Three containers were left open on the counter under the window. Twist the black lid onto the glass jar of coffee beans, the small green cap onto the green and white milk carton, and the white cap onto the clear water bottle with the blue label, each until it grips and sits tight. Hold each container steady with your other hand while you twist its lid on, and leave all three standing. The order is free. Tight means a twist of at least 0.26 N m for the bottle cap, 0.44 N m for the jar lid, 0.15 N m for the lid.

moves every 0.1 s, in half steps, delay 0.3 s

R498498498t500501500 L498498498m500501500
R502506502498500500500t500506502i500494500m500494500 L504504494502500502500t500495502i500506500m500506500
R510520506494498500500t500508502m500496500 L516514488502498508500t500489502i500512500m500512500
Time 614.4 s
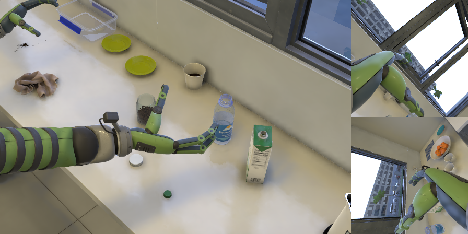C545 R505671429561492579576535445118t515472641i523610644m506610644e383628348 L394702568596494472474526407118t515527641i523390644m506390644e288643523

R526544518488498500500t500505502m500496500 L536532475506496516500t500489502i500512500m500512500
R542572529480496500500t500503500m500498500 L559552459508494526500t500491503i500512500m500512500
R555596539474494498500t500503500i500495500m500495500 L577568441511494536500t500491501i500512500m500512500
R565612545468492497500m500495500 L589580429513496542500t500491500i500512500m500512500
R569620549466490497500i500499500m500499500 L593584419515498544500t500495498i500512500m500512500
R571626553466488497500t500505501i500498500m500499500 L595586414517500546500t500498498i500512500m500512500
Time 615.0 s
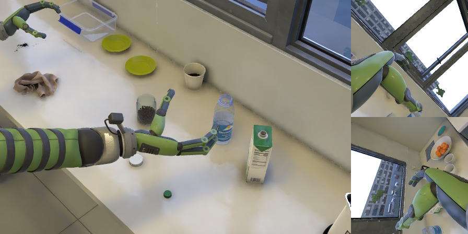C545 R508676431560495580576533445111t515479643i523604644m506606644e388628351 L398706566596501473474526407098t515516644i523403644m506403644e290643523

R571626555466486497500t500499500i500499500m500499500 L597586412517502546500t500499497i500512500m500512500
R571628555466486497500t500499500i500499500m500498500 L597586410517502546500t500494499i500506500m500506500
R571626555468486497500 L597586410519504546500t500490502i500505500m500505500
R571626557468484497500 L598584408519506546500t500488502i500503500m500503500e605504462
R571626559468484497500 L598584408519510546500t500489502i500503500m500503500
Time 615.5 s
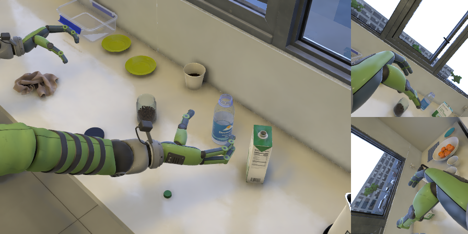C545 R520699440555512583580520444101t515484644i523600644m506602644e410632363 L415724552593529476468527409072t515510643i523423644m506422644e301643522

R573626559468482497500 L600584406519512546500t500489501
R573626561470482498500 L600584406519514546500t500498501i500503500m500502500
R573624561474482498500 L600584406521516544500t500496501i500505499m500503499
R571624563478484500500 L600582404521518544500t500497500i500499500m501500500
R569624567484488500500 L598582404521520542500i500501500m500500499
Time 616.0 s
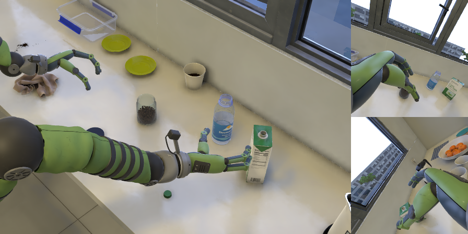C545 R534723451546528584586508450103t515482643i523600644m506600644e430644375 L433741536579557478457527414052t515495646i523428644m506428644e319645516

R567622571 L598582402521522542500t500500499i500497501m500498501
R565622575 L598582402521522542500t500499500i500499500
R561612573 L600582400521524540500
R553596569 L600580398523526540500
R539570555 L600580396523530538500
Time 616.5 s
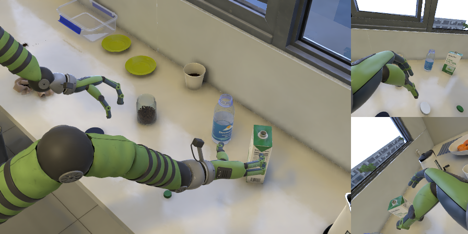C545 R547747463538540583591501458103t515482643i523600644m506600644e447661387 L451759518557580479440523423045t515490646i523430644m506429643e342649502

R523544538 L598578396523532538500
R512522522 L598576394521534536500
L596574392521536536500
L594572390521536536500
R496500502 L590570389521538534500
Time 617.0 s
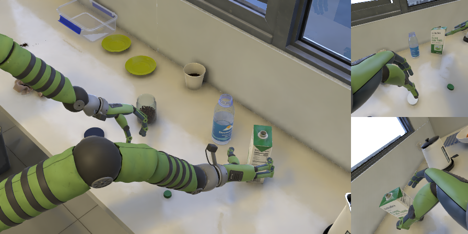C545 R557765475538540583591501459103t515482643i523600644m506600644e457680398 L468775500531594484423514438046t515490646i523429644m506428644e364661477

L582562395520536530500
L570552405516532526500
L551536429512524520500
L531522452508516512500
L516510474
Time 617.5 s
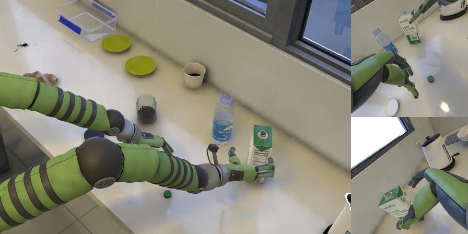C545 R558767476538540583591501458103t515482643i523600644m506600644e457681399 L485789481505600493409501459046t515490646i523429644m506428644e378684458

hold
hold
hold
hold
L496498500500500500500
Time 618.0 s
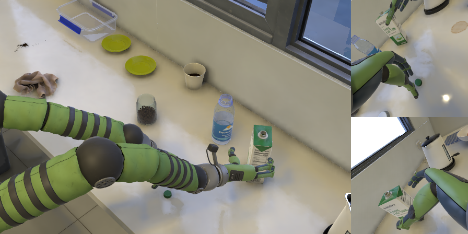C545 R558767476538540583591501458103t515482643i523600644m506600644e457681399 L491794472495600498405495469046t515490646i523429644m506428644e383697454

hold
R496494500
hold
L498496500
hold
R496496500
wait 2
R502500508
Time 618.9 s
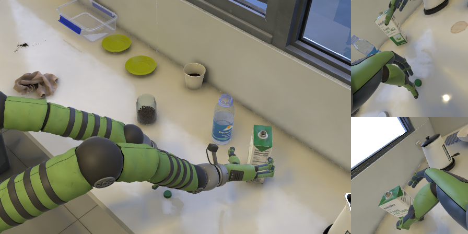C545 R558766476538540583591501458103t515482643i523600644m506600644e457681399 L491794471495600498405495469046t515490646i523429644m506428644e383697454

R510506516
R521514532498498500500
R529522544
R535526559
R533532567
R529532568
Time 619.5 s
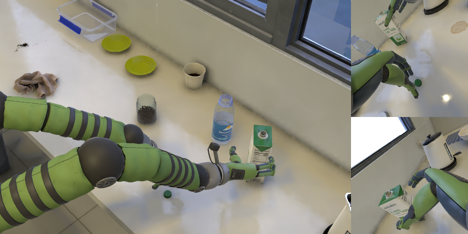C545 R560768479538541583591501459103t515482643i523600644m506600644e457683401 L491794471495600498405495469046t515490646i523429644m506428644e383697454

R523528564t500502500i500497500m500497500
R515522554t500503502i500495500m500495500
R509516544i500495500m500495500
R504510528i500495500m500495500
Ri500495500m500495500
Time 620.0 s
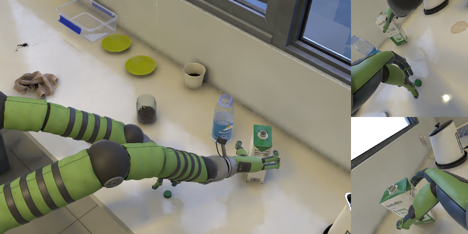C545 R566774491537541583591501459101t515483643i523598644m506599644e459695409 L491794471495600498405495469046t515490646i523429644m506428644e383697454

R498500508t500504500i500495500m500495500
Rt500506498i500495500m500495500
Ri500495500m500495500
Ri500495500m500495500
Rt500505499i500495500m500501500
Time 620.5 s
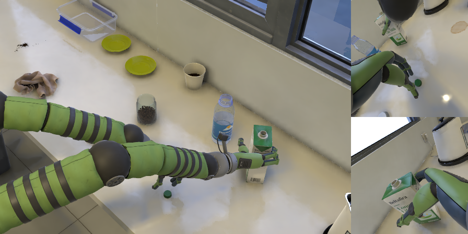C545 R567776495537541583591501459089t515487645i523590644m506591644e459700414 L491794471495600498405495469046t515490646i523429644m506428644e383697454

Rt500504500i500495500m500501500
Rt500504501i500501500
Rt500505501i500501500
Rt499505501i500501500
hold
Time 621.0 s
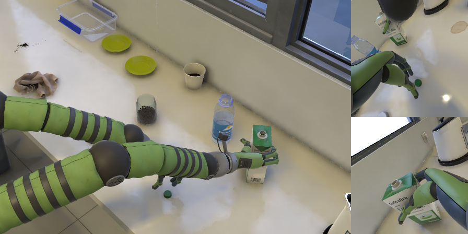C545 R567776495537541583591500459079t515493643i523585644m506589644e459700414 L491794471495600498405495469046t515490646i523429644m506428644e383697454

Rt500505501i500499500
Rt500505501i500499500
Rt500505501i500499500
Rt500499500
Rt500507501i499493499m500496499
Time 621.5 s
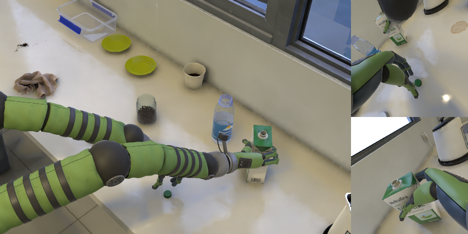C545 R567776495537541583591500459074t515499645i523587644m506590644e459700414 L491794471495600498405495469046t515490646i523429644m506428644e383697454

Rt501516503i499487499m500493499
Rt501524503i499483498m500491499
Rm500491499
R496490498t501522502i499482498m500489499
R498482498i499482497m500489498
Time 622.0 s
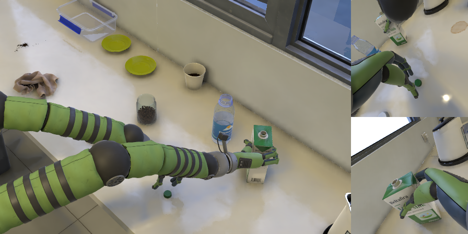C545 R567776496537541583591500459068t515505646i523586644m506589644e459700414 L491794471495600498405495469046t515490646i523429644m506428644e383697454

R498468498t501520501
R498454498
R498446500
R496450500
R496462500500500498500t504520502
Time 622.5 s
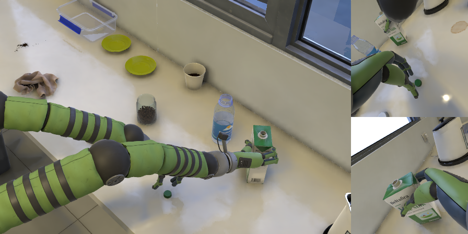C545 R567775495537541583591501459064t513507647i523584644m506587644e459699414 L491795471495600498405494469046t515490646i523429644m506428644e383697454

hold
L496498500
hold
hold
hold
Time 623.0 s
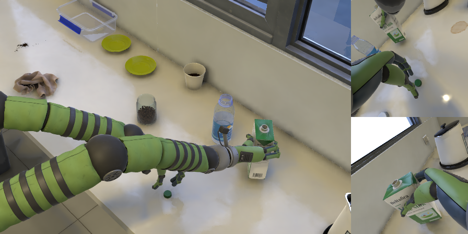C545 R567768495537541583591500459063t514508647i523584644m506587644e457694414 L491794471495600498405495469046t515490646i523429644m506428644e383697454

hold
Rt504518501m500490498
R498492498
hold
hold
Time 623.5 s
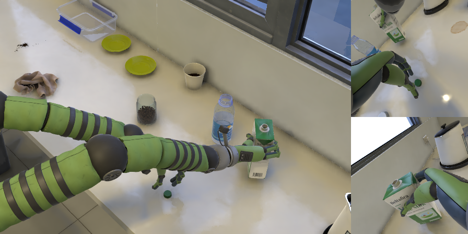C545 R567768495537541583591500459063t514508647i523584644m506587644e457694414 L491794471495600498405494469046t515490646i523429644m506428644e383697454

R496492498 L500506500
L502518498
L506536498
L508550498
L508554498
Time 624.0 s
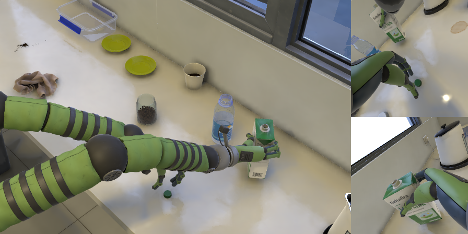C545 R567768495537541583591500459064t514507647i523584644m506587644e457694413 L491795471495600498405495469046t515490646i523429644m506428644e383697454

L506550500t499497500i500503500m500503499
L502536500t499491500i500508500m500509499
L500524500t500488500i500512500m500512500
Lt500488500i500512500m500512500
Lt500497500i500502499m500501500
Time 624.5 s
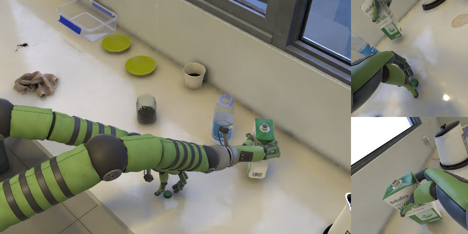C545 R567768495537541583591500459064t514507647i523584644m506587644e457694413 L493804471495600498405494469043t515488646i523430644m506430644e384706455

Lt500495500i499503498m500499499
Lt501492501i499504498m500500499
R494492494
R490488488500498498500 L496498500t501492500i499505499m500503499
R479482468500496498500 L496494500
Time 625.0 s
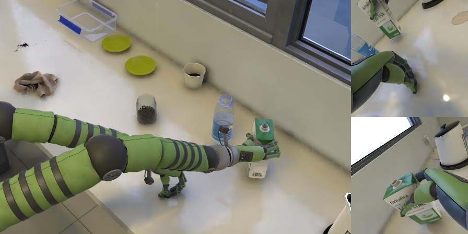C545 R567768495537541583591500459064t514507647i523584644m506587644e457694413 L494806471495600498405495469025t515478647i523439643m506438643e385708455

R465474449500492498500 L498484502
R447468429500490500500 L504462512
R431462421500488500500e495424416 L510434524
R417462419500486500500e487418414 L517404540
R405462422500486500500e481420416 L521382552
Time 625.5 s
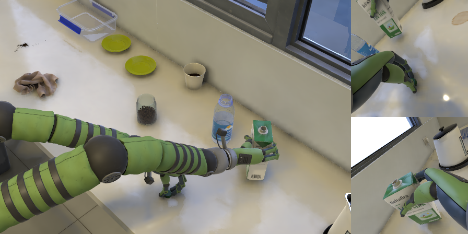C545 R564766491536541584592500461064t515507647i523584644m506587644e458691410 L493805471495600498405494469023t515477647i523439644m506439643e385708455

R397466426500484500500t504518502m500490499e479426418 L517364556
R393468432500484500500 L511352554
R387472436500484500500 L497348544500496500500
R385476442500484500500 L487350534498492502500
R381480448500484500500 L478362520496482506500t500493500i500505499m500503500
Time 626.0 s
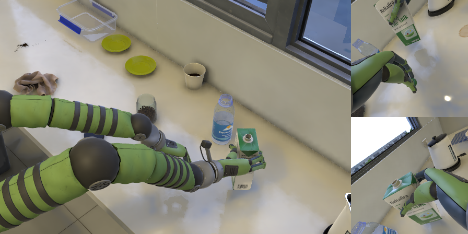C545 R549761477529540587595500468063t515507647i523584644m506587644e455676394 L497787479495600498405494469023t515477647i523439644m506439643e384703460

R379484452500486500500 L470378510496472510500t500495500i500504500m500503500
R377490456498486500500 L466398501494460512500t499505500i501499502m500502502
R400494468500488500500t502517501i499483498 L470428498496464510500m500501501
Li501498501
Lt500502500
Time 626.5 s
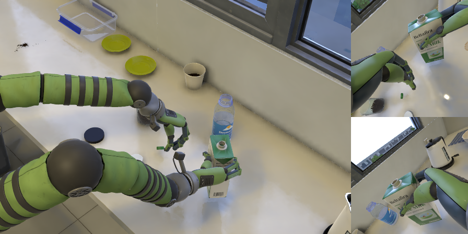C545 R528757466521540589597500477063t516508648i523584644m506587644e450664382 L495762484492600496408491461009t515468647i522446642m506443643e381692464

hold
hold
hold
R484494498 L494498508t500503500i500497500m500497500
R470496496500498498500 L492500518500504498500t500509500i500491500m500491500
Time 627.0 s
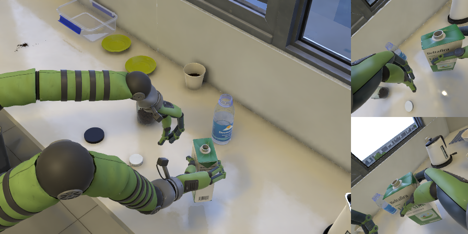C545 R518758464517540590598500481063t515507647i523584644m506587644e447660377 L492755483489599493415487449016t515474647i523444644m506443644e380689462

R442500493498494498500 L489504536500506496500t500514500i500486500m500486500
R418502491498492498500 L487506550502510496500t500518499i500483500m500485500
R396508488498490500500t502517501m500491498 L485512562502512494500t500518498i500482500m500484500
R384512486500488500500 L485516570502512494500t500519497i500482500m500483500
R378516486500488500500 L485520574502512494500t500518497i500483500m500481500
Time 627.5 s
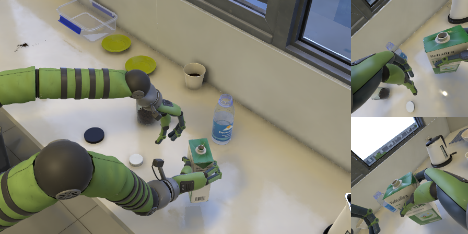C545 R515758463517540590598500482063t515507647i523584644m506587644e446659377 L492755485490599493414488450032t515482647i523436644m506435644e380688462

R374520486500488500500 L485524576502512494500i500488500
R376524488500488500500 L487526574502514494500
R378530488500488500500 L487530574502514494500
R390538488500488500500 L487532570502514494500
R406546490500490500500 L489534572502514494500
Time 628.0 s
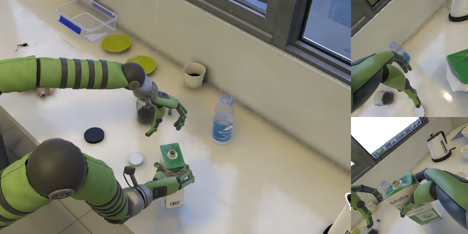C545 R492761461510541591599500489064t514506647i523584644m505587644e444657375 L490759499493600495410492457087t515510643i523408644m506408644e378685469

R432552493500492500500 L489536568502514492500
R456552495 L489538570502514492500
R474542498 L489540568502514492500
R486530498 L489542566502514494500
R492516498500498498500 L489544566502514494500
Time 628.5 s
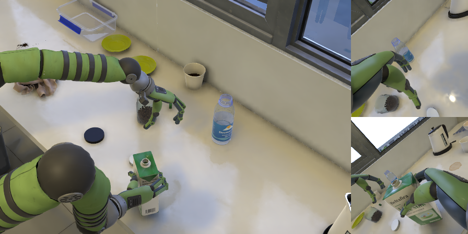C545 R474770459504541591600500495064t514506647i523584644m505587644e447661376 L489766512496600497406495466089t515511643i523407644m506407644e377685479

R496510500t502513501i499488498m500494499 L489546564502514494500
Rt501504501i500496500m500498500 L491546564502512494500
R498500500500500500500t500499500i500501500m500501500 L491548562502512494500
Ri500501500m500501500 L491552560502512494500
Rt500499500i500502500m500502500 L491554558502514494500
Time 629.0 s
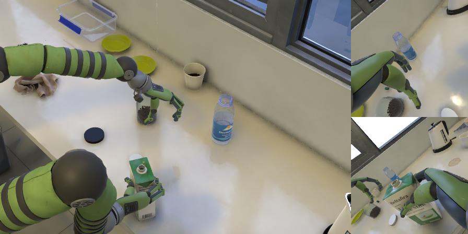C545 R472775459503541591600500497065t514505646i522584644m505587644e452667378 L488774525500600499403500474089t515511643i523407644m506407644e376689490

Rt500499500i500502500m500502500 L491558552502514494500
Rt501500499i500498499m501498499 L491560550502514492500
R496498500t501510501i500491498m501494498 L493562542502514492500
Rt501521502i500485498m500491498 L493562536500512494500
Rt501525503i499485498m500491499 L494552526500510494500
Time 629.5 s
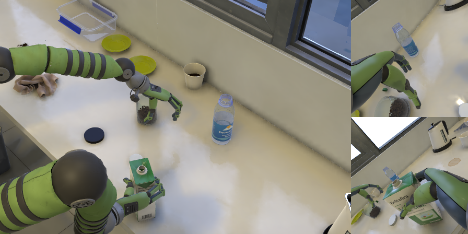C545 R472776459503541591600500496072t514502646i523587644m505590645e452667378 L487784535503600500402503483089t515511643i523407644m506407644e375698500

R498496498t501525503i499484498m500490499 L494542516500508496500
Rt501522502i499483498m500489499
Rm500489498
hold
hold
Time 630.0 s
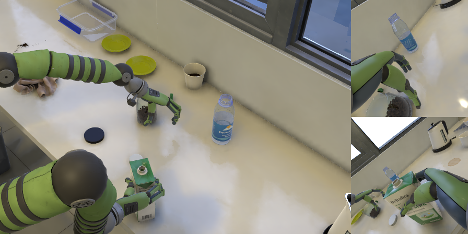C545 R472776459503541591600500496063t514508647i523585643m506587644e452667378 L486795541507600500401507490089t515511643i523407644m506407644e374708508

hold
hold
hold
L494496500
hold
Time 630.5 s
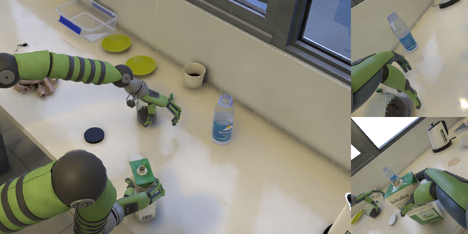C545 R472776458503541591600500496063t514508647i523584644m506587644e452667378 L486796541507600500401507491089t515511643i523407644m506407644e373709509

hold
hold
hold
Lt505498501i500495500m500499500
Rt503519501 Lt532479503i503475497m500486502
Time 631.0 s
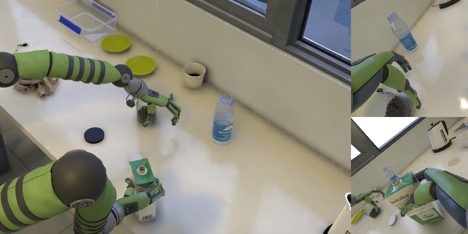C545 R472776458503541591600500496063t514508647i523584644m506587644e452667378 L486796541507600500401507490089t515511643i523407644m506407644e373709509

Lt561443492i508450485m500455498
Lt562410468i511442472m500439489
Lt538414456i509459473m500437473
Lt507442465i506476477m499458471
Lt492471483i503489487
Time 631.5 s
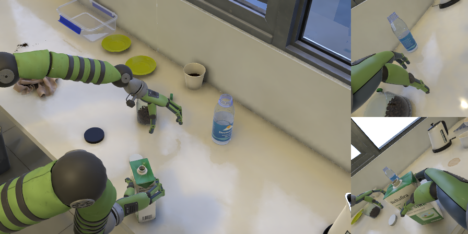C545 R472776458503541591600500496063t515507647i523584644m506587644e452667378 L486796541507600500401507490088t562476643i529369637m506377646e373709509

Lt491487493m500492491
Lt495494497m500497497
L498490500i499506508m500507509
L498476502m500506508
L498452508
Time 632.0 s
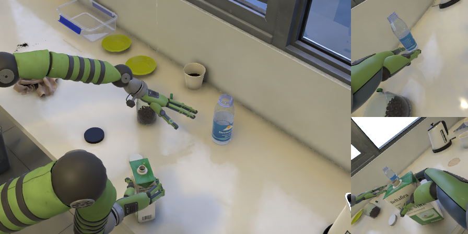C545 R472776458503541591600500496063t515507647i523584644m506587644e452667378 L486796541507600500401507490056t580399600i537334607m506322614e373708509

L496426518i500503503m500501501
L493410534500498496500i500502502m500502501
L489404556502496492500i500503503m500502502
Rt500519501 L483414578502494486500i500499499m500498498
L474432600502494482500t499499500i500501500m500502502
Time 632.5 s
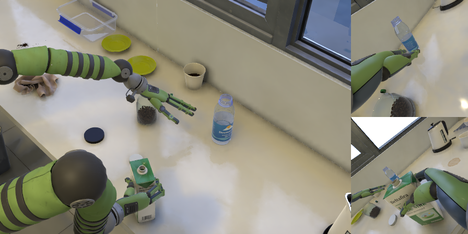C545 R472776458503541591600500496063t515507647i523584644m506587644e452667378 L486789543507600500401507491048t579398600i536341616m506328622e373706509

L470452614502492478500t496497499i500502501m500505505
L468470623504492476500
L466486627504490474500t501501500i500500501m500501500
L466500629504490474500m500499499
L466508619504490476500
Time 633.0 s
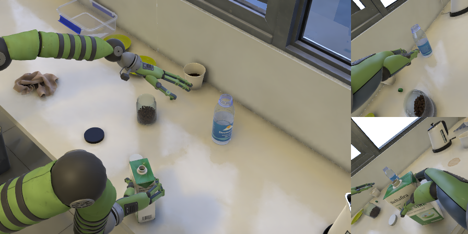C545 R472776458503541591600500496064t514506647i523584644m506586644e452667378 L484776558516599502402517487043t577396599i536344618m506332626e367700516

L468512604502492480500
L475510578502494484500
L483504550
L490502526
hold
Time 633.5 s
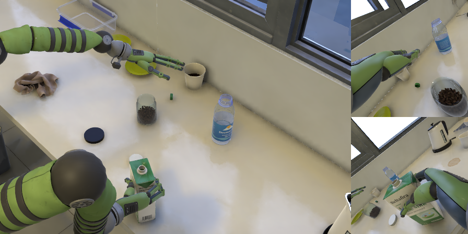C545 R472775458503541591600500496064t514506647i523584644m506587644e452667378 L479776581531595506407531482045t578398599i536343619m506332626e359706529

hold
hold
hold
L498500500
R498496500e496500504 L498504500e506510494
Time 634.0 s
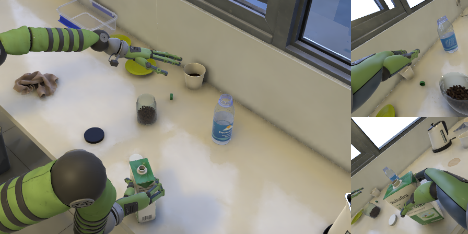C545 R472775458503541591600500496064t514506647i523584644m506587644e452667378 L478777585534594506408534481045t579398599i536343619m506332626e356709532

Re490500502 L498512500e506518494
Re484500498 L496520498e504526496
R498496502e478502494 L496528498e502536498
Rt502519502m499490499e472502490 L496536498e502544498
Re466504487 L496542500e502552498
Re460504485 L496550500e502558498
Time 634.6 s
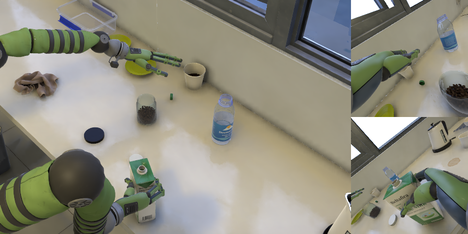C545 R472775458503541591600500496064t514506647i523584644m506587644e451667378 L478779586533594507408534481045t579398599i536343619m506332626e357711531

Re456506483 L498554500e502562498
Re454506483 L498556500e502566498
Re452508481 L498558500e502566498
Re450510481 L498558498e502566498
Re448512481 L496556500e502564498
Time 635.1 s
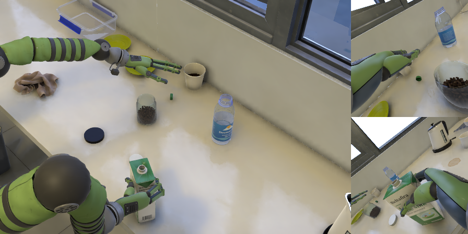C545 R472775459503541591600500496063t514507647i523584644m506586644e445668375 L478788586533594507408534481045t579398599i536343619m506332626e357719531

Re450514481 L496554498e502560498
Re454514483 L496548500e502556498
R498498500e462514485 L498542498e502550498
Re470512488 L498534500e502542498
Re478510492 L498526498e502534500
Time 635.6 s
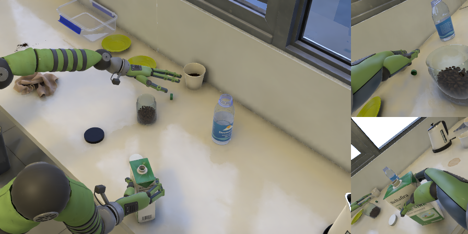C545 R472775459503541591600500496063t514507647i523584644m506586644e436669371 L478799586533594506408534481045t579398599i536343619m506332626e357730531

R498500500 L498516500
hold
R498498500
hold
hold
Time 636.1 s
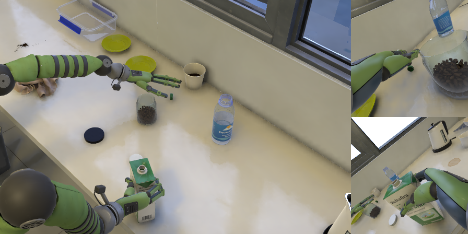C545 R472775459503541591600500496063t514507647i523584644m505586644e430671369 L478805586533594507408534481045t579398599i536343619m506332626e357737531

hold
Li499503502m500506506
L498500498502500500500i498510509m500515512
L498500500i498514511m500520515
L500500500504500500500i497522515m500524515
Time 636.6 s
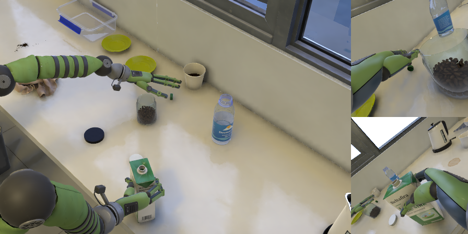C545 R472775459503541591600500496063t514507647i523584644m505586644e429671369 L478805586533594507408534481045t579398599i536344619m506332626e357738531

L500500502i497525514m500513508
L500500502504500502500i498513507m500515507
L500500502504502502500i498513505m500514506
L500500500504502502500i500501500m500501500
L502502500504502502500t497498499i500503501m500504502
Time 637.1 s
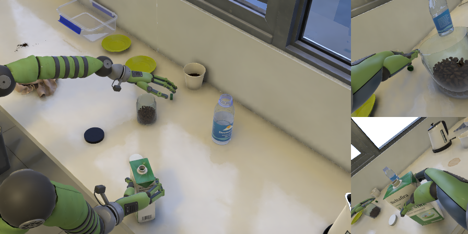C545 R472775459503541591600500496063t514507647i523584644m505586644e429671369 L478805586533594508408534482017t579398599i532372638m506359645e357738531

L502502502506500500500t494496498i499505502m500505502
L502502502506500500500t494496498
L500500502506500500500t494496498
L500500502t505503502i500501500m500501500
L500500502504500502500i500499499
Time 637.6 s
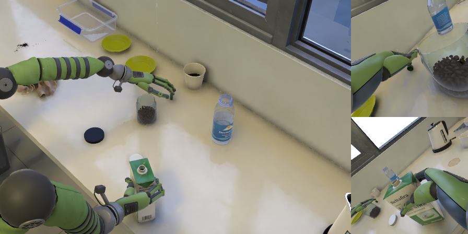C545 R472775459503541591600500496063t515507647i523584644m505586644e429671369 L479806586532594510407534483004t574395598i530380641m506371650e359740530

Rt501517501m501490499 L500502502504500502500
L502502500504500502500
L502502500504502502500
L502500500504502500500
L500502500506502500500
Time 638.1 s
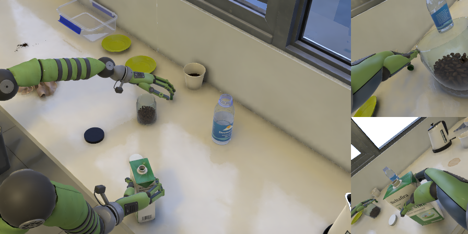C545 R472775459503541591600500496063t514507647i523584644m506586644e429671369 L479806587531594513407533485005t578397600i530381641m506374651e359740529

L500500502506500500500
L500500502
L502500502504500502500
L500500502504500502500
L500500502
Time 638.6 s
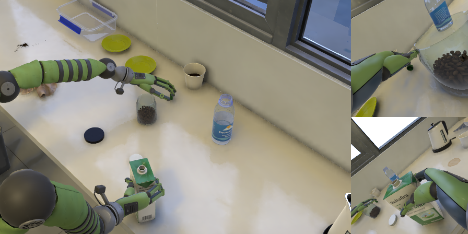C545 R472775459503541591600500496063t514507647i523584644m506586644e429671369 L480807588531594516407533486005t578397600i530381641m506374651e360742528

hold
L498500500502500500500
Li500501501
hold
hold
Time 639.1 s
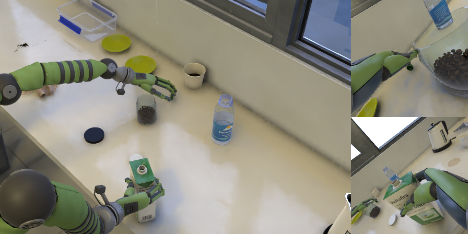C545 R472775459503541591600500496063t514507647i523584644m506586644e429671369 L481807588530594518406532487005t578397600i530381641m506374651e362743527

hold
hold
L496500498
Li500502501
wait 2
L496500498
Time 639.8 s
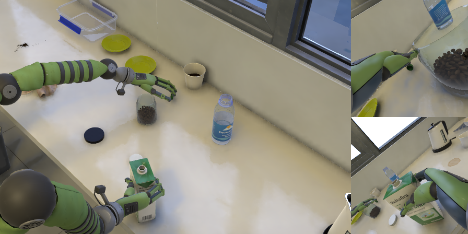C545 R472775459503541591600500496063t514507647i523584644m506586644e429671369 L481807588530594518406533487005t578397600i530380641m506374651e361743527

L498502498500500498500
L500504496i500502500
L504506494500500496500
L504510494502500496500i500502500
L504512494502500496500
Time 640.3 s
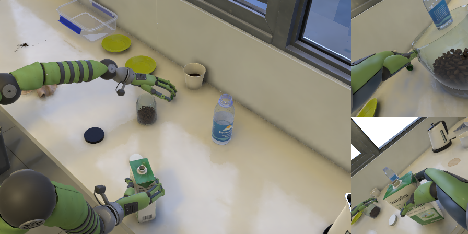C545 R472775459503541591600500496063t514507647i523584644m506586644e429671369 L481807588531593518407533487005t578397600i530381642m506374651e361743527

L498514496
L494512498i499503501
L488508500
L484506500i499505502
L482498500i500501501
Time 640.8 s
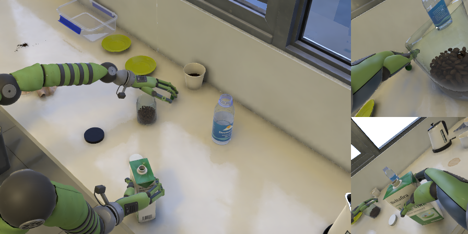C545 R472775459503541591600500496063t514507647i523584644m506586644e429671369 L482809587533592519407536488006t578397600i531380640m506374651e361744528

L480492500i500499500
L478490500i500498500
L478490500
L478490500
L480490500
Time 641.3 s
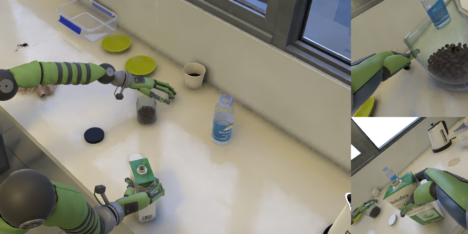C545 R472775459503541591600500496063t514507647i523584644m507586644e429671369 L480810587533593519407536488004t578397600i530383642m506374651e359741530

Rt503518501i499485499m499490498 L482492500
L486492502
hold
hold
L496496498
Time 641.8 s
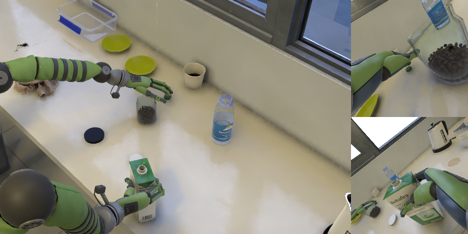C545 R472775459503541591600500496064t514506647i523584644m506586644e429671369 L476809587533592519407536488005t578397600i530381642m506374651e355736533

hold
hold
hold
hold
Rt501518502m500491498
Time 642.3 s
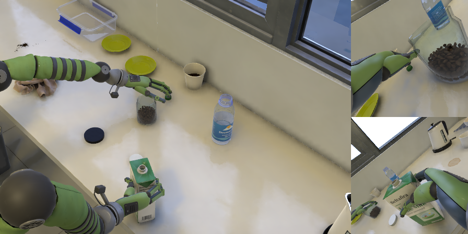C545 R472775459503541591600500496064t515506646i523584645m506586644e429671369 L476809587533593519407535488005t578397600i530381642m506374651e354735533

L498496500
L500496500
hold
hold
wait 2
L500498500
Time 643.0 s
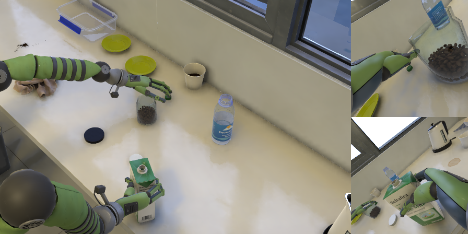C545 R472775459503541591600500496063t515507647i523584645m506586644e429671369 L476808587533593519407535488005t578397600i530381642m506374651e354735533

L504500500502500500500
Rt500517501 L510502500
L514504498504500500500
L514510498504500500500
L510514498504500500500
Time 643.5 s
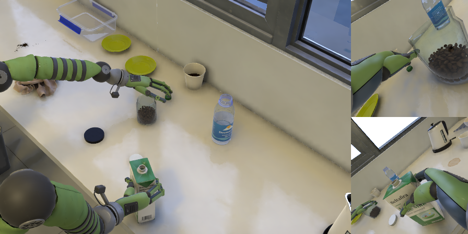C545 R472775459503541591600500496063t515507647i523584645m506586644e429671369 L476809587533593519407535488005t578397600i530381642m506374651e355735533

L506514500
L498514500
L488512502
L478508504
L464504509500502500500
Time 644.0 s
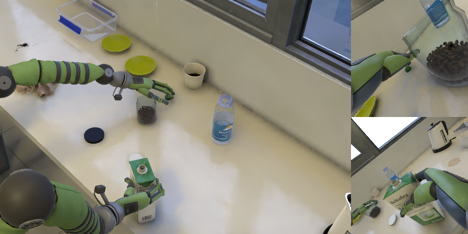C545 R472775459503541591600500496064t515506647i523584645m506586644e429671369 L479811587533592521407535488005t578397600i530381642m506374651e357739531

L450502513500504500500
L436500517500506500500
L426498519500508500500
L422498519500508500500
L420496517
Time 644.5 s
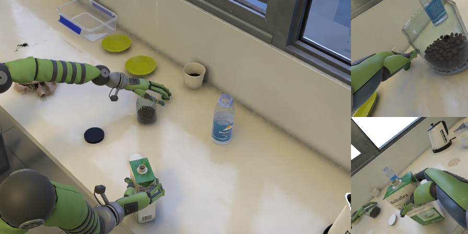C545 R472775459503541591600500496064t515506647i523584645m506586644e429671369 L474813589533592521407535489005t578397600i530381642m506374651e354738534

L420496509500502500500
L418496499500494500500
L418498485500486500500
L418498475500480500500
L421498463500474500500
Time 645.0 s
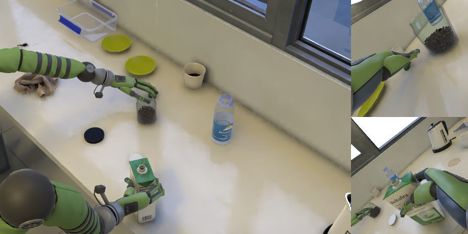C545 R472775459503541591600500496064t515506647i523584645m506586644e429671369 L460813592533592520407535493005t578397600i530381642m506374651e340732544

L423498459500472500500e450438503
L425498453500470500500e458440497
L427498455498472500500
L433498457500476500500
L441494463500480500500
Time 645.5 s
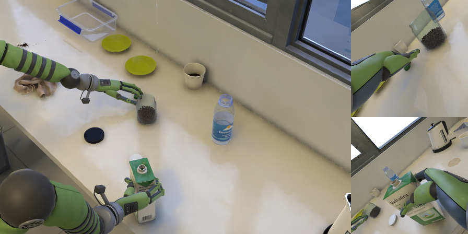C545 R472775459503541591600500496064t515506647i523584645m506586644e429671369 L446812587531592525409536480005t578397600i530381642m506374651e327721548

L454488471
L470478482498492502500
L492466492494496506500
L510456500490498510500
L520456506488500516500
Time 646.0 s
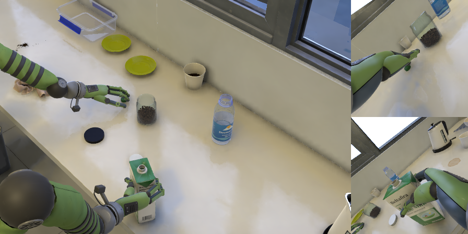C545 R472775459503541591600500496064t515506647i523584645m506586644e429671369 L434812580528592529413536468005t578397600i530381642m506374651e320713548

L524458510486500518500e571442431
L526468512484500518500e591446413
L528462514484500516500
L530464514484500516500
L530458516484500514500e626478376
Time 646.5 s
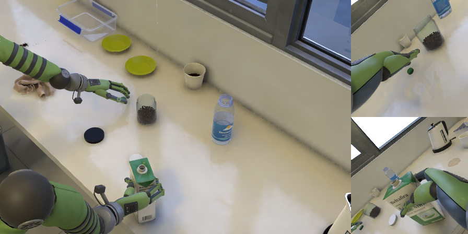C545 R472775459503541591600500496064t515506647i523584645m506586644e429671369 L435806580520595523410527465005t578397600i530381642m506374651e326703540

L530458516484500514500e620498386
L530456518486500514500e601518410
L528458518486500518500e585536435
L530460520482500522500e575560459
L532462521480500524500e566578479
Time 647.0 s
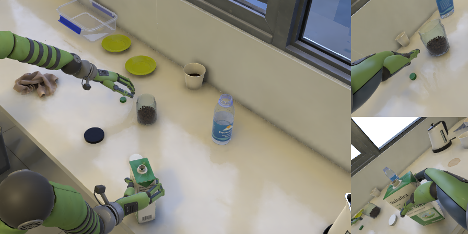C545 R472775459503541591600500496064t515506647i523584645m506586644e429671369 L441800583510599511408514462005t578397600i530381642m506374651e346697521

L526468514484500520500
L518478508488500516500
hold
hold
hold
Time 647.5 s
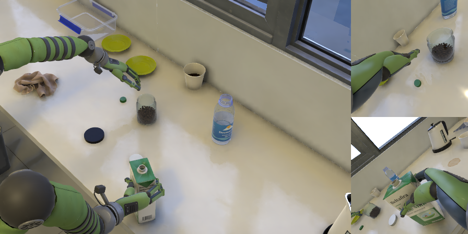C545 R472775459503541591600500496064t515506647i523584645m506586644e429671369 L446794586498600500407498462005t578397600i530381642m506374651e360706513

hold
hold
hold
hold
hold
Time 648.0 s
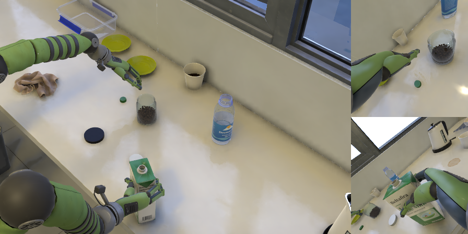C545 R472775458503541591600500496064t515506647i523584645m506586644e429671369 L447793586495600498408495462005t578397600i530381642m506374651e362710513

L496498502
hold
hold
hold
hold
Lt503505503
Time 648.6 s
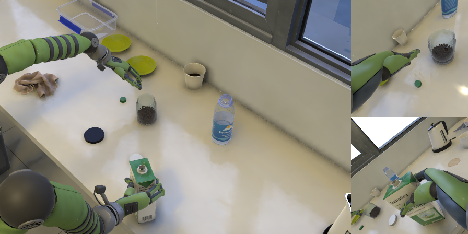C545 R472775458503541591600500496064t515506647i523584645m506586644e429671369 L446793586495600498408495462005t578397600i530381642m506374651e362710513

Lt508528517i498503500m500503499
Lt495572538i495506501m500507497
Lt455608542i494507502m500513495
Lt433601525i495505502m500512494
Lt443564505
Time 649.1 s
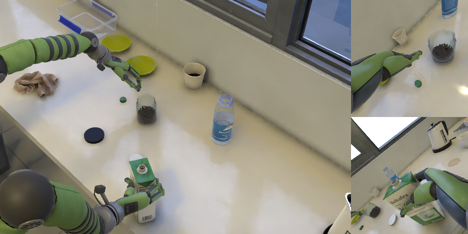C545 R472775458503541591600500496064t515506647i523584645m506586644e429671369 L446793586495600498408495462017t584412609i529383642m506376650e362710513

Lt472528495
Lt490510496
Lt495500500i500501500m501501500
L498500500t497493501i500506500m501506500
Lt499488503i500512500m500512500
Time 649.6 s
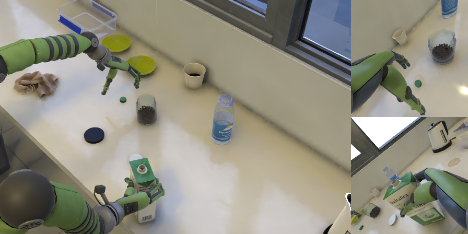C545 R472775458503541591600500496064t515506647i523584645m506586644e429671369 L446793586495600498408495462118t519525642i523389644m506390644e362710513

Lt500488503i500511500m500511500
L498500500t500489500i500511500m500512500
Li500511500m500512500
Lt500495499i500511500m500512500
Lt500494501i500511500m500512500
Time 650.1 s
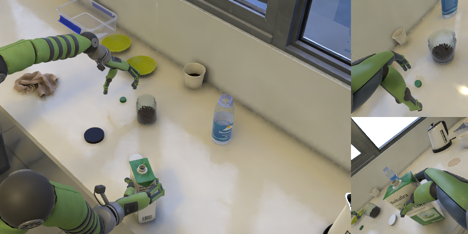C545 R472775458503541591600500496064t515506647i523584645m506586644e429671369 L446793586495600498408495462098t515514644i523401644m506401644e362710513

Li500512500m500512500
Lt500494499i500512500m500512500
Lt500494499i500512500m500510500
Lt500495500i500505500
Lt500492501i500504500m500503500
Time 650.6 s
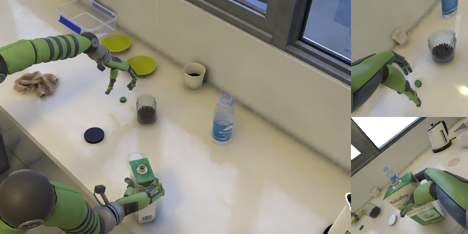C545 R472775458503541591600500496064t515506647i523584645m506586644e429671369 L446793586495600498408495462072t515506646i523419644m506420644e362710513

Lt500490501
Lt500498500
Lt500498500i500504499m500502499
Lt499498500i500500499m500501500
Lt500495501
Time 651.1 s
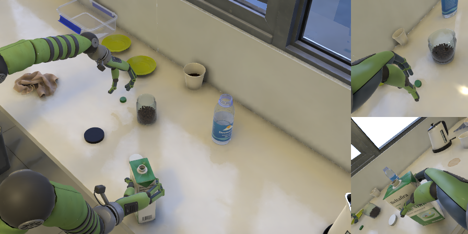C545 R472775458503541591600500496064t515506647i523584645m506586644e429671369 L447793586495600498408495462052t515495646i523428644m506428644e362710513

Lt500499500i500498500m500499500
Lt500497500i500502500m500501499
Li500500501m500499500
Lm500501500
L498502500m500499500
Rt499518501 L500504500
L500506500m500499500
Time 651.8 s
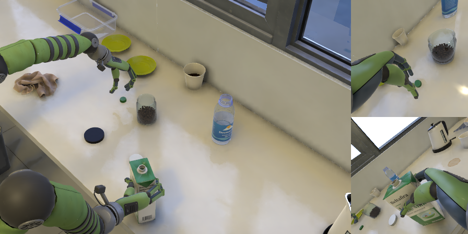C545 R472775458503541591600500496064t515506647i523584645m506586644e429671369 L447793586495600498408495462046t515490646i523429644m506429644e362710513

L500506500
L500506500
L500506500
L500506500
L500506500
Rt501518502 L500506500
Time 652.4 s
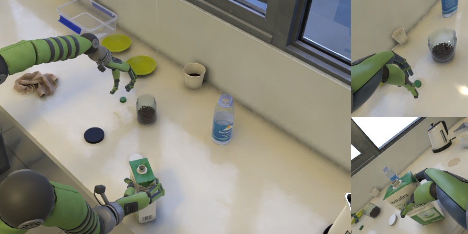C545 R472775458503541591600500496064t513506646i523584645m506587644e429671369 L447794586495600498408495462046t515489646i523429644m506428643e362711513

L500506500
L500506500
L500506500
L500506500
L500506500
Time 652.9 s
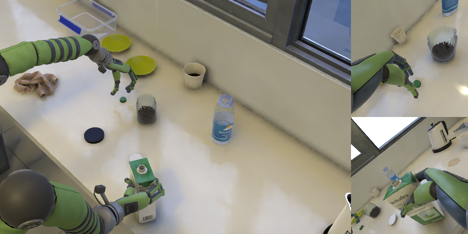C545 R472775458503541591600500496064t513506646i523584645m506587644e429671369 L447796586495600498408495462046t515489646i523429644m506428643e363712514

L500506500
L500506500
Rt502518501 L500506500
L498506500
L498506500
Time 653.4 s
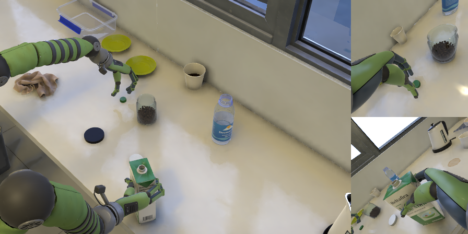C545 R472775458503541591600500496064t514507647i523584645m506587644e429671369 L448797586495600498408495462046t515489646i523429644m506428643e363713514

L498506500
L500506500
L500506500
hold
L498502500
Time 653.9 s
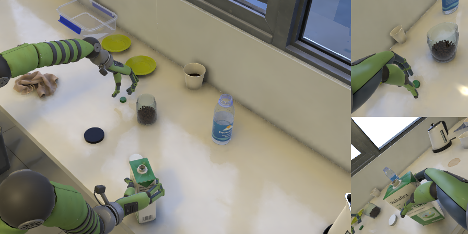C545 R472775458503541591600500496065t514506646i523584645m506587644e429671369 L448799586495600498408495462046t515489646i523429644m506428643e363714514

hold
hold
L498506500
L498514498
L498526498
L498532498t500497500i500504499m500502500
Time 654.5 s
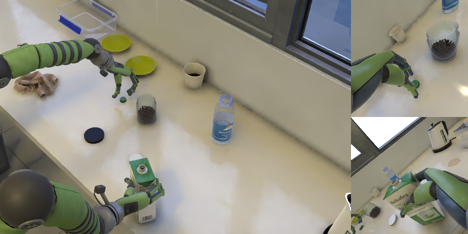C545 R472775458503541591600500496065t514506646i523584645m506587644e429671369 L448800586495600498408495462046t515489646i523429644m506428643e363715515

L498532500t500491500i500509499m500508500
L498526500t500488500i500512500m500512500
Lt500489500i500511500m500512500
Lt500497500i500501500m500501500
Lt500495501i499502499m500499500
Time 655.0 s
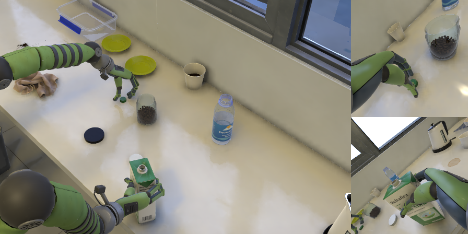C545 R472775458503541591600500496064t514506646i523584645m506587644e429671369 L448804586495600498408495462039t515486646i523432643m506431643e364717515

Lt500492500i499503498m500500499
hold
Lt501492500i499505499m500503499
L496498500i499505499
L496492500
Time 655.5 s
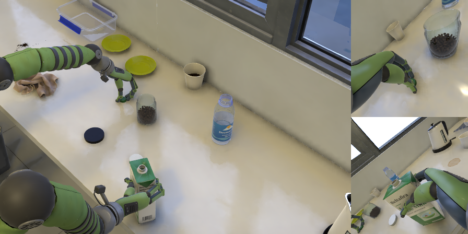C545 R472775458503541591600500496064t514506646i523584645m506587644e429671369 L448806586495600498408495462024t515477647i523439644m506438644e364718516

L496484500
L498474498
L498470498
L498472498
hold
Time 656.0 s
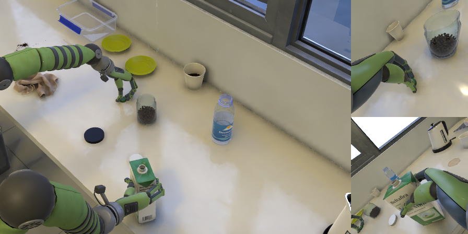C545 R472775458503541591600500496064t515506646i523584645m506587644e429671369 L448805586495600498408495462023t515476647i523439644m506438643e364718515

hold
hold
hold
hold
R498500500
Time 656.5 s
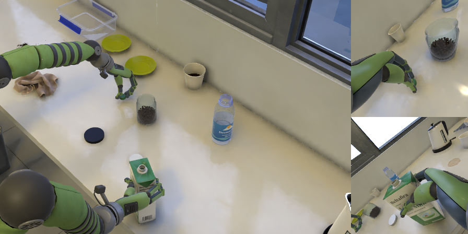C545 R472775458503541591600500496064t515506646i523584645m506587644e429671369 L448801586495600498408495462023t515476647i523439644m506438643e363716515

R496500498
R496500494
R496498492 L498498500
R496498490
R496498492
R496498494
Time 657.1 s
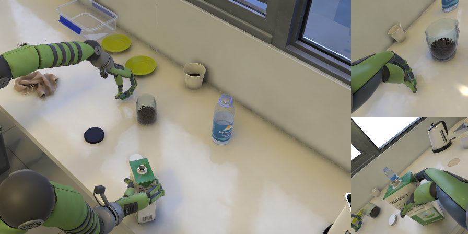C545 R472775458503541591600500496064t515506646i523584645m506587644e429671369 L448801586495600498408495462023t515476647i523439644m506438643e363715515

R496498496t501514502i499488498m500493499
Rt501505501i500496500m500498500
Rt500499500i500501500m500501500
Rt500499500i500501500m500501500
Rt500499500i500502500m500502500
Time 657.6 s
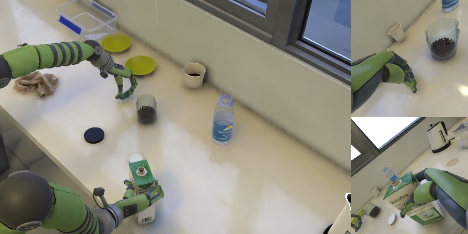C545 R472775457503541591600500496065t514506646i523584645m506587644e429671368 L448801586495600498408495462023t515476647i523439644m506438643e363716515

Rt500499500i500502500m500502500
Rt500494499i500505500m500505500
Rt501488497i500507499m500506499
Rt501487497i500507499m500504500
Rt501490497m500500499
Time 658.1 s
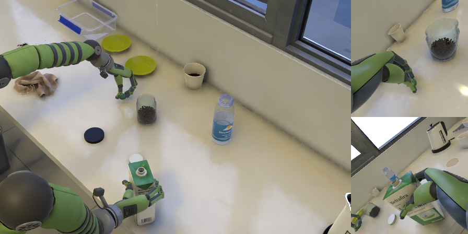C545 R472775456503541591600500496072t514502646i523588645m506590645e428671368 L448801586495600498408495462023t515476647i523439644m506438643e363716515

Rt500497499i500502499m500498500
R498498500500498500500t500503501i500499500m500499500
Rt500508503i500495501m500499500
R500498498500494500500i500495500
R500498496500490500500t500505501
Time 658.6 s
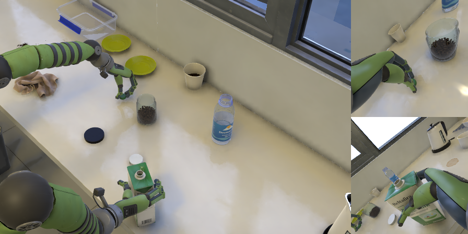C545 R472775457503541591600500496092t515488642i523596643m506593644e429671368 L448801586495600498408495462023t515476647i523439644m506438643e363716515

R502498496500486498500m500499500
R502498494500486498500i500499500
R502498496500488500500t500504501i500495501m500496500
R500498496t500505501i500495500
Rm500496500
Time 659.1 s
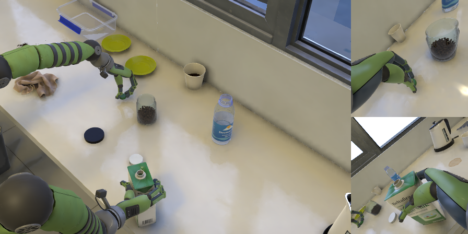C545 R472775456499541591600500502081t515496645i523592643m506593644e429671367 L448801586495600498408495462023t515476647i523439644m506438643e363715515

Rt500505501i500496500m500497500
R498498500t500506501i500496500m500496499
Rt500508501i500495500
Rt500509502i500495500m500497500
Rt500510502i500494500m500497500
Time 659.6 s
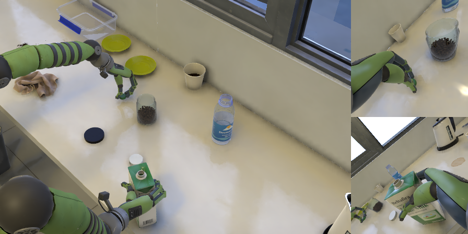C545 R472775455495540591600500506074t515499645i523587643m506588644e429671365 L448801586495600498408495462023t515476647i523439644m506438643e363715515

Rt500510502m500496500
Rt500510502i500494500
hold
Rt500512502i499493500m500495499
hold
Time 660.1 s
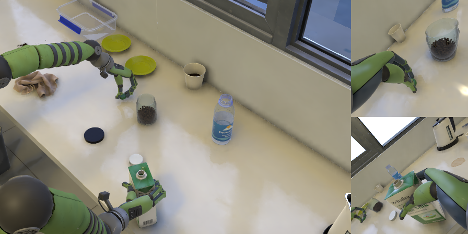C545 R472775455495540591600500506069t515501646i523585643m506586644e429671365 L448801586495600498408495462023t515476647i523439644m506438643e363716515

Rt500513502i499492500m500494499
L498496498
Rt501515502i499491500 L498484492500498500500
L498466480500496500500
Rt501516502i499490499m500493499 L499440458500490500500
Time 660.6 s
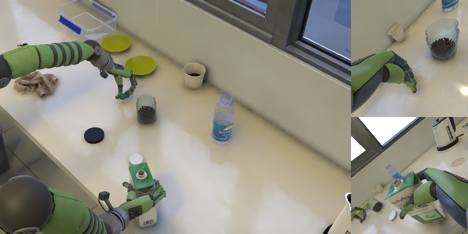C545 R472775455495541591600500506067t515503646i523584643m506586643e429671365 L448801586495600498408495462023t515476647i523439644m506438643e363716515

L501420432500484500500e505424424
Rt501518502i499489499m500492499 L506408406500478500500e510412394
L510406386500472500500
Rt501519502i499488499 L514410372502470498500
L516416364502468500500
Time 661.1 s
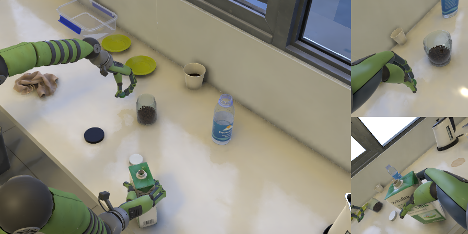C545 R472775455495541591600500506066t515504647i523583643m506585643e429671365 L448793580495600498410495458023t515476647i523439644m506438643e363709510

L518422358502466500500
L520428356500466500500
L522432354500466500500e515484340
L522436352500466500500e513498342
L524440350500466500500e511510344
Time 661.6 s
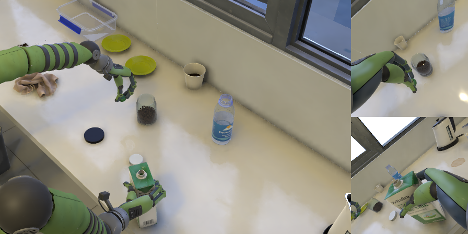C545 R472775455495541591600500506065t515504647i523583643m506585644e429671365 L452778556496600498420496441023t515476647i523439644m506438643e365694485

L524440348500466500500e506518352
L524444348500466500500e504528360
L526444350500466500500e502534372
L526446348500466500500e500540382
L528448348500466500500e500542396
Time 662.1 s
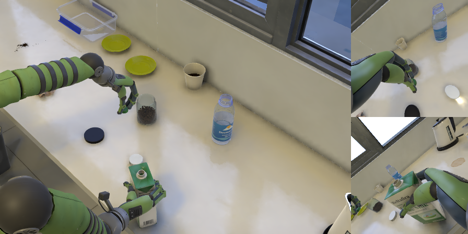C545 R472775455495541591600500506065t515505647i523583643m506585644e428671365 L456767529497600497434496425023t515476647i523439644m506438643e367692456

L528452346500466500500e499546408
L528454346500468500500e501546424
L528456346500468500500e505546438
L530456346500466500500e509546456
L530458346500466500500e516546472
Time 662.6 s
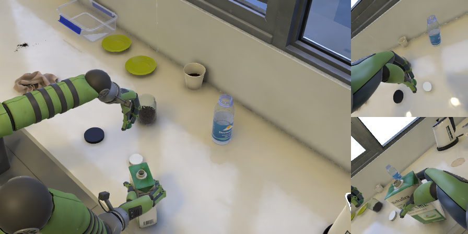C545 R472775455495541591600500506065t515505647i523583643m506585644e428671365 L462757501498600496452496412023t515476647i523439644m506438643e367698434

L532462349498466502500e524548498
L532468361498470502500
L532474375498472500500
L530480394498476500500
L523488414498480500500
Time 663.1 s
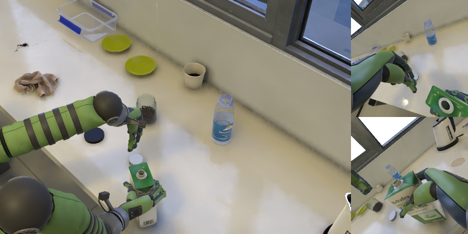C545 R472775455495541591600500506065t515505647i523583643m506585644e428671366 L468750472499600496472496404023t515476647i523439644m506438643e368707425

L513492438498486500500
Rt501517501m499492499
hold
hold
hold
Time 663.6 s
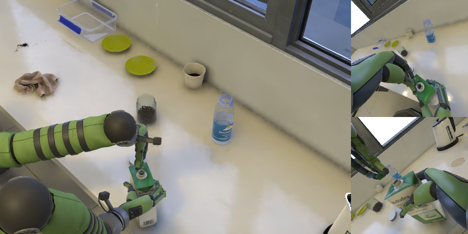C545 R472775455495541591600500506065t515505647i523583643m506585644e429671366 L474747455499600495486495401023t515476647i523439644m506438643e376715436

hold
L496498500
hold
hold
hold
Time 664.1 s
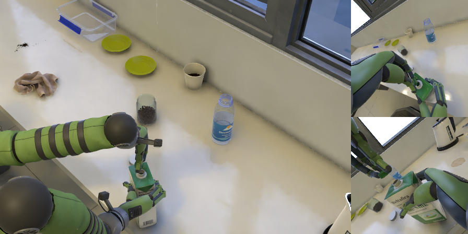C545 R472775455495540591600500506066t515504646i522584643m506585644e429671366 L474747453499600495486495401023t515476647i523439644m506438643e377716440

Rt500516502
Rt500513501i500490499m500493499
Rt500505501i500496500m500497500
Rt500499500i500501500m500501500
Rt500499500i500501500m500501500
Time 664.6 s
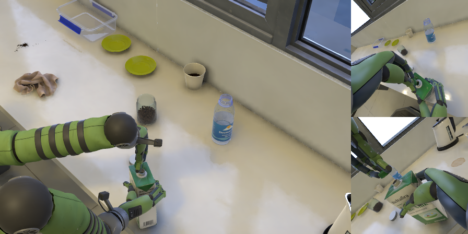C545 R472775455495540591600500506065t516505647i522584644m506586644e429671366 L474747453499600495486495401023t515476647i523439644m506438643e377716440

Rt500499500i500502500m500502500
Rt500499500i500502500m500502500
Rt500495499i500505500m500505500
Rt499489497i500508500m500507500
Rt499487496i500508500m500504500
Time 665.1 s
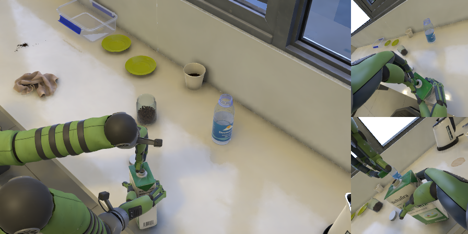C545 R472775455495541591600500506071t516501646i523586644m506588644e429671366 L474747453499600495486495401023t515476647i523439644m506438643e377716440

Rt499489497m500500499
Rt500495498m500498500
R498498498t500503501i500498500m500499500
R498498494t500512503i500493500m500498500
R498498488t500517505i500489500m500496500
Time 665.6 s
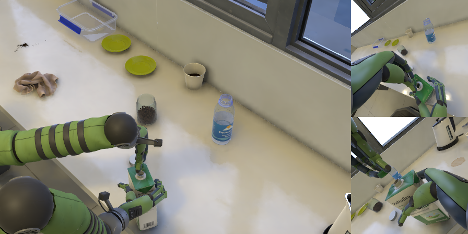C545 R472775455495540591600501506092t515487642i523596644m506593643e429671366 L474747453499600495486495401023t515476647i523439644m506438643e377716440

R500498484t500515504i500490500
R500496482t500510502i500492500m500494500
R500496480m500495500
R500496480t500502500
R500496480500502498500t501501500i501499500m500498500
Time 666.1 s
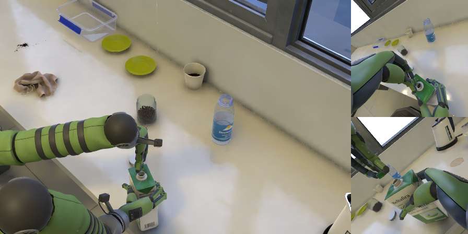C545 R472776454494540591600501506071t515502647i522586644m506589644e428671365 L474747453499600495486495401023t515476647i523439644m506438643e377716440

R500496482t501500500i501500500
R500496486
Rt501500499
Rt501500499m500499499
R498496498t501500500i500501500
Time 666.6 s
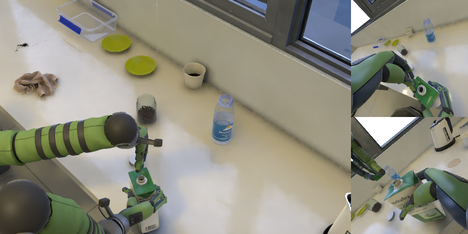C545 R473776450495540592600501505072t515500646i523585644m506587644e428671363 L474747453499600495486495401023t515476647i523439644m506438643e377716440

Rt501502501i500499500
Rt500508502i500497500m500497500
Rt500514503i500493500m500495500
Rt501517503i500490499m500493499
hold
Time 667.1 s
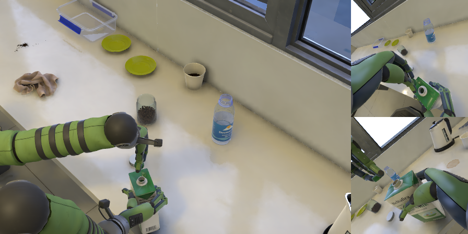C545 R473775450495540592600500505073t515499645i523586644m506588644e427671363 L474747453499600495486495401023t515476647i523439644m506438643e377716440

Rt501514502i499489499m500491499
hold
hold
hold
hold
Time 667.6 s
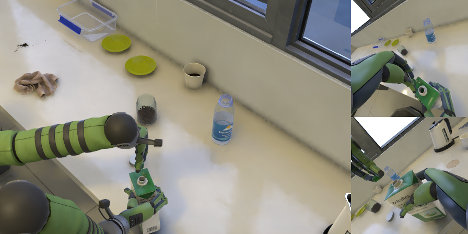C545 R473775449495540592600500505066t515505647i523584644m506587644e427671363 L474747453499600495486495401023t515476647i523439644m506438643e377716440

hold
hold
hold
hold
R496496500t501515501i500488498m500491498
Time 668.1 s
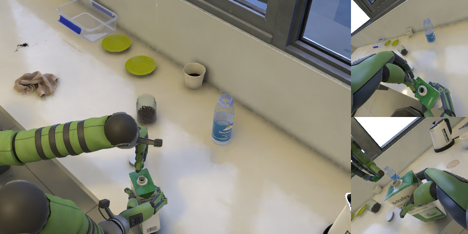C545 R473775449495540591600500505065t515505647i523584644m506587644e427671363 L474747453499600495486495401023t515476647i523439644m506438643e377716440

R496494504t501517501i499487498m500490498
R496490512
R494488522502500502500t501518502
R491488534504500502500
R489490546506500504500t503517502
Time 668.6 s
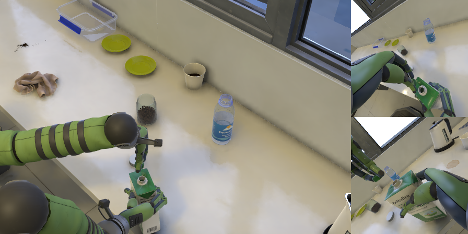C545 R473775450495540591600500505065t515505646i523584644m506587644e427671363 L474747453499600495486495401023t515476647i523439644m506438643e377716440

R489492552508500504500
R487490554508500504500
R487492550508500504500
R489496544
R491502532504500502500
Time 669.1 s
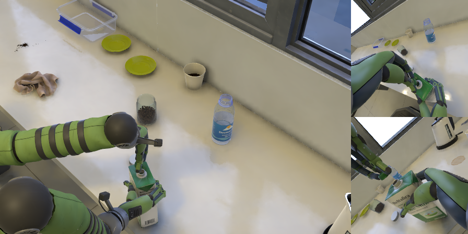C545 R472774457494537593600503505064t514506647i522584644m506587644e428671365 L474747453499600495486495401023t515476647i523439644m506438643e377716440

R494504522
R496506510
hold
hold
hold
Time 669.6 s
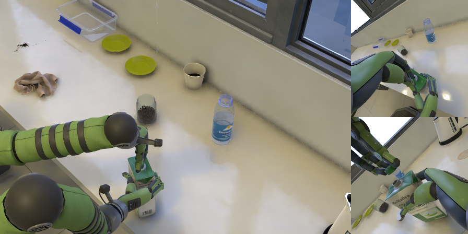C545 R471775464493534594600505505064t514506647i522584644m506587644e432674369 L474747453499600495486495401023t515476647i523439644m506438643e377716440

hold
R498500500500500500500t502512502i500490499m500492499
Rt501504501i500497500m500497500
Rt500499500i500501500m500501500
Rt499499499i500501500
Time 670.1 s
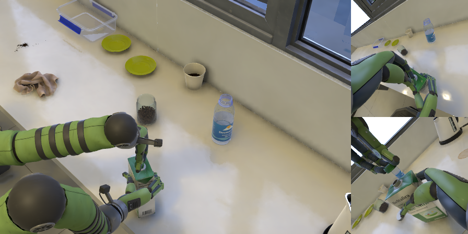C545 R470775464493534594600505505064t515506647i522584644m506587644e433674370 L474747453499600495486495401023t515476647i523439644m506438643e377716440

Rt500499500i500502500m500502500
Rt500499500i500502500m500502500
Rt500494499i500505500m500506500
Rt500484498i500512500m500510500
Rt501478495i501518499m500513499
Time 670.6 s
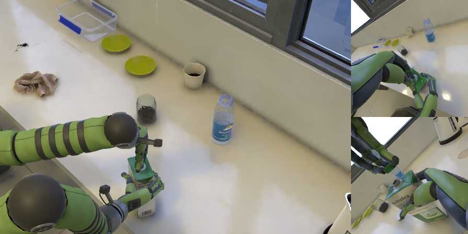C545 R470775464493533594600505505071t515502646i522587644m506589644e433675370 L474747453499600495486495401023t515476647i523439644m506438643e377716440

Rt501485496i501517498m500508499
Rt500493498i502511498m500502499
R496496500t500499500i501504500m500498500
Rt500498499i500495501
Rt500499498i500491501
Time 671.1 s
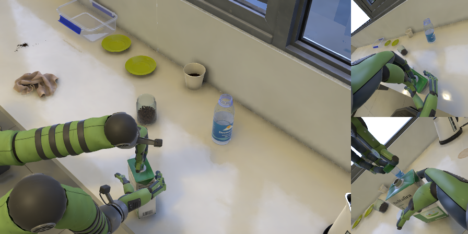C545 R470776464493533594600505505108t515482642i523607643m506602643e433675370 L474747453499600495486495401023t515476647i523439644m506438643e377716440

Ri500491501
Rt500501500i500494501
Ri500496501
hold
hold
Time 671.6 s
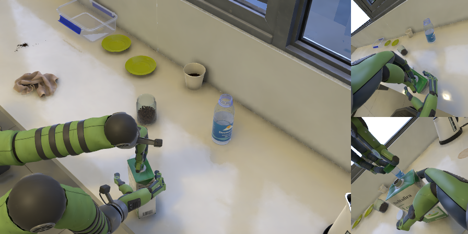C545 R470775464493534594600505505103t515482642i523601643m506600644e433674370 L474747453499600495486495401023t515476647i523439644m506438643e377716440

hold
R498498498498500498500
R498498494496500498500i500501500
R500498486494500494500
R500496480492498494500t500503501m500497500
R502496476490498492500t500504503m500495500
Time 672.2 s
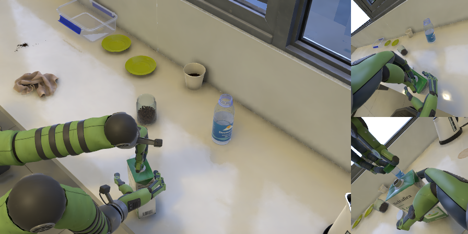C545 R470775464493534594600505505102t515482643i523598644m506600644e433674370 L474747453499600495486495401023t515476647i523439644m506438643e377716440

R500496476490498492500t500505500m500495500
R500498482t500502501m500495500
R500498488494500496500t500502500m500495500
Rt500504499m500495500
Rm500499500
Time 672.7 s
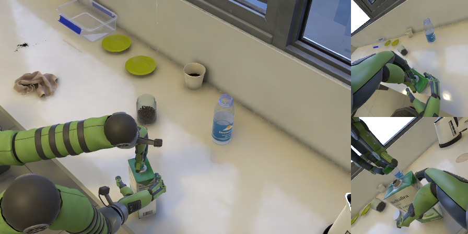C545 R471776461494538592600502506097t515485645i523599644m506596644e431673368 L474747453499600495486495401023t515476647i523439644m506438643e377716440

Rm500501500
Rt499500499
hold
Rt500504498
Rt500504500
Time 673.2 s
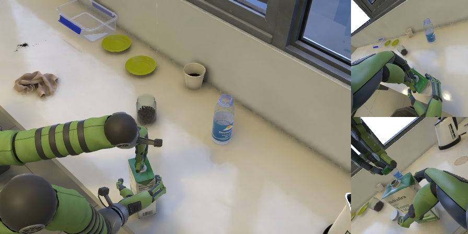C545 R471776459494541591600500506092t515489645i523599644m506593644e430672368 L474747453499600495486495401023t515476647i523439644m506438643e377716440

Rt500505501
Rt500505501
Rt500505501
Rt500505501
Rt500505501
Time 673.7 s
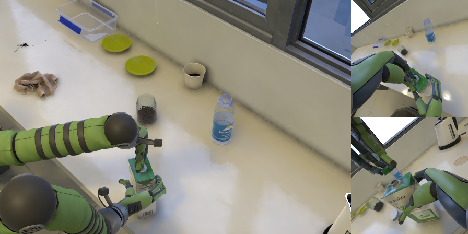C545 R471776459494541591600500506089t515492643i523599644m506593644e430672368 L474747453499600495486495401023t515476647i523439644m506438643e377716440

Rt500505501
Rt500505501
Rt500505501
Rt500505501 Lt500493500i500505499
Rt500504500
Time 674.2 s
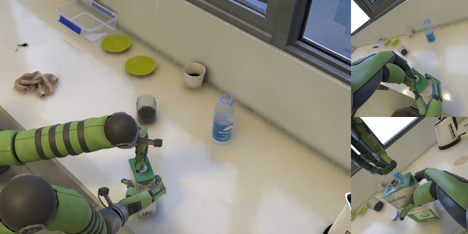C545 R471776459494541591600500506081t515500645i523599644m506594644e430672368 L474747453499600495486495401023t515476647i523439644m506438643e377716440

Rt500504500
Rt500501500i500499500m500499500
Rt500507501i500494500m500496499
Rt500513502i499490500m500494499
R498500500t500516502i499490500m500493499
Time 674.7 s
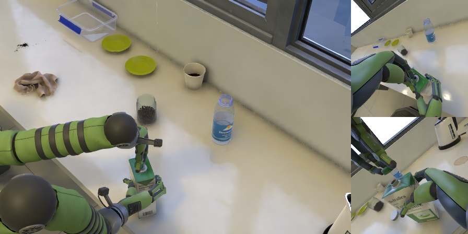C545 R471776459494541591600500506075t515506646i523599644m506594644e430672368 L474747453499600495486495401023t514476647i523440644m506438643e377716440

Rt500516502i500491500m500490500
Rt500514501i500491500m500488499
hold
hold
L498500506e515514540
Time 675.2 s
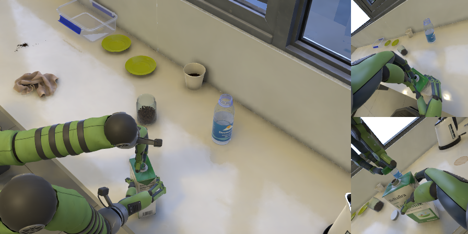C545 R471776459494541591600500506065t515513647i523592644m506593644e430672368 L474747453499600495486495401023t514476647i523440644m506438643e377716440

L500502514e523522568
L504506528e521520560
L505514536e510508520
L505522534e498500478
L504526528500500500500e493494462
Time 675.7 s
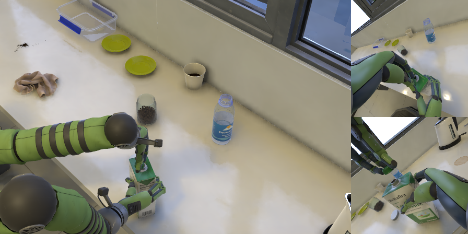C545 R471776459494541591600500506063t516513648i523591644m507592644e430672368 L474747454499600495486495401023t514476647i523440644m506438643e379718443

L502522520e493496468
Le496498480
L498506506t502493500m500502500
hold
R500500498
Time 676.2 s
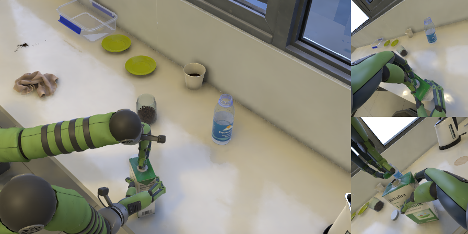C545 R471776459494541591600500506063t516513648i523591644m507592644e430672368 L476750459499600495487495401023t514476647i523440644m506438643e379718443

hold
hold
L496504500
Rt498512500 L494510500
L494518500
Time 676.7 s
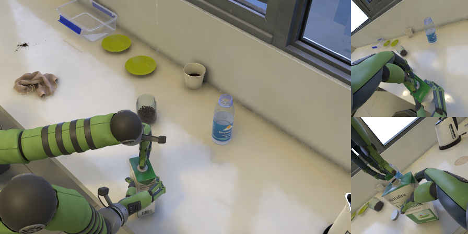C545 R471776459494541591600500506063t516513648i523591644m507592644e430672368 L476751460499600495487495401022t516476647i523440644m506438644e379718442

L494522498
L494522500
L496518500
L496512500
Lm500503499
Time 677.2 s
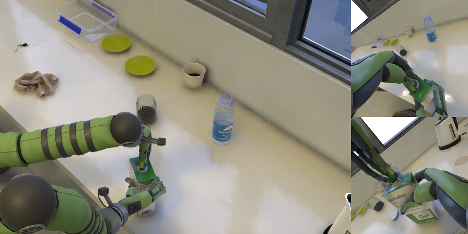C545 R471776459494541591600500506064t516512647i523590644m507592644e430672368 L476754460499600495487495401022t516476647i523440644m506438644e378718438

Lt500498500i500501500m500501500
L498504500502500500500t500501500i500499500m500499500
L496504500504500500500t500502500i500498500m500498500
L496502498506500500500t499498500i499502499m500501500
L496500498508500498500t500493500i499505499m500503499
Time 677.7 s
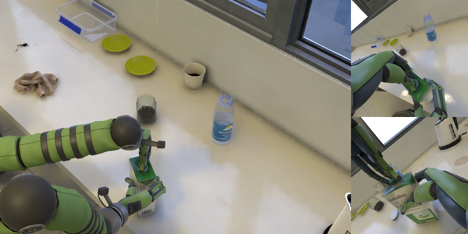C545 R471776459494541591600500506064t516512647i523590644m507592644e430672368 L476756460500600495487495401022t516476647i523440644m506439644e377718435

L496500498t500489500i499507498m500504499
L496502500506502498500
L496502500504506500500m500504499
L498502500502520500500i499506498
L496502500502534500500
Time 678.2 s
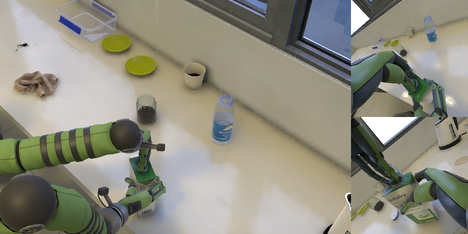C545 R471776459494541591600500506064t516512647i523590644m507592644e430672368 L476756460500600498486498401023t515477647i523439644m506438644e376718433

L496502500500554500500
L494502500502570500500
L494502500502582500500
L494502500502588498500e443428459
L494502500500590498500
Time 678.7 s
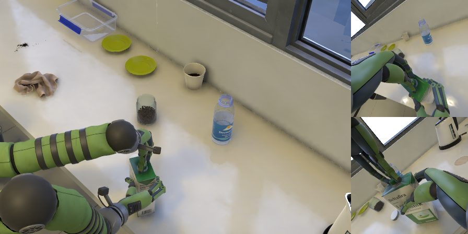C545 R471776459494541591600500506064t516512647i523590644m507592644e430672368 L476756460500600500477500403023t515477647i523440644m506438644e373715426

L494504500500590498500
L494502502500590498500
L494502502502592498500
L494502502502592498500
L494504502500592500500e482424604
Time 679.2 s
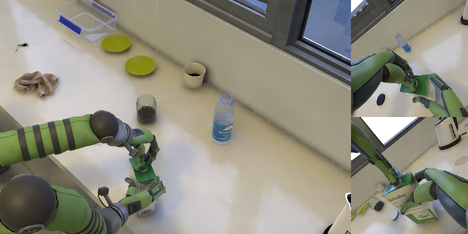C545 R471776459494541591600500506064t516512647i523590644m507592644e430672368 L475756460500600500428499431023t515477647i523440644m506438644e363702420

L494502502500590500500
L494502502500590500500
L496502502500592498500
L496502502498592498500
L496502504498592498500
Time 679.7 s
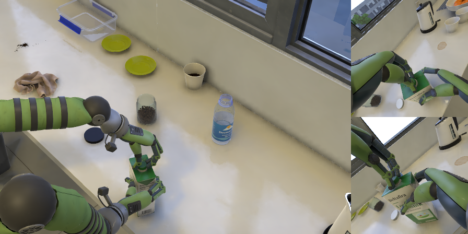C545 R471776459494541591600500506064t515512647i523590644m507592644e430672368 L475756460499600500402499481023t515477647i523440644m506438644e358686435

L496502504498592498500
L498500504498592498500
L498500504498592500500e547560585
L498502504498590500500
L496502506498588500500
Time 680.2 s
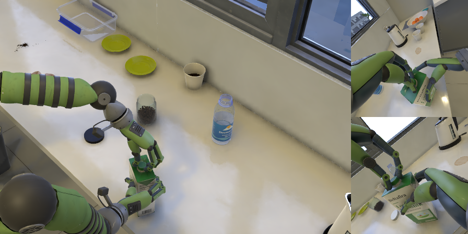C545 R471776459494541591600500506064t515512647i523590644m507592644e430672368 L474757460500600501407499537023t515477647i523440644m506438644e360683457

L496502504498580500500
L496502506498568500500
L496502504498550500500
L496502504500532500500t501493500i499504499
Lt500498500i500501499m500501499
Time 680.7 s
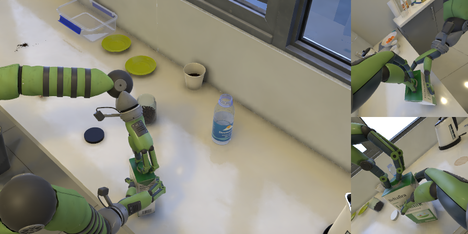C545 R471776459495541591600500506064t515512647i523590644m507592644e430672368 L474756460500600501442500581023t515477647i523440644m506438644e369695470

Lt500501500i500499500m500499500
Lt500502500i500499500m500498500
Lt500502500i500498500m500498500
Lt500503500i500498500m500498500
Lt500507500i500494500m500495500
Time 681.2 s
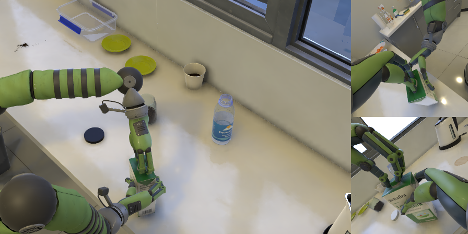C545 R471776459494541591600500506064t515512647i523590644m507592644e430672368 L474757461500600501461500592024t515477647i523439644m506437644e374705474

Lt500509500i500494500m500494500
Lt500506500i500496500m500497499
hold
hold
Lm500501500
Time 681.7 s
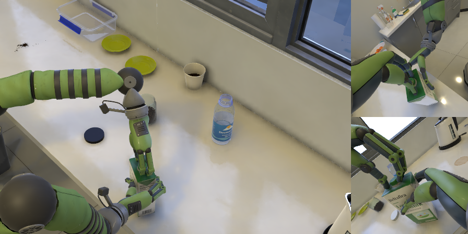C545 R471776459494541591600500506064t515512647i523590644m507592644e430672367 L474757461500600501461499592037t515484647i523433644m506432644e374705474

hold
hold
L498498498500488500500
L498498498500472500500
L498498498500446500500
Rt501513501m499490499 L496498498500422500500e441400457
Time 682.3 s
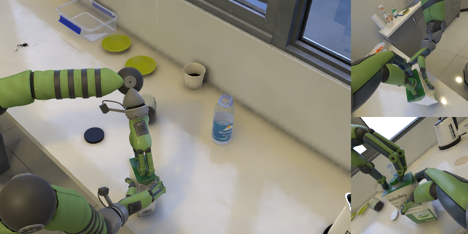C545 R471776459494541591600500506064t515512647i523590644m507592644e430672367 L474757461500600501461499592040t515487647i523432644m506432644e374705474

L496498498500402498500
L496496498500388498500
L496496500500382498500
L496496500500380498500e452452373
L498498500500380498500
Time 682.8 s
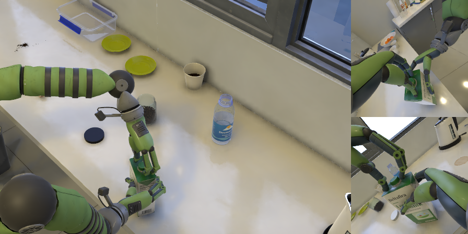C545 R471776459494541591600500506064t516512647i523590644m506592644e430672367 L475757460499600501434499575040t515487647i523432644m506432644e367693469

L498496498500380498500
Rt498513501 L500496498502378498500
L500494498502378498500e507576328
L500492496504378498500
L500492494504378498500
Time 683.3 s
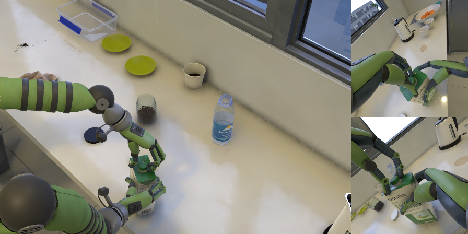C545 R471776459494541591600500506064t517512647i523590644m506591644e430672367 L474757460499600499400499509040t515487647i523432644m506432644e358683447

L500492492504378498500
L500496492504380498500
L500498494504384500500
L500500494502390500500
L498502498502410500500
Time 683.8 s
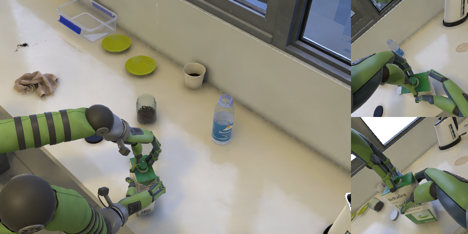C545 R471776459494541591600500506063t516513648i523590644m506591644e430672368 L475757460499600499423499437040t515487647i523432644m506432644e361699421

Rt497512500 L496502498502432500500t500498500i500503500m500503500
Lt500492500i500509500m500508500
Lt500496500i500504500m500504500
L496498500500498500500t500493500i499504498m500502499
L496498500500508500500t500485501i498509497m500504498
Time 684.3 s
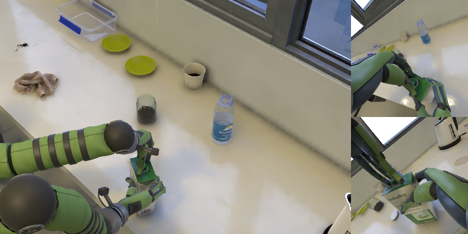C545 R471776459494541591600500506063t516513648i523590644m506591644e430672368 L475757459500600500477500403040t515487647i523432644m506432644e373716427

L496498500500520500500t501481500i498511496m500505498
L496498500500534500500t501488500i499508498m500503499e471478450
L496498500500552500500t501486500i499511497m500504499
L496498502500568500500t501484500i499513496m500505499
L494498502500580498500t501483500
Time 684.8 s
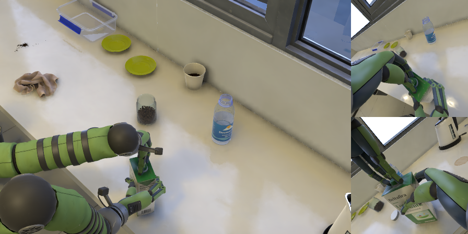C545 R471776459494541591600500506064t515512647i523590644m506591644e430672368 L475757459500600500482500402024t515477647i523438643m506439642e374717429

L494498502500586498500t501482499i498514495m500506498
L494500502500588498500
L494500502502588498500e458416517
L494500502502590498500
L496498502502590498500
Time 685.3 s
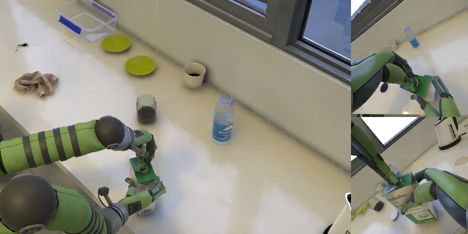C545 R471776459494541591600500506064t515512647i523590644m506591644e430672368 L475757459500600499445499417023t515477647i523438643m506440643e366707419

L496498502500590500500t501479500i498516495m500507498
L496500502500590500500t501476499i498517494
Rt500512501 L496500502500590500500t502474499i498518493m500508497e492440620
L496500502500590498500i497518493
L498498502500590498500t503476498
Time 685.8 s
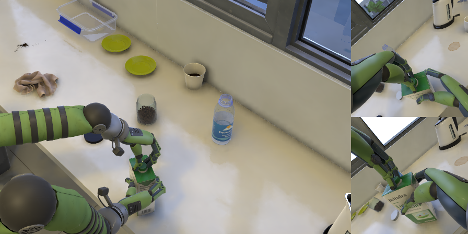C545 R471776459494541591600500506064t514512647i523590644m506591644e430672368 L475757460500600500408500460023t515477647i523438644m506440643e359691427

L498498502500590498500t503477499
L498498502498590500500
L498498504498590500500t503478499i497517493
L498498504498588500500e538540595
L498498504498584498500t503477498i497518493
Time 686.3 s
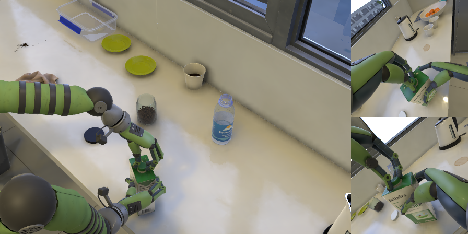C545 R471776459495541591600500506064t515512647i523590644m506591644e430672368 L474757460500600501401499516022t514476647i524438644m506440644e358683449

L498500504498578498500
L498500502498574500500
L498500502498568500500
Rt501513500i499494500m500491499 L498500502500566500500t499479499i498517493m500506497
L496500502500558500500t498483500i499515495m500505498
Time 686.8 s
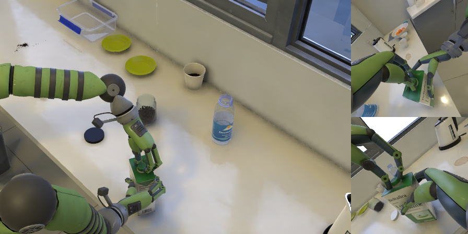C545 R471776459495541591600499506064t515511647i523590644m506591644e430672368 L475757461500600501424500565022t517476647i523438644m506441643e364688466

L496500502500552500500t497484500m500504498
L496500502500538500500t496483500
L496500502498526500500t496481499i498516494m501505497
Lt496480499i498517494
Lt496478498i498518493m501506497
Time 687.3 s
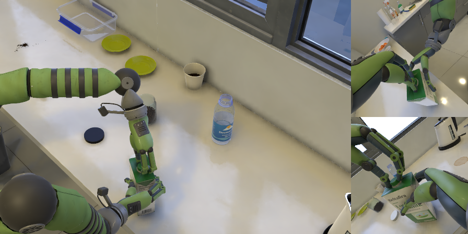C545 R471776459495541591600499506066t515510646i523590644m507591644e430672368 L475757461501600501455500590022t518476647i523438644m505441643e373703473

hold
Lt496478498m500507497
Lt495479499
Lt495480499i497517494m500506497
Lt497486500i498512496m501505498
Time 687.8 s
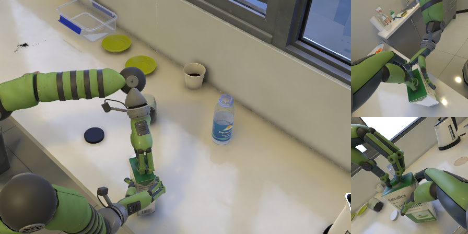C545 R471776459495541591600499505066t515510646i523590644m507591644e430672368 L475757461501600500465500594021t518476647i524438644m506441643e376710475

Lt500495500i499504499m501502499
L496500498502498500500t501501500i500499500m501500500
L496498498500486500500t500501500i500498500m500499500
L496498498500470500500t500501500i500498500m500498500
L494498498500446500500t500502500i500498500m500498500e452406475
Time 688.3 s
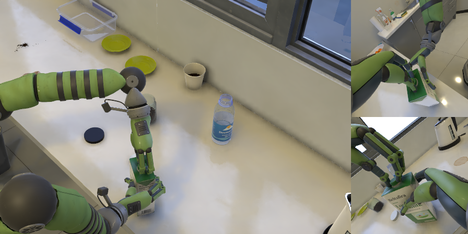C545 R471776459495541591600500505065t516510646i523590644m507591644e430672368 L475757461501600500465500594022t517476647i524438644m505440644e376710475

L494498500500428500500t499506500i500495500m500494500
L492498500500428500500t498510500i500495500m500492500
L494498502500436498500t497501500i499505500m501503500
Lt498501500i499506500m501505500
L496498502t499501500i499506500m501510500
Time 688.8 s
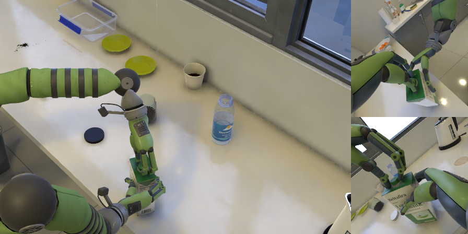C545 R471776459495541591600500506065t516511647i523590644m507591645e430672367 L475757460500600500447500585030t517480647i524435644m505436644e371699472

L496498500500494500500t500499500i500502499m500501499
L496498502500502500500t501489500i499506497m500502498
L496498500500506500500t501478500i498512495m499505496
L498498500500508500500t501472499i498515494m499508496
L498498500500508500500t501477500
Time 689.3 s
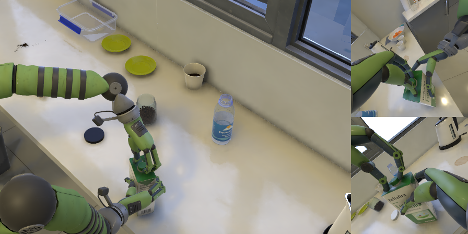C545 R471776459494541591600500506065t516511647i523590644m507591645e430672368 L475757461500600500426500567032t514485647i523438644m506438645e365689468

L498498502500508500500t502475499i498518494m500512497
L498498502500512500500
L498498502500518500500
L498500502500528500500t501476498m500512495
L498500500500536500500
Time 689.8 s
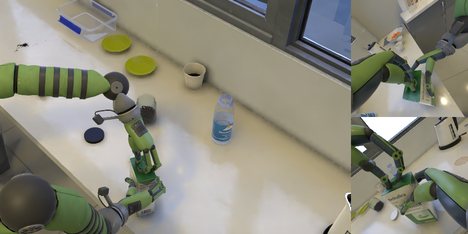C545 R471776459494541591600500506065t516511647i523590644m507591645e430672367 L475757461500600500428500570021t515475647i523441643m505438643e366690468

L498500500500540500500
L496500502500542500500
L498500500500538500500t499477498i497515494m501510496
L496500502500532500500
L498500500500522500500t497478499
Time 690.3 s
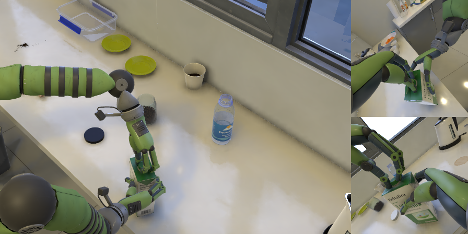C545 R471776459495541591600500506065t516511647i523590644m507591645e430672368 L475757461500600500441500581021t516476647i524442643m505440644e369696471

Rt498513501i500493500 Lt497479499i498514495m500509496
L496500500t496481499i498513495
hold
Lt495481499
hold
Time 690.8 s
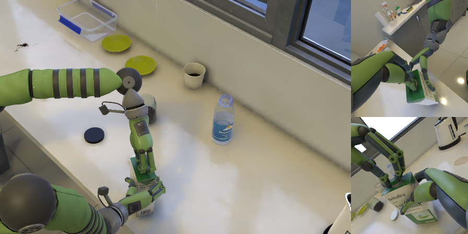C545 R471776459495541591600500506065t517511647i523590644m506591645e430672368 L475757461500600500457500590020t518476647i523442643m506440644e374704474

hold
L496500500500504500500
L496500500500508500500
Rt497512501 L496500500500516500500
L498500500500522500500
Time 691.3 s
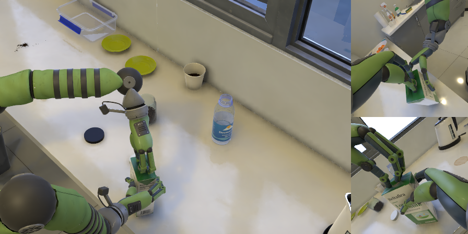C545 R471776459495541591600500506064t516512647i523591645m506591645e430672368 L475757461500600500458500591020t517476647i523443643m505440644e374704474

L502500500500526500500t495482499i499510496
L498500502500526500500t496482499i499508497m501510496
L494502502500520500500
Lt497483499i499506498
L490502500500508500500t497484499
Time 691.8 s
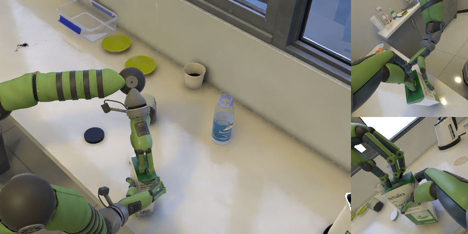C545 R472776459495541591600500506063t516513647i523591645m506592645e430672368 L475757461500600500466500594019t515476647i522445642m505439644e377711474

Lt497485499i499503499m500510496
L494502500t497487499
Lt498489500i500501500m500508497
Lt498490500i501500500m500507497
Lt498492500i500499500
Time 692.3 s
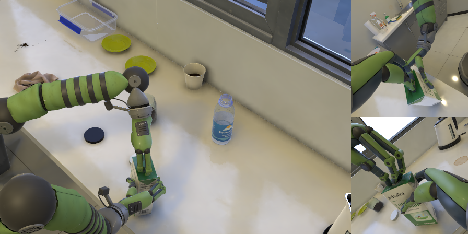C545 R472776459495541591600500506063t516514647i523591645m506591645e430672367 L475757461500600500474500597017t514475647i522448642m506438644e381723475

Lt499495500m500505498
Lt500498500m500502499e496492500
L496500500500498500500t500501500m500501500
Lt500502500i500499500m500499500
L496498500500496500500t499502500m500498500
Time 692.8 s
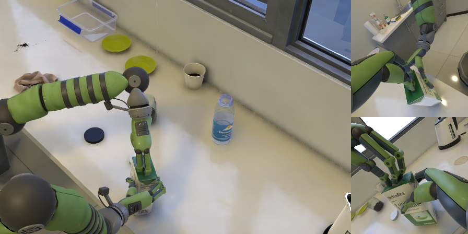C545 R471776459494541591600501506063t516514647i523591645m506591645e430672367 L475757461500600500475500597018t513475647i522446642m506438644e381724475

L498498500500488500500t499503500i500498500m500498500
L498498500500478500500t500507500i500492501m500495500
L496496498500466500500t501514499i501483501m500491499
L494496500500458498500t501518499i501481501m500490499e450388481
L494496498500452498500t502516499i501489501m500495500
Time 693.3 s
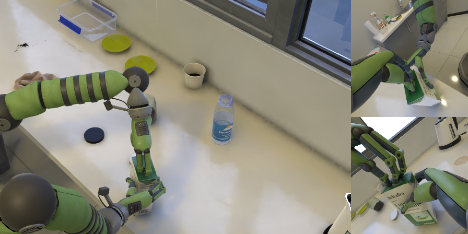C545 R471776459494541591600501506063t516513647i523591645m506591645e430672368 L475757461500600500473500596022t514477647i522445642m506435644e380718475

L494496500500450498500t501512499m500499500
L496496502500452498500t501503499
L496496502500454498500t500496500
L496496500500458500500t500493501
L496496500500460500500
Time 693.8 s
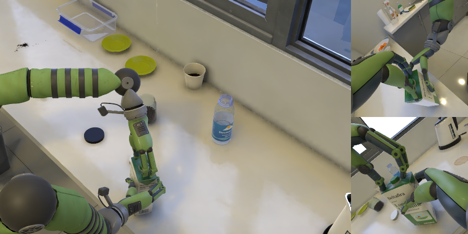C545 R471776459494541591600500506063t515513647i523591645m507591645e430672367 L475757460500600500450500587057t515498646i523426644m506426644e371700472

L496496500500460500500
L496496498500460500500
L496496498500460498500
L496496498500460498500
L496496500502460498500
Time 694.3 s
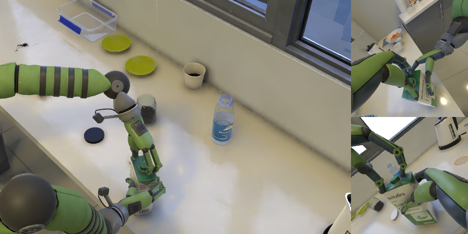C545 R471776459494541591600500506063t515513647i523591645m507591645e430672367 L474757461500600500430500571052t515493646i523426644m506426644e365690468

L496496500502460500500
L496496500500460500500
L496496498500458500500
L496496500500446500500
L496496500500436500500
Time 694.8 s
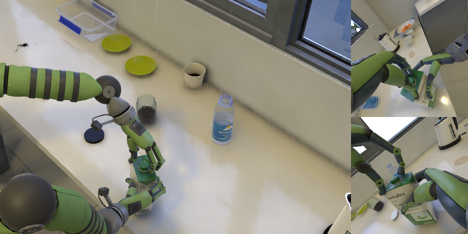C545 R471776459494541591600500506063t515513647i523591645m507591645e430672367 L474756461500600500413500549051t515492646i523426644m506426644e361684462

Rt500511500m499491498 L498496498502440498500
L498496498502454498500
hold
hold
L498496502500494500500
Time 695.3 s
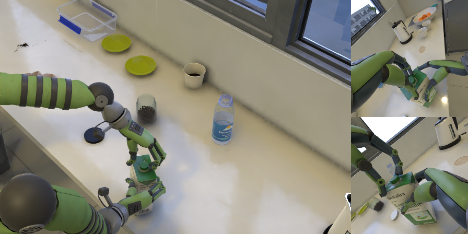C545 R471776459494541591600500506063t515513647i523591645m507591645e430672367 L474756460500600500401500517051t515492646i523426644m506426644e358682451

L496498502500498500500
L496498500e502504492
hold
hold
hold
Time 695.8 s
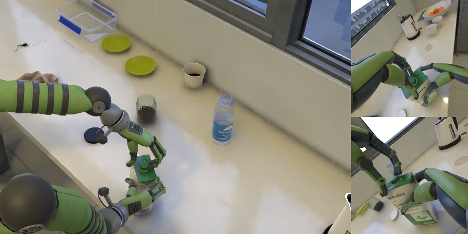C545 R471776459494541591600500506064t515512647i523591645m506591644e430672368 L474756461500600500400500505051t515492646i523426644m506426644e357682446

L498498500
hold
L500500500
Lt500498500i500503500m500503500
L504504502t500493500i500508500m500508500
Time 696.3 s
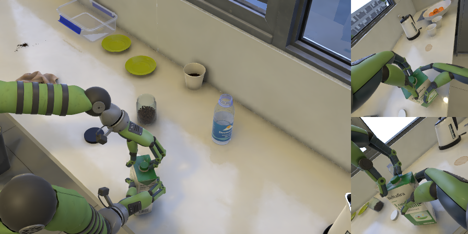C545 R471776459494541591600500506064t515512647i523591645m506591644e430672368 L474756460500600500400500505051t515492646i523426644m506426644e357682446

L506504502t500489500i500512500m500512500
L506504502t500488500i500512500m500512500
L504502502500502500500t500493500i500501500m500501500
Lt500497501i499501499m500499499
Rt501513501 Lt500490501i498506497m500501498
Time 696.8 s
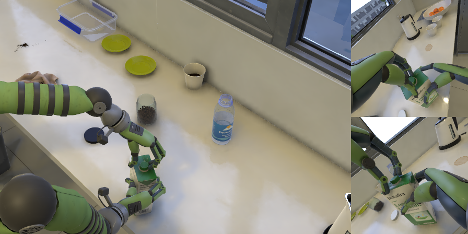C545 R471776459494541591600500506064t515512647i523591645m506591644e430672368 L475756461500600500400500505038t515486646i523433644m506433644e358683446

L498500500500502500500t501479500i498513495m500506497
Lt501481500
L498500500500504500500t501485500i499512497m500507499
Lt501482499i498514496m500508498
Lt501480499i498515496
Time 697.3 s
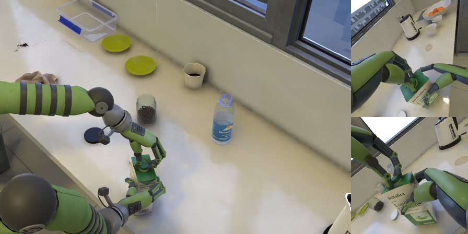C545 R471776459494541591600500506064t515512647i523591645m506591644e430672368 L476757461500600500400500506024t515477647i523438643m506437643e359683446

L498500500500504498500t502476498i498516494m499509497
hold
L498500500500504500500
L496500500500506500500
L496500500500512500500
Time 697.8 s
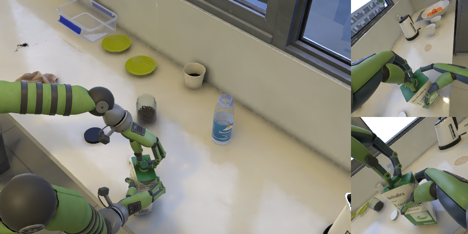C545 R471776459494541591600500506064t516512647i523591645m506591644e430672368 L476757461500600500400500508022t515476647i523439644m506439643e359683447

L496500502500520500500
L498500502500528500500
L498502502500534500500
L498502502500538500500
L496502502500540500500
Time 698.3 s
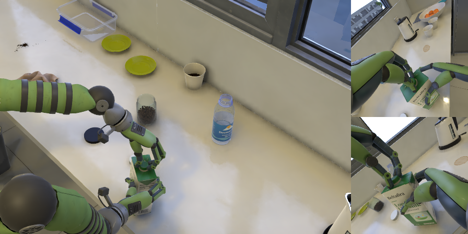C545 R471776459494541591600500506064t516512647i523591645m506591644e430672368 L476757461500600500401500513021t515475647i524439643m505439644e359683449

L498502502500538500500
L498502502500530500500t498477498
Rt498513501m500492499 L498502500498522500500
hold
L496502500
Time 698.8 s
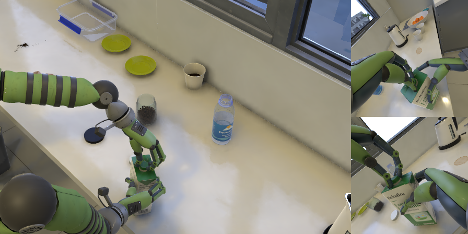C545 R471776459495541591600500506064t516512647i523591645m506591644e430672368 L476757461500600501406500534021t518475647i523439644m505439643e361684458

L496502500500504500500t496478499m501507497
hold
hold
hold
L496502500500506500500t495478498
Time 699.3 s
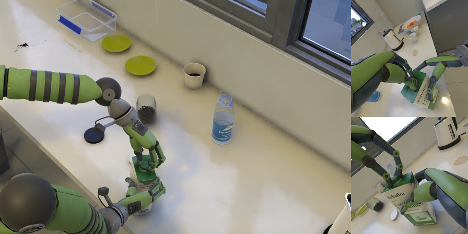C545 R471776459495541591600500506063t516512647i523591645m506591644e430672368 L476757461500600500410500543021t518474647i524439643m505439643e362685461

L498502500500512500500
L498502500500522500500
L498502502500530500500
L498502502500534500500
L498502502500534498500t494479498m501509496
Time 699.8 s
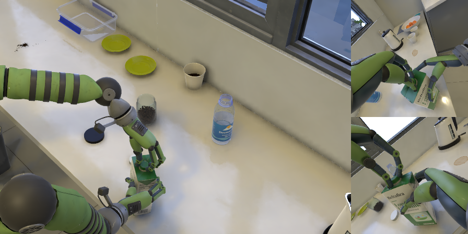C545 R471776459495541591600500506064t516512647i523591645m506591644e430672368 L476757461500600500410500544020t517474648i524439643m505439643e362685461

L498502502500528500500
Rt497512500i500492500 L498502502500520500500i498511496m501511496
L498500504500512500500t498479498i498507498m500512495
hold
hold
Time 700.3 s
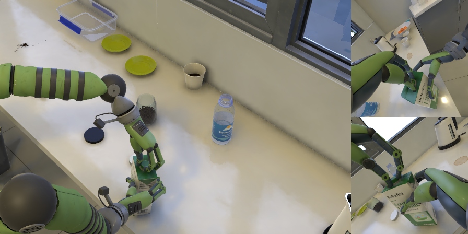C545 R472776459495541591600500506063t516513647i523592645m506591644e430672368 L476757461500600501420500560018t514474648i523445642m506437644e364688466

hold
Lt498484499i499505498m501509496
L498500502t499495500i500502500m500503499
Lt500501500i500499500m500499500
Lt500501500i500499500
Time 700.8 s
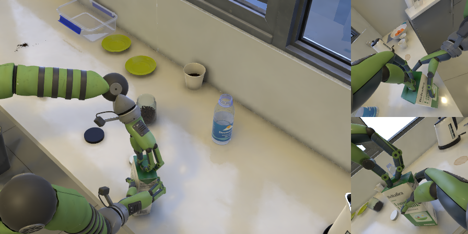C545 R472776459494541591600501506064t516513647i523592645m506591644e430672368 L476757461500600500423499563018t514473648i522444642m505437644e365689467

Lt500502500i500498500m500498500
Lt499502500i500498500m500498500
Lt499507500i500493500m500494500
Lt499516499i500486501m500490500
Lt499518498i501488501m500493499
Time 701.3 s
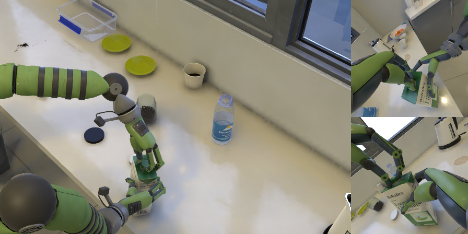C545 R471776459494541591600501506064t515513647i523592645m506591645e430672368 L476757461500600500423500564022t515476648i522442642m505435644e365690467

Lt500517497m500497499
Lt500511497i501497500
Lt501506498
Lt500500499
Lt500499500
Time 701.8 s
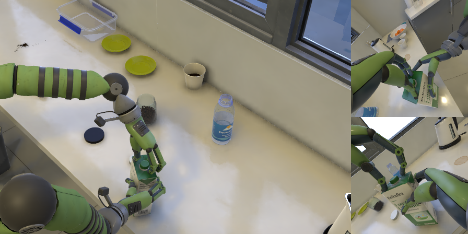C545 R471776459494541591600501506064t514513647i523591645m506591645e430672368 L476757461500600501423499564052t514494646i523429643m506426644e365690467

Lt500498500m501501500
Lt500499500
Lt500498500
Lt500498500
Lt500498500
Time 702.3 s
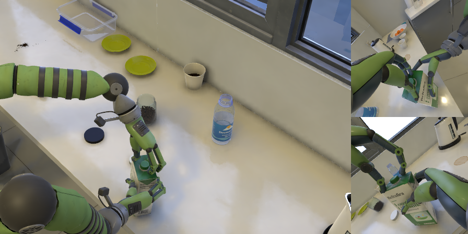C545 R471776459494541591600500506064t514513647i523591645m506591645e430672367 L476757461500600501423499564053t515495646i523427643m506427643e365690467

hold
Rt500511501 Lt500499500
hold
hold
Rt501517501i499487499m500489498 L498490500
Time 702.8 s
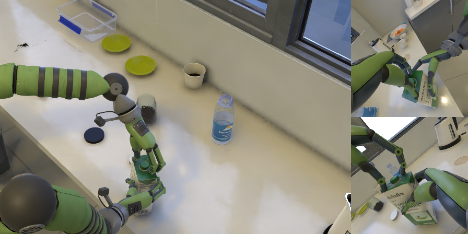C545 R471776459494541591600500506064t514513647i523591645m506591645e430672367 L476757461500600501423499564050t515492646i523427643m506427643e365690467

Rt501519501i498486499m500488498 L496480500
L492458500e494492494
L486438500e488484494
L478420500e480474492
R498496500 L470414498
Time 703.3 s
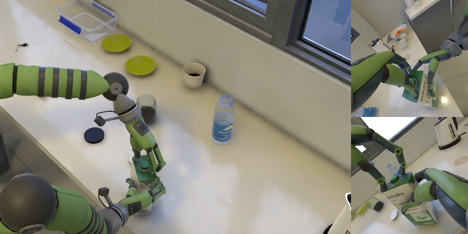C545 R471776459494541591600500506062t514514648i523591645m507591645e430672367 L476756461500600501423499564049t515491646i523427643m506427643e365690467

R498488500 L470424500
R498480500 L474442500
R498466500 L482464500
R498452500
R496450500t504517500i500486499m500487498
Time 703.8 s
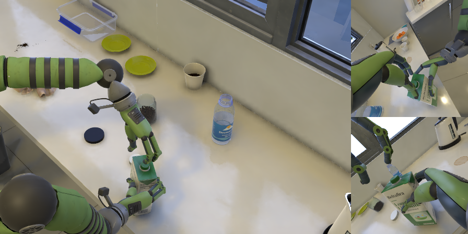C545 R471776459494541591600500506061t514515648i522591645m506591645e430672367 L473744461500600501423500564049t515491646i523427643m506427643e361685466

R496454500
hold
hold
hold
Rt505518500m500488498
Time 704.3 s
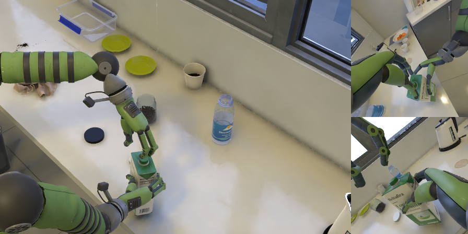C545 R471770459494541591600501506061t513515647i522591645m506591645e424668365 L471739461500600501423500564049t515491646i523427643m506427643e359683466

hold
hold
R510492504500502498500 L500492504500496500500t500506499i500494500m500494500
R524488508500504498500 L502486510500488502500t500510498i500491500m500490500
R550484519500508498500 L506486524502476506500
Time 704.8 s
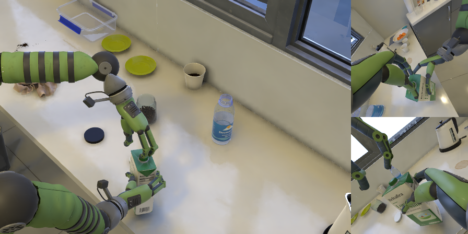C545 R471768459494541591600501506062t514514647i522591645m505591645e423667365 L471740461500600501423499564049t515491646i523427643m506427643e360683466

R572482529500512498500 L507492538504466510500t500506499
R591482537500514498500 L509510552506456512500
R603486542502516498500 L509532562506450512500
R611488542502516500500 L507552566506448510500
R613490544500518498500 L503568566506446510500
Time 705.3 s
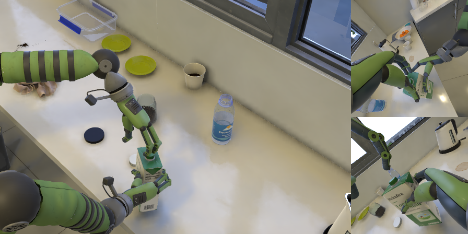C545 R477767461497541591600500503062t514514647i522591645m505591645e424668366 L472738464497600501418497557066t515499645i523418643m507418643e360683466

R613490544500518498500 L501578566508446508500
R613490546500518498500 L497584564508444506500e515518468
R613490546500518498500 L497590564508444502500e515518464
R613492546500518498500 L493596566506444500500e515520462
R613492546500518498500 L491600568506444496500
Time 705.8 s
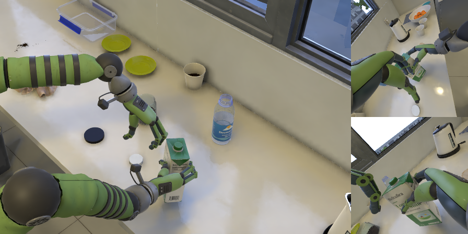C545 R498766469506541591600500493062t514514647i522591645m505591645e431673372 L473747475489599502404489527068t515500645i523418643m507417643e363686463

R613494546500518498500 L489608570506446494500
R613494546500518500500 L485614572506446492500
R613494546500518500500 L479618574504446488500
R613494544500520498500 L471622578502448486500
R613496546500520498500 L465620577502452484500
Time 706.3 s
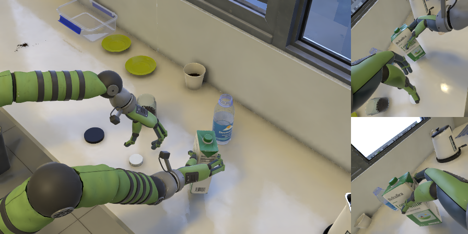C545 R520766478516541590598500482062t514514647i522591645m505591645e439680381 L473765488488599502401488491068t515500645i523418643m507417643e365689457

R613496546500520498500 L461608569500460484500
R613498546500518498500 L463586557500468486500
R611500544500518498500 L471556540498478490500
R607504544500518498500 L482530522500488494500
R595512540500516498500
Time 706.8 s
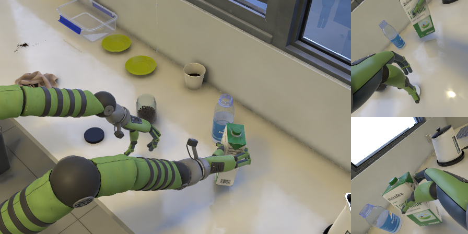C545 R543766486526541587596501471062t514514647i522591645m505591645e446689393 L469788501496600500408496460068t515500645i523418643m507417643e368693454

R577522533500514498500
R552530521
R530534512
R512528504
R504520500
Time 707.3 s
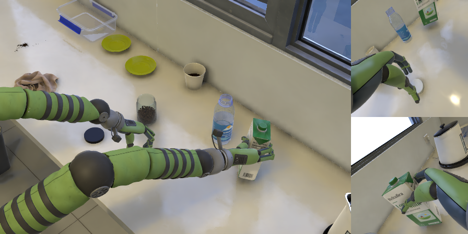C545 R563769494535541584592501462062t514514647i522591645m505591645e451702408 L466795506500600500413500451068t515500645i523418643m507417643e368694456

hold
hold
hold
R498498498t503513501i500490500m500491499
Rt501504501i500497500m500497500
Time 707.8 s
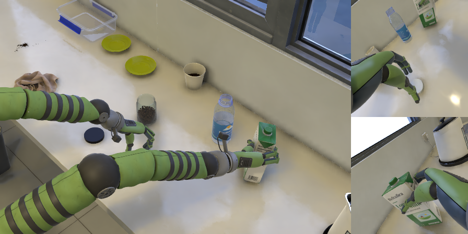C545 R567775496537541584591500459062t514514647i522591645m505591645e453709412 L466795506500600500413500451068t515500645i523418643m507417643e368694455

Rt500499500i500501500m500501500
R496498500t500499500i500501500m500501500
R496498500t500499500i500502500m500502500
Rt500499500i500502500m500502500
Rt500493499i500505500m500505500
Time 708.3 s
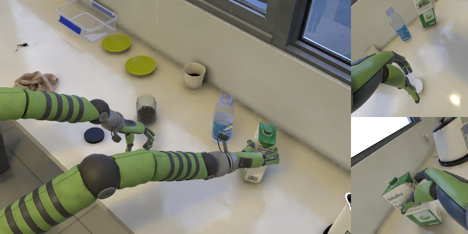C545 R567775495537541583591500459064t514512647i522592645m505592645e453709412 L466795506500600500413500452068t515500645i523418643m507417643e368694455

Rt501479496i501513499m501511499
Rt501470496i501519498m501515499
Rt502465491i501517498
Rt502479494i500505499
Rt501493498i500498500m500501500
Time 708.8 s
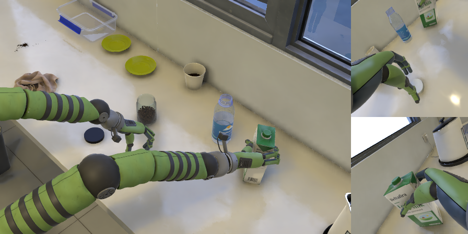C545 R567775495537541583591500459081t514503646i522600645m505599645e453709412 L466795506500600500413500452068t515500645i523418643m507417643e368694455

Rt499504502i500496501m500498500
Rt499506502i500498500m500497500
Ri500497501m500496500
Ri500496500m500496500
R496496498i500496500m500496500
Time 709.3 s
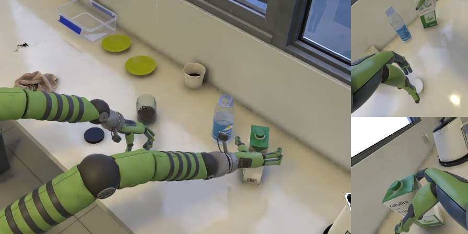C545 R567775495537541583591500459118t516475641i523611644m506609644e453709412 L466795506500600500413500452068t515500645i523418643m507417643e368694455

Ri500496500
Ri500496500
hold
R496496498
R496494498
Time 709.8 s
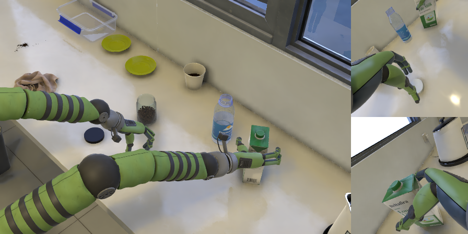C545 R567775495537541583591500459111t516479643i523606644m506604644e453709412 L466795506500600500413500452068t515500645i523418643m507417643e368694455

R496494496
R492490488
R488486478e494482488
R481478462
R473472448
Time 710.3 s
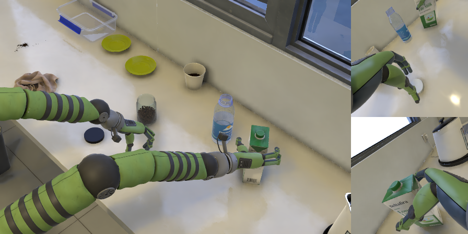C545 R567775495537541583591500459109t516479643i523603644m506603644e453709412 L466795506500600500413500452068t515500645i523418643m507417643e368694455

R461472431
R447476419t500499500
R427486417500498500500
R409496429500494502500
R397512462500492502500
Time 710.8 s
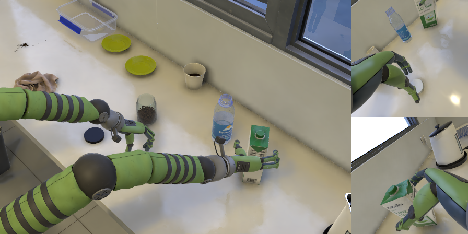C545 R564772488537541583591500459109t516479643i523603644m506603644e451702406 L466795506500600500413500452068t515500645i523418643m507417643e368694455

R392522508500490502500
R403534558500490502500
R420538601500488500500
R442538627500488500500
R460536643500488500500
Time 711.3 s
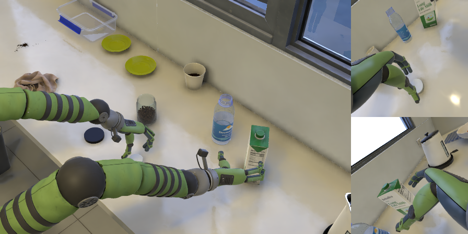C545 R548772477535541584592500461110t515478642i523603644m506603644e447691394 L466795506500600500413500452068t515500645i523418643m507417643e368694455

R476532650500490500500
R488528650500490498500
R496520634500492498500
R502514612500494498500
R503506576
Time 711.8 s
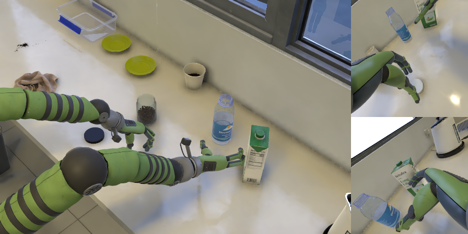C545 R537779499529541587595501468110t515478642i523603644m506603644e447696406 L466795506500600500413500452068t515500645i523418643m507417643e368694455

R501502544
R500498522
hold
hold
R498498500
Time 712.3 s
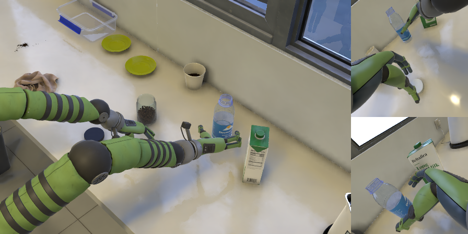C545 R537783519525541588596500472110t515478642i523603644m506603644e447705420 L466795506500600500413500452068t515500645i523418643m507417643e368694455

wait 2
R500502508
R502506518
R507514538
R513522554
R517528568
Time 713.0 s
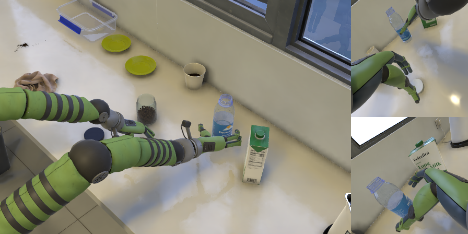C545 R538783520526541588596500472110t515478642i523603644m506603644e447706421 L466795506500600500413500452068t515500645i523418643m507417643e368694455

R517532576
R515530574
R509528568t500504500i500498500m500497500
R503522558t500506500i500495500m500495500
R497516546t500506500m500495500
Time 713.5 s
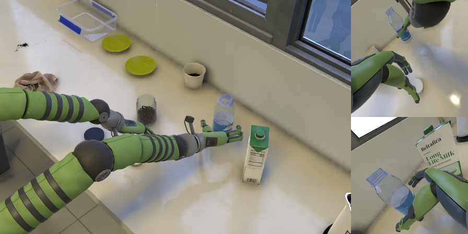C545 R541788531525541588596500472110t515478642i523603644m506603644e447715428 L466795506500600500413500452068t515500645i523418643m507417643e368694455

R496510530t499504503i500495500m500495500
R494504520t499506501i500495500m500495500
Rt500507500i500495500m500495500
Rt500506498i500495500m500495500
Ri500495500m500495500
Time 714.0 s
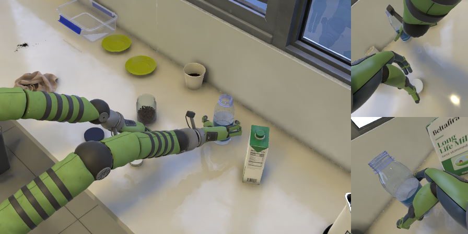C545 R542792540525541588596500472098t515484644i523597644m506597644e445726437 L466795506500600500413500452068t515500645i523418643m507417643e368694455

Rt500500499i500495500m500495500
Ri500495500m500495500
Rt500504498i500495500m500495500
Rt500504501i500495500m500495500
Rt500499500i500495500m501500500
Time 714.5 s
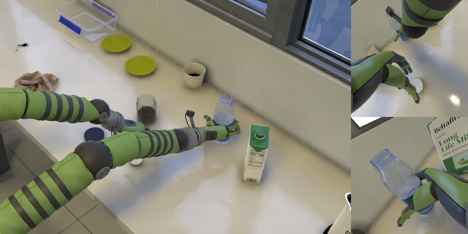C545 R542792541526541588596500472087t515488645i523590644m506590644e444727438 L466795506500600500413500452068t515500645i523418643m507417643e368694455

Ri501495500m500501500
Ri501495500
Ri500495500
Rt500504501i500498499m500498499
Rt500512503i499494499m500496499
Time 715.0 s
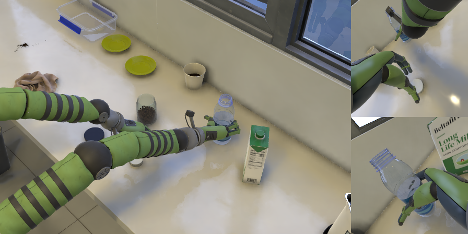C545 R542792541526541588596500472080t515490643i523582644m506587644e444727438 L466795506500600500413500452068t515500645i523418643m507417643e368694455

Rt501519505i499490498m500493499
Rt501519504i499488498m500493499
Rt500517503i499484497m500490498
R498492498m500490498
R498486498t500512502
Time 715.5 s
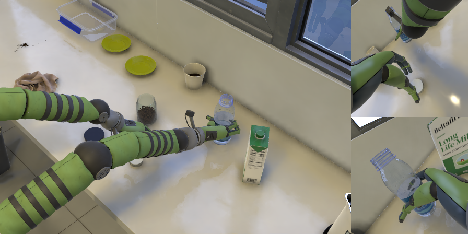C545 R542792541526541588596500472070t515498645i523580643m506586643e444727438 L466795506500600500413500452068t515500645i523418643m507417643e368694455

R498472498m500491499
R496458500
R496452500
R496452500e488474502
Re490484504
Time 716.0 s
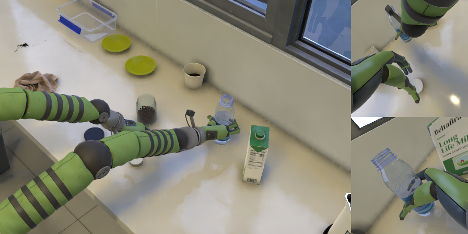C545 R542791541526541588596500472065t514500646i523577643m506583644e444726438 L466795506500600500413500452068t515500645i523418643m507417643e368694455

R496478500
hold
hold
hold
hold
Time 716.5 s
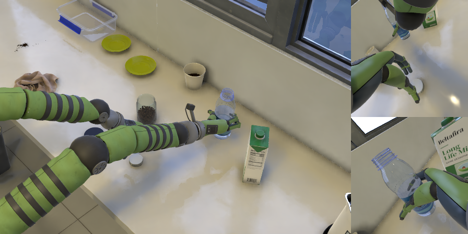C545 R542785541526541588596500472065t514500646i523577643m506583644e442721438 L466795506500600500413500452068t515500645i523418643m507417643e368694455

hold
Rt501510501i499487498 L496508500
L496518500
L496536500
L496548502
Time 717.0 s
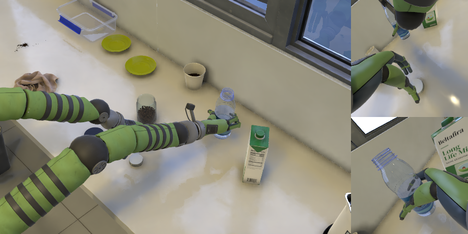C545 R542784541526541588596500472065t514500646i523577643m506583644e442721438 L466795506500600500413500452068t515500645i523418643m507417643e368694455

L498550502
L496546500t500497500i500502500m500503500
L498532502t500492501i500508500m500508500
L496522500t500488501i500512500m500512500
Rt502511502i499488498m500494499 L498510500t499489501i500512500m500512500
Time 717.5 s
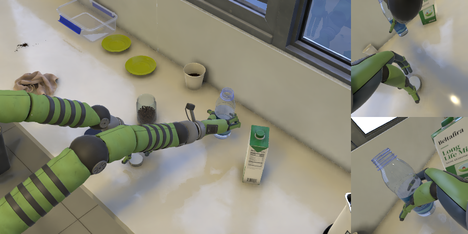C545 R542784541526541588596500472066t514499645i523577643m506583644e442721438 L466802506500600500413500452068t515500645i523418643m507417643e370696457

Lt500497501i500501500m500501500
Lt500495501i499502499m500499499
R498496498 Lt500492501i499503499m500500499
hold
L496498500t501492501i499505500m500503500
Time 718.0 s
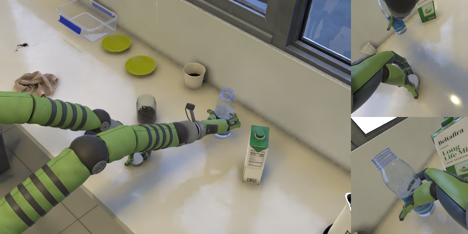C545 R542784541526541588596500472066t515499645i523577644m506583644e442721438 L466806506500600500413500452049t515491646i524427644m507427644e371698458

L496492500t501492501i499505499
L496484500
L498474500e496494492
L498466500e494492490
L498466500e496492490
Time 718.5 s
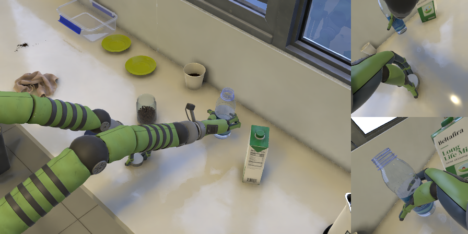C545 R542784541526541588596500472066t515499645i523577644m506583644e442721438 L465806506500600500413500452047t515489646i523427644m507427644e371698458

L498474500e496496494
Le500498498
L498490500
hold
hold
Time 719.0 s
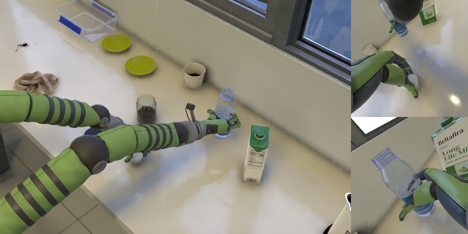C545 R542784541526541588596500472066t515499645i523577644m506583644e442721438 L466801506500600500413500452047t515489646i523427643m507427644e370696456

hold
R490498490
R480498476500498500500
R461500455500496500500
R443498437500494500500
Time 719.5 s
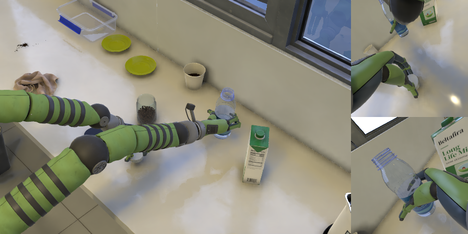C545 R542784541526541588596500472066t515499645i523577644m506583644e442721438 L466800506500600500413500452047t515489646i523427643m507427644e370696456

R421498427498490500500
R409496423500486500500t500511502i499488499 L496496502
R401494422500482500500e509426418 L498484510496500500500
R397494422500482500500 L498466520494498502500
R395494424500480500500 L497432534488496504500
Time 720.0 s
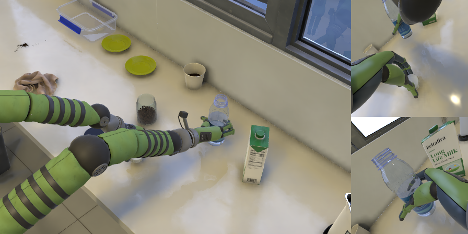C545 R535785533524541588596500474066t515499645i523577644m506583644e445712430 L466800506500600500413500452047t515489646i523427643m507427644e370696456

R393494424500482500500 L497400542486494506500
R393494426500480500500 L495372538486490508500
R391494428500482500500 L496356524488486510500
R391494432498482500500 L496346502492480510500e488484474
R389496434498482500500 L494342482496474510500e491490454
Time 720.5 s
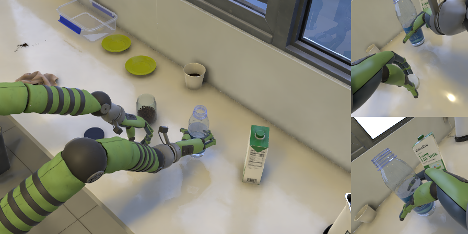C545 R515785518514540590599500485066t514499646i523577644m506583644e445699415 L466791511498600494414495450047t515489646i523427643m507427644e369694459

R387496438498482500500 L495346460502466506500
R387498442500482500500 L497350442506460504500
R385498450500482500500 L501362426512456500500
R385502460500482500500 L509374418516454496500
R394510474500482500500 L523406420516456494500
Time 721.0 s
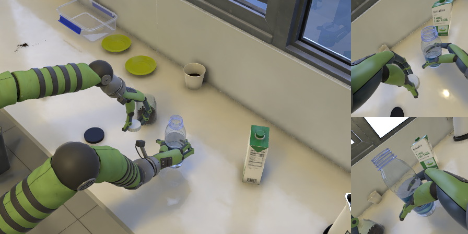C545 R495784505504541591600500496066t514499646i523577644m506583644e444690404 L465763509494599489422489438047t515489646i523427643m507427644e366690455

R410520487500486500500 L537440429516462492500
R436532497500490500500 L543478451512472492500
R460538501 L542504471508482494500
R478534502 L530512486
R488526502 L518510496
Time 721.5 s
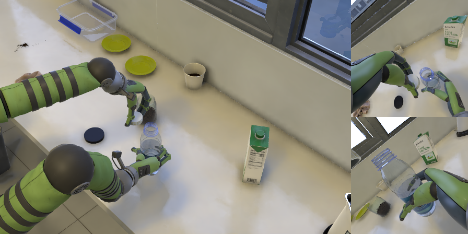C545 R475786499495541591600500506066t514499646i523577644m506583644e442686398 L469744496498600497442497419047t515489646i523427643m507427644e365693440

R494514500500498500500
hold
hold
hold
hold
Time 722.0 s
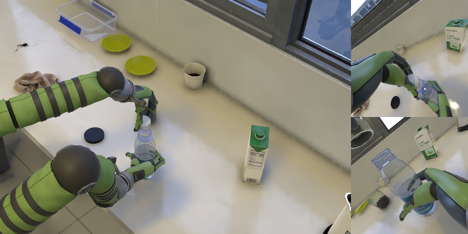C545 R471792500493540591600500508066t514499646i523577644m506583644e444689401 L474746494500600500447500415047t515489646i523427643m507427644e369700439

hold
L496504500
L498510500
L500522498
L502532498
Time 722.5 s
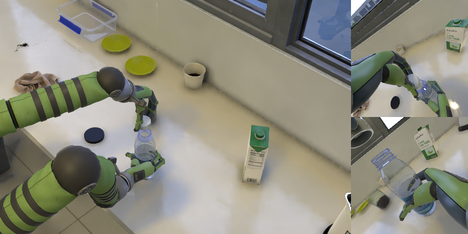C545 R471792500492540591600500508066t514499646i523577644m506583644e445690401 L474746494500600500447500415047t515489646i523427643m507427644e369700439

L502538496
R498498500 L502540498
L502536498e510522490
L500532498
L498524498t501493501i500505499m499503499
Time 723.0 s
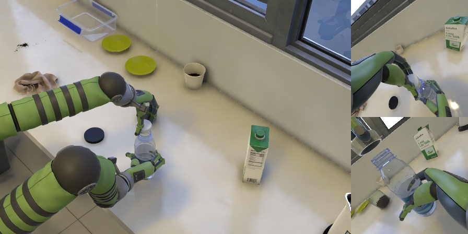C545 R471792500492540591600500508066t514499646i523577644m506583644e444690401 L475751493500600500447500415047t515489646i523427643m507427644e370701438

L498516500
L496510500
Lt500495501i500503500
Lt500498500i500501500m500501500
Lt500501500i500499500m500499500
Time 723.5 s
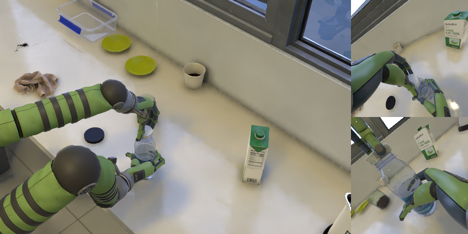C545 R471792500492540591600500508066t514499646i523577644m506583644e445690401 L475756493500600500447500415047t515489646i523427643m506427643e371704436

Rt502511502m499495500 Lt500501500i500499500m500498500
L498500500t500502500i500498500m500498500
Lm500498500
hold
hold
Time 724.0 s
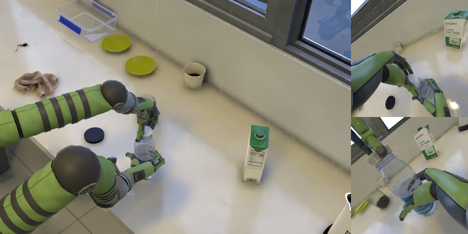C545 R471792500493540591600500508066t515499646i523577644m506583645e445690401 L475757493500600500447500415050t515491646i523426644m506425644e371704436

Lt500498500i500503500m501503500
L496498500t500495500i500505500m501505500
Li500505500
Lt500499501i499501500m500500499
Lt500496501i499503499m500501499
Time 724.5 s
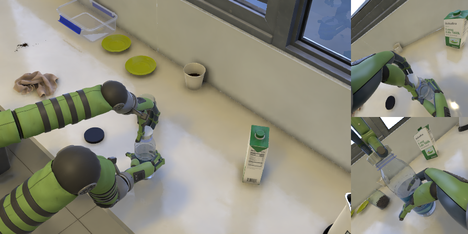C545 R471792500493540591600500508066t515499646i523577644m506583645e445690401 L476757493500600500447500415051t515491646i523425644m506425644e371704436

Lt500492501i499506498m499502499
hold
L498500500500502500500m500503500
L498500500500506500500
L496500500500518500500m500503499
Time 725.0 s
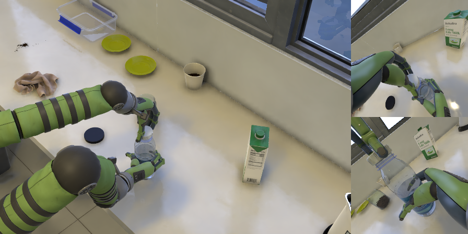C545 R471792500493540591600500508066t515499646i523577644m506583645e445690401 L475757493500600500447500415048t515489647i523427644m506426643e371704436

L496500500500534500500
Rt500511502m500495499 L496500500500554500500
L494500502500572498500
L494500502500582498500
L494500502500588498500
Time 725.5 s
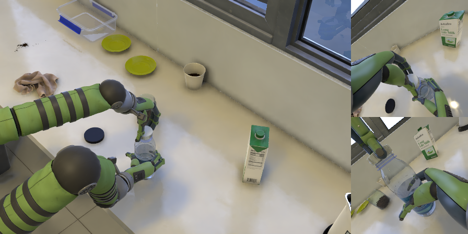C545 R471792500493540591600500508066t515499646i523577644m506583645e445690401 L475757493500600500439500421048t515490646i523427643m506426643e370702437

L496500502500588498500
L496500502500590498500e474450618
L496500502500590498500
L496500502500590498500
L496500504500590498500
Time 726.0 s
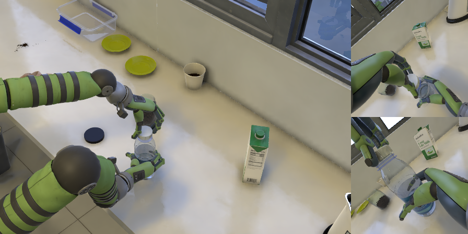C545 R471792500493540591600500508066t515499646i523577644m506583645e445690401 L475757493500600500408500462048t515490646i523427643m506426643e364689448

L496500504498590498500
L496500504498592498500
L498498504498590498500
L498498504498580500500
L498500504498568500500
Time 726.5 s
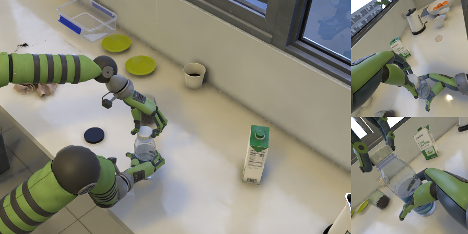C545 R471792500493540591600500508066t515499646i523577644m506583645e445690401 L475757494500600500402500518048t515490646i523427643m506426643e361685470

L496500502498548500500
L496500502498530500500t500494501i500504500m500502500
Lt500498500i500501500m500501500
L496500500500508500500t500501500i500499500m500499500
Lt500502500m500499500
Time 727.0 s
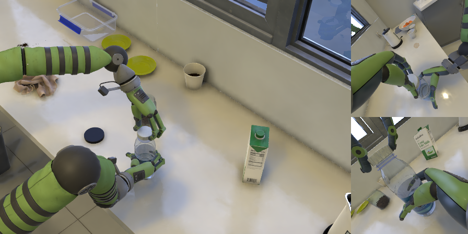C545 R471792500493540591600500508066t515499646i523577644m506583645e444690401 L475757494500600500420500559048t515490646i523427643m506426643e365694485

Lt500502500i500498500m500498500
Lt500502500i500498500m500497500
Lt500506499i500495500m500495500
Lt500506499i500497500m500497500
Lt500504499
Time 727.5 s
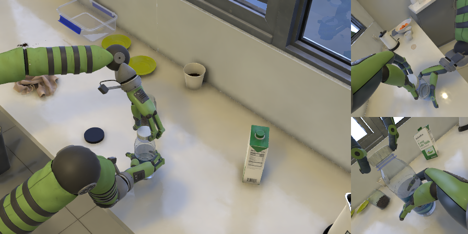C545 R471792500493540591600500508066t515499646i523577644m506583645e444690401 L475758494500600500423500563053t515492646i523425644m506425644e367696486

Lt500501500
hold
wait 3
L496498500500488498500
L498496500500472498500e486472476
L498496498500446500500
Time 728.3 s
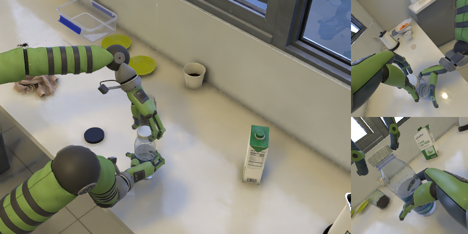C545 R471792500492541591600500508066t515499646i523577644m506583645e444690401 L475758494500600500423500563061t515497645i523421644m506421644e367696486

L498496496500422500500
L498496498500402500500
L496498498500388500500
L496496500500382500500e494474356
L498496500500380500500
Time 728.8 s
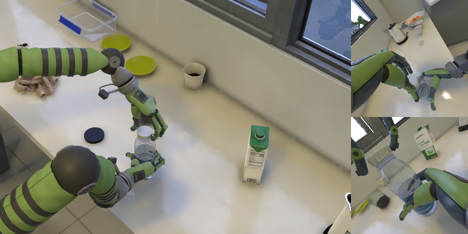C545 R471792500492541591600500508066t515499646i523577644m506583645e444690401 L475758494500600500409500541061t515497645i523421644m506421644e364691481

L498494500502380498500
L500492500502380498500
L500490498504382498500
L500490498504390498500
L500492496504408500500
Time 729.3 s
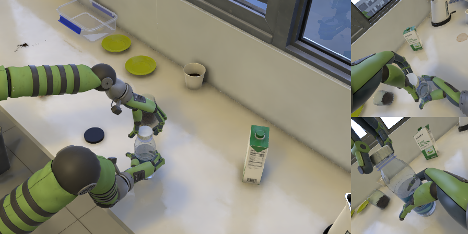C545 R471792500492540591600500508066t515499646i523577644m506583645e444690401 L475758494499600498405498468061t515497645i523421644m506421644e362686457

L498496496504432500500t500498500i500503500m500503500e537578457
L498498498502458500500t500492501i500508500m500508500
L496500498502480500500t500498501i500501500m500501500
L498498498500496500500t500489502i499506499m500503499
L496498500500508500500t500501500i499500500m500504500
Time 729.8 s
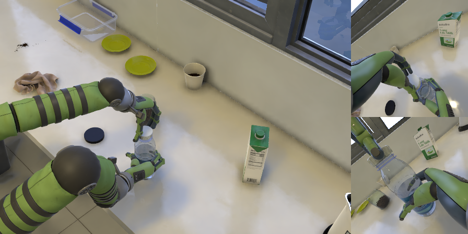C545 R471792500492541591600500508066t515499646i523577644m506583645e444690401 L475757494500600499441499419059t515497645i523423644m506422644e369700438

L496498500500520500500t500502499
L496498500500534500500t500504499i500499500
L496498500500552500500t500490501i500505499m500500499
L496498500500568500500t501480502i500512497m500504498
L496498502500580498500t501471502i499517496m500507498
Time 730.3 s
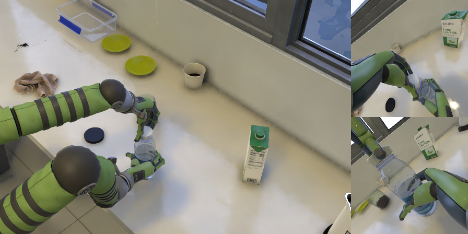C545 R471792500493541591600500508066t515499646i523577644m506583645e444690401 L475757494500600499443500418051t515493646i522426644m506428644e370703437

L496500502500586498500t501475502i499517496m500508498
L496500502500588498500t501474501i498520495m500510497
L498500502500590498500e476452616
L498500500500590498500
L498500502500590498500
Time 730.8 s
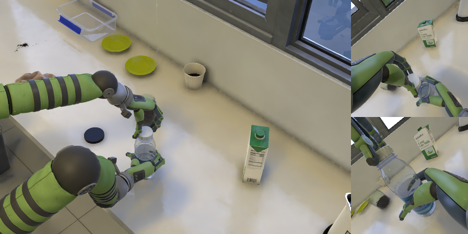C545 R471792500493540591600500508066t515499646i523577644m506583645e445690401 L475757494500600499412499452045t515487647i523427644m505429643e365691445

L498500502500590498500
L498500502498590498500
L498500502498592498500
L498500502498590498500
L498500502498584498500
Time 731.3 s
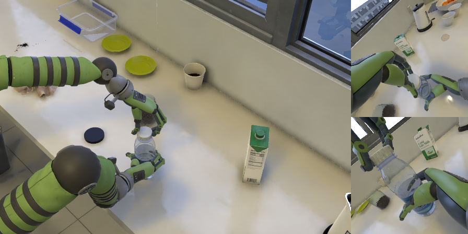C545 R471792500493540591600500508066t514499646i523577644m506583645e445690401 L475757494499600500400499507044t514488647i523427644m505430643e361684466

L498500502498572498500t503475500
L496500502498554498500
L496498502498536498500t503481501i498514496m500506498
Lt501493501i499504499m500502499
L496498498498504500500t500500501i500499500m500499500
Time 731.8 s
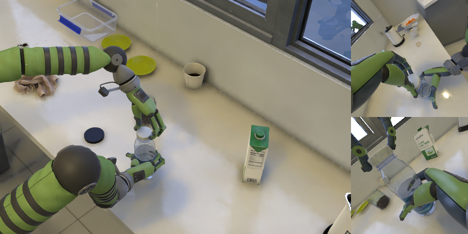C545 R471792500493540591600500508066t514499646i524577644m506583645e445690401 L475757494500600500418500557045t514489647i523428644m505430643e365693483

L496498498498486500500t499501501i500499500m500498500
L496498498498468500500t499501501i500498500m500498500
L496498498500442500500t500501500i500498500m500497500e473446454
L496498498500420500500t501505499i500495500m500493500
L498498498500400500500t501506499m501493500
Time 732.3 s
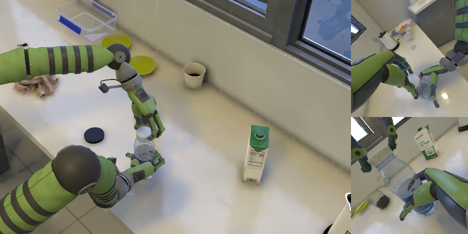C545 R471792500493540591600500508066t514499646i524577644m506583645e445690401 L475757494500600500422500563049t514491647i523426644m505428644e367697487

L496498500500388500500t501506498m501496500
L498498500502382500500t501502499e492472356
L496498500502380500500
L498496500502380498500
L498492500502380498500e533564337
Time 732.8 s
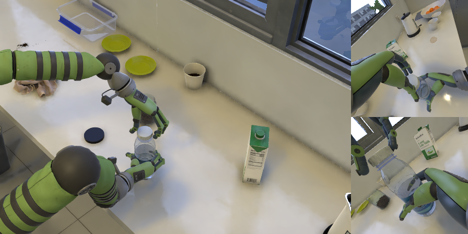C545 R471792500492540591600500508066t515499646i523577644m506583645e444690401 L475758494499600499402499521061t514497646i523421644m506421644e362687475

L500490498504382498500
L500490496504388498500
L500492494504408498500
L498496496504430500500t500497500i500503500m500503500
L498498498502458500500t500491501i500508500m500508500
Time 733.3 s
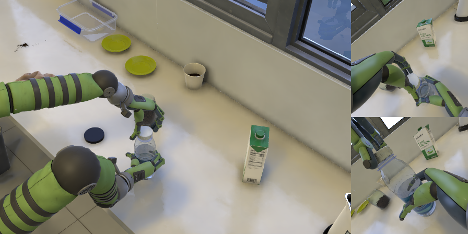C545 R471792500492541591600500508066t515499646i523577644m506583645e444690401 L475758494499600498419498442061t515497645i523421644m506421644e365691447

L498498498502480500500t500498501i500502500m500501500
L498498500502496500500t500489502i499507499m500504499
L496498500500506500500t500489502i499506499m500503499
L496498500500520500500t500489501i500507499
L496498500500534500500t501489500i500508498m500504499
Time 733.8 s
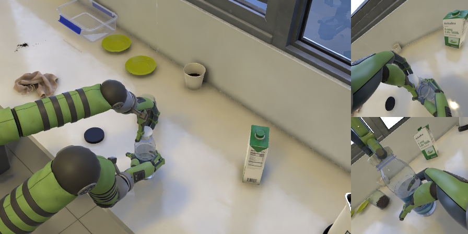C545 R471792500492541591600500508066t515499646i523577644m506583645e444690401 L475757494500600499445500416052t515492646i523425644m506425644e370703437

L496498502500552500500t500488501i500509498m500504499
L496500500500568500500t500486501i499510498m500505499
L496498502500580498500t500484502i499511498m500506499
L496500502500586498500t501483501i499512497e467430587
L496500502500588498500
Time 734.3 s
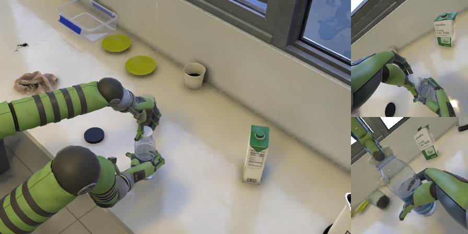C545 R471792500493541591600500508066t515499646i523577644m506583645e444690401 L475757494500600499432499427047t515489647i523427644m506427643e369699438

L496500502500590498500t501481501i498513497m500507498
L498498502500590498500
L498498502500590498500t501479501i498514497
L498498502500588498500t502478501m500508498
L498498502500584498500
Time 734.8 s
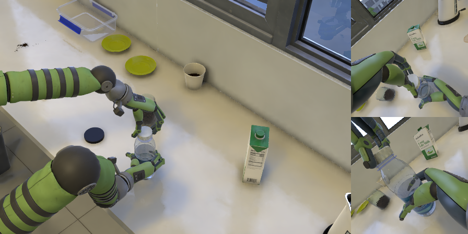C545 R471792500493540591600500508066t515499646i523577644m506583645e444690401 L475757494499600499406499467046t515488646i523428644m506428644e363687453

L498500504498578498500t502476501i499516496e511530592
L498500502498572498500
L498500502498568498500t500474501i499517495m500509497
L498500502498564498500
L496500502498558498500t498473501i498518495
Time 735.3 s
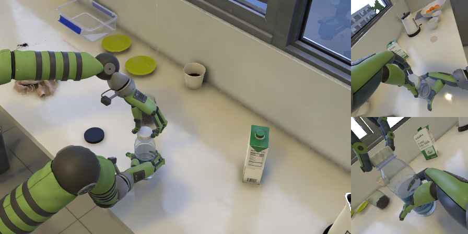C545 R471792500493540591600500508066t515499646i523577644m506583645e444690401 L475757494499600500403499526045t516488647i523428644m506428644e361686474

L496502502498550498500
L496502500498538500500
L496502500498526500500
hold
Lt496473500
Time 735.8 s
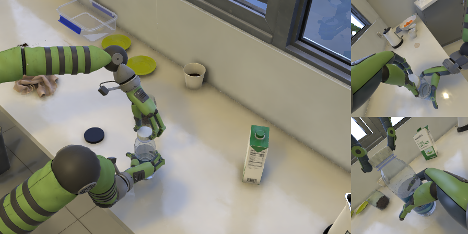C545 R471792500494540591600500507066t515499646i523577644m506583645e444690401 L475757495500600500419500559045t518487647i522427644m505428644e365694485

hold
hold
Lt496480500i499514496m501506498
Lt499493500i500505499m500502499
L496500498t501500500i500499500m500499500
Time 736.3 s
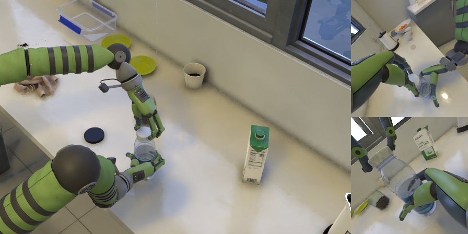C545 R471792499494540591600499507066t514499646i523577644m506583645e444690401 L475757495500600500424500565044t517487647i522427644m505429644e367698487

Lt501501500i500499500m500498500
Lt500501501i500498500m500498500
Lt499501501i500498500m500498500
Lt499505500i500494500m500494500
Lt498512498i500491500m501490500
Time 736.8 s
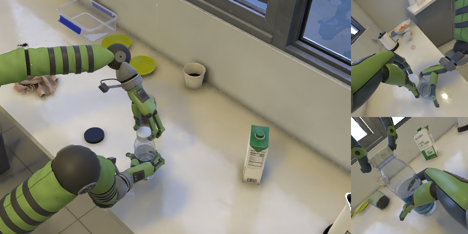C545 R471792500493540591600500508065t514499646i523577644m506583645e444690401 L475757495500600499424500565049t518490647i522425644m505427644e367698487

Lt498512497i501493500
L498498500t498507498
hold
L498494500
L496490500
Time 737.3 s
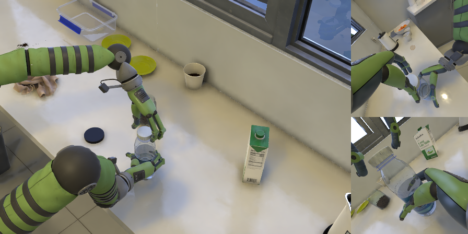C545 R471792500492540591600500508065t514499646i523577644m506583645e445690401 L475758495500600499425500566070t516502645i523416644m506417644e367698487

L494476500
L492460498
L486436498
R498494500 L478418496
R498488500 L472414496
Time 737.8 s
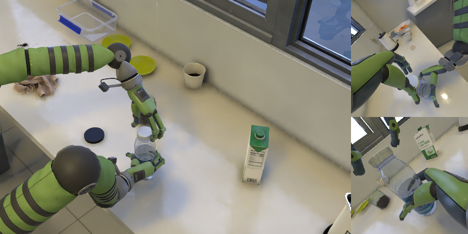C545 R471792500492540591600500508065t514499646i523577644m506583645e444690401 L475756495500600499425500566071t515502645i523416644m506416644e367698487

R498478500 L470420496
R498464500 L474444498
R498454500 L482464498
R498456500 L488482498
R496464500
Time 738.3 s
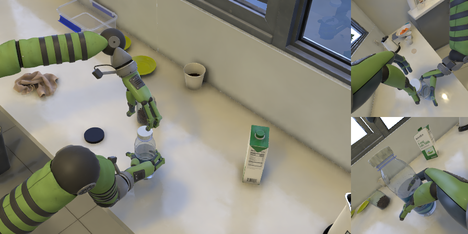C545 R471791500492540591600500508065t514500646i523577644m506583645e444689400 L472743494500600499425501566071t515502645i523416644m506416644e364693487

R496476500
hold
R498492500
R498494500
hold
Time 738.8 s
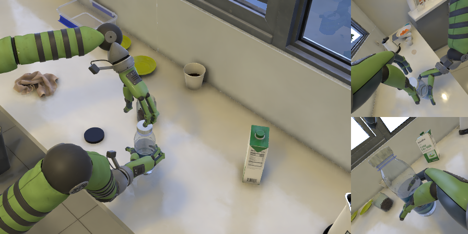C545 R471785500492540591600500508065t514500646i523577644m506583645e441684398 L470740494500600499425500566071t515502645i523416644m506416644e363691486

hold
R502496502 L492496510502496498500t500503499i500497500m500497500
R512494506498502498500 L486496520502488494500t500509498i500491500m500491500
R532492517498506498500 L473500538502476490500t500512501i500486500m500486500e456444495
R552488529500508498500 L461508553502466488500t500511500i500488500m500487500
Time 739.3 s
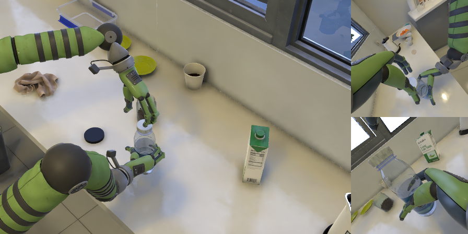C545 R471784500492540591600500508065t514500646i523577644m506583645e441684397 L470740494500600499425500566071t515502645i523416644m506416644e363691486

R573488543500512500500 L447518565502458484500
R589490553500514500500e507522540 L437530573502452484500t500507497
R599490560500516500500 L429540573500448482500
R603492564500518498500 L423548573500446484500t500503499
R605494564500518498500 L421554569498446486500
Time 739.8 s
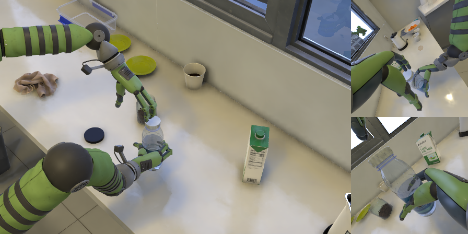C545 R479783504496540591600500504065t514500646i523577644m506583645e441685399 L466741502506600501415505552100t515516644i523401644m506401644e354682486

R605496566500518498500 L421558567498446488500t500500499
R603496568498518500500 L423560565496446490500
R603498568498518500500 L425564565494446492500
R603498566498518500500 L425566563492446494500
R603498568500518498500 L427568561492444498500
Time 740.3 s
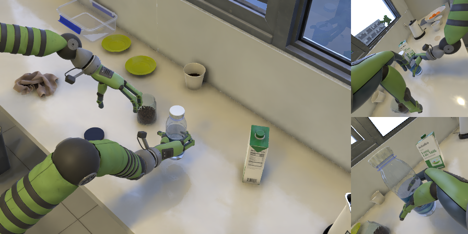C545 R499783516506540591600500494065t514500646i523577644m506583645e443691408 L453750515515599504403514520103t515518643i523401644m506400644e338669487

R603498566500518498500 L429572559490444500500
R603500566500518498500 L431574555490446504500
R603502566500518498500 L433576553490446506500
R603506564500518500500 L435578551490446510500
R593512558500516498500 L441584543490446512500
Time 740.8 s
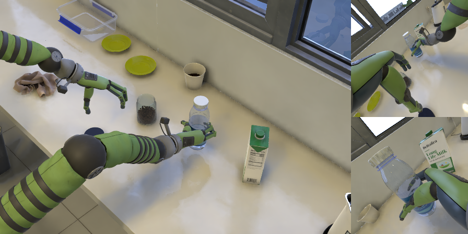C545 R520783528515541590599500483065t514500646i523577644m506583645e445701420 L440763526517599504403517485102t515518643i523401644m506400644e330665490

R579520547500512498500 L445588537490446514500
R555530535500508498500 L456592527492448514500
R534536521 L464594517494450516500e606550406
R518534508 L476588508496456514500e608558402
R506526502 L486576498496464512500
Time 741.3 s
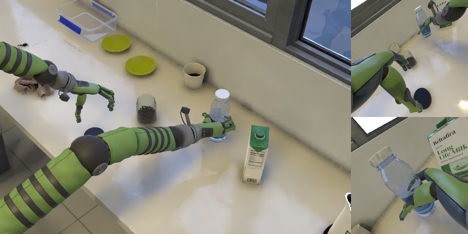C545 R538786539524541588597500474065t514500646i523577644m506583645e444717434 L429779535509600502413509451102t515518643i523401644m506400644e334666486

R502516498 L492552496498476508500
L496532496
hold
hold
hold
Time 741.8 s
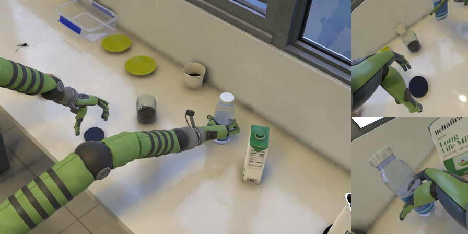C545 R542791541525541588596500473065t514500646i523577644m506583645e445726438 L425793536501600499427501432102t515518643i523401644m506400644e351675471

hold
hold
hold
hold
hold
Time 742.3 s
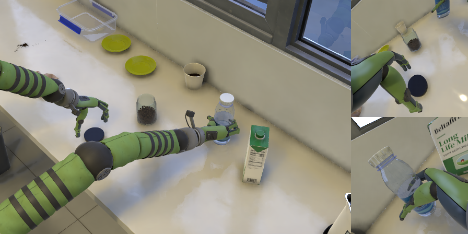C545 R542792541525541588596500472065t514500646i523577644m506583645e445727438 L425795536500600499428500430102t515518643i523401644m506400644e353677469

hold
Rt501505501i499494499m500498500
Rt500501500i500500501m500499500
Rt500499500i500501500m500501500
Rt500499500i500501500m500502500
Rt500499500i500501500m500502500
Rt500499500i500501500m500503500
Rt501492500i500512499m500509499
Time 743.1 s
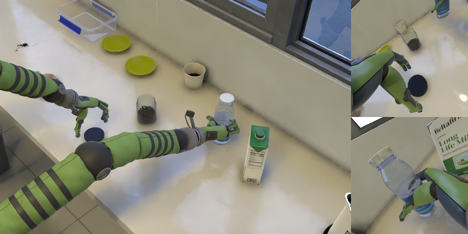C545 R542792541525541588596500472069t514497645i523579645m506584645e445726438 L425795536500600499428500430102t515518643i523401644m506400644e353677469

R498498498t502485496i500521498m500513498
Rt502477494i500524498m500516498
Rt501483495i500514499m500511499
Rt500492499i500504500
Rt499501502
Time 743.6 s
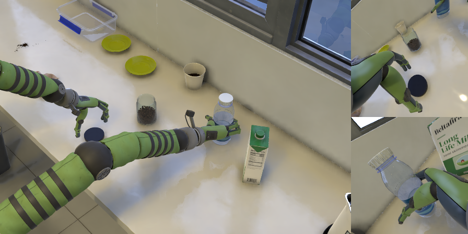C545 R542792541525541588596500472088t515489645i523591644m506593644e445726438 L425795536500600499428500430102t515518643i523401644m506400644e353677469

hold
Rt500503501
hold
hold
hold
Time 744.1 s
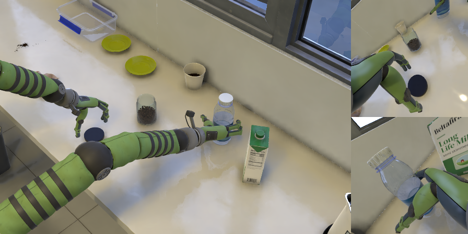C545 R542792541525541588596500472113t515476642i523604643m506604643e445726438 L425795536500600499428500430102t515518643i523401644m506400644e354677469

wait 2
R500496498
R500496496
R500494494
R500492486
R498488478
R497484466
R493478454
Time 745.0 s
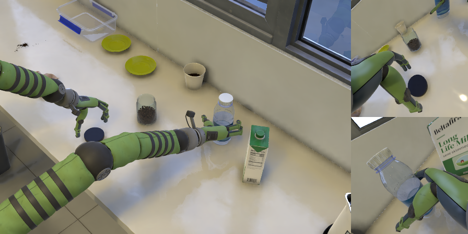C545 R542792540525541588596500472111t515478643i523604643m506604643e445726437 L425795536500600499428500430102t515518643i523401644m506400644e354677469

R489472440
R481472428500498500500
R469480415502494498500t500501500i500499500m500499500e519436428
R455496407502488498500e527444410
R435516415502480496500e534460405
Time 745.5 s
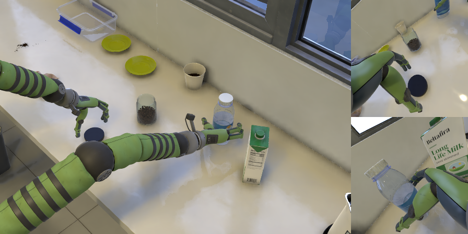C545 R541789533526541588596500472111t515478643i523604643m506604643e447720432 L425795536500600499428500430102t515518643i523401644m506400644e354677469

R413530437504472494500e535480409
R390536472506466494500e531498430
R376536510508460494500e525512456
R367528542510458498500
R365522564512456498500
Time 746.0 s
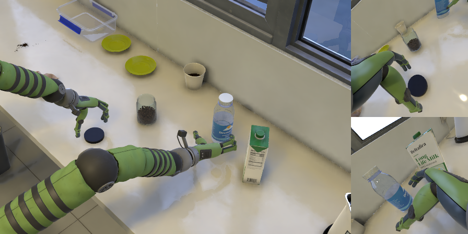C545 R531790518518539590598498481110t515479643i523604643m506603643e451710417 L425795536500600499428500430102t515518643i523401644m506400644e354677469

R365516576512456502500
R367514580512454502500
R369508582512452506500
R371508584512450506500
R383504576512454508500
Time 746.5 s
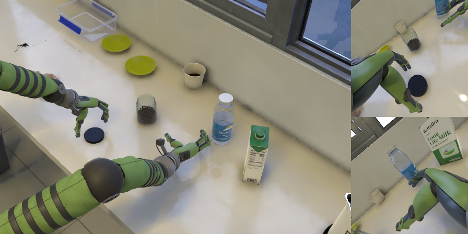C545 R506795527495533594600497507110t515479643i523604643m506603643e455713412 L425795536500600500428500430102t515518643i523401644m506400644e354677469

R401502566510460508500
R427500549506470506500
R456498529504482504500
R474500516502490502500
hold
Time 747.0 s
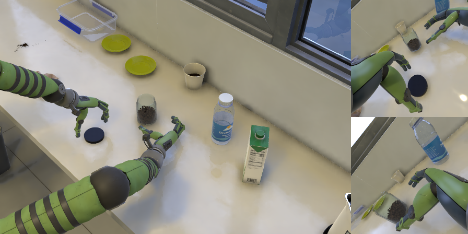C545 R483796541466526591594499535110t515479643i523604643m506603643e458722413 L425795536500600499428500430102t515518643i523401644m506400644e354677469

hold
hold
hold
L496508498
L496518498
L496536498
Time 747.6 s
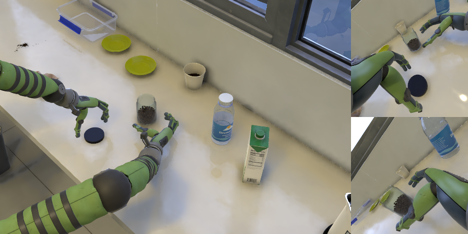C545 R479797544460524589591500541110t515479643i523604643m506603643e458725413 L425795536500600499428500430102t515518643i523401644m506400644e354677469

L496548500
L496552498
L494546496
L486532490
L478520480
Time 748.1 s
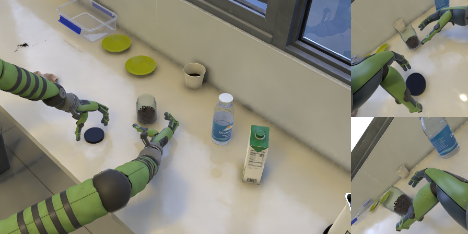C545 R479797544460524589591500541110t515479643i523604643m506603643e458725414 L424800536500600500428500430102t515518643i523401644m506400644e354677473

L463510465
L449504451
L437500439
L427498431
L423498427
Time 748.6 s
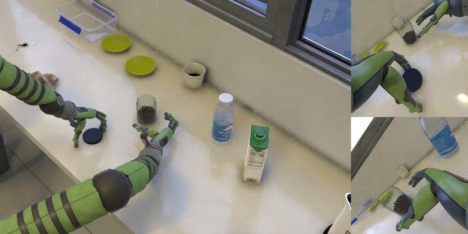C545 R479797544460524589591500541110t515479643i523604643m506603643e458725413 L421806533500600500428500430102t515518643i523401644m506400644e351677482

L421498425
L423498427
L429498431
L439498441
L449500453
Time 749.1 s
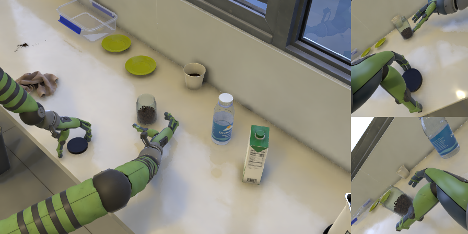C545 R479797544460524589591500541110t515479643i523604643m506603643e458725413 L408806520501600500428500430102t515518643i523401644m506400644e341670487

L465500465
L476500478
hold
hold
hold
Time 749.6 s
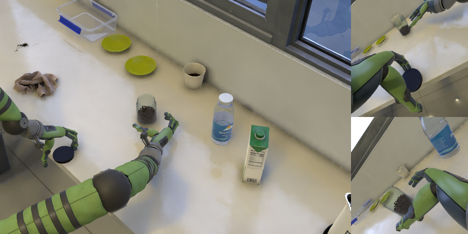C545 R479797544460524589591500541110t515479643i523604643m506603643e458725414 L398806510501600500428500430102t515518643i523401644m506400644e334666486

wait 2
R498496500 L496502500504500496500
L496504500510500492500
L496510502518498482500
L498514502526500474500t500498500i500501500m500503500
L500518502531500466500t500496503i500507500m500508500
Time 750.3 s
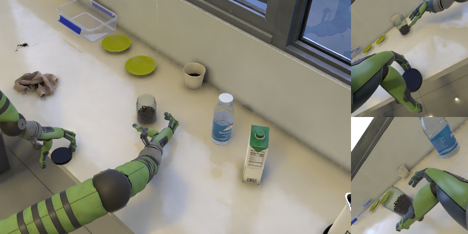C545 R479797544460524589591500541110t515479643i523604643m506603643e458725414 L397806509501600500428500430102t515518643i523401644m506400644e334666486

L500520500533500465500t500489501i500511500m500512500
L500518498529500466500t500491500i500511500m500512500
L500514498524500472500t500495498i500511500m500512500
Lt500498499i500511500m500511500
L500506498510500490500t500499498i500505500m500505500
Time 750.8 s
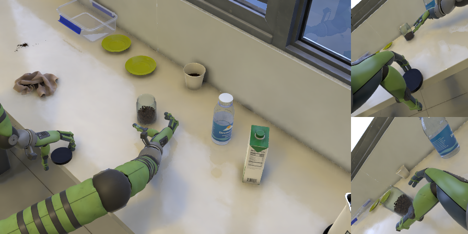C545 R479796544460524589591500541110t515479643i523604643m506603643e458725414 L398809511515598515430521432091t515514645i523407644m506408644e339670490

L498502498504500496500t500499500i500501499m500501500e512512506
L498502500t501491505i499505499m500502499
Lt501485506i499511498m500506498
Lt501482505i499514498m500508498
L498500500
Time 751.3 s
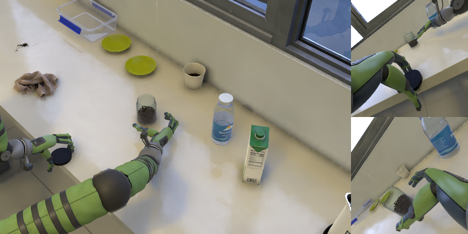C545 R479796544460524589591500541110t515479643i523604643m506603643e458725414 L399810511527593526434537435085t515514642i524415644m506415644e347676490

L500498500
L502490502t500488503
L506482506
L514468516
L522458524
L529454532
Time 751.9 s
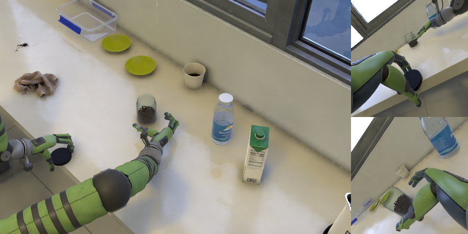C545 R479796544460524589591500541110t515479643i523604643m506603643e458725414 L399810511527593526434537435076t515507647i524416644m506416644e347676490

L531458533
L526466528
L520474522
L514482516t501483503i499506499m500501500
Li499504500m500499501
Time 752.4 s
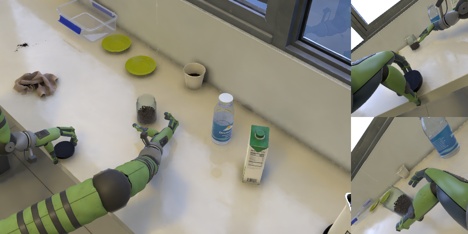C545 R479796544460524589591500541110t515479643i523604643m506603643e458725414 L403804515527593526434537435075t515508647i523419643m506419643e341672491

Lt501483501i499510499m500504499
Lt501486501i499514498m500508498
hold
hold
hold
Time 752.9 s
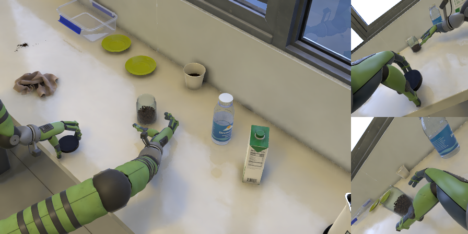C545 R479797544460524589591500541110t515479643i523604643m506603643e458725414 L406801518527593526434537435077t515508646i523416644m506416644e339670491

hold
hold
L498498498
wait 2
R494500508 L500492500t501481504m501509498
R490502520 L504486504
R481508538e487514538 L510472512500496500500
R473512556 L518458520500492500500
R467516567 L527446532498488500500
R465518573 L539438543498484500500
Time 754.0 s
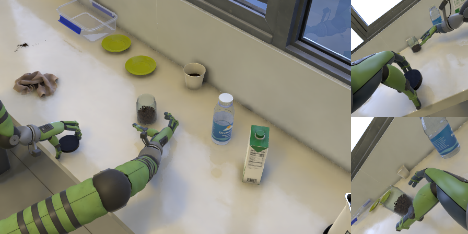C545 R478797545460524589591500541110t515479643i523604643m506603643e458726414 L406800518527593526434537435082t514512643i524415644m506415644e338670491

R461520571 L549436549498480500500
R461516563t500503500i500496500m500497500 L555436553498478500500
R465512549t500505500i500494500m500495500 L559438553500478500500t502480505
R469508536i500494500m500495500 L563440553500478502500
R478506522t499504501i500494500m500495500 L565444553500478502500
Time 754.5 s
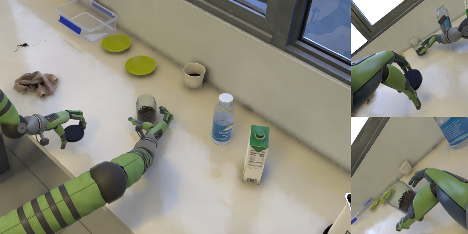C545 R473800556460524589591500541110t515479643i523604643m506603643e455730424 L411792524525593527439536430082t514512643i524415644m506415644e334666489

R486502512t499503501i500494500m500495500 L569446553500478500500
Rt500504500i500494501m500495501 L571450553500478500500
Rt500502500i500494500m500495500 L573452553500478498500
Rt500501499i500495500m500495500 L573456553500478500500
Rt500503500i500495500m500495500 L575458553500478500500
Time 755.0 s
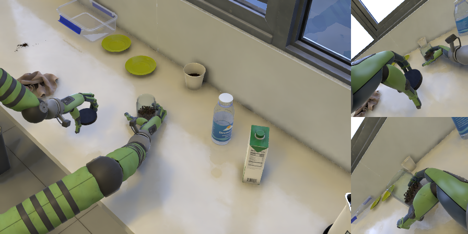C545 R468802564460524589591500541095t515485644i523595643m506596643e452733430 L423781534519594529449535422081t515511644i524415644m506415644e336666485

Ri500495500m500495500 L577462551502480500500
Rt500507499i500495500m500495500 L579464549502480500500
Rt500501500i500501500m500495500 L583468547502480498500
Rt500502501i500498500m500499500 L585474545502478498500
R496498500t501509503i500494499m500498499 L587482541502478498500
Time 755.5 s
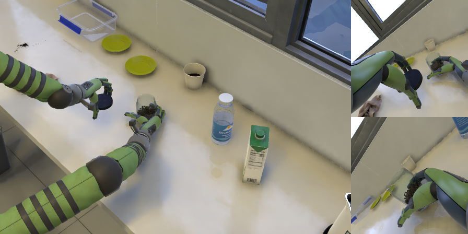C545 R468802564461524589591500541084t515488643i523587644m506588644e451733430 L437773544515594532460535415081t515511644i524415644m506415644e344671484

Rt501515504i499489499m500496499 L589490535502478498500t501480504m500510497
R490498496t501516504i499489499m500494499 L588504525502478498500
R482498492 L582516515502480498500
R470498486t500512503i499489499 L566522505502484498500
R462498481 L546520499502488500500
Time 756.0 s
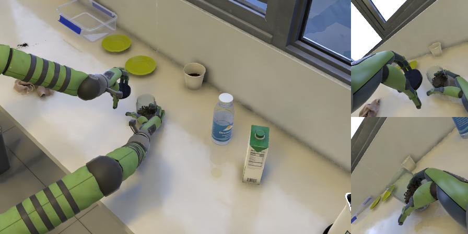C545 R468802564461524589591500541080t515491644i523585643m506587644e451733431 L452769553511593535473536411081t515511644i524415644m506415644e355683487

R460498479t500510502m500493499 L526514496
R462498481
R472498486 Lt501479505i498516497
R480498492 L500498500500500498500
hold
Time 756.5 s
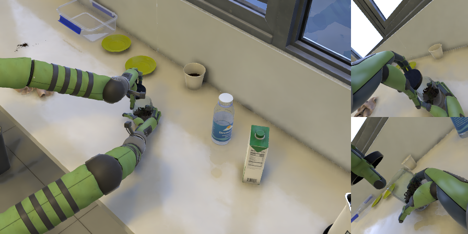C545 R464802561461524589591500541076t515494645i523585643m506587644e451730430 L465772555507593536482537409082t515511643i524414644m506415644e367697487

hold
hold
hold
hold
hold
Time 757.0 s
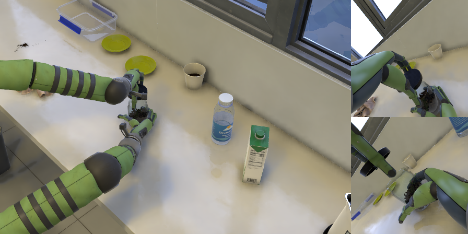C545 R460802560460524589591500541077t515494645i523585643m506586644e451728430 L465773554507593536483537409080t515509644i524414644m506415644e367698487

hold
R500498500
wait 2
L496504500
L496512500
L496524500
Rt501509502i500489500m500494499 L496534500
L494542500t500481504i498517498m501512497
L494546500e514522494
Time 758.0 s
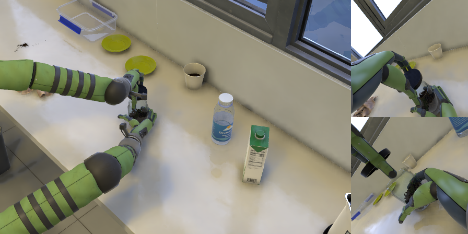C545 R460802560461524589591500541077t515493645i523585643m506586644e451728429 L465774555508593536483537409080t515509644i524414644m506415644e367698487

L494544500
L496540500
L496532498
L496526500
hold
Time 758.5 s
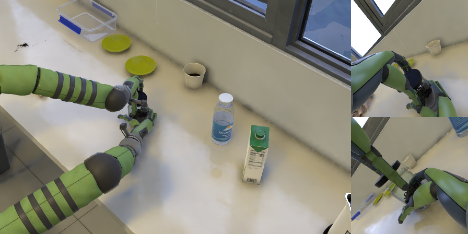C545 R460802560461524589591500541077t515493645i523584643m506586644e451728429 L465782555507593536483537409080t515509644i524414644m506415644e369701487

L498508500t500486503i498513498m500509498
Lt500495501i499505499m500503499
L498506498t500501502i500499500m500499500
Lt501498502i500499500m500499500
Lt500504499i500499500m500499500
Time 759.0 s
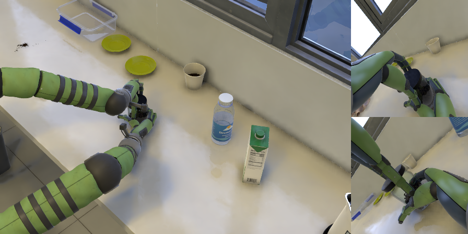C545 R460802560460524589591500541077t515493645i523584643m506586644e451729429 L465785555508593536483537409081t515510644i523414644m506414644e370702487

Lt501500500i500498500m500498500
Lt501505498i500498500m500498500
Lt501501498i500498500m500498500
Lt501503497
Rt500508502 Lt500510495
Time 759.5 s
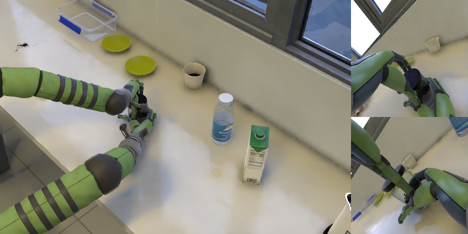C545 R460802560460523589591500541077t515493645i524584643m506586644e451729429 L465785555508593536483537409084t515509645i524411644m506411644e370703487

Lt501508496
Lt501505497
Lt502501499i500501500
Lt501503498
Lt501506498
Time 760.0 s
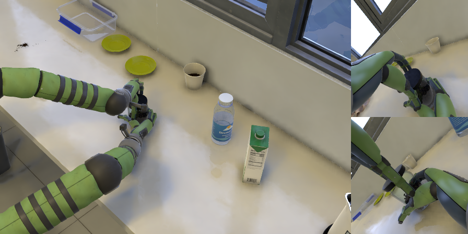C545 R460802560460523589591500541077t515493645i523584644m506586644e451729429 L465785555508593536483537409089t515513642i524409644m506410644e370703487

Lt501504498
Lt501509497
Lt501504499
Lt501505498
Lt501508497
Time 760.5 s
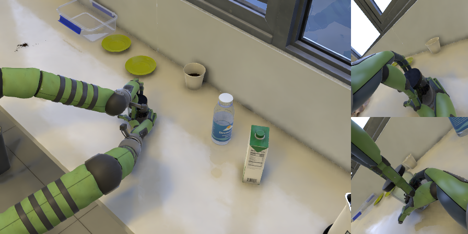C545 R460802560460523589591500541077t516493645i524584644m506586644e451729429 L465785555508593536483537409088t515512642i524409644m506410644e370703487

Lt502503498
Rm500496500 Lt501508497
Lt502501499
Lt502504499
hold
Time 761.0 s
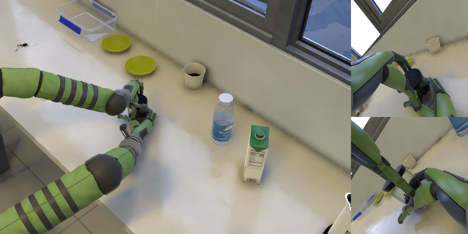C545 R460802560460523589591500541077t516493645i523584644m506586644e451729429 L465785555508593536483537409089t515513642i524410644m506410644e370703487

Lt501508498
hold
Lt501503497
Lt502500499
Lt501502498
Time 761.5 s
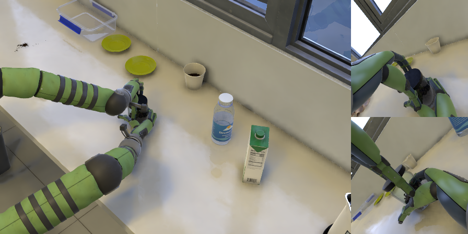C545 R460802560460523589591500541077t515493645i524584644m506586644e451729429 L465785555508593536482537409089t515514643i524410644m506410644e370703487

Lt501508498
Lt501504498
Lt501508497
Lt502501499
Lt501503499
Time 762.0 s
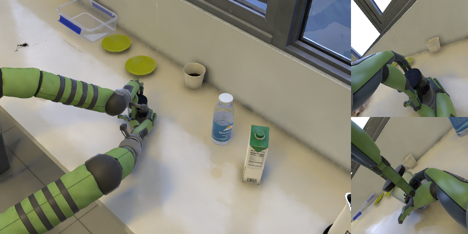C545 R460802560460523589591500541077t515493645i524584644m506586644e451729429 L465785555508593536482537409089t515513642i524409644m506410644e370703487

Lt501507498
Lt501503498
hold
Lt501507497
Lt502502499
Lt502504499
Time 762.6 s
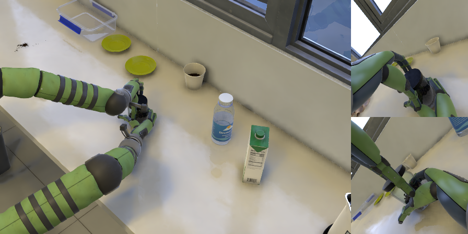C545 R460802560460523589591500541077t515493645i523584644m506586644e451729429 L465785555508593536482537409089t515514642i524410644m506410644e370703487

Lt502501499
Lt502504498
Lt501507497
Lt502504499
Lt502504498
Lt502502498
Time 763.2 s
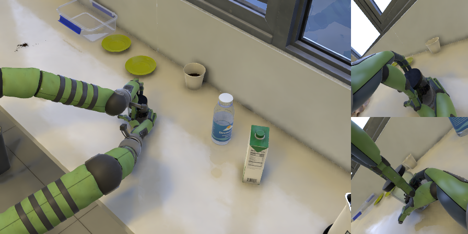C545 R460802560460523589591500541077t515493645i523584644m506586644e451729429 L465785555507593536482537409088t515513642i524409644m506410644e370703487

hold
Lt501507497
Lt502505499
Lt502505498
Lt502502498
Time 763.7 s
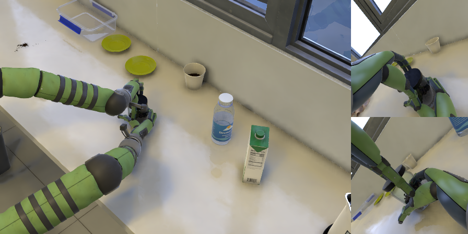C545 R460802560460523589591500541077t515493645i523584644m506586644e451729429 L465785555507593536482537409088t515512642i524409644m506410644e370703487

Lt501506497
Lt502501499
Lt502504499
Lt502502499
Lt502504498
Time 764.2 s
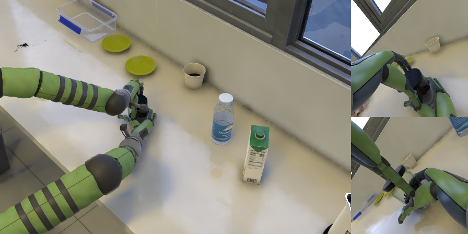C545 R460802560460523589591500541077t515493645i523584644m506586644e452729429 L465785555507593536482537409089t515513642i524410644m506410644e370703487

Lt502501499
Lt502503499
Lt502502499
Lt502504498
Lt502501499
Lt502503499
Lt502502499
Lt502504498i500500501
Lt502501500
Lt502503499
Rt500512502i498488499m500495499 L498502498500498500500t502502499
Rt500517503i498484498m500493499 L500502500496496500500t502504498i500500499
Rt500518504 L500500500490492500500t502501499
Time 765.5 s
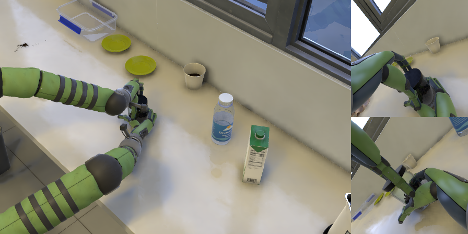C545 R460802560460523589591500541077t515493645i523584644m506586644e452729429 L465785555507593536482537409089t515513642i524409645m506410644e370702487

L502496502482484500500t502504499
Rt501517503m500492499 L502490504472476500500t503502499
L504486506464470501500t503504498
L504484506458468501500t502500500
L502484508458468501500t500502500
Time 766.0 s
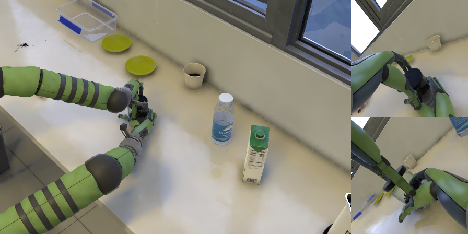C545 R460802560460523589591500541074t515496646i523584643m506585644e451729429 L465785555506595531486532406089t515514642i524409644m506410644e370704488

L500484508460470501500t498498503
L500488506468476501500t497501502
L498492504476484502500t498496504i499503500m500503500
Lt499491501i499505500m500505500
Lt500488500i500505500m500505500
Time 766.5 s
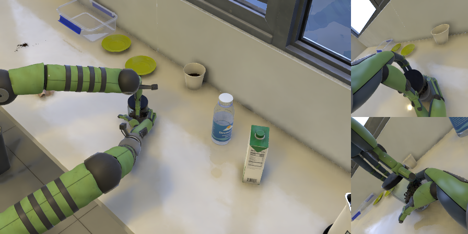C545 R460802560460524589591500541075t515494645i523584643m506585644e451728429 L466783555501600508505508400090t517514643i524409644m506410644e373715496

L496496500498502498500i500505500m500505500
L496496500t500501499i500501500m500505500
L496496500500506500500t500499502i499506500m500503499
L496498500500510500500t500488504i499513498m500505498
L496498498500520500500t500478505i499517498m500507498
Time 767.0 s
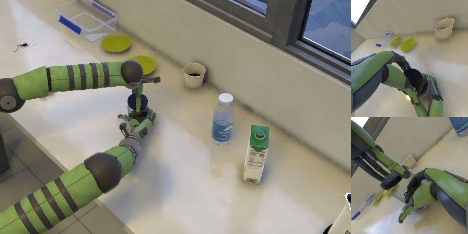C545 R460802560461524589591500541075t515494645i523584643m506585644e451728429 L466783555500600500510500400075t515505644i523414644m506416644e375724498

L496498498500532500500i499514498
L496500498500550500500t501479503i499515498m500508499
L496502500500566500500
R496500502 L496504500502580498500t502480502i499515497e439418541
L496504498502588498500t502479503i499515497
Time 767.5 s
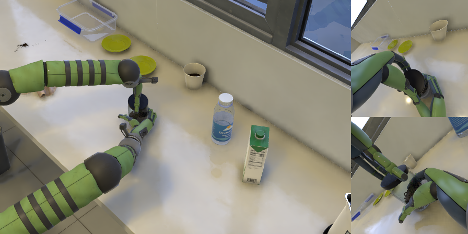C545 R460802560461524589591500540075t515494645i523584643m506585645e451728429 L466782555500600499502499400068t514502646i523419644m506420643e373718500

L498504496502592498500i500516497
L498506496500594498500t499476503i501519497m500506499
L500506494500594498500t498480503i501517498m500505500
Rt500515502i499484499 L500506494500594496500t497482502i501516498m500504500
L502508492500592496500t497486502i501514498m501501500e449522581
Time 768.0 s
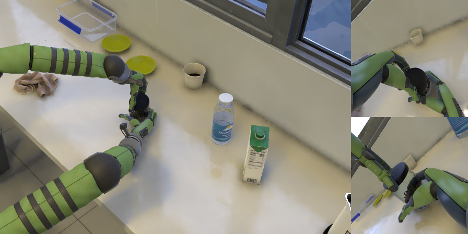C545 R461802560462524589592500540075t516495646i523584643m506585645e451728429 L465782555499600499453499412064t517501646i521420643m506424643e362704507

L504508490500590496500t501494501i502510499m500498501e457538579
L504508488500578498500t502501500i502507499m500498500e467546567
L502506488500564498500t502502500i502505500e475552562
L502506486498542500500t499500500i501502500m500501500e483546544
Rt500524504i499483498m499490497 Li501500500m500501500e492536530
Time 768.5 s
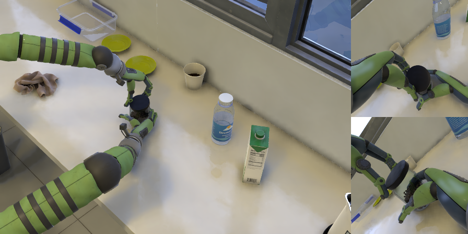C545 R461801559462523590592499539076t515494645i523584643m507586645e451728429 L464782557500600500413500450057t513496646i521420644m506426643e351704521

L500504484496508500500t498500500i501500500m500499500
L500502488498492500500i500501500e502508502
R494502504 L500502488498470500500t501500500i500501500m501499500
L502502488498448502500t502504500i500497500m501494500
L502502488498422502500t503511498i502491500m501486500
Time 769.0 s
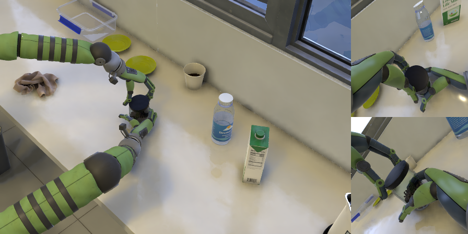C545 R461801559462524589592499539074t515496646i524583643m507586644e451728429 L465782556500600500405500469065t512499646i521416644m505424643e348710529

L502500490500402500500t504513497i503489499m501483499
L502498496502388500500t504511497i503492500m501484500
L500494500502382500500t501503499i501500500m500496500
L502494500502380500500t500497500i500503500m500502500
L502496500502380500500m499505500
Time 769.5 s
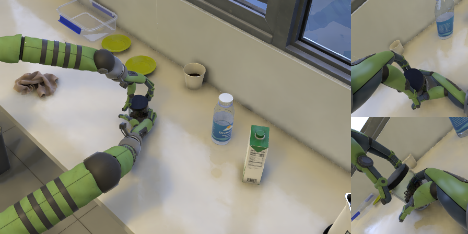C545 R460802560461525589591500541073t514496646i524583643m506586644e451728430 L465783555500600498424499435089t515511643i523406644m506408643e352705522

L502496498504392500500
L500498496504408500500
L498498496502434500500
L496500496502458502500i500503500m500503500
Li500509500m500508500
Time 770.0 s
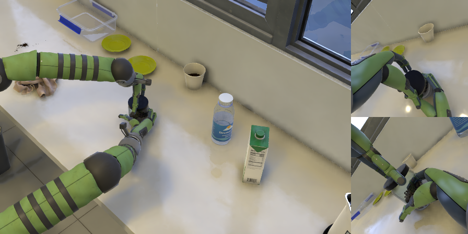C545 R460802560460525588591500541073t514496646i524583643m506586644e451728430 L466783555501600499487499401088t515511642i523408644m506408643e367712507

L494500498500494502500t500497501i500502500m500501500
L494500498500502500500t500493502i500502500m500499500
L494498498500510500500
L496498500500520500500t500492502i500503500m500502500
L496500500500534500500e470442520
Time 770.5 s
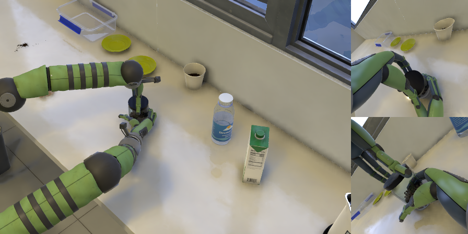C545 R460802560460525588591500541073t514496646i524583643m506586644e451728430 L466783555500600499510499401083t515510643i523413644m506413643e375725500

L494500502500552498500t500493502i500503500
L494500502500568498500
L492500502500580498500
L494500502500586498500
L494500500502590498500
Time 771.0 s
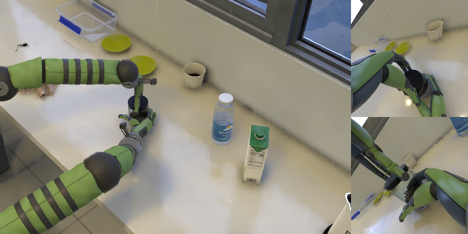C545 R460802560460525588591500541073t514496646i524583643m506586644e451728430 L466783554500600499492499400078t515506644i523414644m506413643e371717503

L494500500502590498500t500495501
L494500500502592498500
L496500502500590498500m500501500e445506573
L496500502500590498500t499494502i499505500
L496500502500586498500t499492502i499507500m500504500
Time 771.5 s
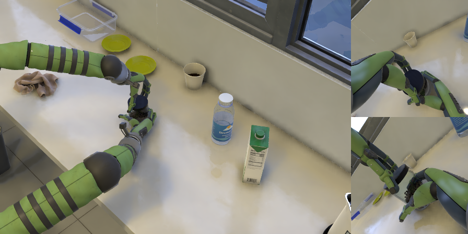C545 R460802560460525588591500541073t514496646i524583643m506586644e451728430 L465783555500600499442499419078t515505644i523413644m506413643e359704513

L496500502500574498500
L496500504500560498500t499494502i500506500m500503500
L498500502500540498500t500498501i500502500m500501500
Lt500501500i500499500m500499500
Lt500502500i500498500m500498500
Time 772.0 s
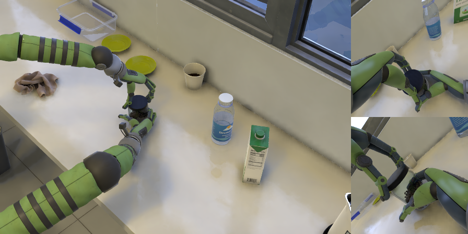C545 R460802560461525589591500540073t514496646i524583643m506586644e451728430 L465783555500600500409500459076t515504644i523413644m506413644e349707526

Lt500502499i500498500m500497500
Lt500503499i500498500m500497500
Lt500503499i500498500m500497500
L498498498i500498500
Li500499500
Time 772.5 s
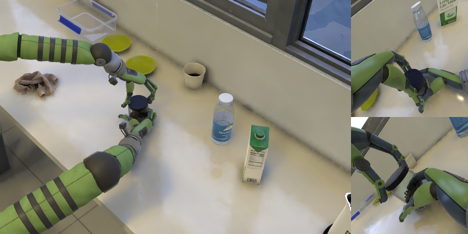C545 R460802560461525589591500541073t514496646i524583643m506586644e451728430 L465783555500600499404500472082t516507644i523410644m506410644e347711530

Rt502522503i498483498 Lt500501500
hold
Lt500502500i500499500m500499500
hold
L498496498500498500500
L498494498500488500500
L500492498500476500500
L500492498500462500500
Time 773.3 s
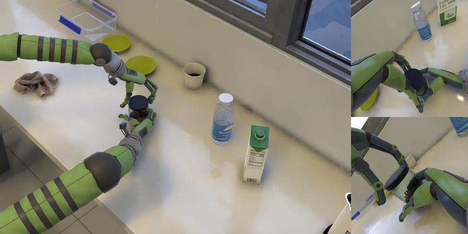C545 R460802560461525589591500541073t514497646i523583643m506586644e451728430 L465783555500600499404500472088t515511643i523407644m506407644e347711531

L500494498500454500500
L500496498500450500500
L500496498500448500500
L500498498502450500500e535480449
L500498498502454500500
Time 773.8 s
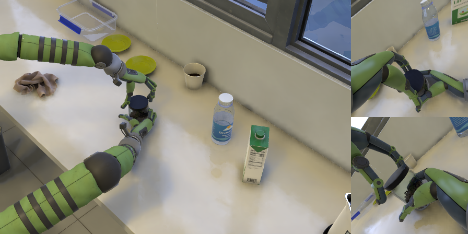C545 R460802560460525588591500541073t514497646i523583643m506586644e451728430 L465782555500600499411500455089t515511643i523407644m506407644e349708527

L500496498502456500500
L500496498500458500500
L500498498500460500500
L500500498500460500500
L500500498502460500500
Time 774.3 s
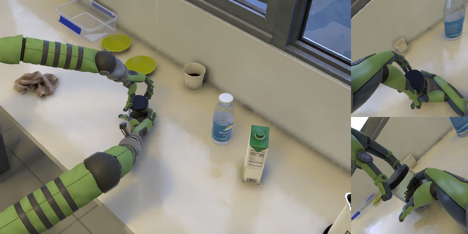C545 R460802560460525588591500541073t514497646i523584643m506586644e451728430 L465782555500600499428500430089t515511643i523407644m506407644e354704519

L500498498502460500500
L498498496500460500500
L500498498500460500500
L498500496500460502500
L500498498500460502500
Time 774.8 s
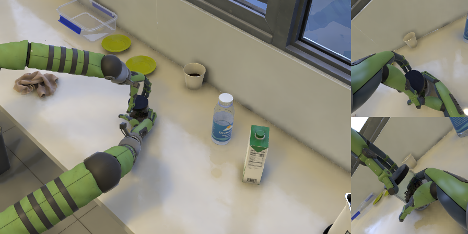C545 R460802560460525588591500541073t514497646i523584643m506586644e451728430 L466782555501600500449500414089t515511643i523407644m506407644e359704513

L500498498500456502500
L500498498500452500500
L500498498500448500500
Rt500521503 L500498498502448500500
L498500498502450500500
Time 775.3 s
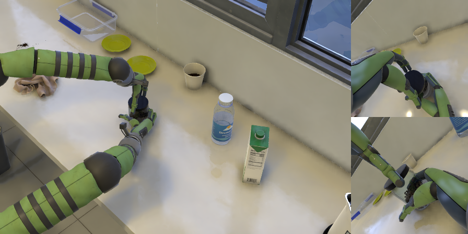C545 R460802560460525588591500541073t514497646i523583643m506586644e451728430 L466782555500600499473499404089t515511643i523407644m506407644e365709507

L500500496502454500500t500499500i500502500m501503500
L498500496500468500500t500493501i500508500m501508500
Lt500490501i500512500m500512500
L494498498500498500500t500490501m500505500
L494498498500508500500t499500500i500500499m499500500
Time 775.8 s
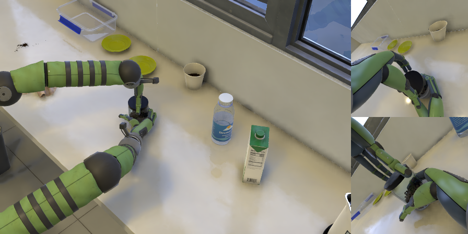C545 R460802560460525588591500541072t514498647i523583643m506586644e451728430 L467782555501600500505500400087t515510643i523408644m506409644e373720501

L494498500500520500500t500492502i499506499m500503499
L496500500500534500500t500483504i499513498m500508498
L494498500500552500500t501473505i499518498m500510498e456418529
L494500500500568500500t500474505
L494500500502580500500t500473504i498518497m500511498
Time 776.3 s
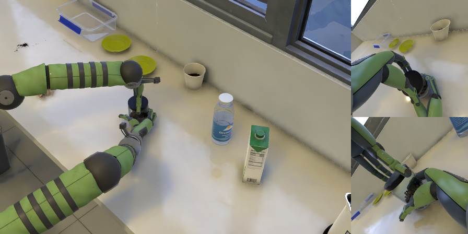C545 R460802560461525589591500541072t514498647i523583643m506586644e451728430 L467782554500600499505499400076t515505644i523415644m506414644e374723500

L494502500502586498500
L494502500502588498500
L494502500500590498500
L494502502502590498500
L496502502502592498500
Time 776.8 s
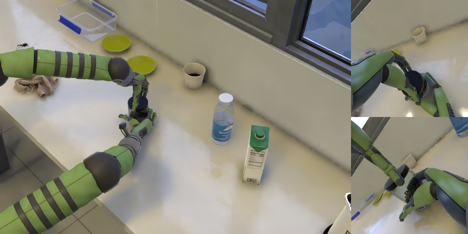C545 R460802560461525589591500541072t514498647i523583643m506586644e451728430 L466782554500600499462499408073t515504644i523416644m506416644e365708507

L496502502502590498500
L496500502500586496500
L496500504500574496500
L498500504500558496500t500481504i499514499m500508499
L498500502500538496500t500494502i500505500m500503500
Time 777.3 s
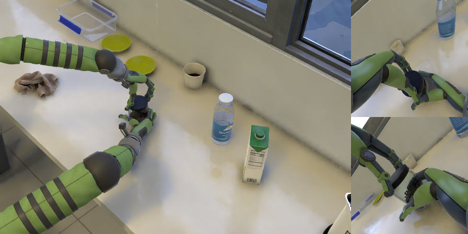C545 R460802560461525589591499540072t513498647i523583643m506586644e451728430 L466782554499600499418499443073t515503644i523416644m506416644e353705520

Lt500501500i500499500m500499500
L498500500500504498500t500501500
Rt502520502m499491498 L498500500500490498500t500501500i500498500m500498500
L498500498500468500500t500501500i500498500m500498500e517472468
L498500498500446500500t500505499i500494500m500494500
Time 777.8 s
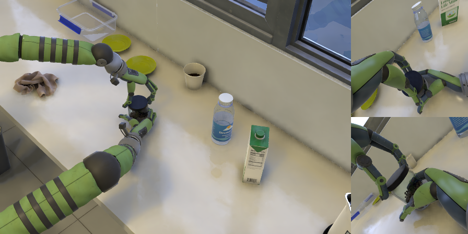C545 R460802560461525589591500540072t513498647i523583643m506586644e451728430 L466782555500600499404500471076t515505644i523414644m506414644e348712530

L500498496500420500500t500507498i500493499m500493499
L502496498502400500500t500505499m501494500
L502494498502388500500t500501500i500498500m500498500
L502494500502382500500t500499500
L502494500504380500500m500501500
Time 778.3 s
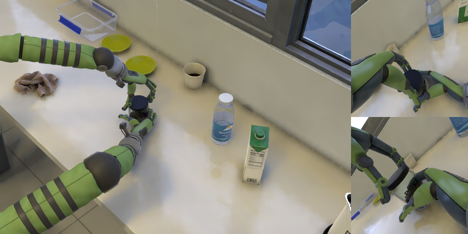C545 R460802560461525588591500541074t514496646i523584643m505586644e451728430 L466783554500600498416499446089t515511643i523407644m506407644e351707524

L502494498504382500500i500501500
L502496496502394500500
L500498494502410500500
L498498494502436502500
L496500494500458502500t500497501i500503500m500502500
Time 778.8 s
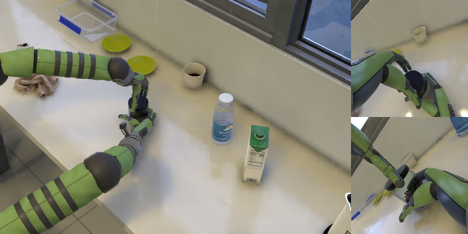C545 R460802560460525588591500541074t514496646i523584643m505586644e451728430 L466783555500600499474499403090t515511643i523407644m506406644e364709508

Lt500492502i500508500m500508500
L494500496500492500500t500488502i500512500m500512500
L494498496500502500500t500498500i500501500m500500499
L494498498500506500500t500497501i499500500m500497499
L494500500500508500500t500497501i499501500m500498499
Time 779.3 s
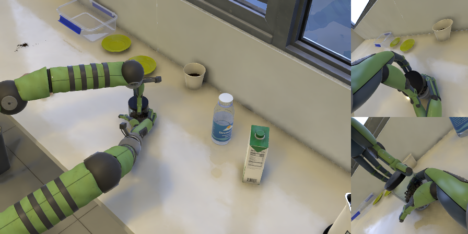C545 R460802560460525588591500541074t514496646i523584643m505586644e451728430 L467783555500600499510499401081t515507644i523412644m506411644e376727499

L496500500500508500500t500492502i499507500m500505500
hold
L496498500500506500500
Rt500521503i499483499 Lt500492502i500506499
Lt499491502i500507499
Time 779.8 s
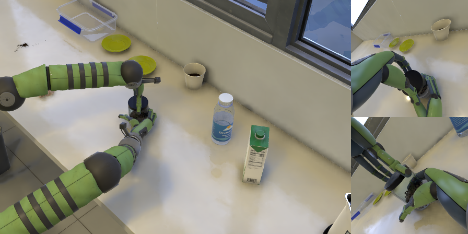C545 R460802560460525588591500541074t514496646i523584643m505586644e451728430 L467783554500600499507499400077t515505644i523413644m506412643e375724500

L496500500502506500500t499490502i500508499
L496500500502514500500t499489503m500503500
L496500500502530500500t500488503i500509500m500504500
L496500500500546500500t500487503i499509499e462432523
L496500500500564498500t500486503i499510499m500504499
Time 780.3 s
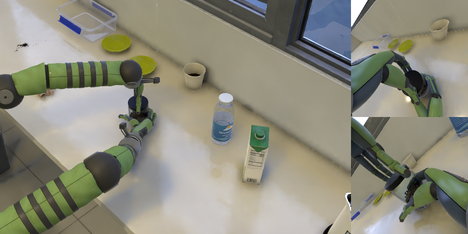C545 R460802560461525589591500541073t514497646i523584643m505586644e451728430 L467782554500600499504499400075t515504644i523414644m506414643e374723500

L494500500500576498500
L494500500500584498500t500484503i500511499m500505499
L494500500500588498500t500483503
L496500500500586498500t500482503i499512498
L496500500502578498500
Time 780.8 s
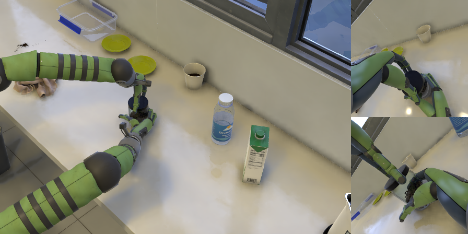C545 R460802560461525589591500541073t514497646i523584643m505586644e451728430 L466782554500600499471499404074t515504644i523415644m506415643e367710505

L496500500502558498500t500480504i499514498m500506499
L498500500
Lt500479504i499515498m500507499
Lt500478504
Lt500477504i498516498
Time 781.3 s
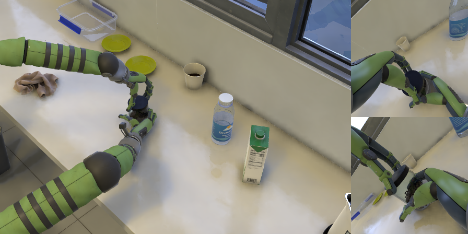C545 R460802560461525589591500540073t513497646i523584643m505586644e451728430 L466782554500600499430499429073t515503644i523415644m506415644e356704516

Lt500476504i498517498m500508499
L498500500500502498500
L498502500500512498500t501474504i499518497m500509498
L498502502500524498500
L498502502502534498500
L498502502502538498500
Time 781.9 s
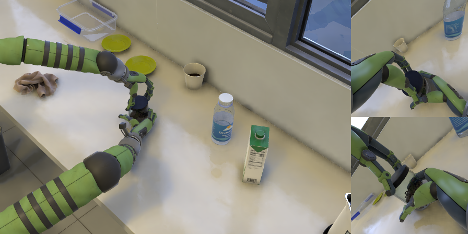C545 R460802560461525589591500540073t513497646i523584643m505586644e451728430 L466782554500600499427499432073t515502645i523415644m506415644e355704518

L498504502502540498500
L498504502500540498500
L498504502500540498500
L498504502500538498500
L498504500500536498500
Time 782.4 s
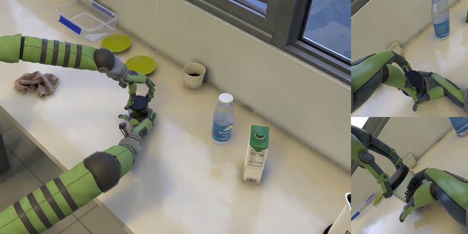C545 R460802560461525589591500540073t513497646i523584643m505586644e451728430 L466782554500600499415499447072t515502645i523415644m506415644e352706523

L498504500500530498500
L498504500500522498500
L498504500500514498500
hold
hold
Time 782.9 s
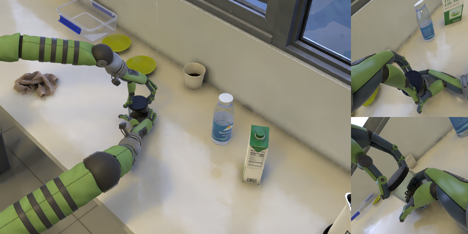C545 R460802560461525589591500540073t513497646i523584643m505586644e451728430 L466783555499600499405499468072t515502645i523415644m506415644e349711529

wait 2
Lt502480504i498514498m500507499
Lt501493502i499506500m500503500
L500504500502494498500t500501500i500499500m500499500
L498504500502486498500e506486486
L500502498500466498500t500501500i500498500m500498500
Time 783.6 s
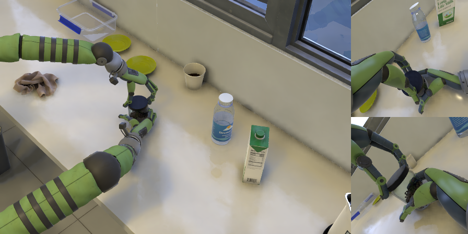C545 R460802560461525589591500540073t513497646i523584643m505586644e451728430 L466782555499600499404499474072t515502645i523415644m506415644e348713530

L498502498500448500500t500501500i500498500m500498500
L500500498500442500500t500504499i500495500m500495500
L500498498500446498500t501506499i500494500m500493500
L500494500502452498500t501506499m500495500
Rt502521503m501491498 L500494500502456498500t501503499i500498500m500498500
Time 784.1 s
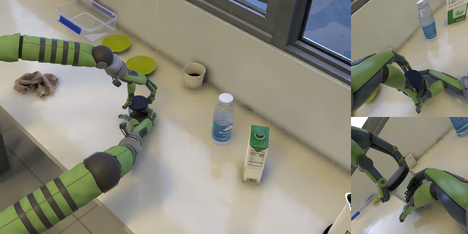C545 R460802560461525588591500541073t513497646i523584643m505586644e451728430 L466784555500600499409499459080t514507644i523412644m506411644e349709527

L500496498502458500500m500501500
L500496498500460500500t500499500
L498498498500460500500
L498498498500460500500e531502460
L498496498500460500500
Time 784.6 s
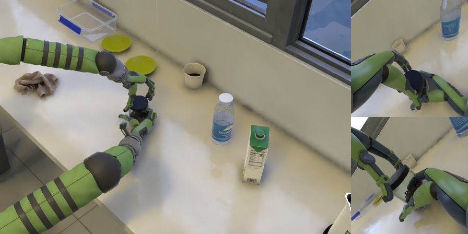C545 R460802560461525589591500541073t514497646i523584643m506586644e451728429 L466783555500600499426500433091t515512642i523406644m506406644e354704519

L500496498502460500500
L500496498500460500500
L500496498500456500500
L498498498500440502500
L500496498500424502500
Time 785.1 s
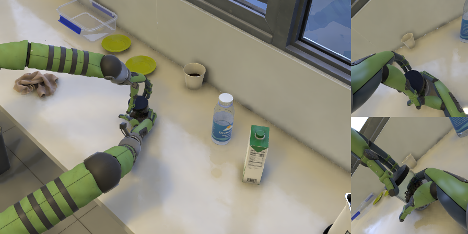C545 R460802560460525589591500541073t514497646i523584643m506586644e451728429 L466783554501600499445500416090t515512643i523406644m506407644e359704512

L498498496502424502500
L500498496502434500500t500497501i500502500m500503500
L498498496502458500500t500491502i500508500m500508500
Lt500488502i500512500m500512500
L496498498500494500500i500510500m500505500
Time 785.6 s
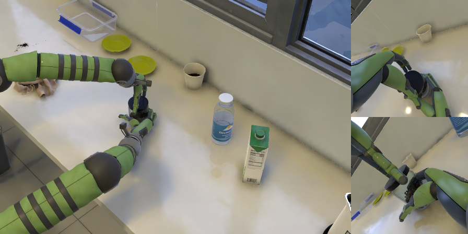C545 R460802560460525589591500541073t514497646i523584643m506586644e451728429 L467783555500600499483499402090t515511643i523406644m506407644e367711505

L496498500500504500500t500504499i499500500m501500500
L496498500500508500500t500492502i499505499m500503499
L496498500500508500500t501482504i499512498m500508498
L496498500500506500500t501471505i499518497m500510498
L496500500500504500500
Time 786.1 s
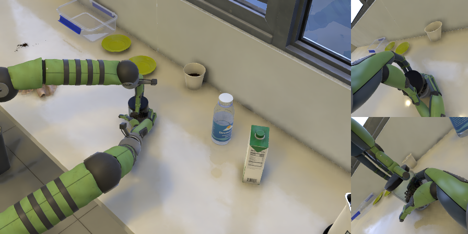C545 R460802560460525588591500541073t514497646i523584643m506586644e451728429 L467783554500600499495499400077t515506644i523414644m506414644e371717502

Lt500473504i498518497m500510498
L498500500502502500500m500510498
L498500500502504500500
L498502500502506500500
L496502500502516500500
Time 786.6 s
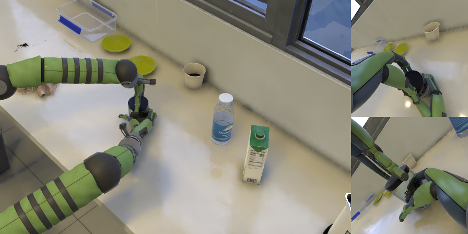C545 R460802560461524589591500541073t514497646i523584643m506586644e451728430 L467782554500600499492499400072t515502645i523416644m506416643e370715503

L496502500502530500500
L496502500502546500500
L496502500502560498500e455448533
L496502500502564498500
L496502500502562498500
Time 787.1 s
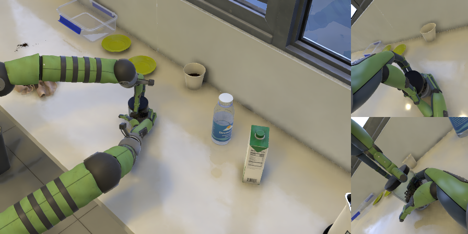C545 R460802560461524589591500541073t514497646i523584643m506586644e451728430 L467782554500600499483499401072t515502645i523416644m506416644e369713504

L496502500502552498500
L496502500502546498500
L496502500502540498500
L498502500502540498500
L498504500502538498500
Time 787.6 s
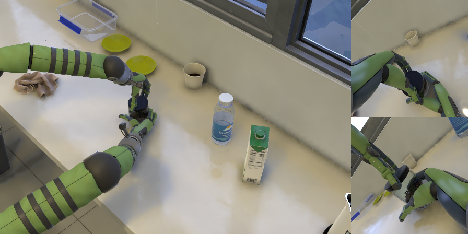C545 R460802560461524589592500540073t514497646i523584643m506586644e451728430 L466782554500600499449499414072t516503645i522416644m506416644e361705510

L498504500502540498500
L498504500502538498500t496474503i500517497
L498504498502540498500
L498506498502536498500
L498506498502532498500t494474504m501508499
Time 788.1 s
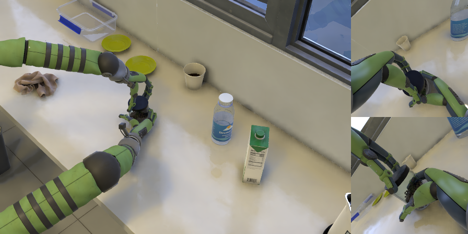C545 R460802560462524589592499539073t514497646i523584643m506586644e451728430 L466782555500600499431499427071t518503645i522416644m505417644e356704516

L498506498502524498500
hold
L500506496502512498500
Lt494474503m501508498
hold
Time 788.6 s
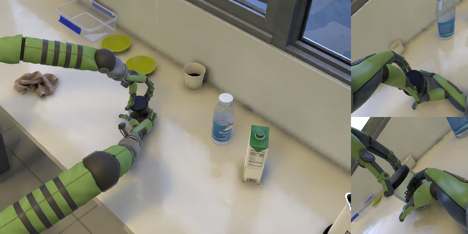C545 R461802560463525590592499539073t514497646i523584643m506586644e450728430 L466782555499600499420499440071t517502645i522416644m505417644e353705520

hold
Lt494475503
hold
Lt495483503i501513499m501505499
Lt499494502i500504500m500502500
Lt501501500i500499500m500499500
Lt501501500i500499500m500499500
Lt500501500i500498500m500498500
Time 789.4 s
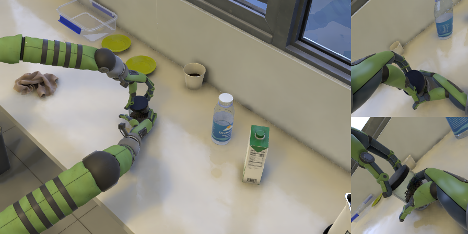C545 R461802560463524590592499538073t514497646i523584643m506586644e450728430 L466782555499600499419499442071t515502644i522415644m505417644e353706521

Lt500501500i500498500m500498500
L498502496500502498500t500504499i500495500m501494500
Lt500509501i500489500m501487500
Lt500512497i501491500m502487499
Lt500509498i501496500m501494500
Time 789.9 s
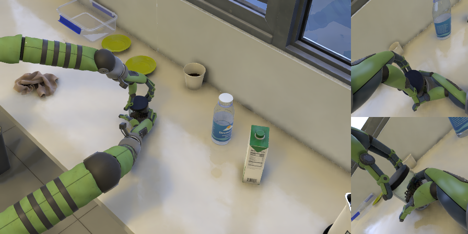C545 R460802560461525589592500540073t514497646i523584643m506586644e451728430 L466783555500600500418500443079t515506644i522412644m504414644e352706521

Lt500500499
L498494500t500495502m500502500
Rt502515503i499487499m499493499 L498490500t500494502
Rt501505501i500495500m500498500 L498476500t500500499
Rt500499501i500501500m500501500 L496458500t500504497
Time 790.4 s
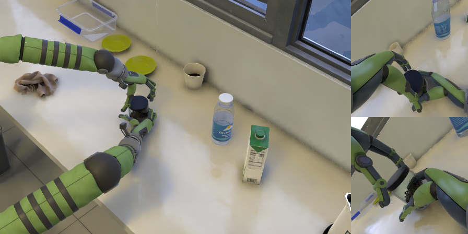C545 R460802560460525589591500541073t514497646i523584643m506586644e451728429 L466783554500600500417500444098t515516643i523403644m506402644e352705522

Rt500498500i500501500 L486436498500498496500e482466494
R500498500t500499499i500502500m500502500 L472418498502494492500
Rt500502500i500502500m500503500 L452408497506486484500
R502496498t499495499i500507500m500508500 L432406497508480476500t500499499
R506496492t501485498i500517501m500514500 L414410495513474468500
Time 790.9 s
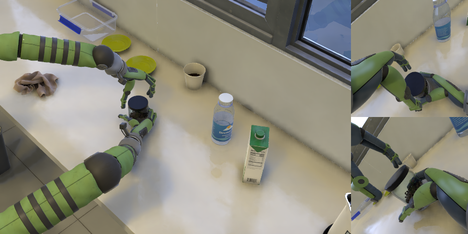C545 R460802560460524589591500541076t514495647i523586643m506587644e451728429 L465778555501600500418500443099t515517645i523404644m506403644e351704521

R512494484t501479495i499520500m500514499 L402418494513470462500t500501498
R518490476i500512500 L398428492513468462500
R523488466t500493498i500502500 L400436494511470462500
R527484454t500501500m500501500e515482466 L410448495509474466500
R531482440e517476456 L424458495506478472500e443444449
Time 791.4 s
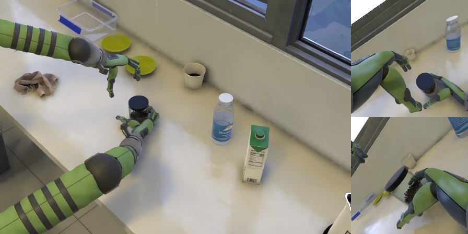C545 R461802559460524589591500541110t515479643i523606644m506602644e451728429 L453761555518598508428518433097t515515643i523404644m506403644e337683515

R535474425t500502501i500499500 L448472495504484480500
R539466411
R546456399
R546446395 L494496498
R540446407
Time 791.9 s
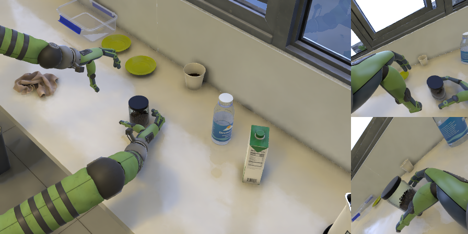C545 R467799549461524589591500541112t515478643i523605644m506604644e454725422 L440752555534592517444535425097t515515643i523404644m506403644e323667503

R531452426
R519468452
hold
hold
R498496496
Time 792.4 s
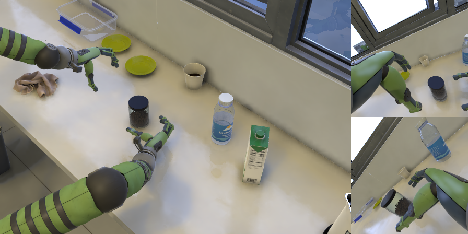C545 R475790533461524589591500540112t515478643i523604644m506604644e457715406 L439752554535592518445535424097t515515643i523404644m506403644e322666502

hold
hold
hold
hold
hold
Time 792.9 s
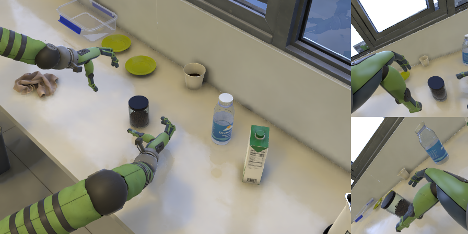C545 R476789530460524589591500541112t515478643i523604644m506604644e458713403 L439752554535592517445535424097t515515643i523404644m506403644e322666502

hold
hold
hold
hold
hold
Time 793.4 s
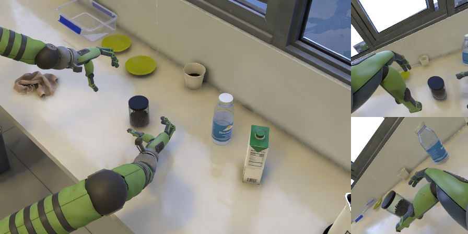C545 R475789530460524589591500541112t515478643i523604644m506604644e458713403 L439752554535592517445535424097t515515643i523404644m506403644e322666502

done
